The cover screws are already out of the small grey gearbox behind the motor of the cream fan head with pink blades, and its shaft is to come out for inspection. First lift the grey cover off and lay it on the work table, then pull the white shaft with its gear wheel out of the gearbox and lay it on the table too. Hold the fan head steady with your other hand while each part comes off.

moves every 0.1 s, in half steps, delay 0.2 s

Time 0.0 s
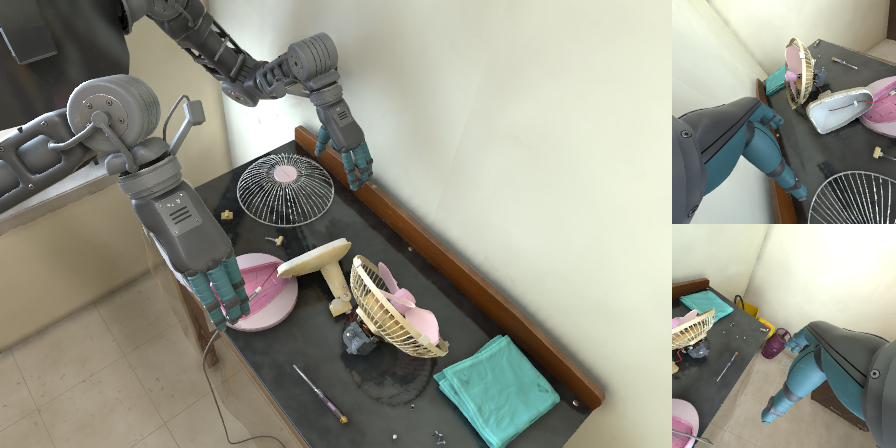C552 R471633329499600501566501425096t515488623i521606624m504606625r487607622e372619327 L512677426501600500434500576096t515512623i521394624m504394625r487393622e456684504

hold
Lm500502500
Li498500500m500519499r500511501
Li496500500m500544485r500542494
Li495500500m501554462r502563467
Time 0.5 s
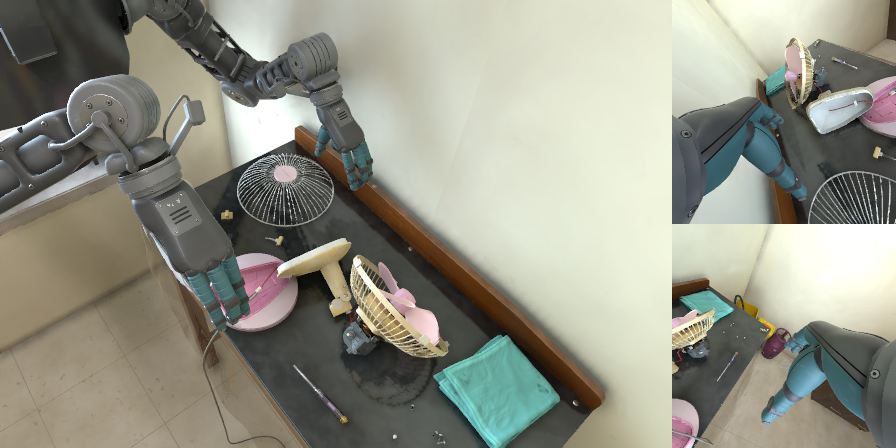C552 R471633329499600500566501425096t515488623i521606624m504606625r487607622e372619327 L512677426501600500434500576096t515512623i521394624m504400625r487396622e456684504

Lm502539457r503549448
Li498500500m502516471r502521457
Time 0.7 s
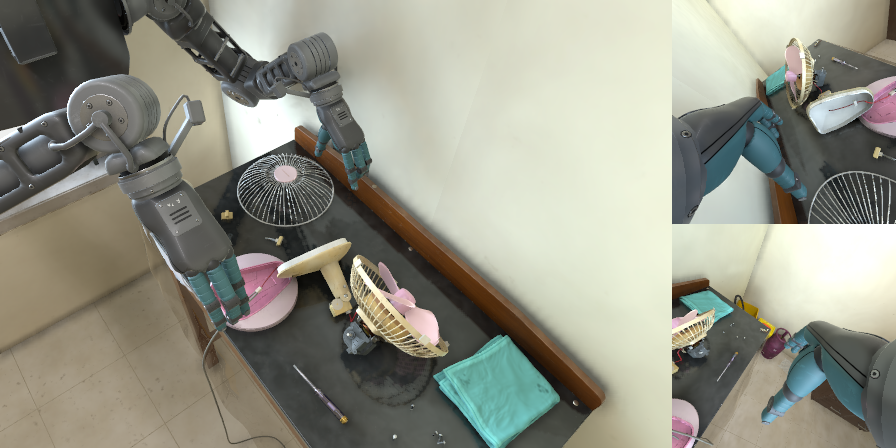C552 R471633329499600500566501425096t515488623i521606624m504606625r487607622e372619327 L512677426501600500434500576076t515512623i517395624m505448598r489451601e456684504

Lm501503488r501502478
Lm500501494r500499492
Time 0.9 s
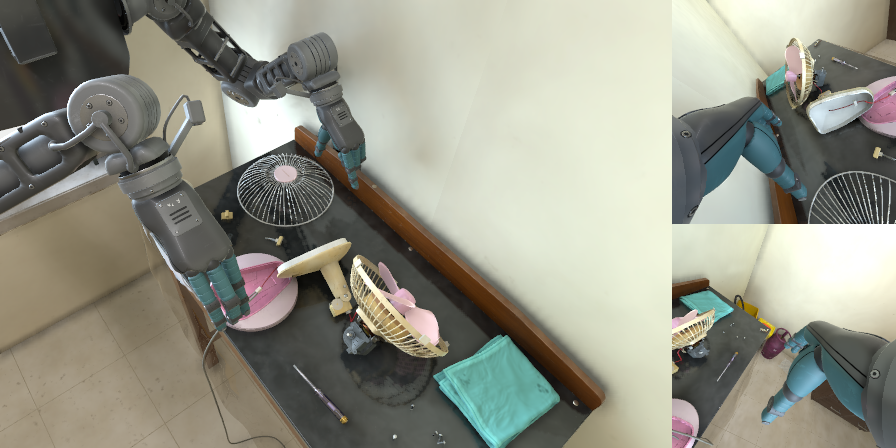C552 R471633329499600500566501425096t515488623i521606624m504606625r487607622e372619327 L512677426501600500434500576071t515512623i516396624m506456581r490461574e456684504

Lm500500495
Rm500498500
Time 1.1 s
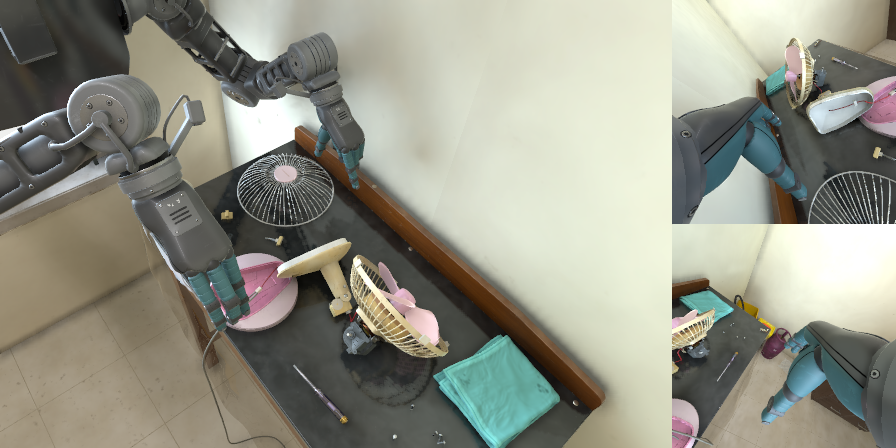C552 R471633329499600500566501425096t515488623i521606624m504606625r487607622e372619327 L512677426501600500434500576072t515512623i515395624m506456577r490460567e456684504

Ri498500500m500481499r500489501 Lm500500499
Ri496500500m500456485r500458494
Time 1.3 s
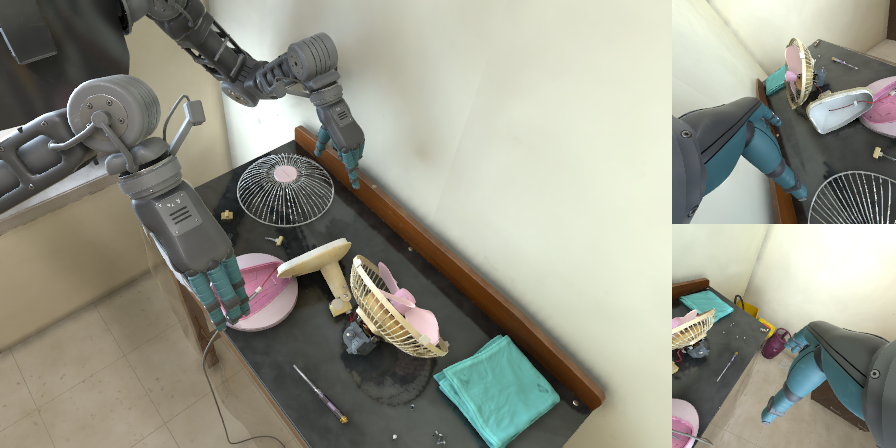C552 R471633329499600500566501425096t515488623i521606624m504606625r487607622e372619327 L512677426501600500434500576072t515512623i515394624m506456574r490459566e456684504

Ri495500500m502446462r502437467
Rm502461457r503451448
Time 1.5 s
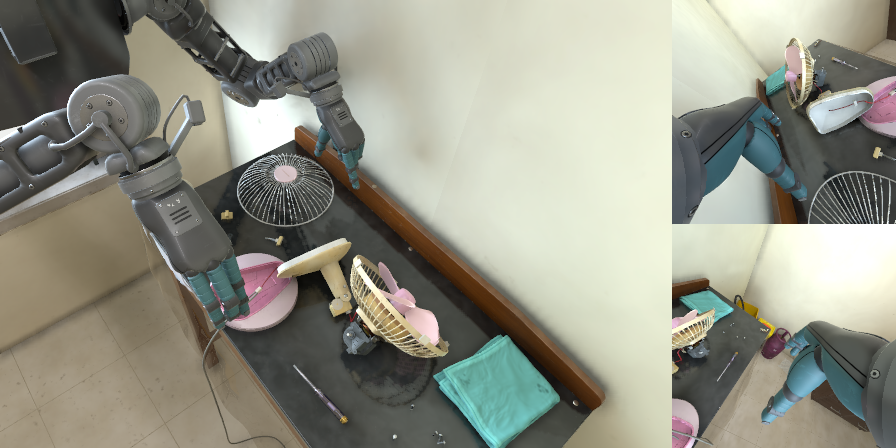C552 R471633329499600500566501425091t515488623i519605624m504582622r487588622e372619327 L512677426501600500434500576072t515512623i515394624m506456574r490460566e456684504

Ri498500500m502484471r502480459
Rr501497481
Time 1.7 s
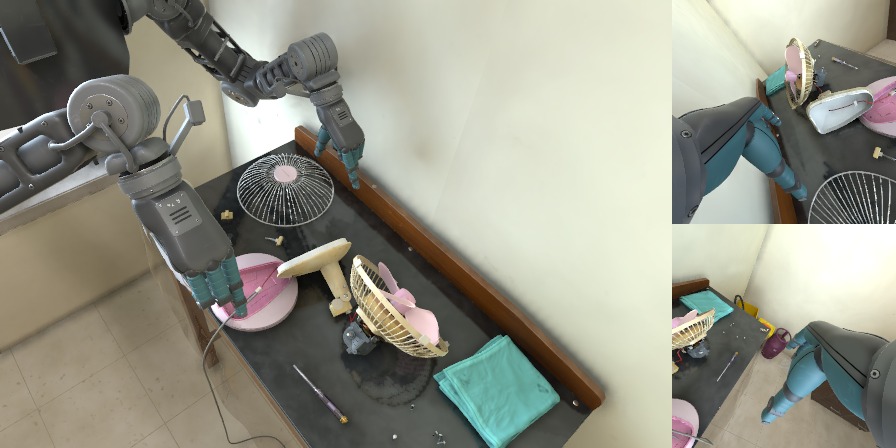C552 R471633329499600500566501425072t515488623i516604624m506545584r490540580e372619327 L512677426501600500434500576072t515512623i515394624m506456574r490460566e456684504

Rm500499494r500499493
Rt500501500i500499500m500500495r500500495 Lt500499500i500501500
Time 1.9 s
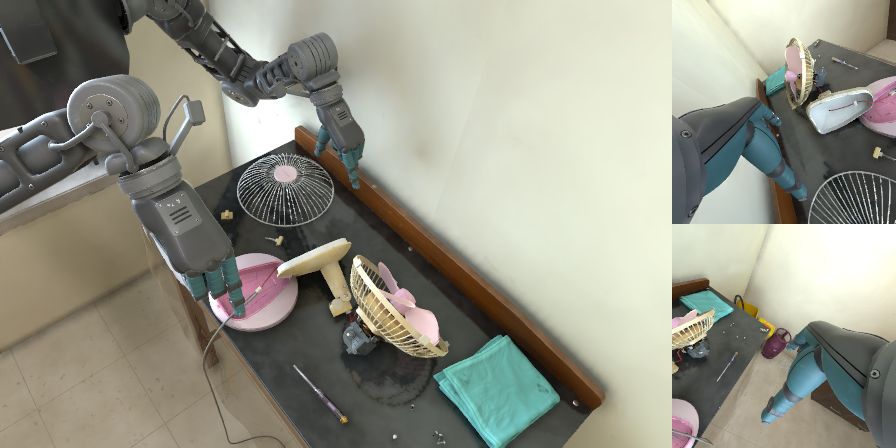C552 R471633329499600500566501425072t515488623i515605624m506544579r490540571e372619327 L512677426501600500434500576072t515512623i515394624m506456574r490460566e456684504

R506512500503500497500t500512501i500489501 L500498494498504501500t500488502i500511502
R515528503506502492500t500515501i500487501 L500496487494510502500t500486501i500513501
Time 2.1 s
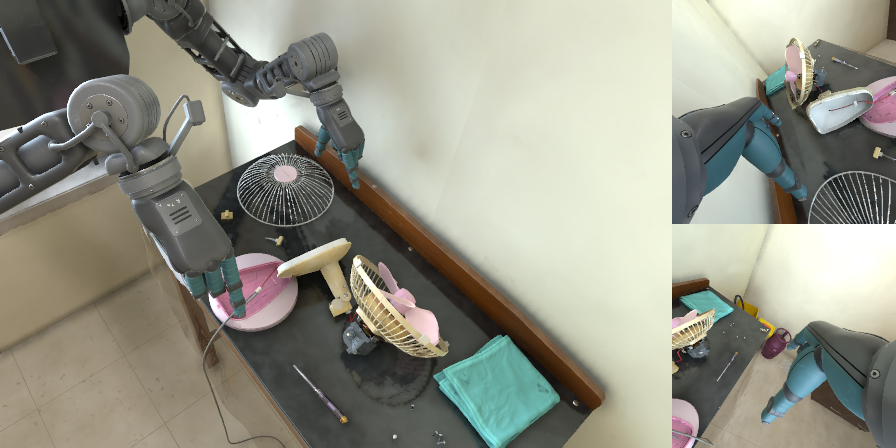C552 R471633329499600500566501425071t515488623i515605624m506543576r490539568e372619327 L512677426501600500434500576071t515512623i515395624m506456574r490460566e456684504

R527554504511502485500t500513498i500485494 L499494477488516502500t500486501i500515501
R538574508516502479500t500511492i500486486 L499492467484524503500t500489500i500512500
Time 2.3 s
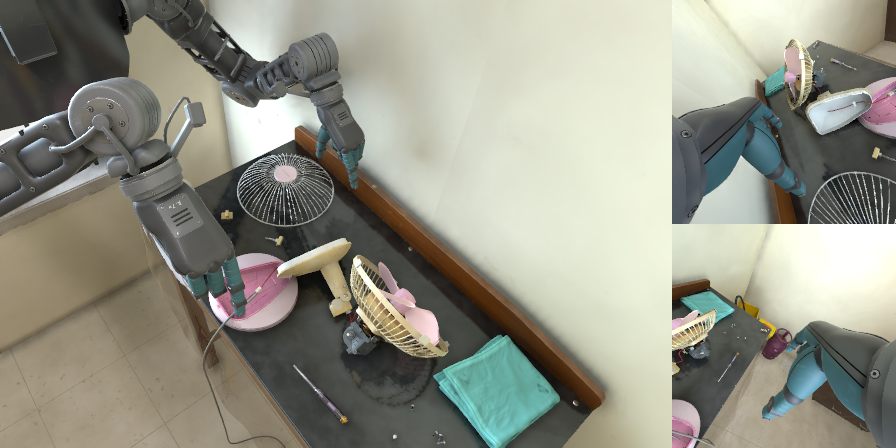C552 R472635329501600503565501424056t515498624i515595625m506544574r490540567e372621327 L512677425500600498437501578057t515502625i515405625m506456574r490460566e457684503

R543590508519504476500t501512484i501489484 L499492459483530504500t500488500i500512500
R547594510519504473500t501512493i500497501r500501499 L500490453481532503500t500487500i500511500
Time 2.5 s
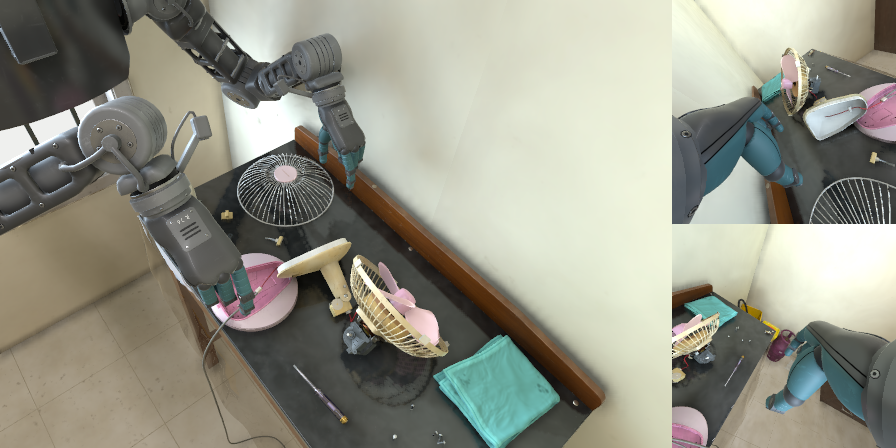C552 R476643330508599508565500424042t515506621i515584618m506544574r490540566e372627328 L512676422499600493443505582045t515495625i515413626m506456574r490460566e457684502

R550596510521504472500t500516496i501487498m500500497r500500497e488568513 L500490453480530498500t500489500i500512500
R547598510521504472500t499501497i500498498m501500500r500501500e487566516 L499490452479530497500t500491500i500512500
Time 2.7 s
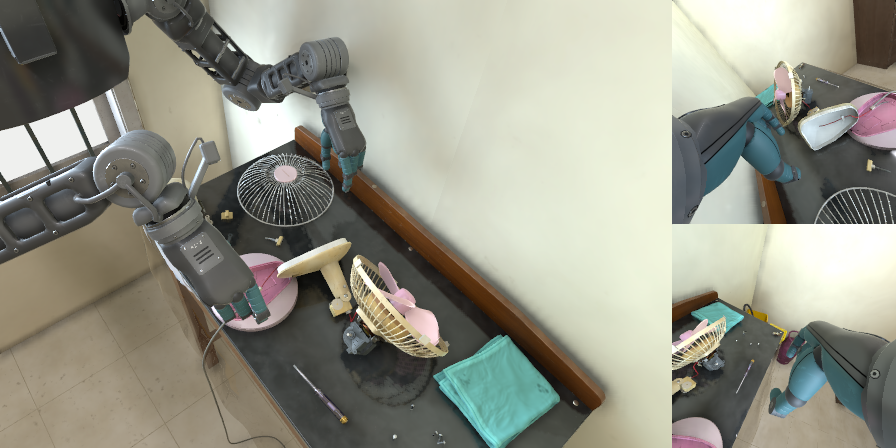C552 R481652331518597515564500423032t516515612i516580612m506544574r490540566e371634329 L512675417496599487453510588033t515487625i515421625m506456574r490460566e458684500

R547600510521504472500t500508496i501490493m500500499r500500499e491566521 L500490450481532495500t500491500i500505500
R549600509521504472500t501516494i502485493m500500497r500500497 L502490449481532493500t500492500i500505500
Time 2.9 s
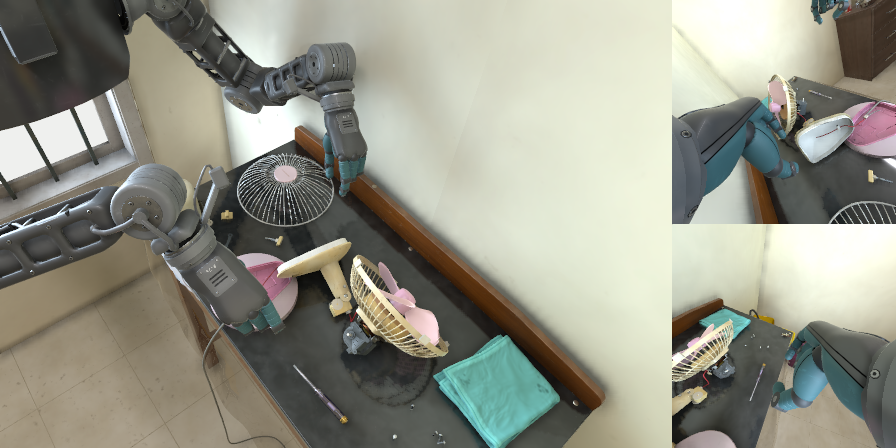C552 R488665333529593523562500422023t516520611i516574611m507544573r490540565e370640330 L512673410496598479466518592022t515480625i515430626m506456574r490460566e459684497

R550600510521504472500t500495497i500506497m500500501r500500501 L504490449483532489500t500495499i500508499m500500499
R549598511521504472500m500500502 L503490448484530487500t502481494i503524493m500500497r500500498
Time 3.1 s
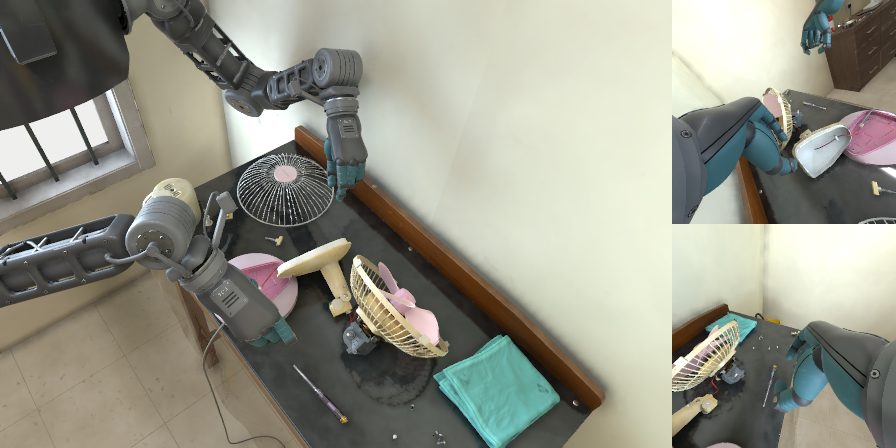C552 R493675334539587530561500421008t516530608i518563607m506544571r490540563e369647333 L512672405496596473477525594016t515474625i516432626m506456574r490460566e461685494

R547598510521504472500i498513501m500500503 L503490448484530484500t501490497i501509497m500500499r500500499
R549594509519504473500r500500501 L505490446486530480500t499504501i498492502m500500501r500500501
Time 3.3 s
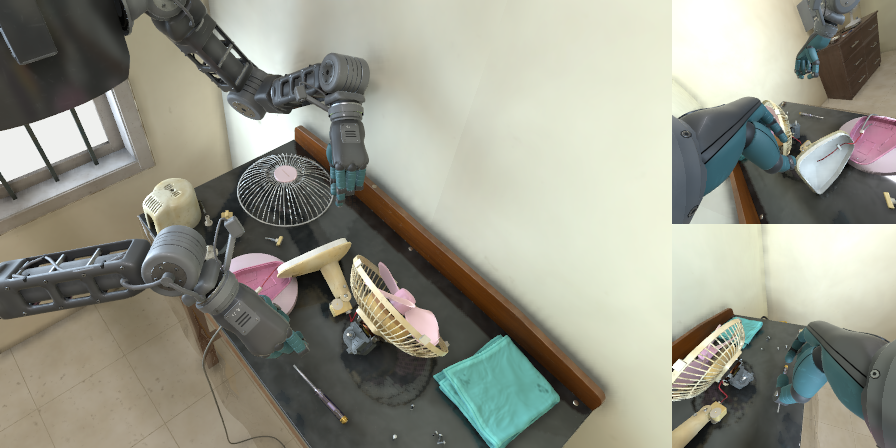C552 R497683336545583534560500420023t516521607i516575607m506543573r490540565e370654337 L512672401497595470486530595005t516469623i516441624m506456573r490459565e463684492

R543584508516504476500e520532543 L506490448488528479500m500500502
R535570507515504480500 L506490448489528478500
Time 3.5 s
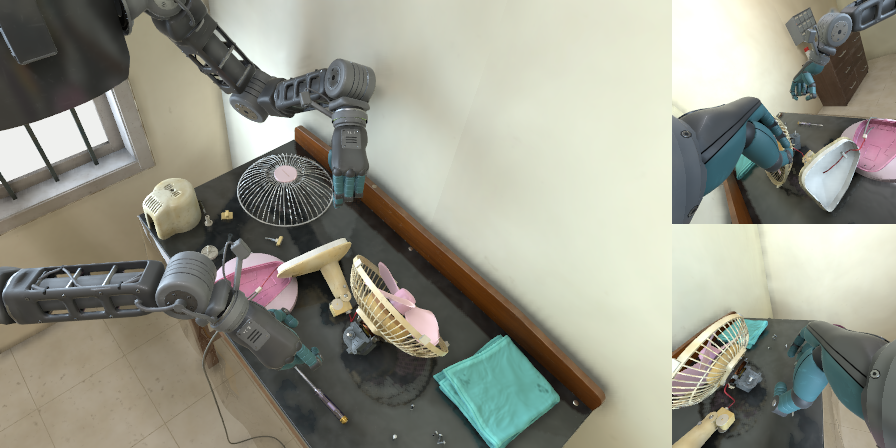C552 R503692337553575539559500420030t516516607i516578608m506544574r490540566e371659342 L513670395500594465499535594001t516465622i516442623m506456573r490460565e465683489

R527552504511504485500 L506490448491528476500i500498500
R518538503507504489500 L506492451495526475500
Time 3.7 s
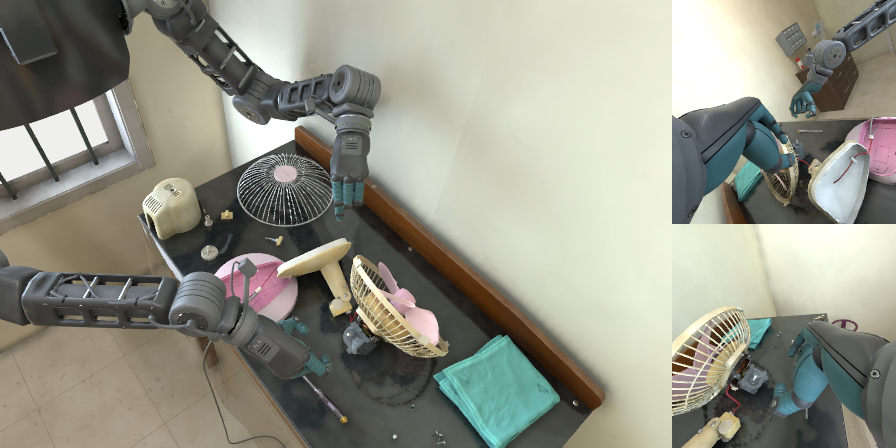C552 R507701338560568543558500419030t516516607i516578608m506544574r490540566e373661346 L514669388504592460514539591012t515472624i515434626m506456574r490459566e467682485

R511520501503502495500 L507492452497526474500
L508492454498526473500
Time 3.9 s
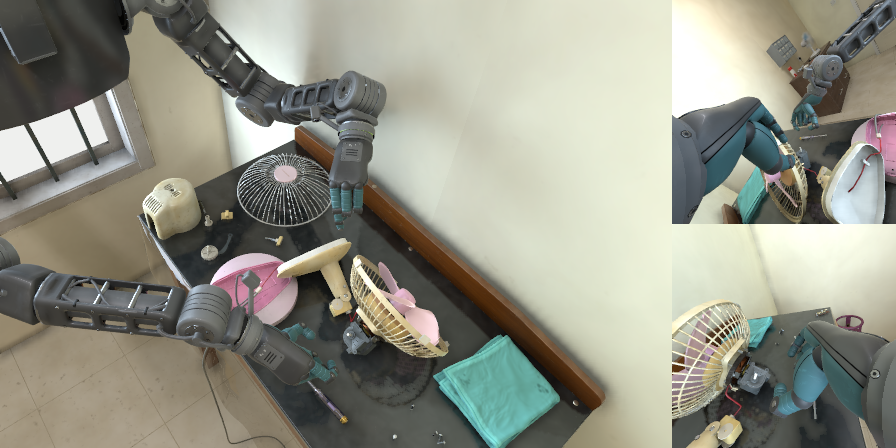C552 R509704338562565543557500418030t516516607i516578608m506544574r490540566e375662349 L515668383509591459526538589013t515473624i515434625m506456574r490459566e470680482

R502500499 L510490453500524472500
L510490455502524472500
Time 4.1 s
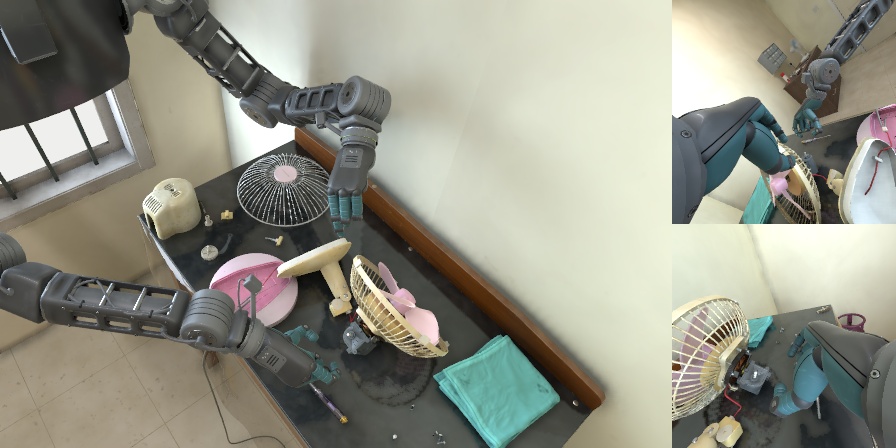C552 R509705338563565544557500418030t516516607i516578608m506544574r490540566e376662350 L515667379512590457535536586013t515473624i515434625m506456574r490459566e473678479

L508492457502524472500
L508494457505524472500
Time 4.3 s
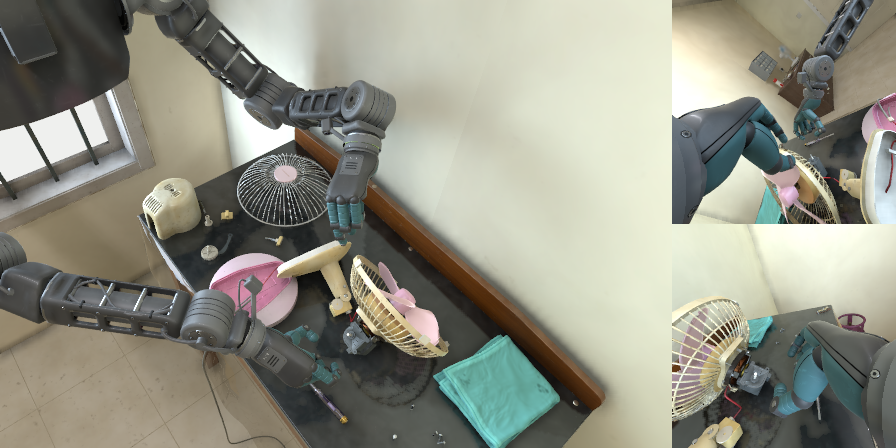C552 R509705338563565544557500418030t516516607i516578608m506544574r490540566e376663350 L517666374518588457546531583013t515473624i515434625m506456574r490459566e476676475

L509494458507522471500
L511492460510522471500
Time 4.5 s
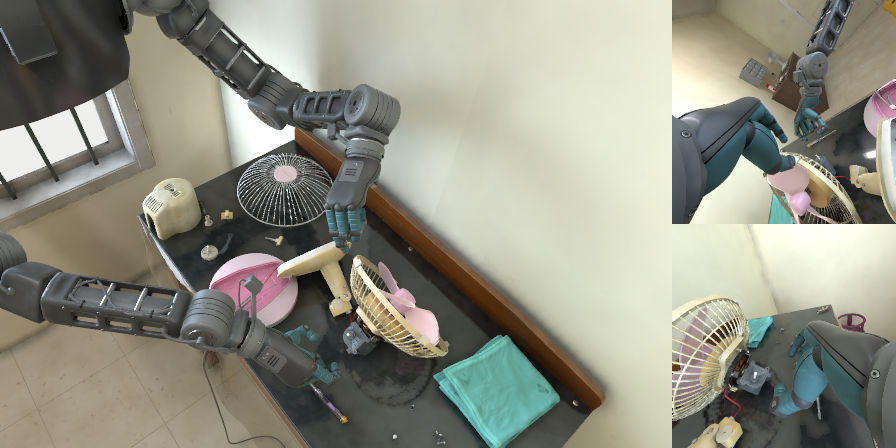C552 R509705338563565544557500418030t516516607i516578608m506544574r490540566e376663350 L518666370523587456556525579013t515473624i515434625m506456574r490459566e479673471

L511492460511522473500
L509492461511522473500
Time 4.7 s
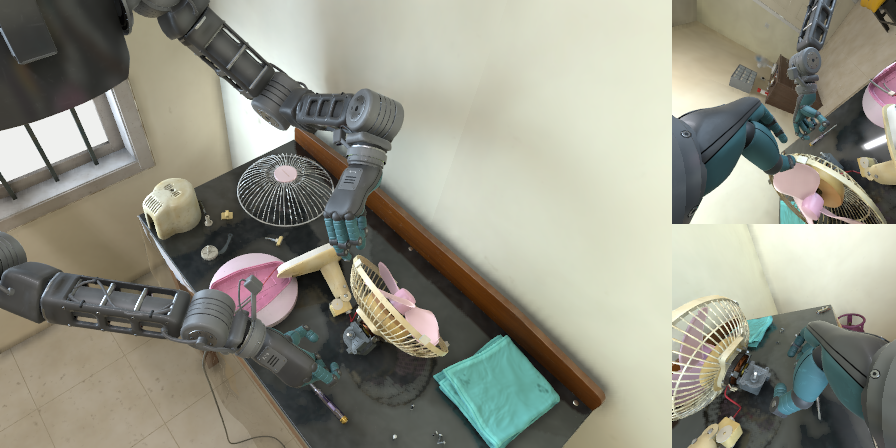C552 R509705338563565544557500418030t516516607i516578608m506544574r490540566e376663350 L519665366528586457564516575013t515473624i515434625m506456574r490459566e481669468

L509494464511522473500
L509496467512520474500
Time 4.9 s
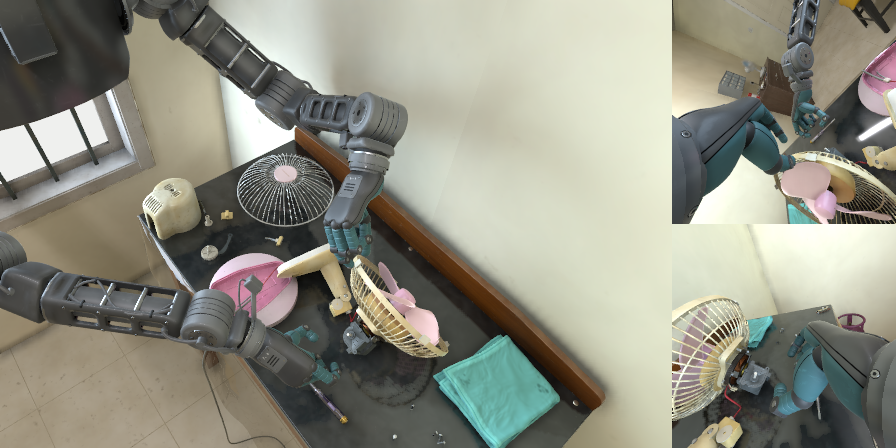C552 R509705338563565544557500418030t516516607i516578608m506544574r490540566e376663350 L520664361534584458571506570013t515473624i515434625m506456574r490459566e484666463

L510496471512518477500
L508494475510514481500
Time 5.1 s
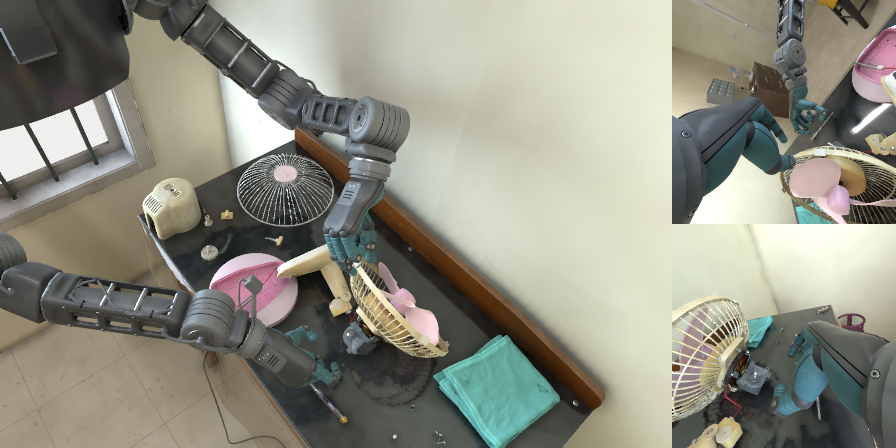C552 R509705338562565544557500418030t516516607i516578608m506544574r490540566e376663350 L521664358538583459576496564013t515473624i515434625m506456574r490459566e486662460

L506496482508510485500
L504498486505508491500
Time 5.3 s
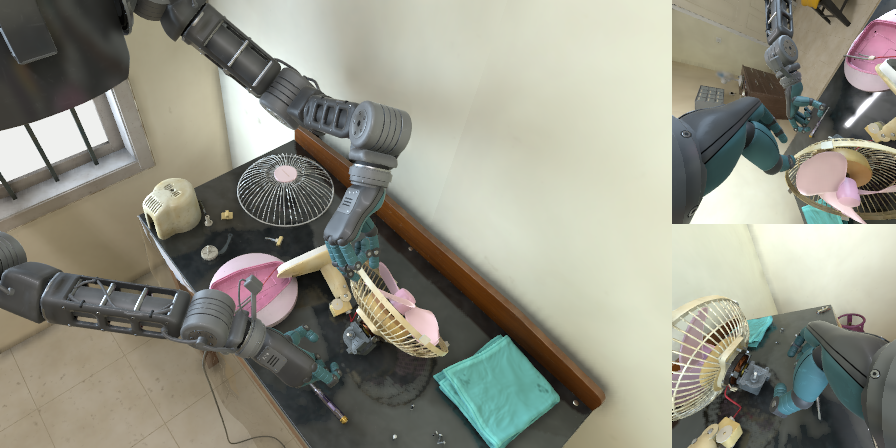C552 R509705338562565544557500418030t516516607i516578608m506544574r490540566e376663350 L523663355542582460579488560013t515473624i515434625m506456574r490459566e487659457

L501500492503504495500
L500500497502502499500
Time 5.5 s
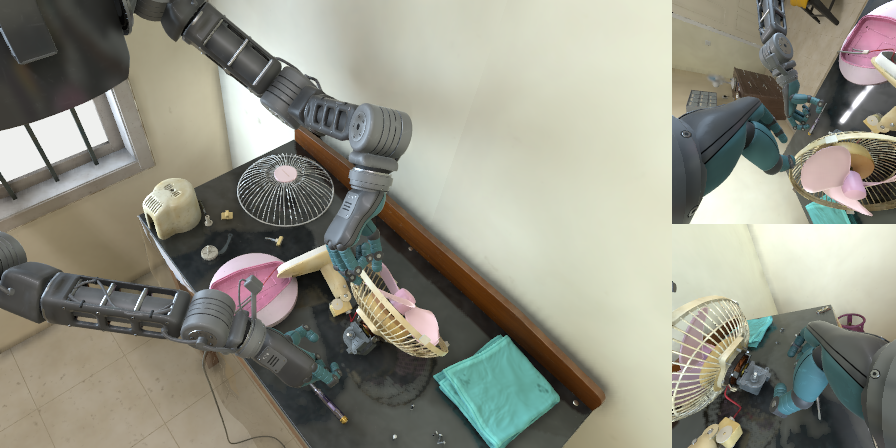C552 R509705338562565544557500418030t516516607i516578608m506544574r490540566e376663350 L523663354544581461580484557013t515473624i515434625m506456574r490459566e487657455

L500500500
hold
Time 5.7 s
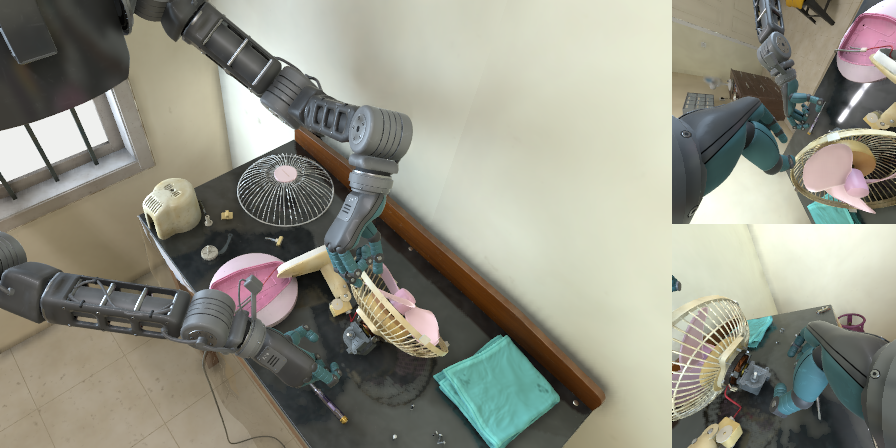C552 R509705338562565544557500418030t516516607i516578608m506544574r490540566e376663350 L523663353544581461581483556013t515473624i515434625m506456574r490459566e487657454

hold
R495500494 L494500492 B500501502
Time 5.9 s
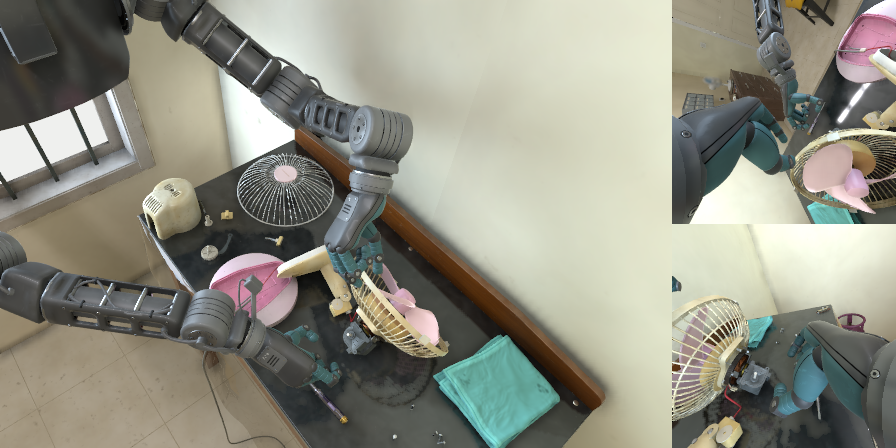C552 R509705338562565544557500418030t516516607i516578608m506544574r490540566e376663350 L523663353544581461581483556013t515473624i515434625m506456574r490459566e487657454

R483500480502502499500 L485500479500502500500 B500504506
R470500468502504499500 L473500465500504500500 B500508511
R464500463500506500500 L468500459500506500500 B500510515
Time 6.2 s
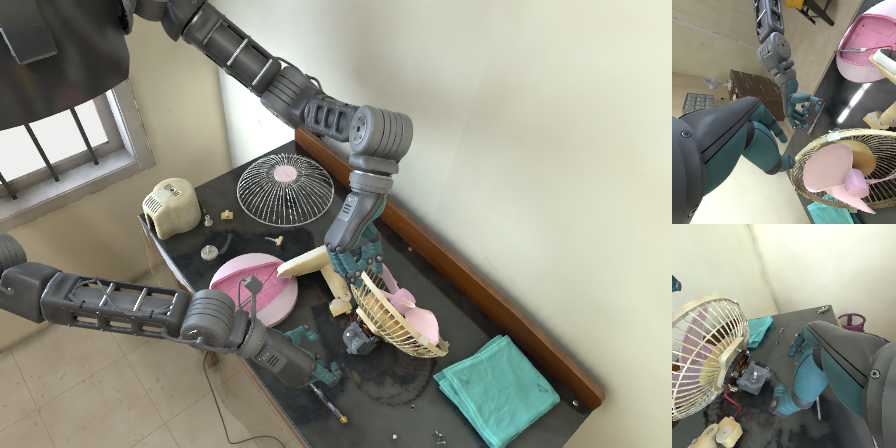C552 R509705338562565544557500418030t516516607i516578608m506544574r490540566e375663349 L523663353544581461581483557013t515473624i515434625m506456574r490459566e487657454

R464500462500506500500 L467500460500506500500 B501510515
R469500468500506500500 L471500467500506500500 B501509513
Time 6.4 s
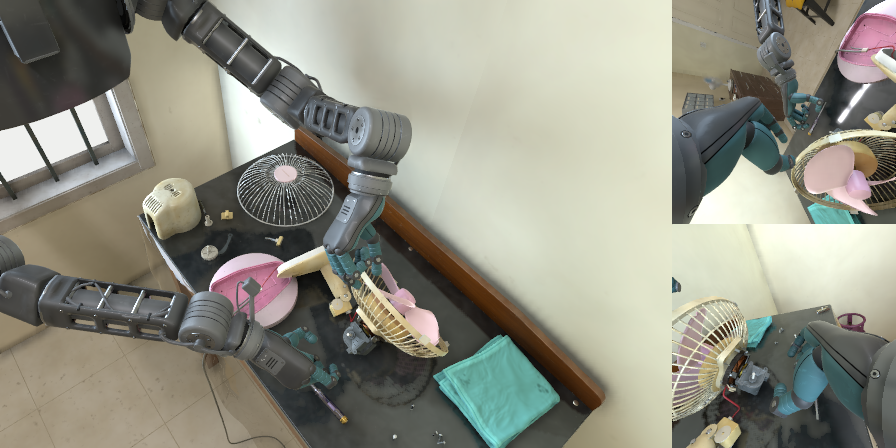C552 R509705338563564544557500418030t516516607i516578608m506544574r490540566e375664348 L523663353544581461581483557013t515473624i515434625m506456574r490459566e488656455

R480500478 L482498476 B500506508
R492500493
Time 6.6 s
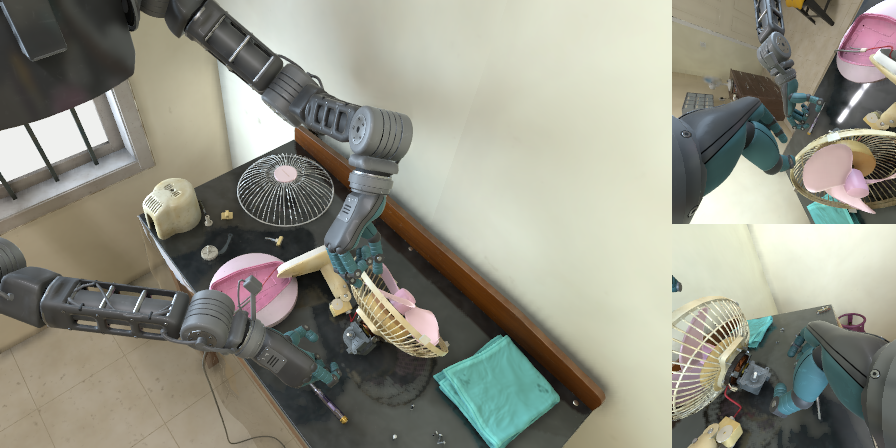C552 R510705338563564544557500418030t516516607i516578608m506544574r490540566e375666348 L523663353544581461581483557013t515473624i515434625m506456574r490459566e488656455

hold
hold
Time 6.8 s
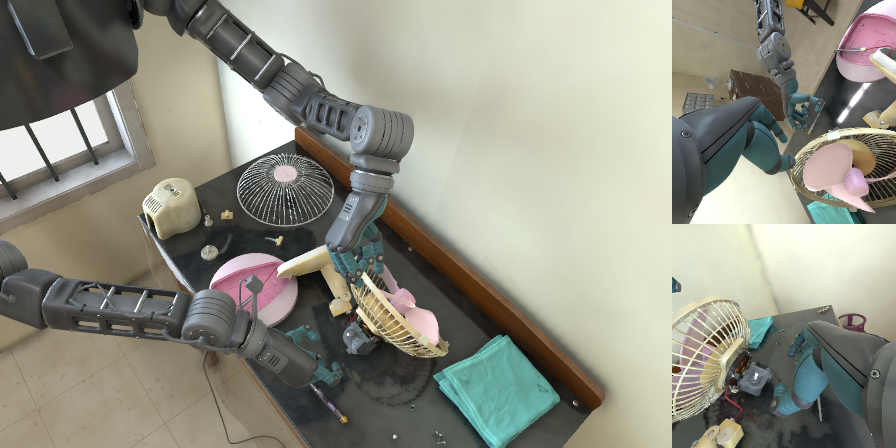C552 R510705339563564544557500418030t516516607i516578608m506544574r490540566e375666348 L524663354544581461581483557013t515473624i515434625m506456574r490459566e489656456

hold
hold
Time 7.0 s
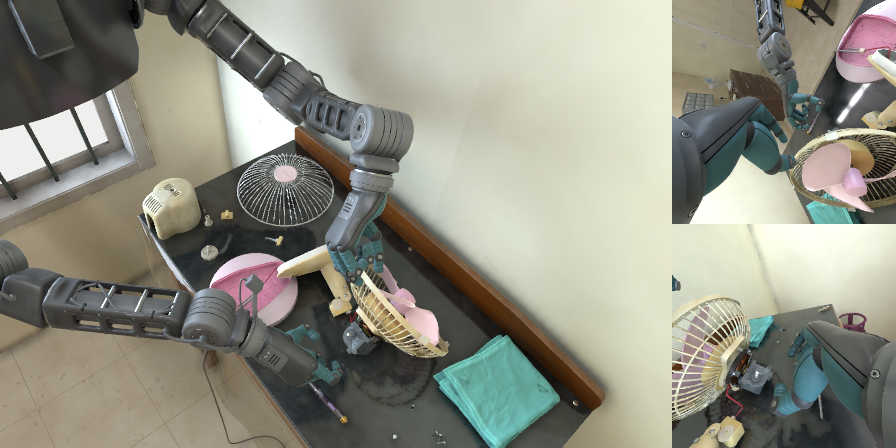C552 R509705338563565544557500418030t516516607i516578608m506544574r490540566e375666348 L523663353544581461581483557013t515473624i515434625m506456574r490459566e488656455

hold
hold
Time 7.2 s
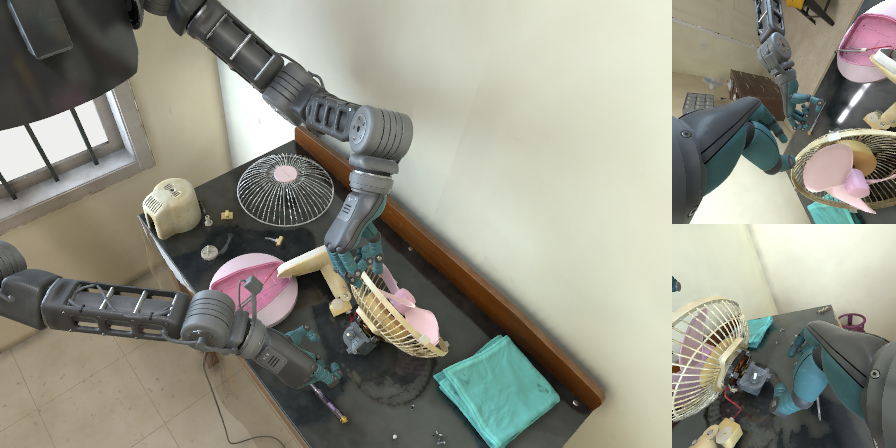C552 R510705338563564544557500418030t516516607i516578608m506544574r490540566e375666348 L523663354544581461581483557013t515473624i515434625m506456574r490459566e488656455

hold
L508512497
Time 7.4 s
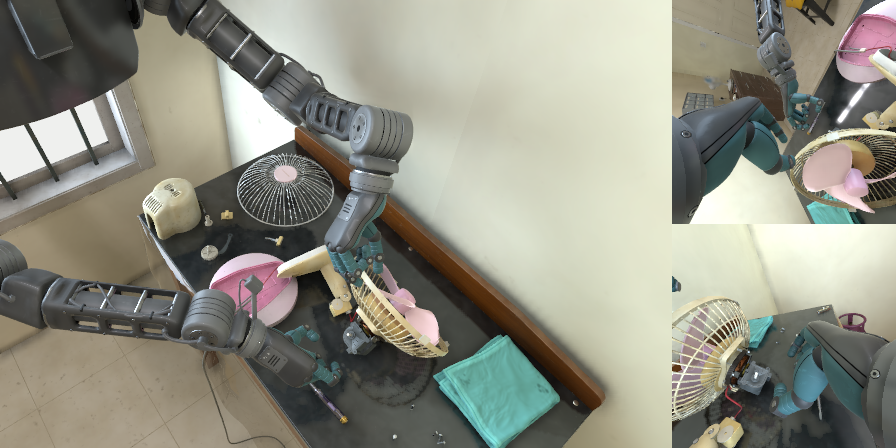C552 R510705338563564544557500418030t516516607i516578608m506544574r490540566e375666348 L523663354544581461581483557013t515473624i515434625m506456574r490459566e488656455

L516526491
L520534487
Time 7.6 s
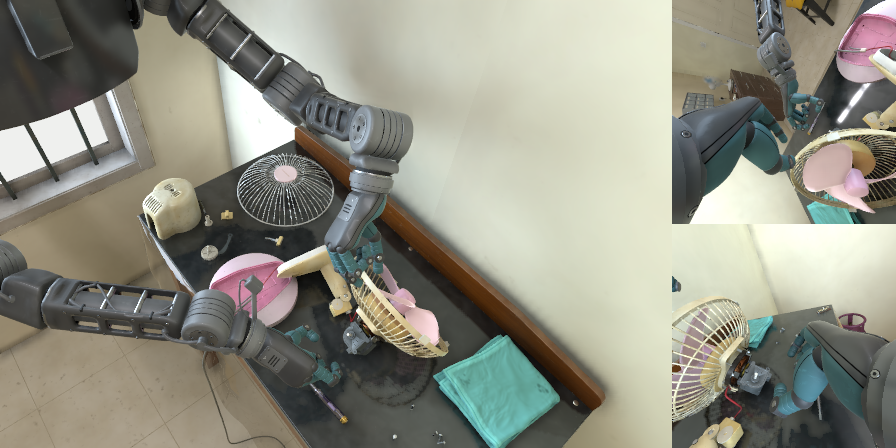C552 R510705338563564544557500418030t516516607i516578608m506544574r490540566e375666348 L524663353544581461581483557013t515473624i515434625m506456574r490459566e488656455

L520532487500502500500
L516526491
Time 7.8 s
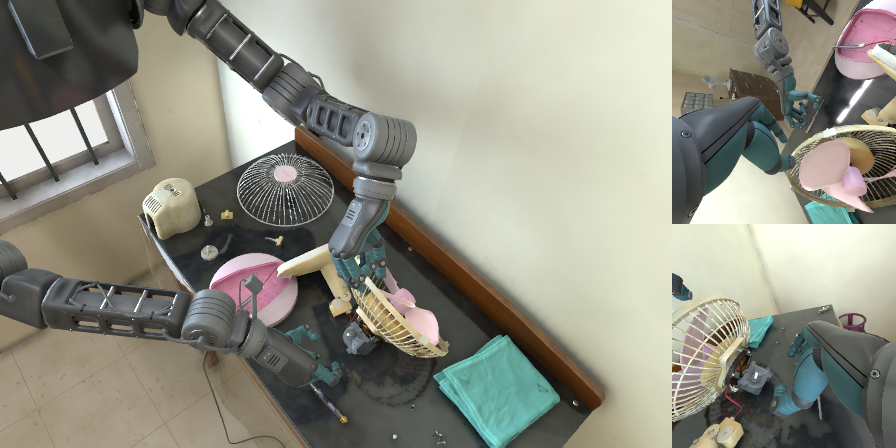C552 R510705338563564544557500418030t516516607i516578608m506544574r490540566e375666348 L526667352544581461581483557013t515473624i515434625m506456574r490459566e488656454

L511516494
L505506496
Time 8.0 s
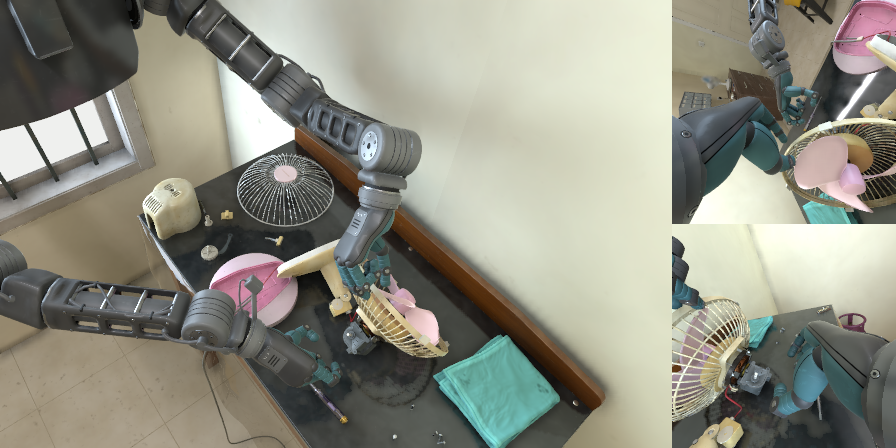C552 R510705338563564544557500418030t516516607i516578608m506544574r490540566e375666348 L528670351544581461581483556013t515473624i515434625m506456574r490459566e488655453

hold
hold
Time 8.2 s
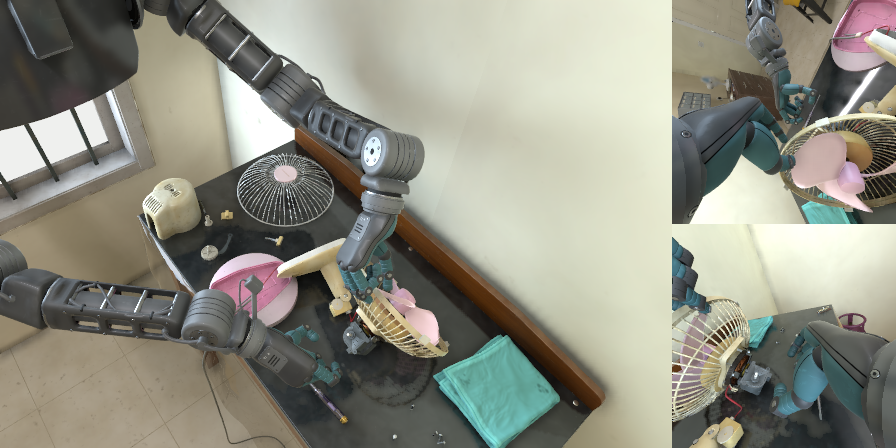C552 R510705338563564544557500418030t516516607i516578608m506544574r490540566e375666348 L528671351544581461581483556013t515473624i515434625m506456574r490459566e488655453

Lt500495500i500504500
hold
Lt500495500i500504500
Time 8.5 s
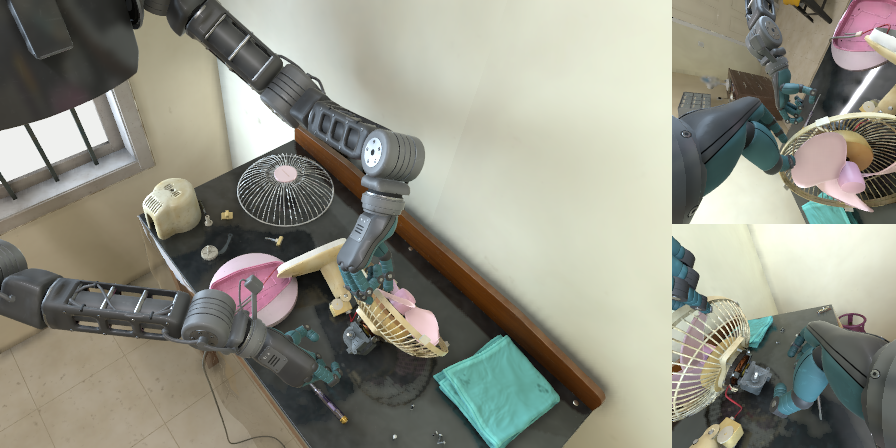C552 R510705338563564544557500418030t516516607i516578608m506544574r490540566e375666348 L528671351544581461581483556013t515473624i515434625m506456574r490459566e488655453

Lt500496500i500504500
Lt500496500i500504500
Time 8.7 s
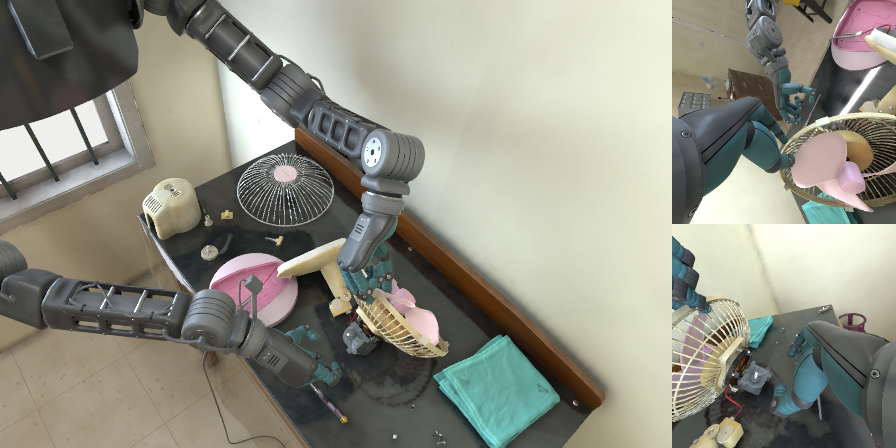C552 R510705338563564544557500418030t516516607i516578608m506544574r490540566e375666348 L528671351544581461581483556006t515468624i516438625m506456574r490459566e488655453

Lt500496500i500504500
Lt500496500i501505500
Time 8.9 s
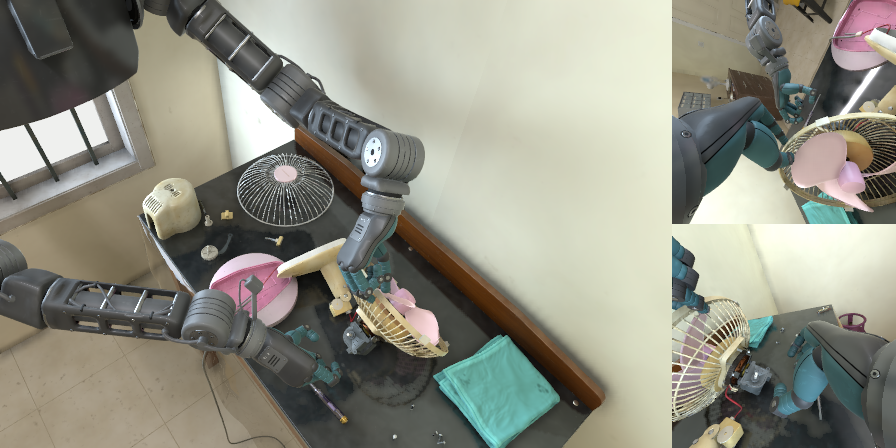C552 R510705338563564544557500418030t516516607i516578608m506544574r490540566e375666348 L528671351544581461581483556004t515467624i516440625m506456574r490459566e488655453

Lt500501500i501505500
Lt500497499i500503499r500500499
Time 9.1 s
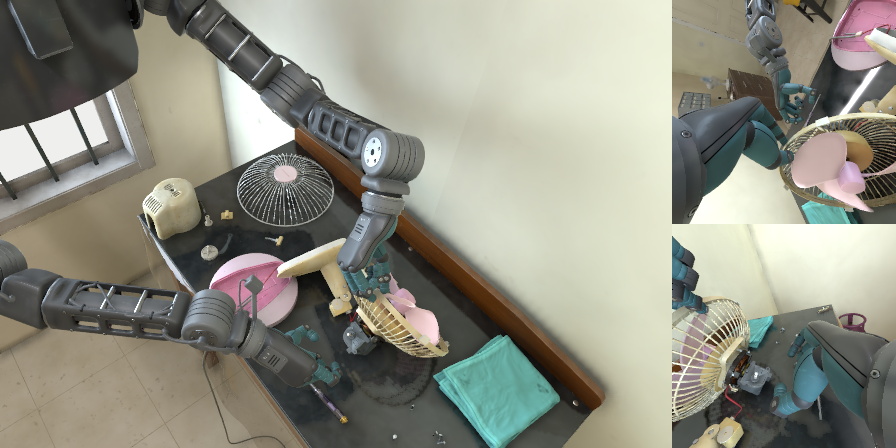C552 R510705338563564544557500418030t516516607i516578608m506544574r490540566e375666348 L528671351544581461581483556001t515465625i516442626m506456574r490459566e488655453

Lt501491497i501506497m500500498r500500498
Lt501486496i501509496m500500497r500500497
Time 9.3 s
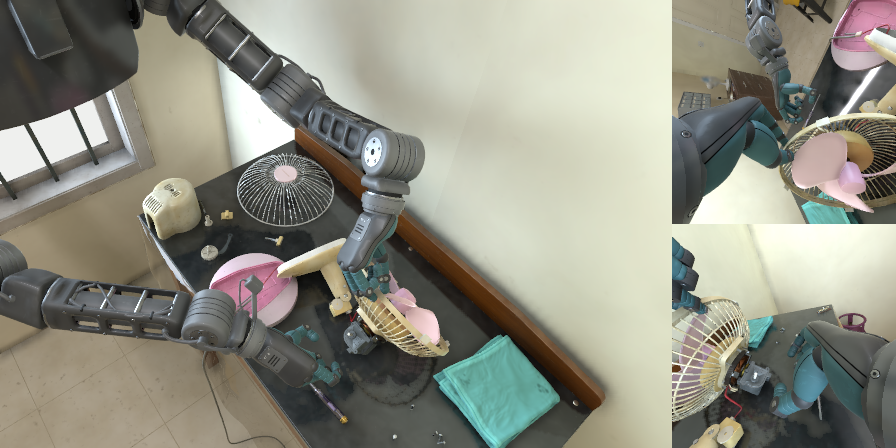C552 R510705338563564544557500418030t516516607i516578608m506544574r490540566e375666348 L528671351544581461581483556001t515466625i516443626m506456574r490459566e488655453

Lt501487496m500500497r500500497
R501500502 Lm500500497r500500497
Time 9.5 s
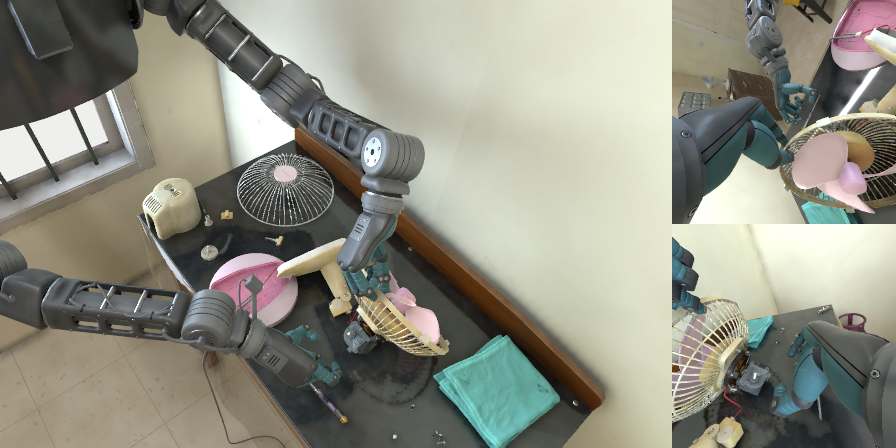C552 R510705338563564544557500418030t516516607i516578608m506544574r490540566e375666348 L528671351544581461581483556000t515465624i516444625m506456573r490459565e488655453

R515498514498500501500 Li502509497m500500497r500500497
R529496526498500504500 Lm500500497r500500497
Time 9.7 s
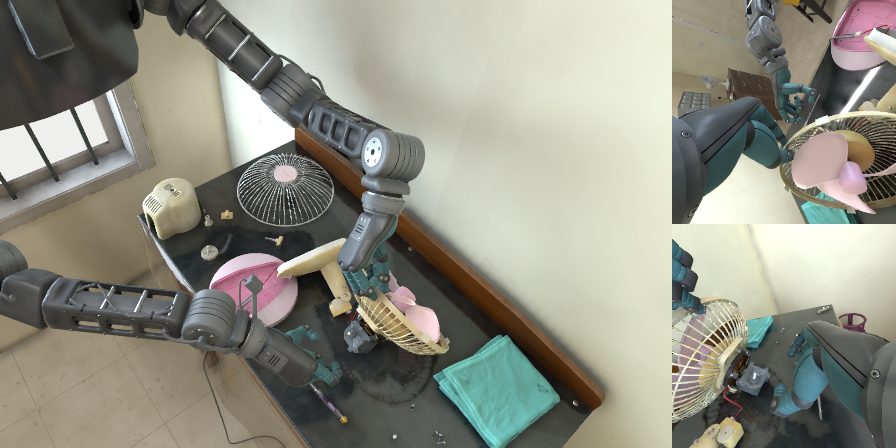C552 R510705338563564544557500418030t516516607i516578608m506544574r490540566e375666348 L528671351544581461581483556000t516464624i516444625m506456571r490459563e488655453

R532496526496500505500 L504496502
R523498518 L508492504m500500497r500499497
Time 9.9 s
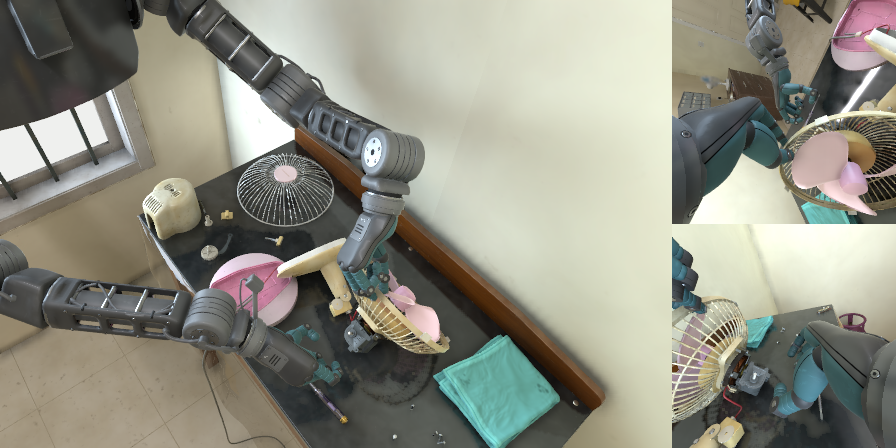C552 R511705340562565544557500418030t516516607i516578608m506544574r490540566e378665350 L528671351544581461581483556000t516464624i516444625m506456569r490459561e488655453

R512500509 L508490504
R505498504 L504490502m500500497r500499498
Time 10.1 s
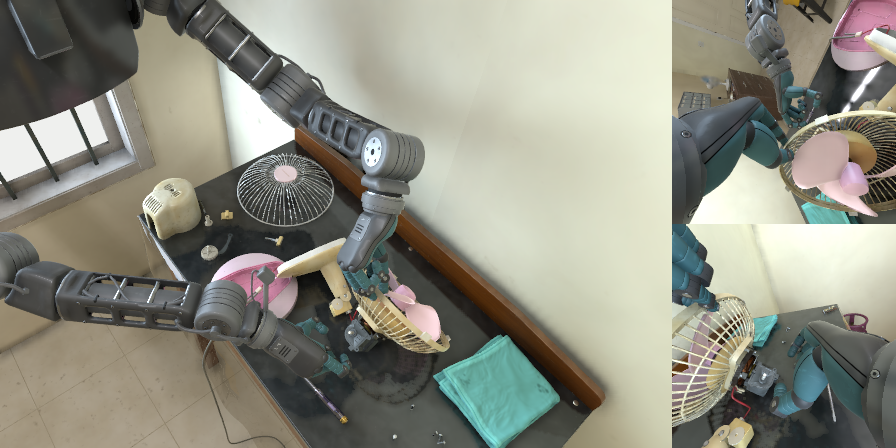C552 R515704343561567543557500418030t516516607i516578608m506544574r490540566e381664352 L529671351544581461581483556000t516464624i517443625m506456567r490459559e488655453

L504490502499500498500
L503492500t499490497i501511496m500500497r500499498
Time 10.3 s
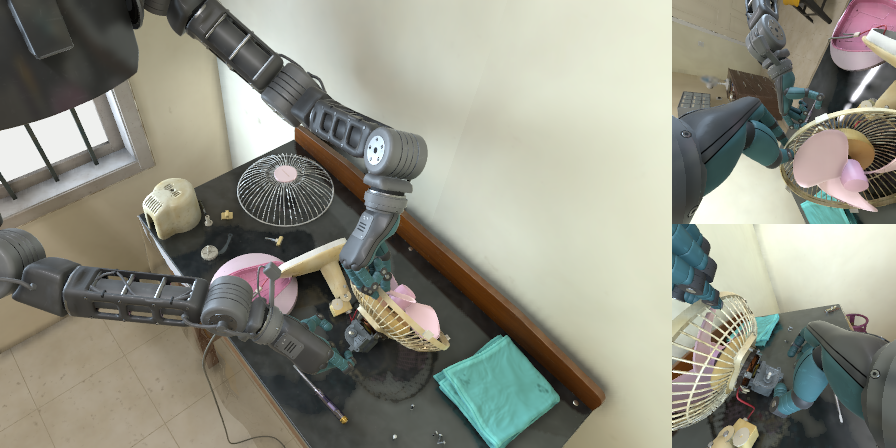C552 R515705344561567543557500418030t516516607i516578608m506544574r490540566e382664352 L529670351544581461581483556000t516463624i517443626m506456566r490458558e488655453

hold
hold
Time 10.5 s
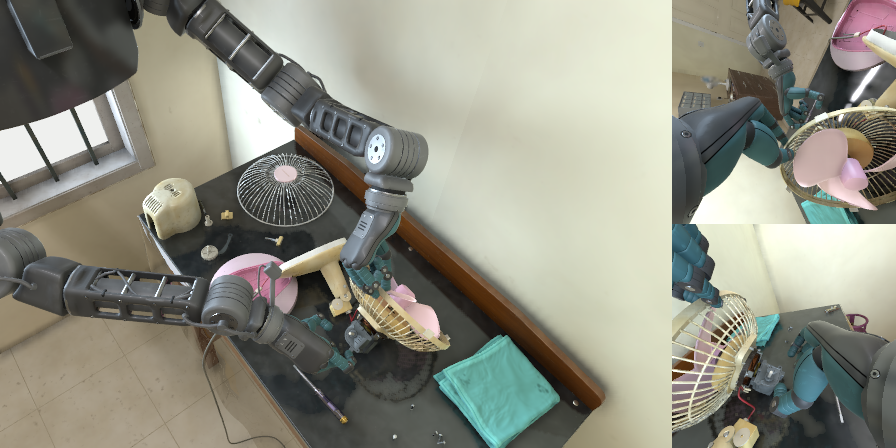C552 R516704344561567543557500418030t516516607i516578608m506544574r490540566e382664352 L530670352544581461581483556000t516463624i517443626m506456565r490458557e488655453

hold
R517504510501496502500
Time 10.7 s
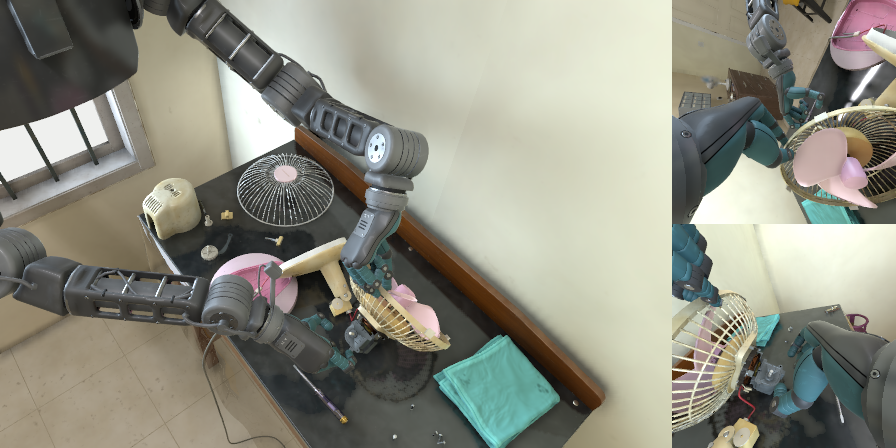C552 R515704344561567543557500418030t516516607i516578608m506544574r490540566e382664352 L530670352544581461581483556000t516463624i516443626m506456563r490457555e488655453

R533510520501490502500
R542514526500490500500e547464519
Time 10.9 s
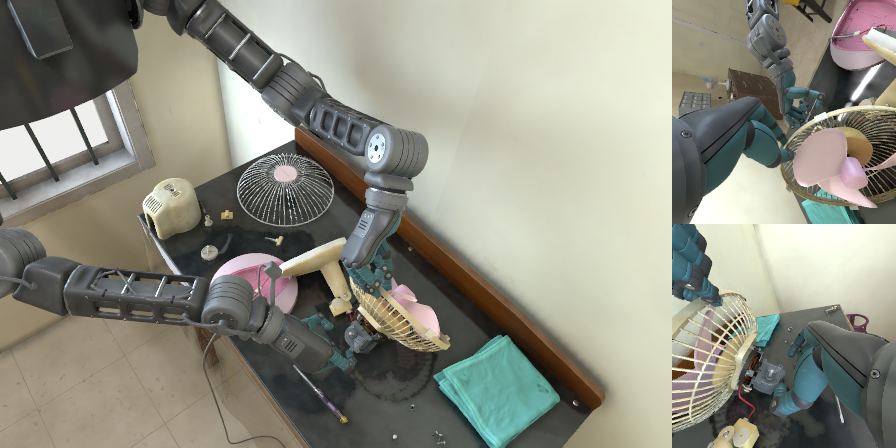C552 R517705345559567544559501419030t516516607i516578608m506544574r490540566e383663353 L530670352544581461581483556000t516463624i516443626m506456563r490457555e488654453

R536518521500492500500e544464519
R522518513500496500500e532472516
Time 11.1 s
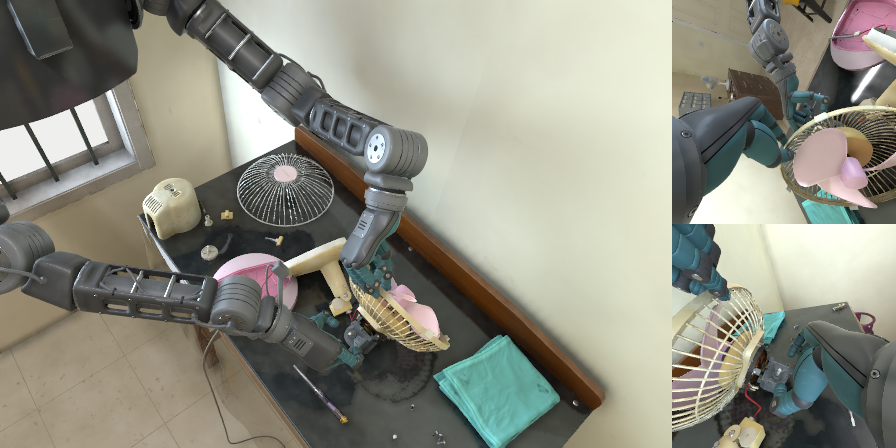C552 R521706347558567546561501421030t516516607i516578608m506544574r490540566e388660355 L530670352544581461581483556000t516463624i516443626m506456563r490457555e488654453

R510514507e517484510
hold
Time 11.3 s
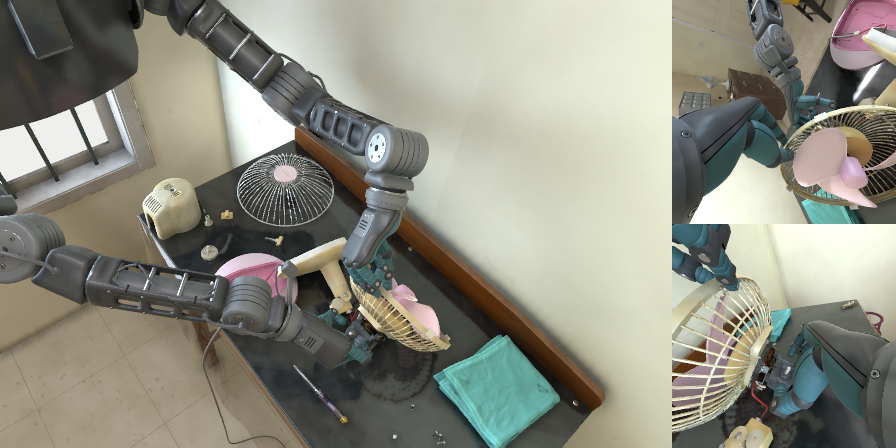C552 R523708349557567547563501422030t516516607i516578608m506544574r490540566e392657357 L530670352544581461581483556000t516463624i516443626m506456563r490457555e488655453

R503500500
hold
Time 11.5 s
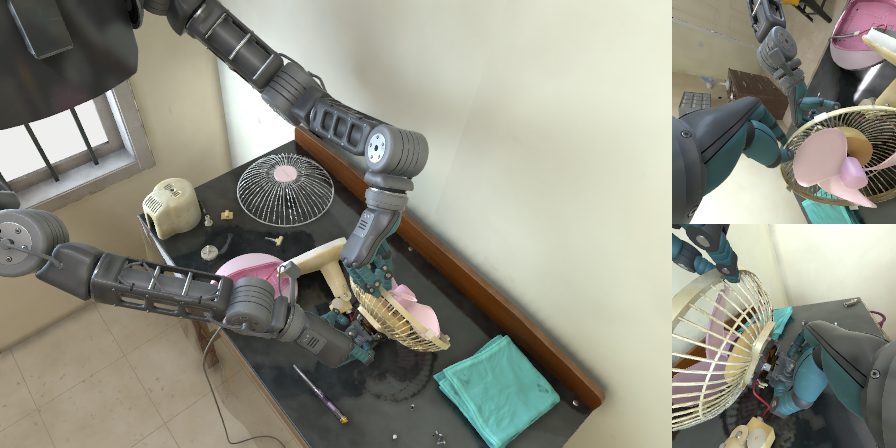C552 R523709349558567547563501422030t516516607i516578608m506544574r490540566e393656357 L530670352544581461581483556000t516463624i516443626m506456563r490457555e488654453

R502500499t501510499i501490500
Rt500503500i500498500m500500499r500500499
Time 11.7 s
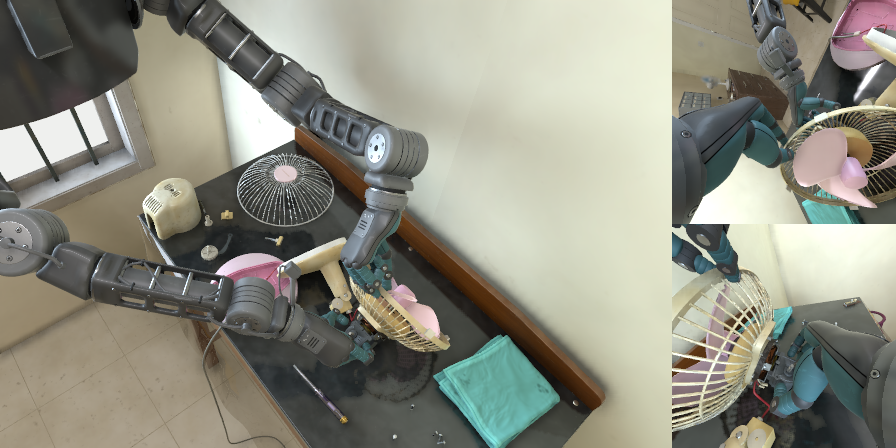C552 R524709349558567547563501422030t516516607i516578608m506544574r490540566e393656357 L530670352544581461581483556000t516463624i516443626m506456563r490457555e488654453

Ri500497500m499500500r500499500
Rt500499499i500498499
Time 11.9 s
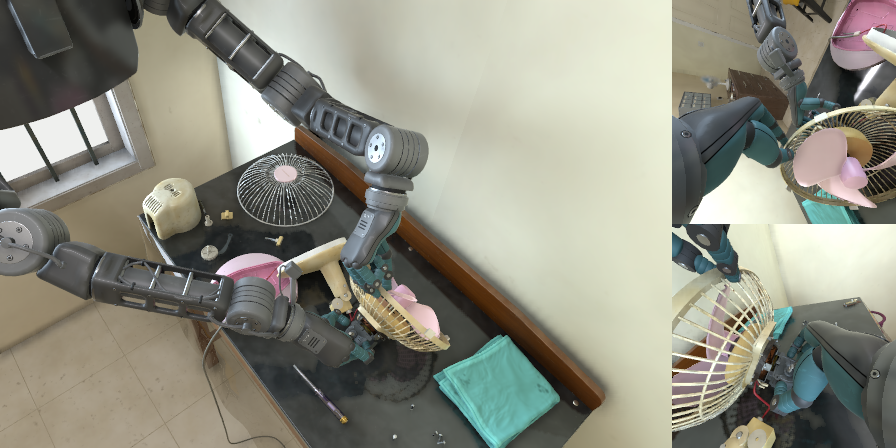C552 R523709349558567547563501422023t516521607i516573608m506544574r490540566e393656357 L530670352544581461581483556000t516463624i516443626m506456563r490457555e488654453

Rt501501499i501495499m500500498r500500498
Rt501502499m501500497r500500497
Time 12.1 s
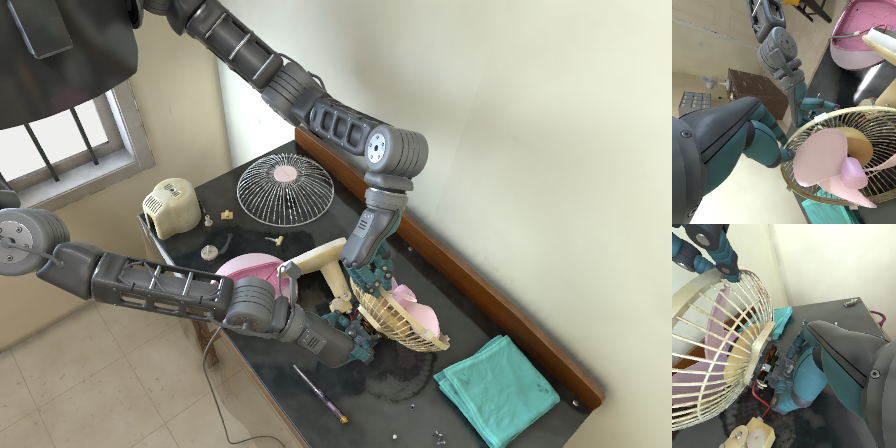C552 R524709349558567547563501422024t516519607i516573608m506543574r490540566e393656357 L530670352544581461581483556000t516463624i516443626m506456563r490457555e488654453

Rm501500497r500500497
Rm500500497r500500497
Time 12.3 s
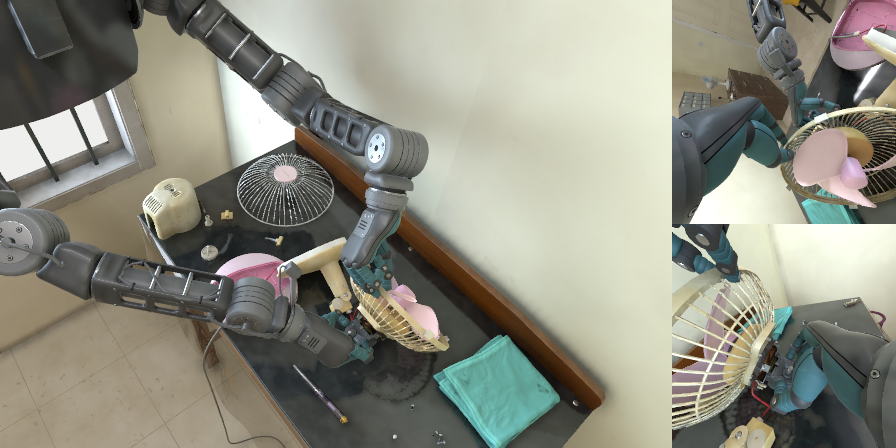C552 R523709349558567547563501422023t516520606i517571607m506544572r490540564e393656357 L530670352544581461581483556000t516463624i516443626m506456563r490457555e488654453

Rm500500497r500501498
hold
Rr500501499
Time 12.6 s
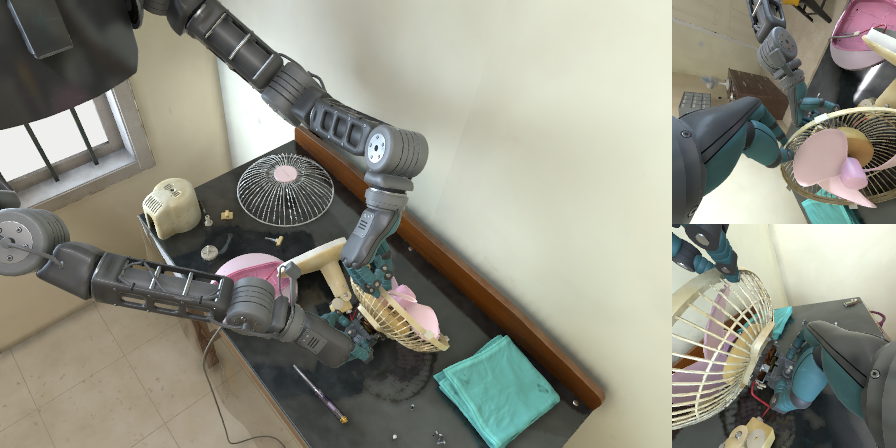C552 R523709349558567547563501422022t516520606i517572608m506544569r490540561e393656357 L530670352544581461581483556000t516463624i516443626m506456563r490457555e488654453

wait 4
R504498499
hold
hold
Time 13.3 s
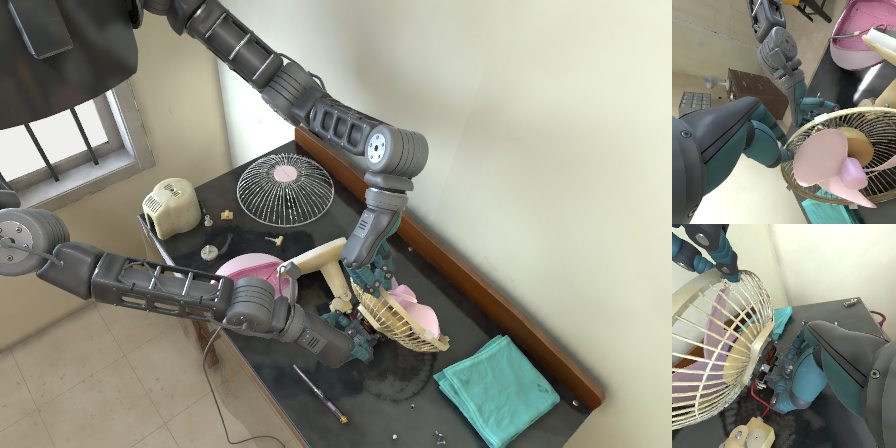C552 R523709349558567547563501422022t517520606i517572608m506544568r490541561e393656357 L530670352544581461581483556000t516463624i516443626m506456563r490457555e488654453

hold
R499496498t500502499i500497499m500500499
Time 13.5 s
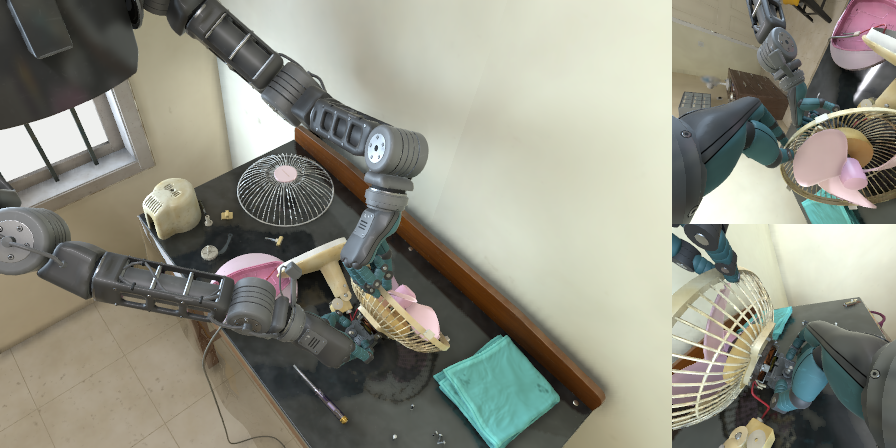C552 R524709349558567547562501422022t516520606i517572608m506544568r490541561e394655357 L530670352544581461581483556000t516463624i516443625m506456563r490457555e488654453

R498492497r500500499
R496488495t500503499i500496499m500500499e491494482 Lt498490497m500499500
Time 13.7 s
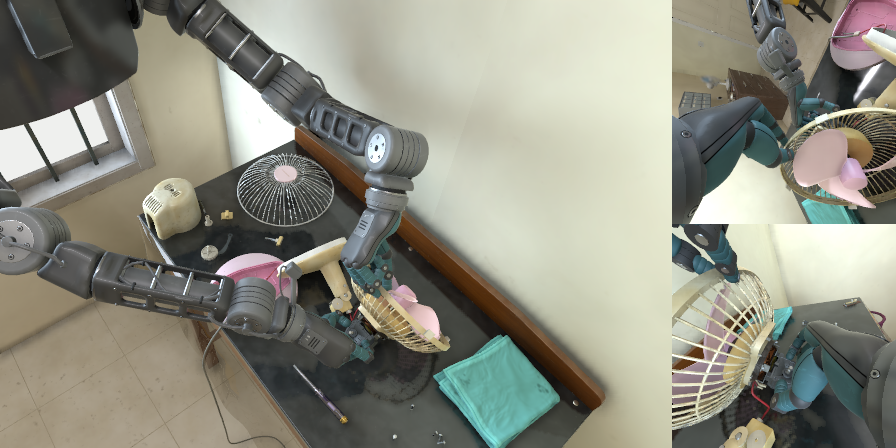C552 R524709349558567547563501422022t516521606i517571607m506544568r490541561e393656357 L530670352544581461581483556000t516463624i516443625m506456563r490457555e488654453

R495486494e490492477
R494482492t500502499i500497499e488494477
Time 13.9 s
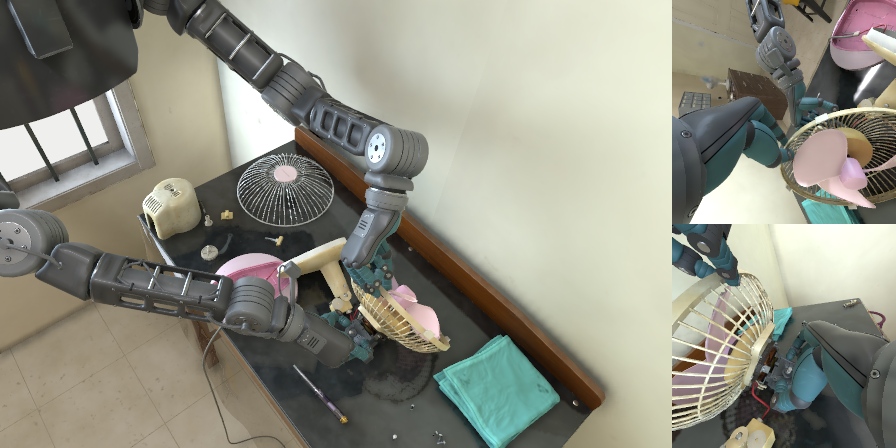C552 R523708349558567547562501422021t516521606i517572608m506544568r490541560e392655356 L530670352544581461581483556000t516463624i516443626m506456563r490457555e488654453

R490480490e483498478
R488478491
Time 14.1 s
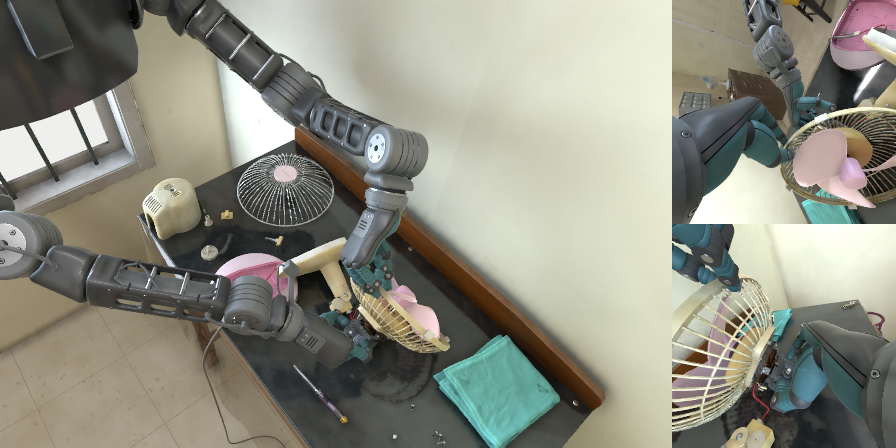C552 R522706348558567547562501422021t517521606i517572608m506544567r490541560e391655353 L530670352544581461581483556000t516463624i516443626m506455563r490457555e488655453

R490480490t500501500m500500501r500500501
R495486494
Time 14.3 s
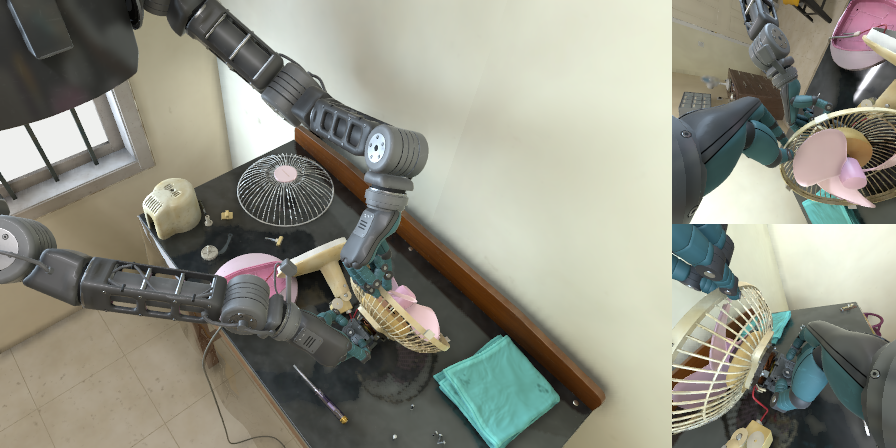C552 R521703347558567547562501422021t517521606i517572608m506544567r490541560e389655351 L530670352544581461581483556000t516463624i516443626m506455563r490457555e488654453

hold
hold
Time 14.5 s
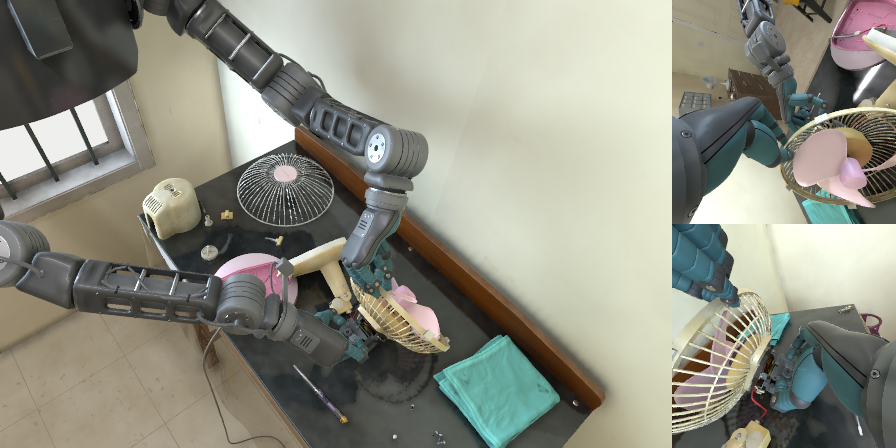C552 R520702346558567547562501422021t517521607i517572608m506544568r490541561e388654350 L530670352544581461581483556000t516463624i516443626m506455563r490457555e488655453

hold
R489502496496500505500
R474506489491500512500
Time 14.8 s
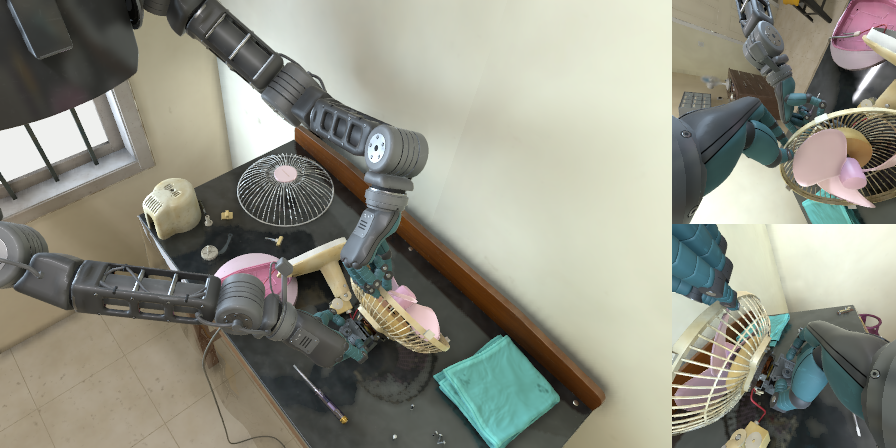C552 R520702346558567547562501422021t517521607i517572608m506544568r490541561e388654350 L530670352544581461581483556000t515463624i516443626m506455563r490457555e488655453

R458514481484500519500
R453524481479500526500
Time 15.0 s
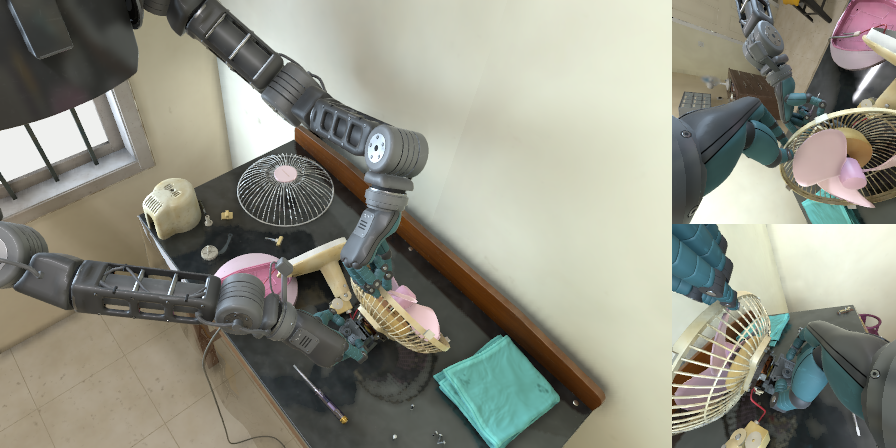C552 R519703346556569546562501422021t517521607i517572608m506544568r490541561e386655348 L530670352544581461581483556000t515463624i516443626m506455563r490457555e488655453

R465544484478498527500
R484562492479498526500
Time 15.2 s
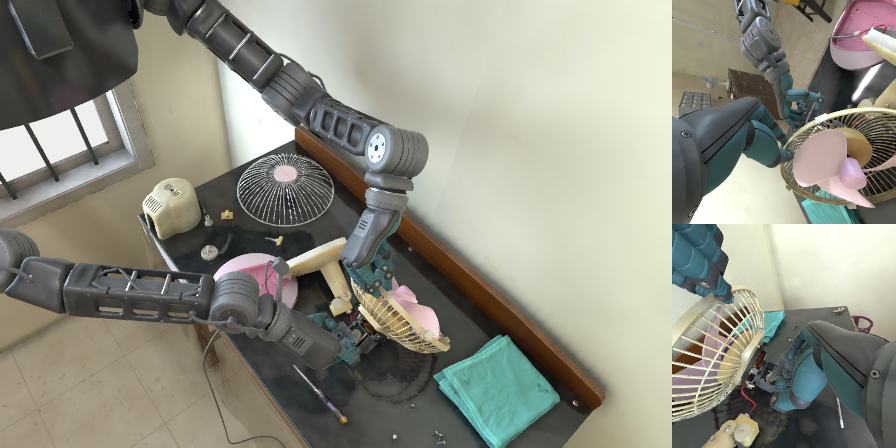C552 R514705343550576541562501422021t517521607i517572608m506544568r490541561e384655345 L530670352544581461581483556000t515463624i516443626m506455563r490457555e488655453

R496566498483500520500
R501558502485500516500
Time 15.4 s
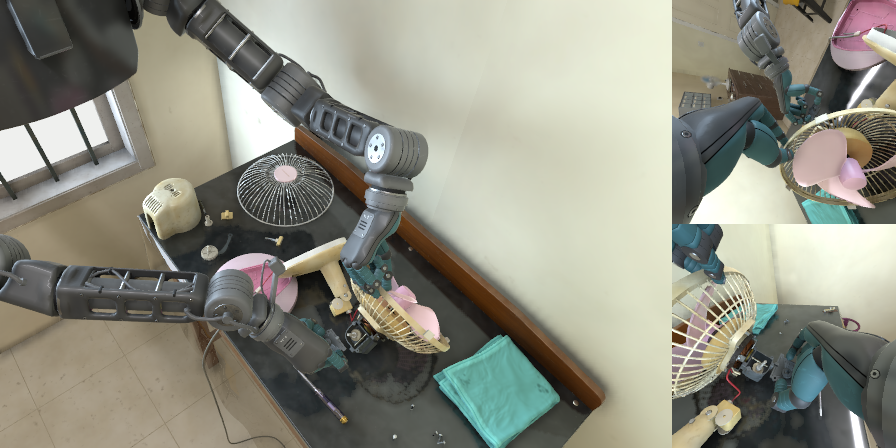C552 R510712341541585534563501422021t517521607i517572608m506544568r490541561e385655347 L530670351544581461581483556000t515463624i516443626m506455563r490457555e488655453

R500542500490500513500
R502524499493500508500t499501499
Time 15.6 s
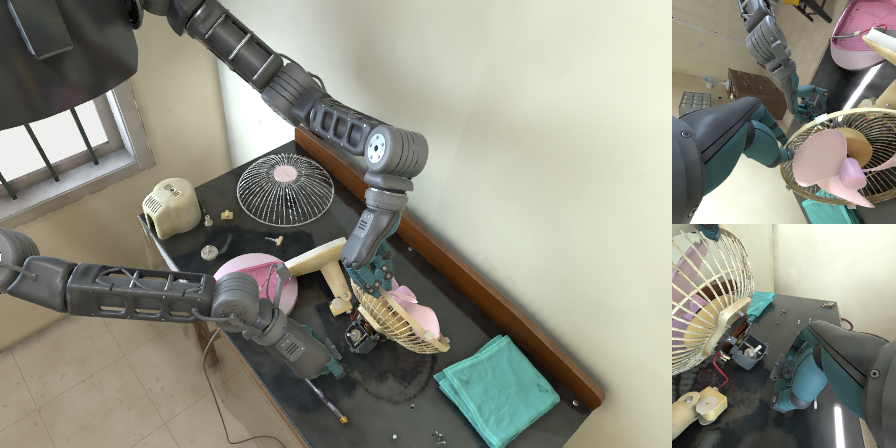C552 R509719342535589529563501422021t517521607i517572608m506544568r490541561e388655350 L530670352544581461581483556000t515463624i516443626m506455563r490457555e488655453

R502510499t500501500i500499500
Rt500499500i500501500
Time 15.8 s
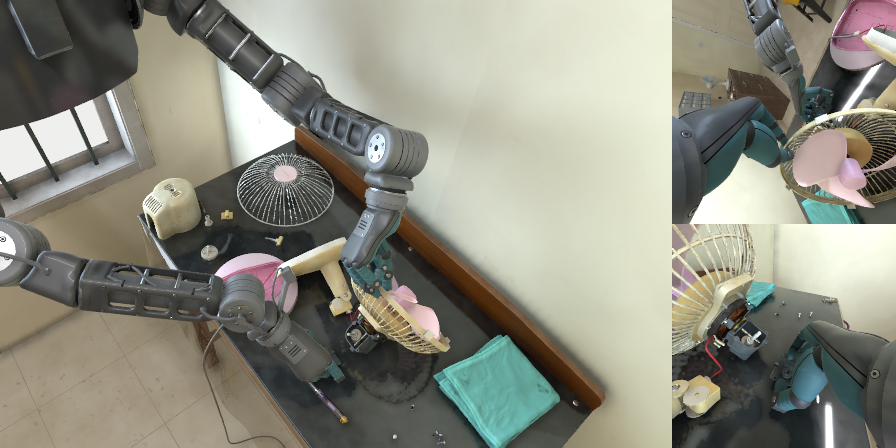C552 R509722341533591527563501422021t517521607i517572608m506544568r490541561e390655352 L530670352544581461581483556000t515463624i516443626m506455563r490457555e488655453

Rt499496500i499503500
R502498499t499495501i499505500
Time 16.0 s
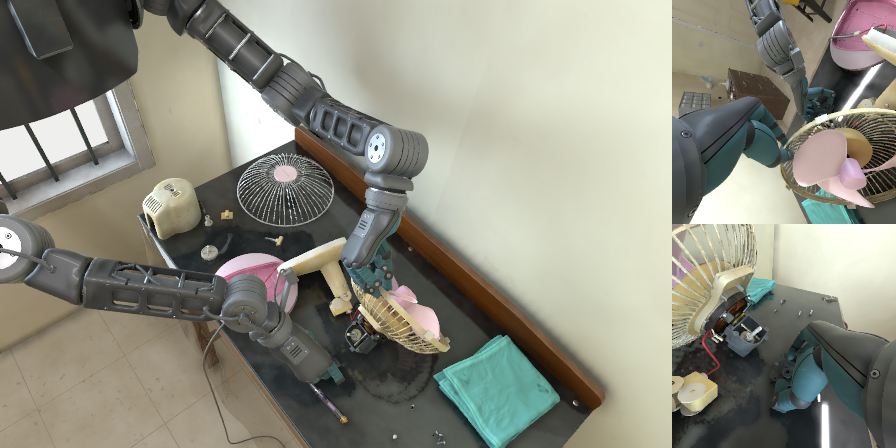C552 R509722341532591527563501422021t517521607i517572608m506544568r490541561e390655352 L530670352544581461581483556000t515463624i516443626m506455563r490457555e488655453

Rt500496500m500500503r500499502
Rt500499500i500503500m500500504r500499504
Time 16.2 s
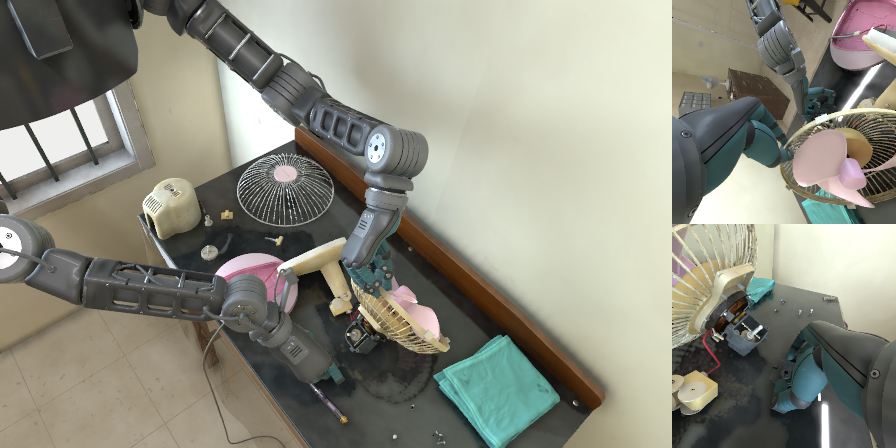C552 R509722342532591527563501422025t516519607i516574608m506544568r490541561e390655352 L530670352544581461581483556000t515463624i516443626m506455563r490457555e488655453

Rm500500504
Rm500500503r500500503
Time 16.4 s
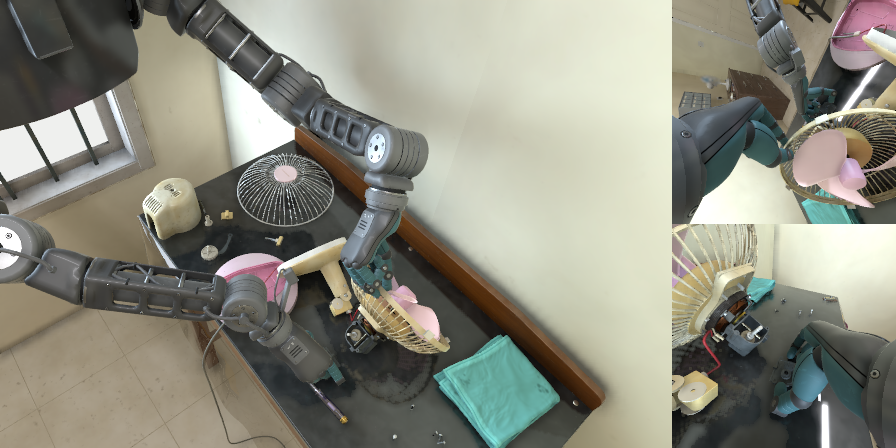C552 R509722342532591527563501422029t516516607i516576608m506543570r490540562e390655352 L530670352544581461581483556000t515463624i516443626m506455563r490457555e488655453

hold
hold
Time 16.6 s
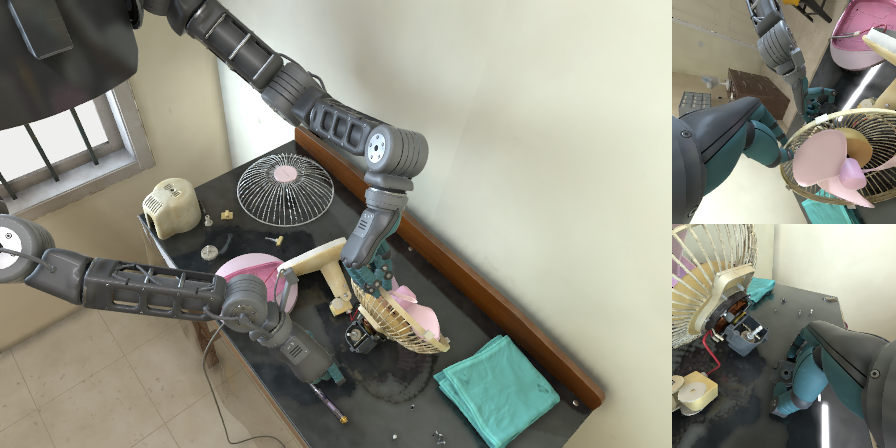C552 R509722341532591527563501422029t516517607i516578608m506543574r490540565e390655352 L530670352544581461581483556000t515463624i516443626m506455563r490457555e488655453

R502484499504500495500e492494486
R502466499509500488500t501506500i501494500e480494473
R502448499514500482500t501513499i501488500
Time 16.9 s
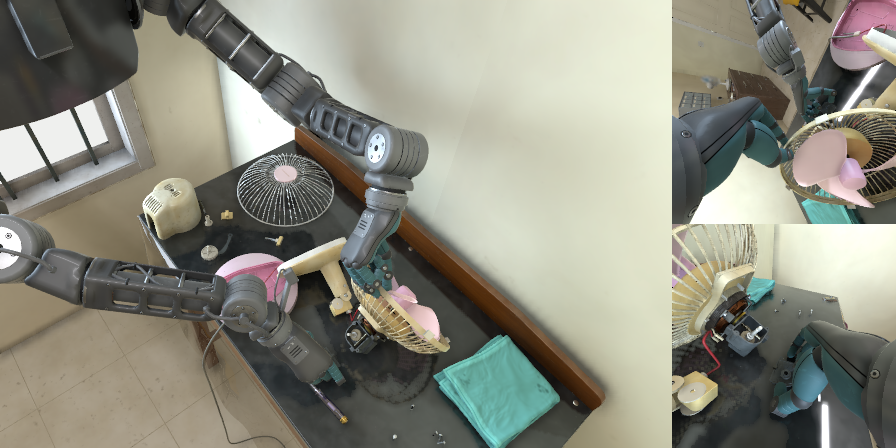C552 R509722342533591527563501422029t516517607i516578608m506543574r490540566e390655351 L530670352544581461581483556000t515463624i516443626m506455563r490457555e488654453

R504444499520500477500t501512499i501488500
R510450500522500476500i500495500
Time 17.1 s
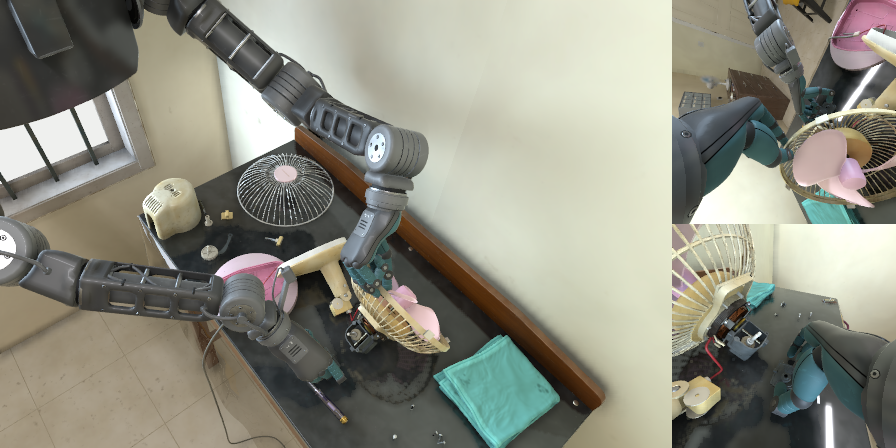C552 R510716342539587531563500422020t517522607i517571608m506543574r490540566e387654348 L530670352544581461581483556000t515463624i516443626m506455563r490457555e488654453

R516464501521500474500i501497500
R517474502518500477500t500494500i501497499
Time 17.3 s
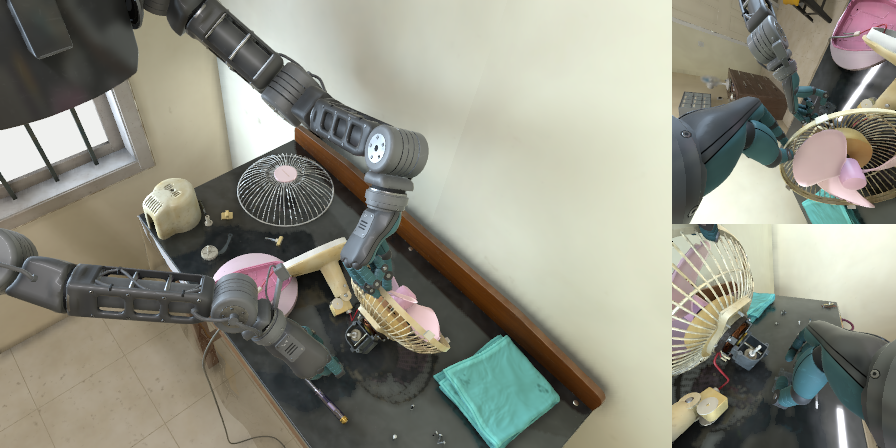C552 R510711342544582537563501422011t517528606i517566608m506543574r490540566e384655346 L530670352544581461581483556000t515463624i516443626m506455563r490457555e488654453

R514484502514500482500t500497500i500498500
R510488500510500487500
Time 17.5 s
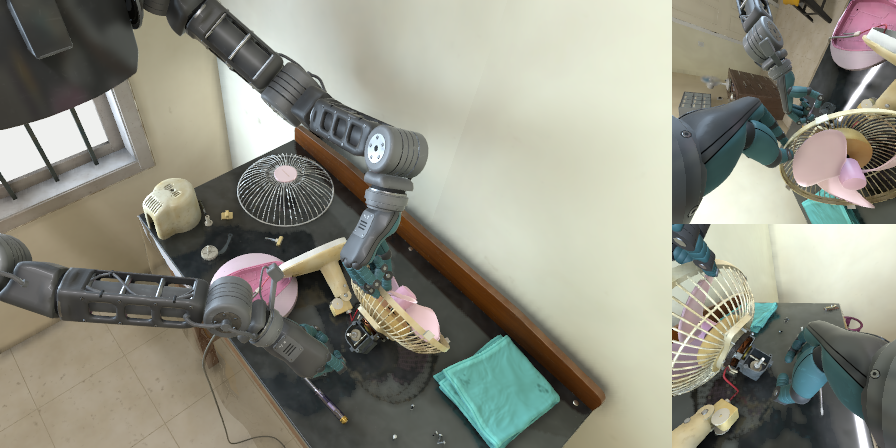C552 R512708342551575542563501422009t517530606i518565608m506543574r490540566e383656346 L530670352544581461581483556000t515463624i516443626m506455563r490457555e488654453

R507492500507500492500t500503499i500498499m500500499r500500499
R504496499504500495500t500504500i500500499m500500501r500500501
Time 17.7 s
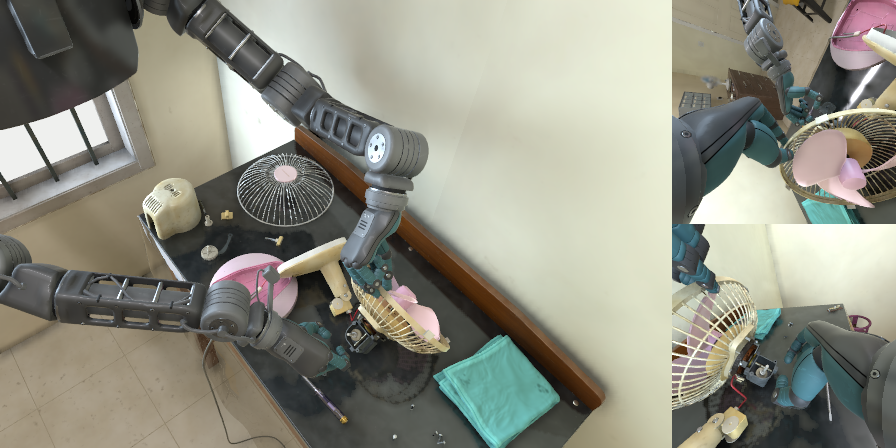C552 R514706343555570545563501422012t517526606i518564608m506543574r490540566e382657346 L530670352544581461581483556000t515463624i516443626m506455563r490457555e488654453

R504498499t500501500i500498500m499500500r501500500
Rt501501501i500501501m500500501r500500501
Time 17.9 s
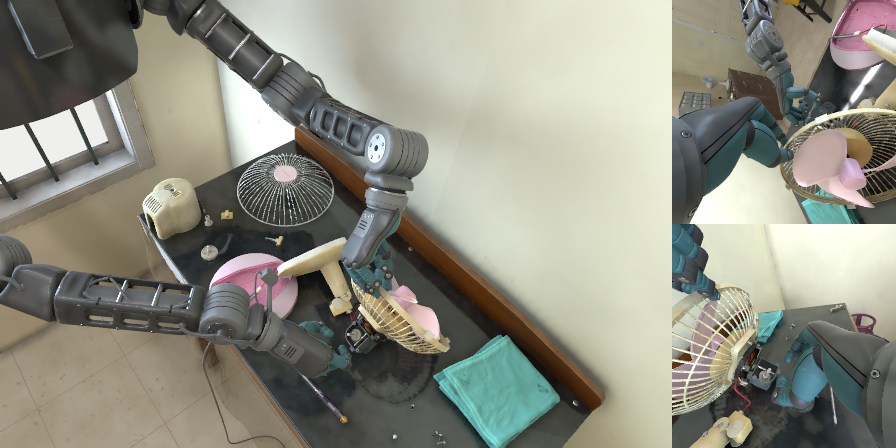C552 R514705343557567547563501422009t517529606i518563607m506543573r490540565e382657346 L530670352544581461581483556000t515463624i516443626m506455563r490457555e488654453

R503498500t500501500i500498500m500500499r500500499
Rt500501500i500501500m500500501r499500500
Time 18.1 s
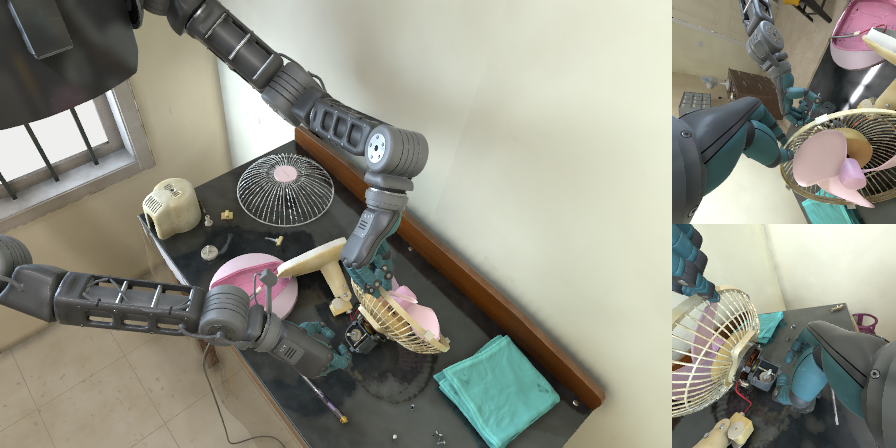C552 R515705343558567547563501422009t517529606i518563607m506543574r490540566e382657346 L530670352544581461581483556000t515463624i516443626m506455563r490457555e488654453

hold
R503500500r500500501
R512500509500502500500
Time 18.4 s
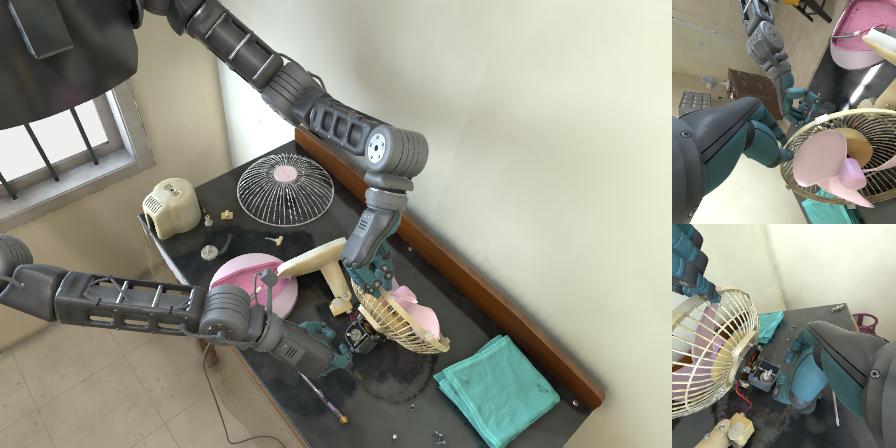C552 R515705343558567547563501422008t517530606i518564608m506543574r490540566e382657346 L530670352544581461581483556000t515463624i516443626m506455563r490457555e488654453

R523500518500506500500
R527508522
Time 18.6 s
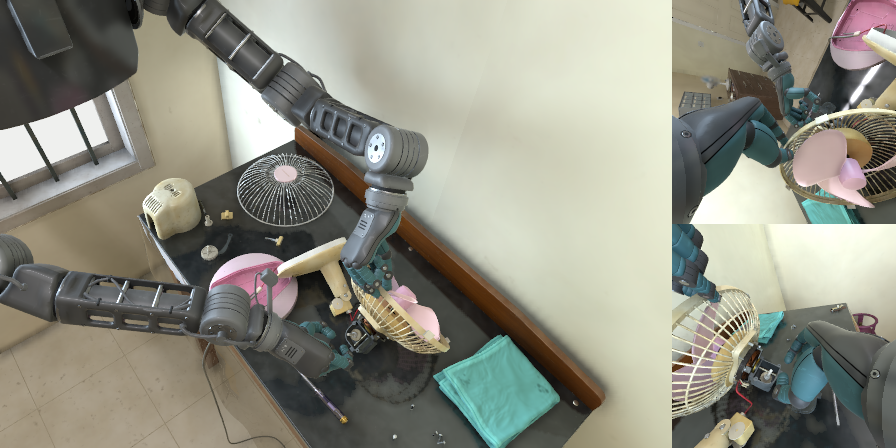C552 R515705343558567547562501422008t517530606i518564608m506543575r490540566e383657347 L530670352544581461581483556000t515463624i516443626m506455563r490457555e488654453

R524516519500504500500
R516516511
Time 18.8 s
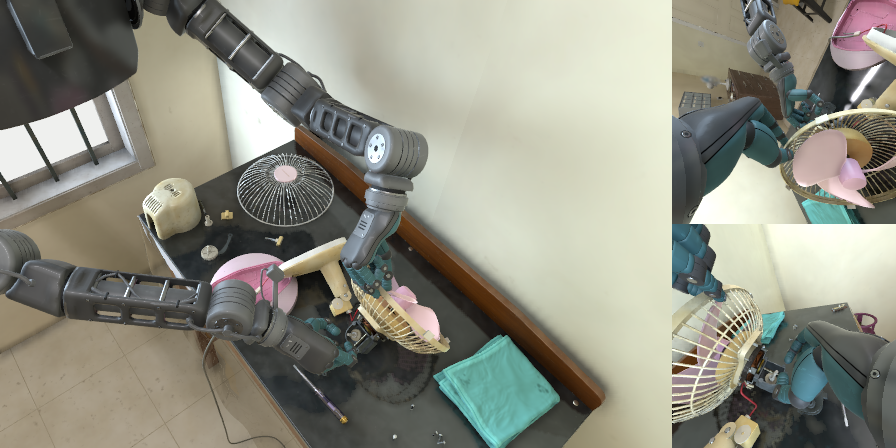C552 R518706346559567546561501421008t517530606i518564608m506543575r490540566e386658350 L530670352544581461581483556000t515463624i516443626m506455563r490457555e488654453

R510510507
R506506501
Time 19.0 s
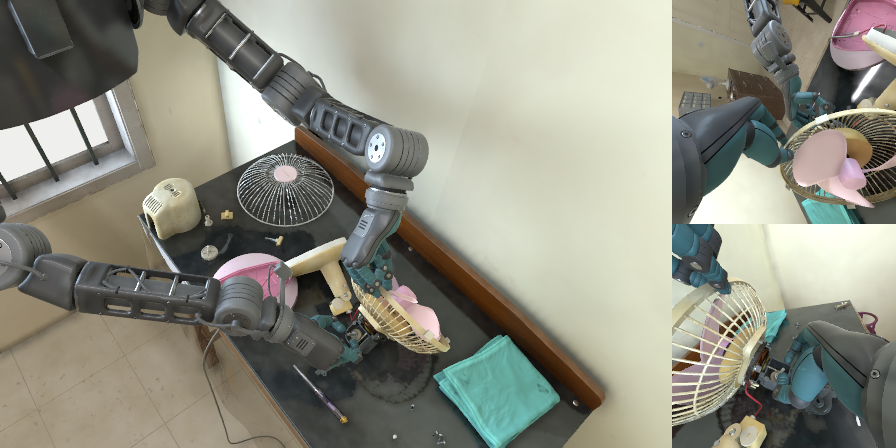C552 R520708347559567545560501420008t517530606i518564608m506543575r490540566e388658353 L530670352544581461581483556000t515463624i516443626m506455563r490457555e488654453

hold
hold
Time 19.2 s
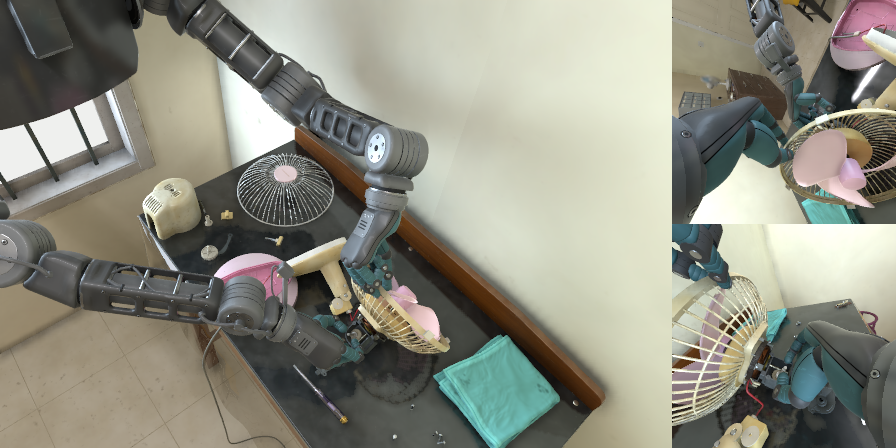C552 R521708348559567545560501420008t517530606i518564608m506543575r490540566e389658353 L530670352544581461581483556000t515463624i516443626m506455563r490457555e488654453

Rt500505500i500495500
Lt500490497
Ri500495500
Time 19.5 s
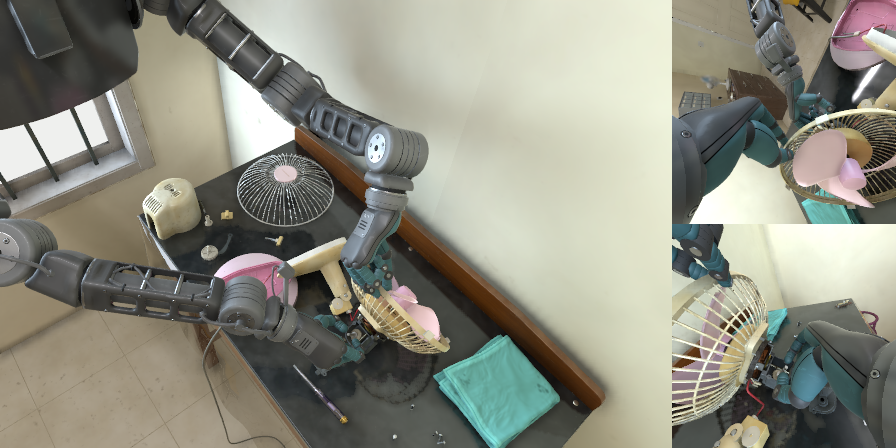C552 R521708348559567545560501420007t517531606i518563608m506543575r490540566e389658354 L530670352544581461581483556000t515463624i516443626m506455563r490457555e488654453

Ri501495500
Rt500501500i501495500
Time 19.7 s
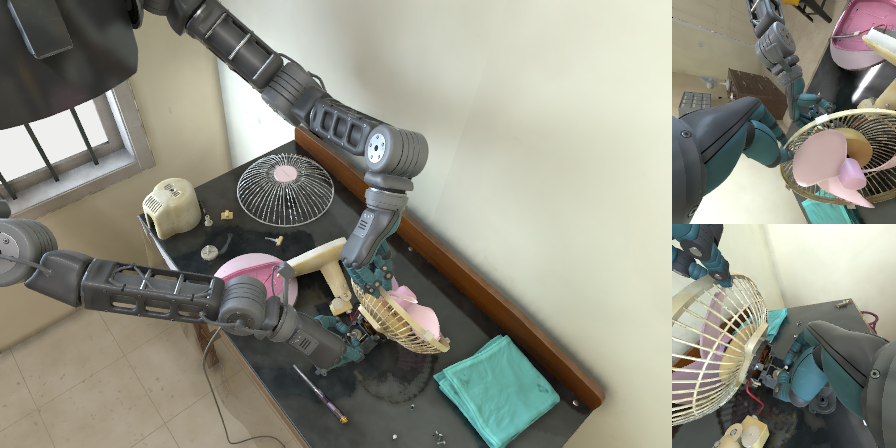C552 R521708347559567545560501420002t517534606i518560608m506543575r490540566e389658354 L530670352544581461581483556000t516463624i516443626m506455563r490457555e488654453

Rt500501500i501495500
Rt500502500i500495500
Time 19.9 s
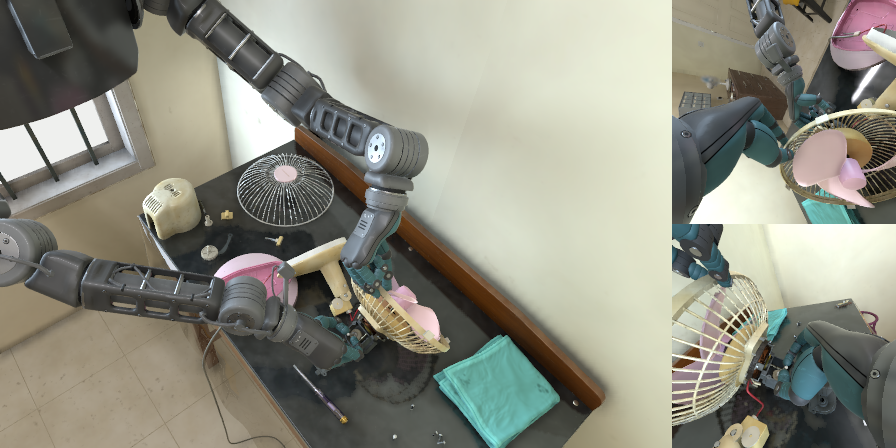C552 R521708347559567545560501420000t517536606i519556608m506543575r490540566e389658354 L530670352544581461581483556000t516463624i516443626m506455563r490457555e488654453

Rt500503500
Rt500500499i500498498m500500499r500500499
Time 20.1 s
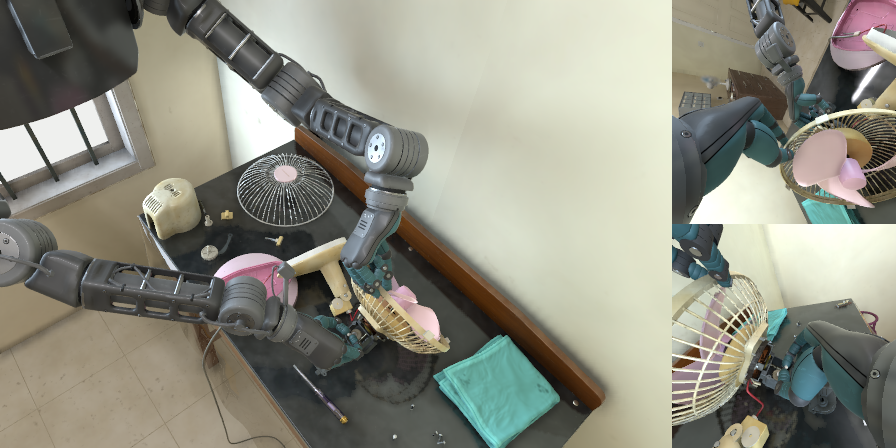C552 R521708347559567545560501420000t517536607i519554609m506543575r490540566e389658354 L530670352544581461581483556000t516463624i516442626m506455563r490457555e488654453

Rt501503498i501497497m500500498r500500498
Rt501505496i501495496m500500497r500500497
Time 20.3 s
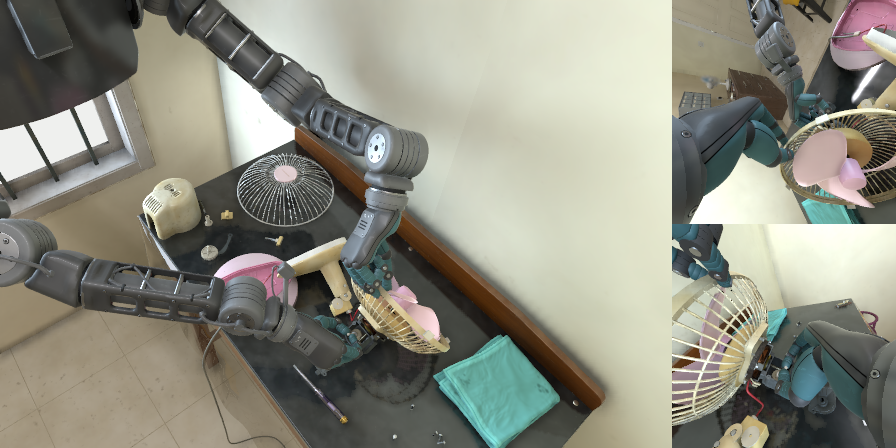C552 R521708347559567545560501420000t517536607i519553609m506543574r490540566e389658353 L530670352544581461581483556000t516463624i516442626m506455563r490457555e488654453

Rm500500497r500500497
Rt500506497i501494497m500500497r500500497
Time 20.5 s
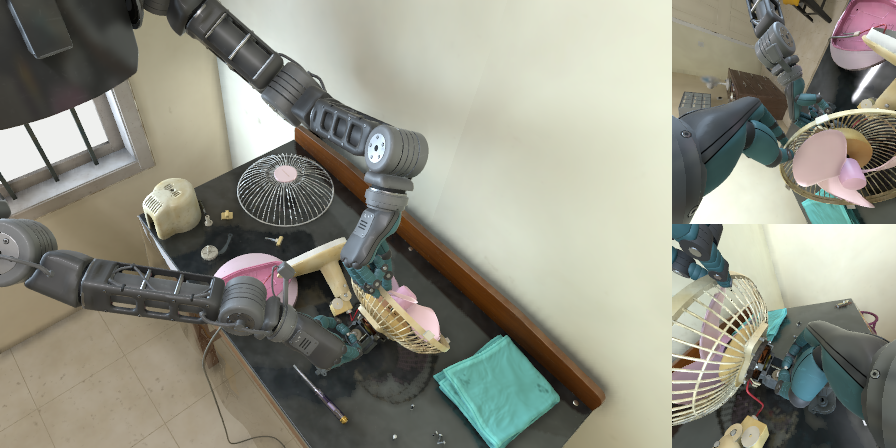C552 R521708347559567545560501420000t518536606i519553608m506543573r490540565e389658353 L530670352544581461581483556000t516463624i516442626m506455563r490457555e488654453

Rt500503499i501496499m500500497r500500497
Rt500502500i500498500m500500497r500500497
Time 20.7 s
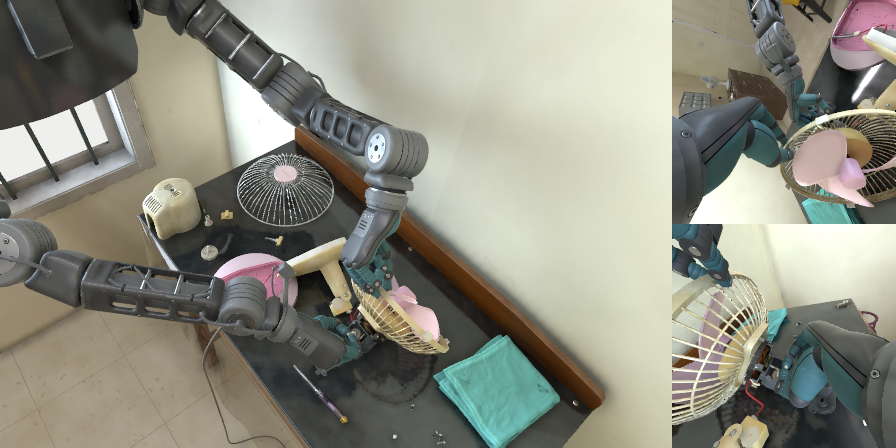C552 R521708347559567545560501420000t518537605i519553607m506543571r490540563e389658354 L530670352544581461581483556000t516463624i516442626m506455563r490457555e488654453

Ri500498499m500500497
Rm500501498r500501499
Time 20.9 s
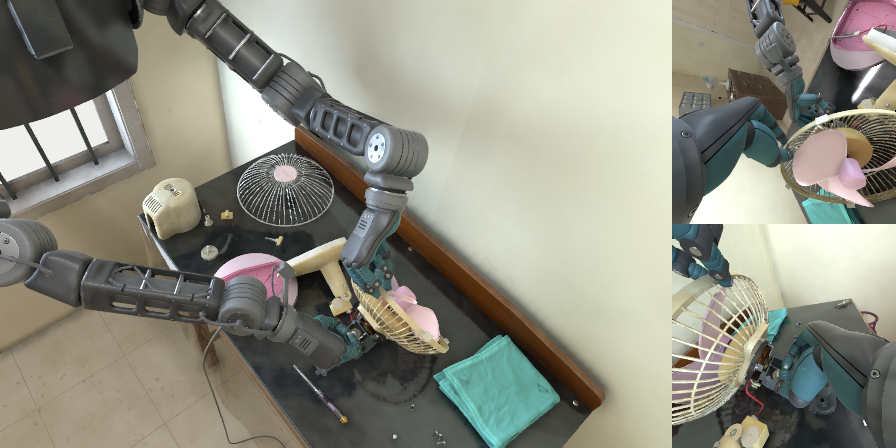C552 R521708347559567545560501420000t518537606i519552608m506543569r490540561e389658354 L530670352544581461581483556000t516463624i516442626m506455563r490457555e488654453

R500498500
R495490496
R488480491
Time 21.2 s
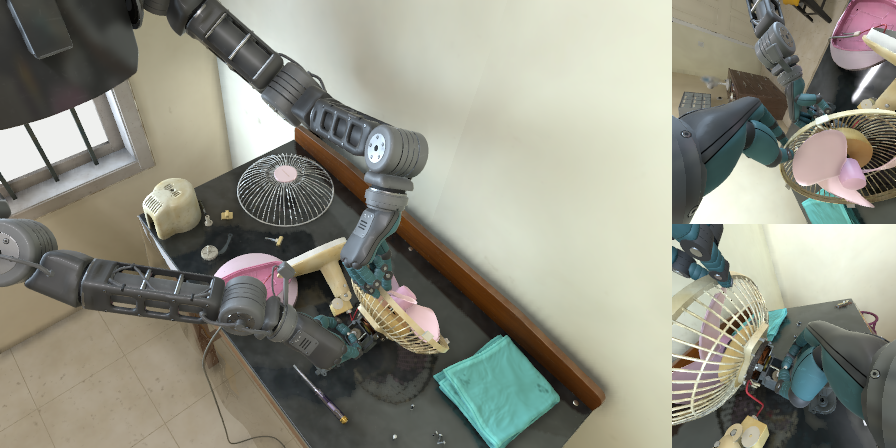C552 R521708347559567545560501420000t518536606i519553608m506544567r490541559e389658353 L530670352544581461581483556000t516463624i516442626m506455563r490457555e488654453

R484466485e475494466
R478458481
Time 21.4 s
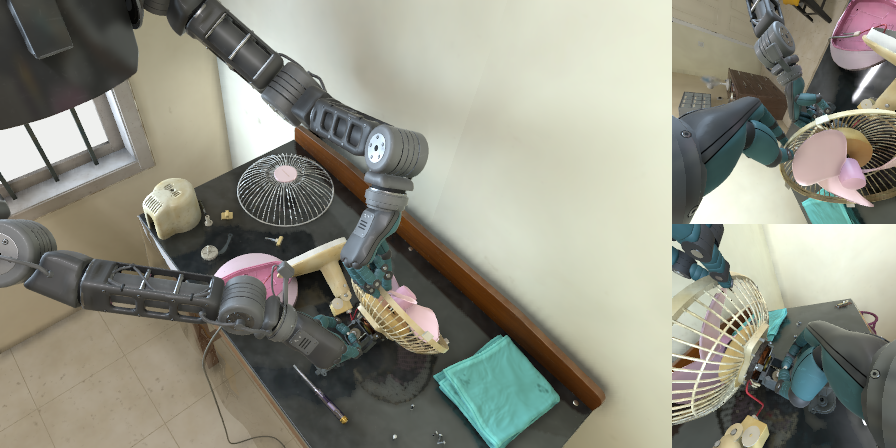C552 R519706347559567545560501420000t518536606i519553608m506544567r490541559e387658352 L530670352544581461581483556000t516463624i516442626m506455563r490457555e488654453

R480456483
R485464486
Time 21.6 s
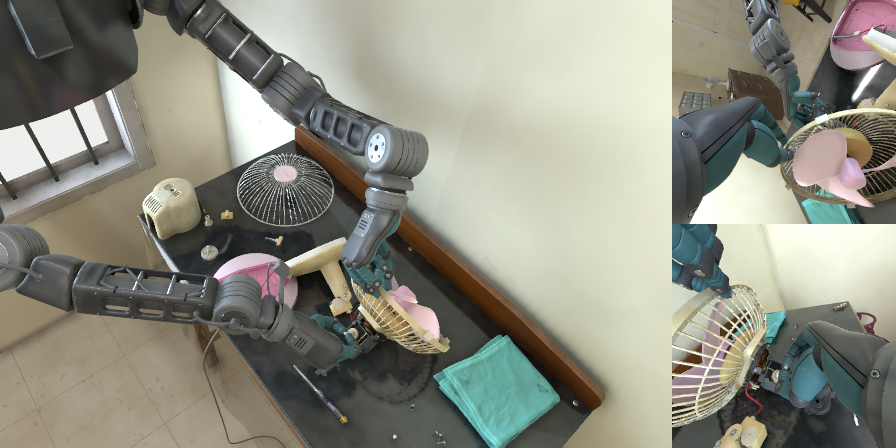C552 R517702345559567545560501420000t518536606i519553608m506544567r490541559e384657348 L530670352544581461581483556000t516463624i516442626m506455563r490457555e488655453

R492480493
Rt500503498i501496498
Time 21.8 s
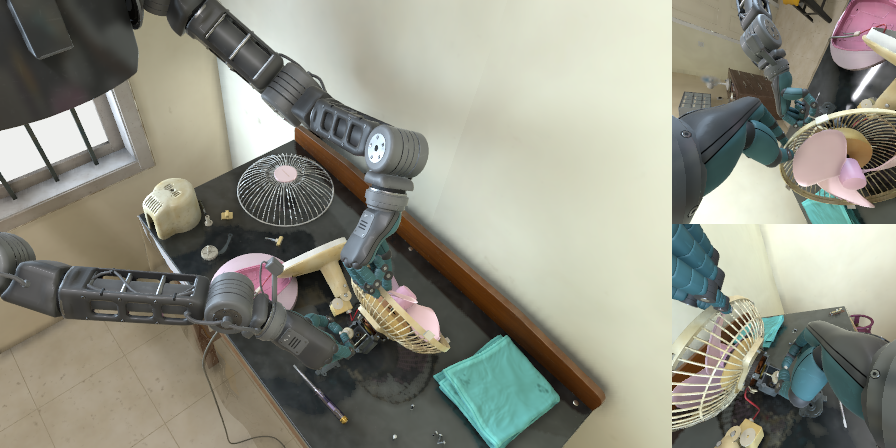C552 R515699344559567545560501420000t518536606i519553608m506544567r490541559e382657345 L530670352544581461581483556000t516463624i516442626m506455563r490457555e488655453

Rr500501499
Rt500504498m500500499
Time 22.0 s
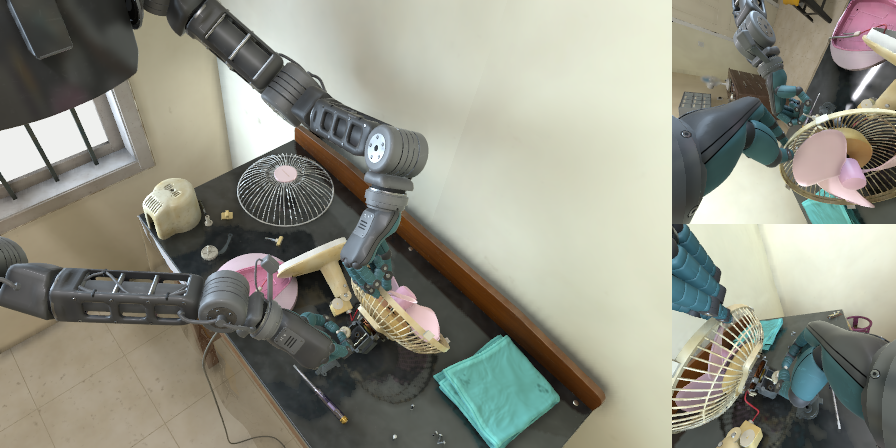C552 R515698343559567545560501420000t518536606i519553608m506544567r490541559e381657344 L530670352544581461581483556000t516463624i516442626m506455563r490457555e488655453

R498500501498500501500
R489502508495500506500 L499500498
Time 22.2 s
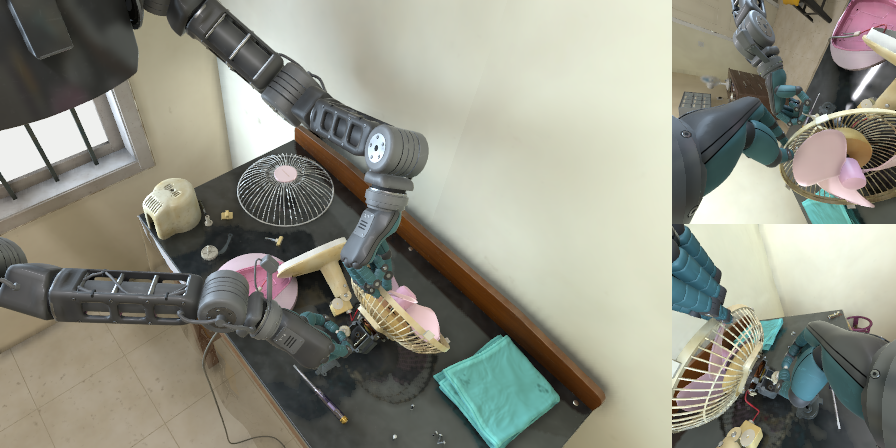C552 R515698343559567545560501420000t518537606i519552608m506544566r490542559e381657344 L530670352544581461581483556000t516463624i516442626m506455563r490457555e488655453

R475504516491500512500m500500499r500500499 L495502496t499493497i501509497
R457510530486500518500 L494506495t500498499i500503499
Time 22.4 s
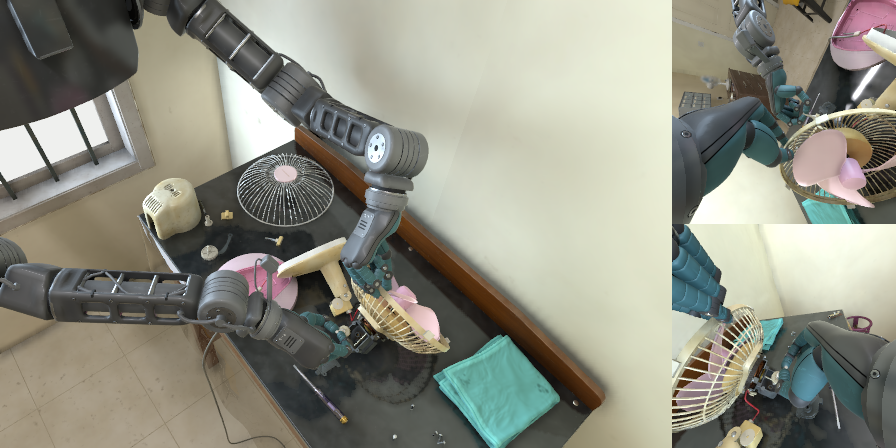C552 R514698343559568544560501420000t517537606i519552608m506544566r490542559e381657344 L530670352544581461581483556000t516463624i516442626m506455563r490457555e488655453

R446516538482500523500m500500499e470506483 L494504495t500501500i500499500
R445526539482500523500t500505498i500496498m500500499r500501499e475506486 L496502498t500503500i500497500
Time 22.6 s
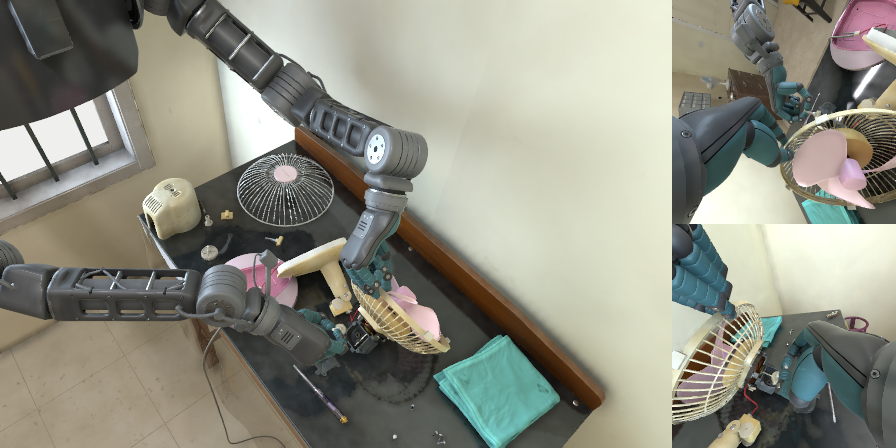C552 R511699345555572542560501420000t517537606i519552608m506544565r490542558e378658343 L529670351544581461581483556000t516463624i516442626m506455563r490457555e488655453

R451536535486500521500i501495497m500501498e482508493 Lt500504500i500494500
R468548521491500514500r500501499 Lt499512500i499489500m500502503r500502505
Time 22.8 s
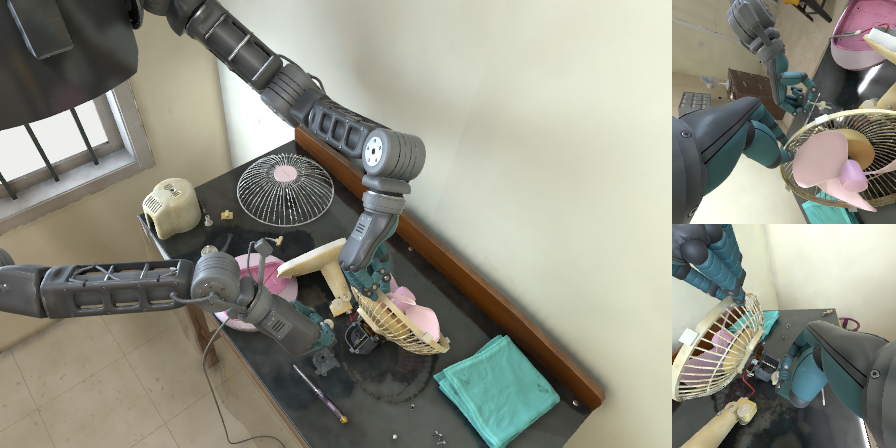C552 R505701350549579537560500420000t517537606i519552608m506544565r490542558e375658341 L529671351544581461581483556002t516465625i516442626m506455563r490457555e488655453

R487550510t501506498r500500499 L498500501t499511499m500502505r500503506
R498542501498498501500i501494497 L492486506i499495500m500501508r500502506
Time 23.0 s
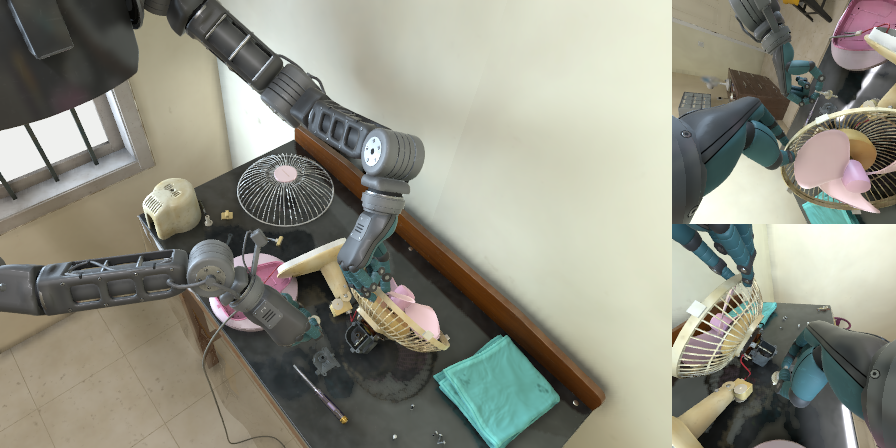C552 R500705353543584533560501420000t517537606i519552608m506545564r490543557e374660341 L528671351544581461581483556008t516469625i516438626m506455563r490457556e488655453

R499530498t501506497 L484468515t500501500r500500505
R490520493500500500500 L475446524m500500503r500500504
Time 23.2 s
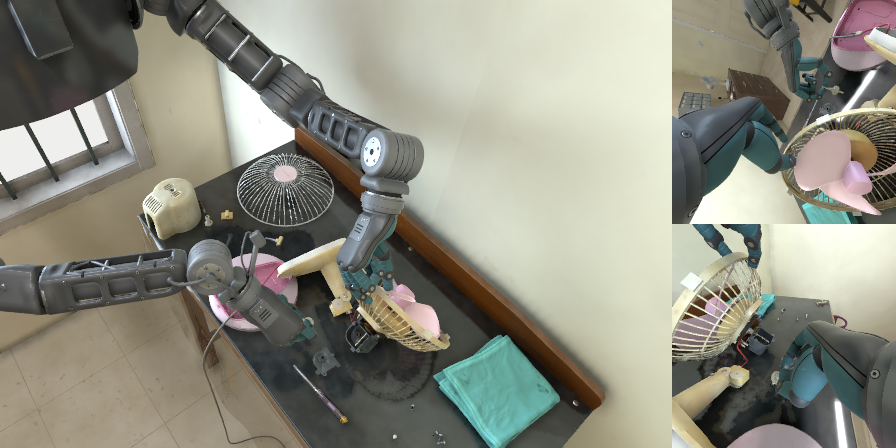C552 R499711353542585532560501420000t517537606i520553608m506545563r490543556e374662343 L528670351544581461581483556019t515478624i515431626m506457568r490460561e488656454

R482520486i500494496 L472432526m500500502r500500503
R478522484 L476432521t500499500m500500502
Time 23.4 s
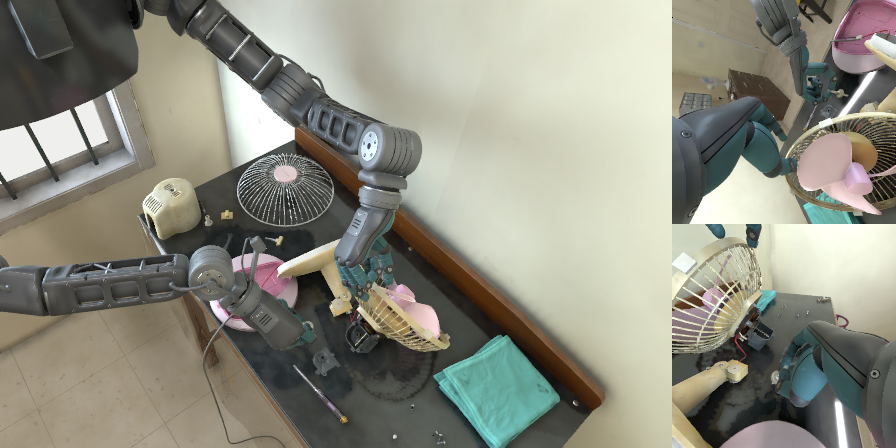C552 R499713353542585532560500420000t517537606i520552608m506545563r490543556e373662343 L526666353544581461581483556019t515478624i515430626m506457571r490460564e489656455

R480524487 L481440514m500500502
R484524489 L488456511m500499502
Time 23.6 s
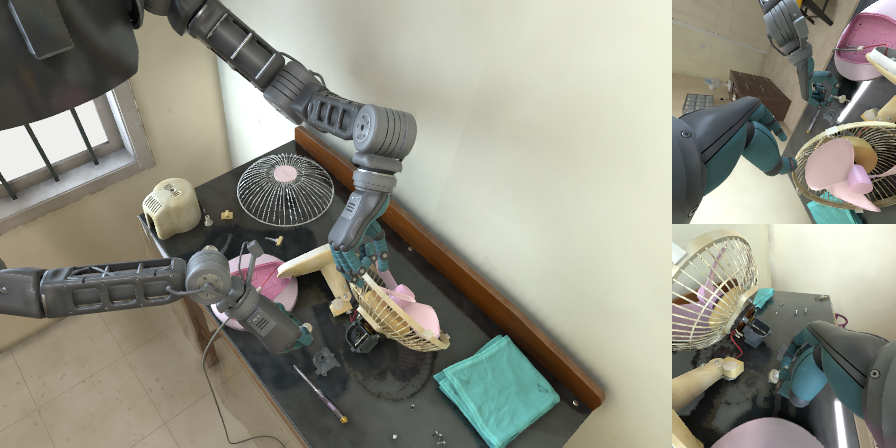C552 R497715351542585532560501420000t517537606i520552608m506545563r490543556e371663342 L523659355544580461581483556018t515477624i515430626m506457572r490460565e490654456

R490524493 L493470508
R491524494e494502499 L498486504
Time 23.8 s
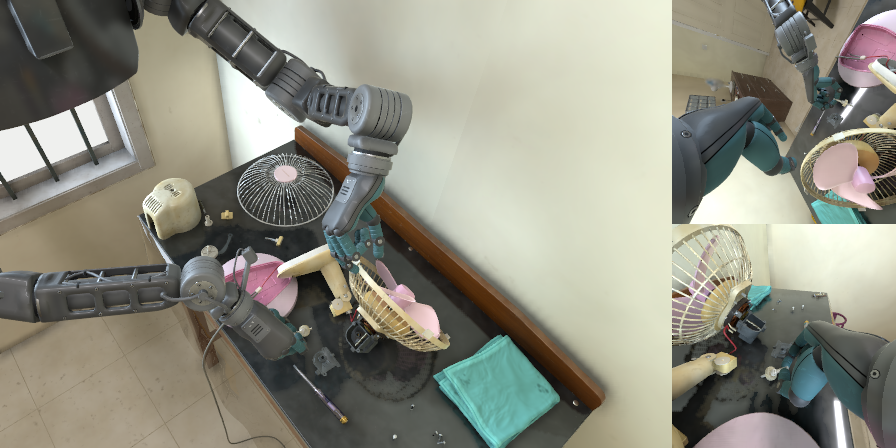C552 R495718350542585532560501420000t518537606i519552608m506545563r490543556e369664342 L521653357544580461581483556018t515476624i515430626m507457573r490460566e490653456

R495520496t501504498i501495498
Rt500499500i500503500m500498503r500499503
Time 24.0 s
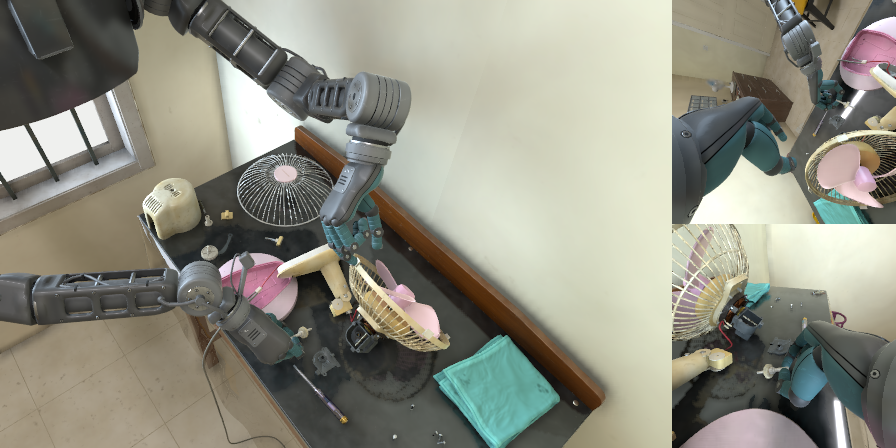C552 R494720349542585532560501420000t518539605i519551607m506545563r490543556e369665342 L521651357544581461581483556018t515476624i515430626m507456574r490460566e491652456

Rt500492501i499510501m500499503r500498506
Rt500491502i498513501m500499507r500497507
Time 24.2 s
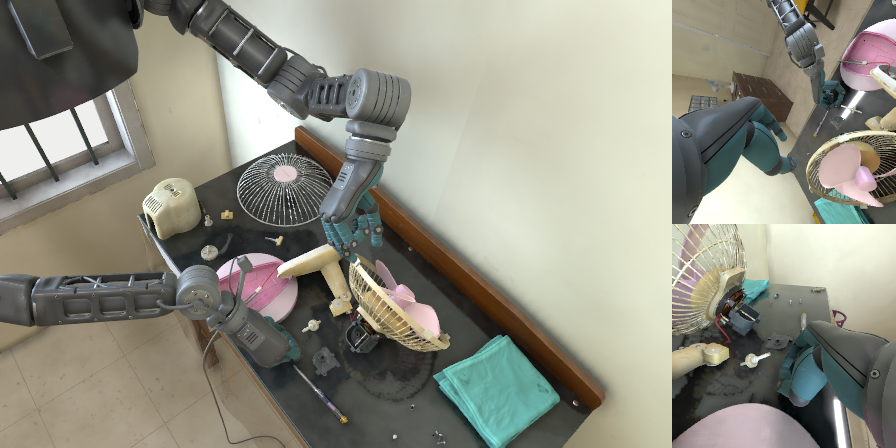C552 R493722349542585532560501420000t518539605i520550607m506545563r490543556e369665342 L521651358544581461581483556018t515476624i515431626m507456574r490460566e491652456

Rt500494501m500499507r500499505
R500500500m500500506r500500504
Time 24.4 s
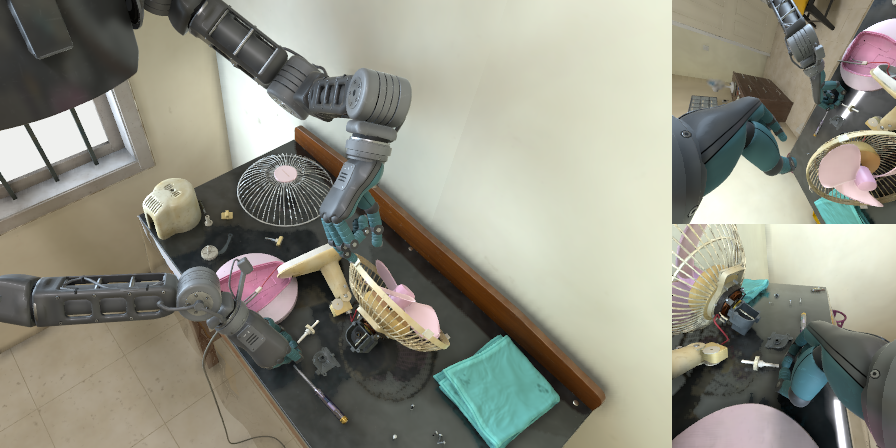C552 R493722349542585532560501420004t518533606i519559607m506544567r490541562e369665342 L521651358544581461581483556018t515476624i515431626m507456574r490460566e491652456

Rm500500504
hold
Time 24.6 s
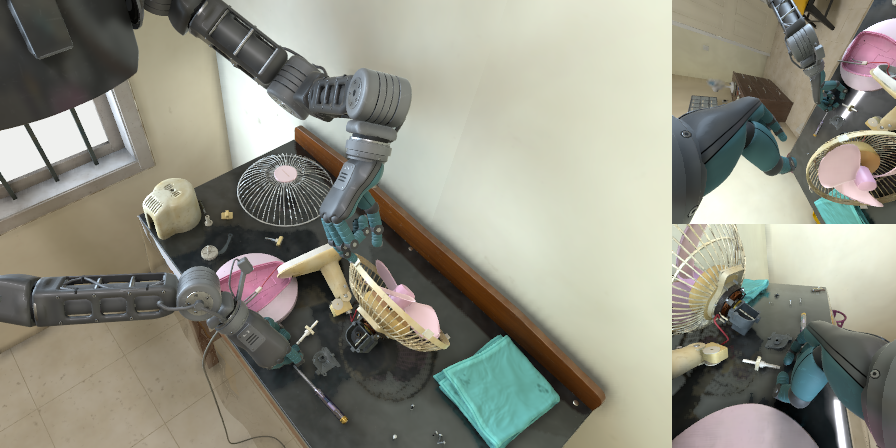C552 R493722349542585532560501420007t518531606i518563608m506543571r490540564e369665342 L521651358544581461581483556018t515476624i515431626m507456574r490460566e491652456

hold
hold
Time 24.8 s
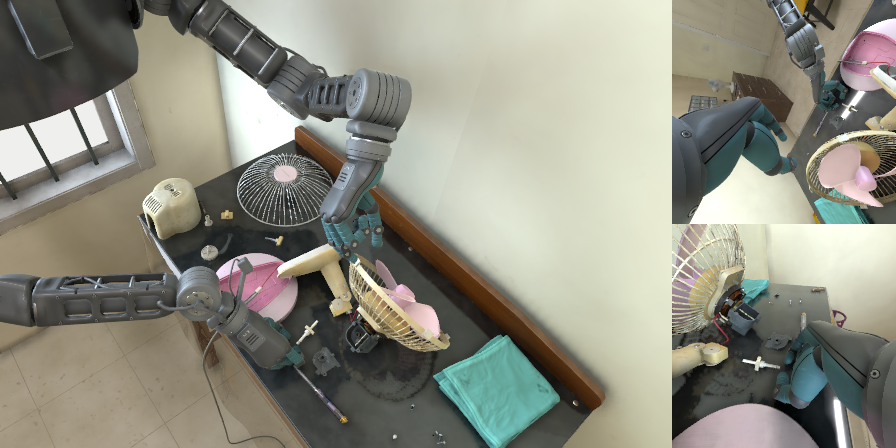C552 R493722349542585532560501420008t518531606i518564608m506543574r490541566e369665342 L521651357544581461581483556018t515476624i515431626m507456574r490460566e491652456

hold
R498500501
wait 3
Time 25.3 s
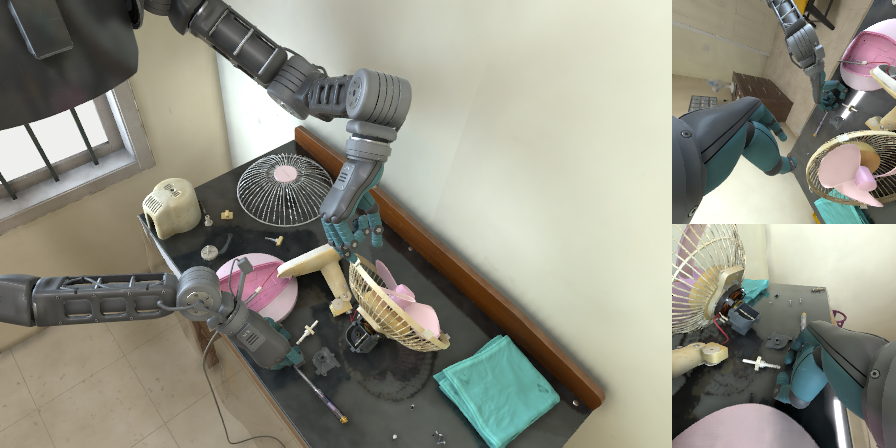C552 R493722349542585532560501420008t518531606i518564608m506543574r490541566e369665342 L521651357544581461581483556018t515476624i515430626m507456574r490460566e491652456

R496484495t499489501i499511500
R491468492
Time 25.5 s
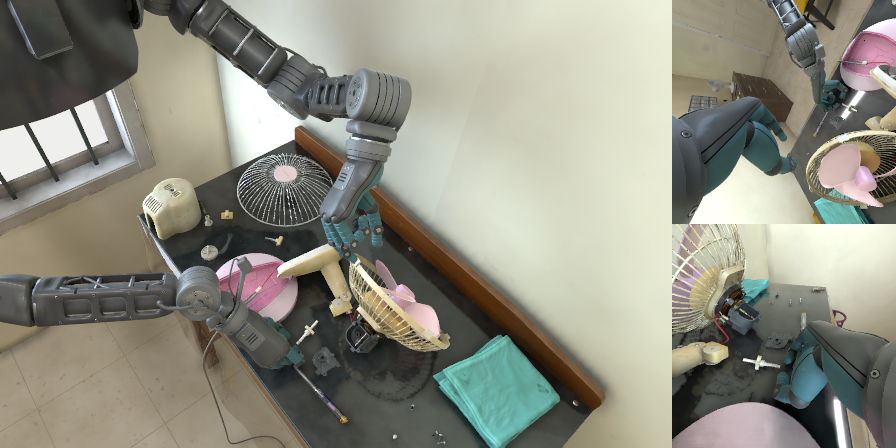C552 R493722349542585532560501420008t518531606i518564608m506543574r490541566e368665342 L521651357544581461581483556018t515476624i515431626m507456574r490460566e491652456

R487446490t499491501
R484432489t499497499
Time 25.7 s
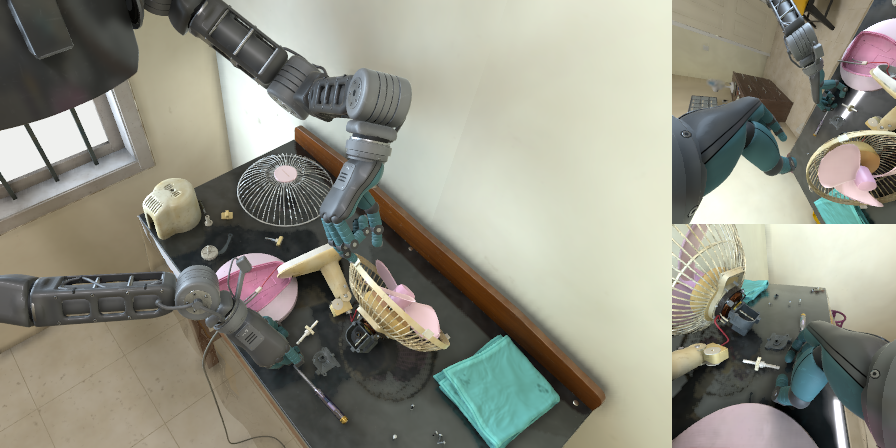C552 R492718348542585532560501420022t517521607i517574608m506543574r490541566e367664341 L521651358544581461581483556018t515476624i515431626m507456574r490460566e491652456

R483424488e482470466
R483426488e483468468
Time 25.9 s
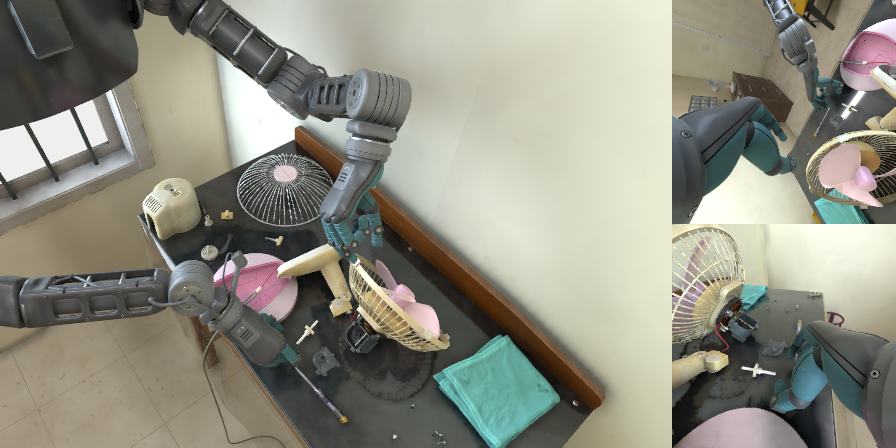C552 R490710347542585532560501420024t516520607i517575608m506543574r490541566e365662338 L521651358544581461581483556018t515476624i515431626m507456574r490460566e491652456

R486436491
R491448494
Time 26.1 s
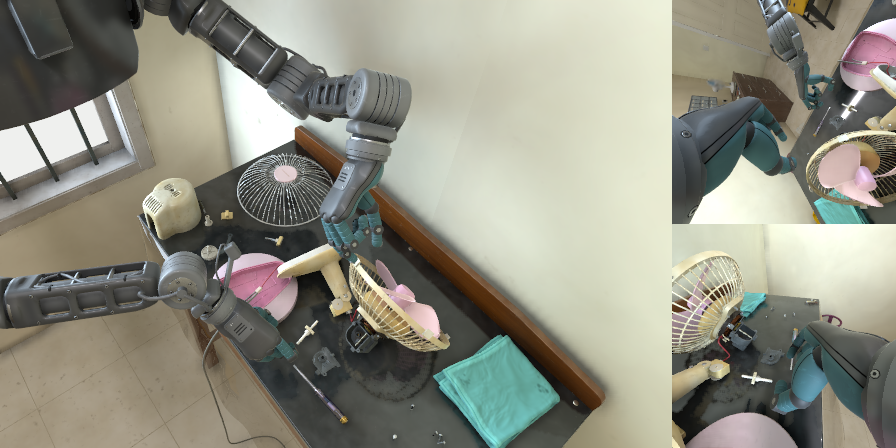C552 R489704346542585532560500420024t516520606i517575608m506543574r490541566e363659335 L521651357544581461581483556018t515476624i515431626m507456574r490460566e491652456

R494464495 L500500500
R496474498
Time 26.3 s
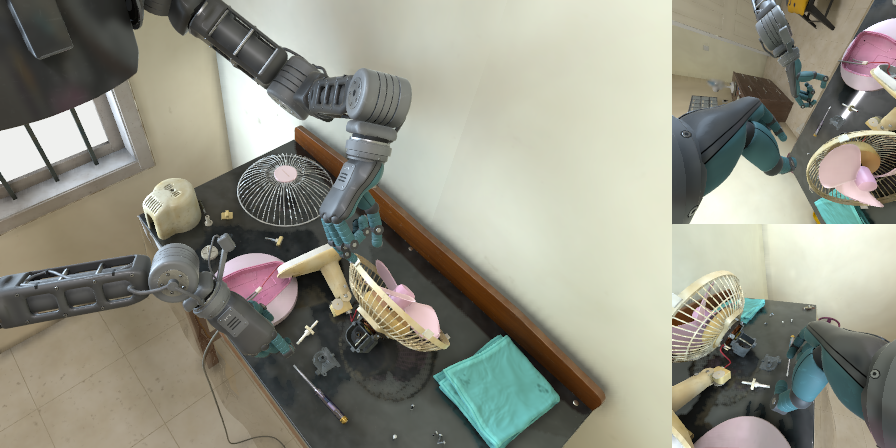C552 R488699345542585532560501420024t516520606i517575608m506543574r490541566e362657333 L521651357544581461581483556018t515476624i515431626m507456574r490460566e491652456

R498486497
hold
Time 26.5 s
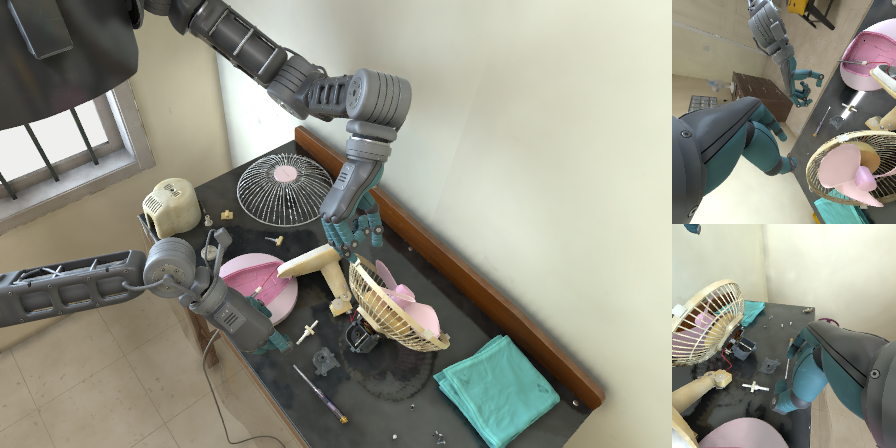C552 R487696345542585532560501420024t516520606i517575608m506543574r490541566e362656332 L521651357544581461581483556018t515476624i515431626m507456574r490460566e491652456

hold
hold
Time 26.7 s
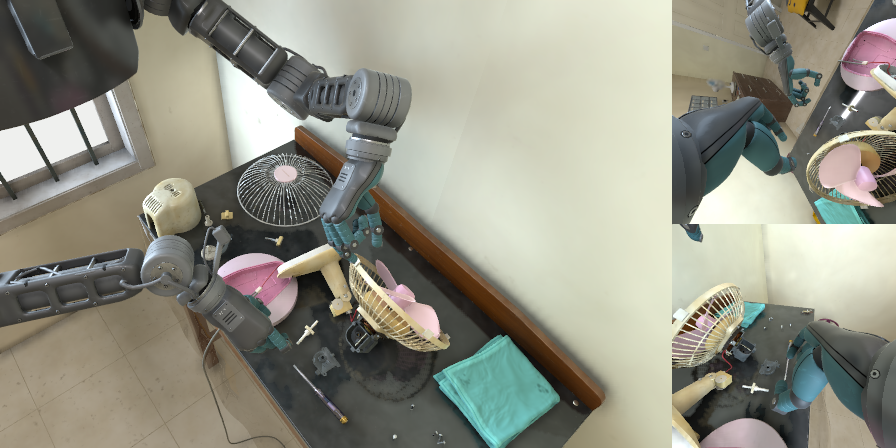C552 R487695345542585532560501420024t516520606i517575608m506543574r490541566e362656332 L521651357544581461581483556018t515476624i515431626m507456574r490460566e491652456

hold
hold
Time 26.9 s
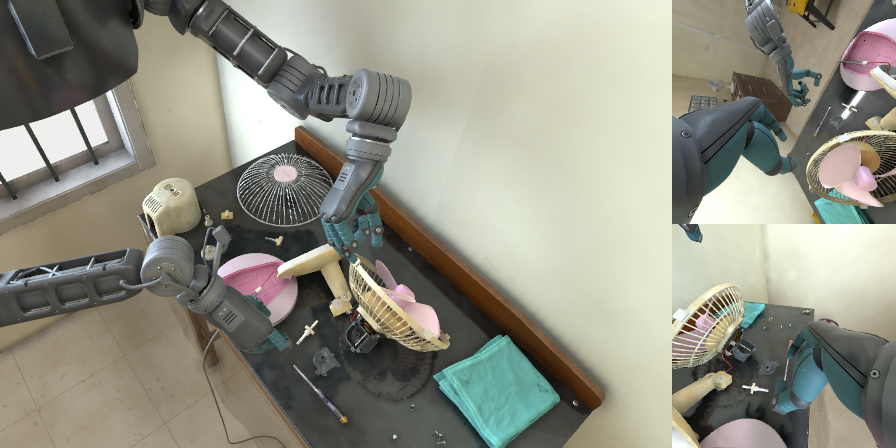C552 R487695344542585532560501420024t516520606i517575608m506543574r490541566e362656332 L521651357544581461581483556018t515476624i515430626m507456574r490460566e491652456

hold
hold
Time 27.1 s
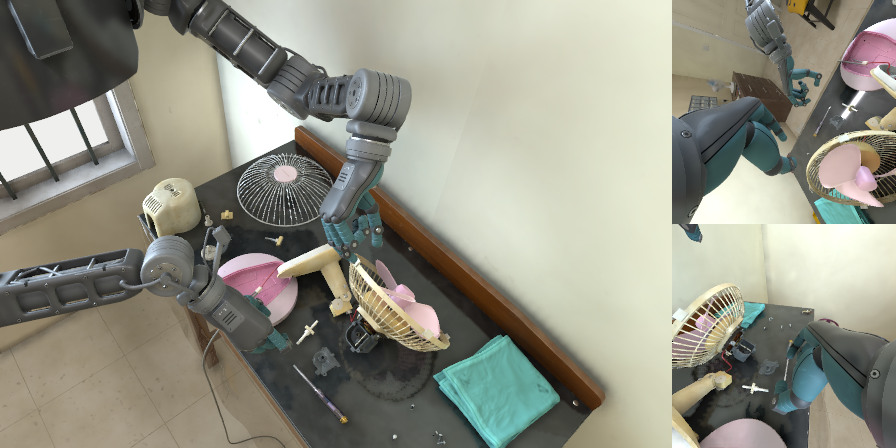C552 R487695344542585532560501420024t516520606i517575608m506543574r490541566e362656332 L521651357544581461581483556018t515476624i515431626m507456574r490460566e491652456

hold
hold
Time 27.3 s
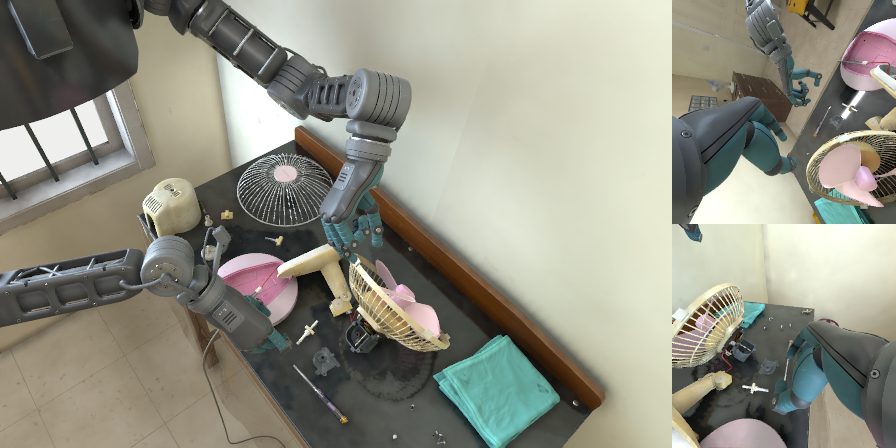C552 R487695344542585532560501420024t516520606i517575608m506543574r490541566e362656332 L521651357544581461581483556018t515476624i515431626m507456574r490460566e491652456

hold
hold
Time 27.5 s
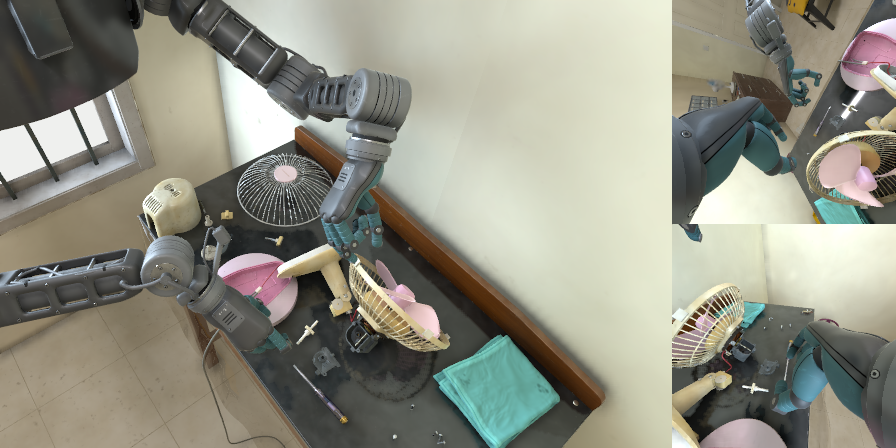C552 R487695344542585532560501420024t516520606i517575608m506543574r490541566e362656332 L521651357544581461581483556018t515476624i515431626m507456574r490460566e491652456

done
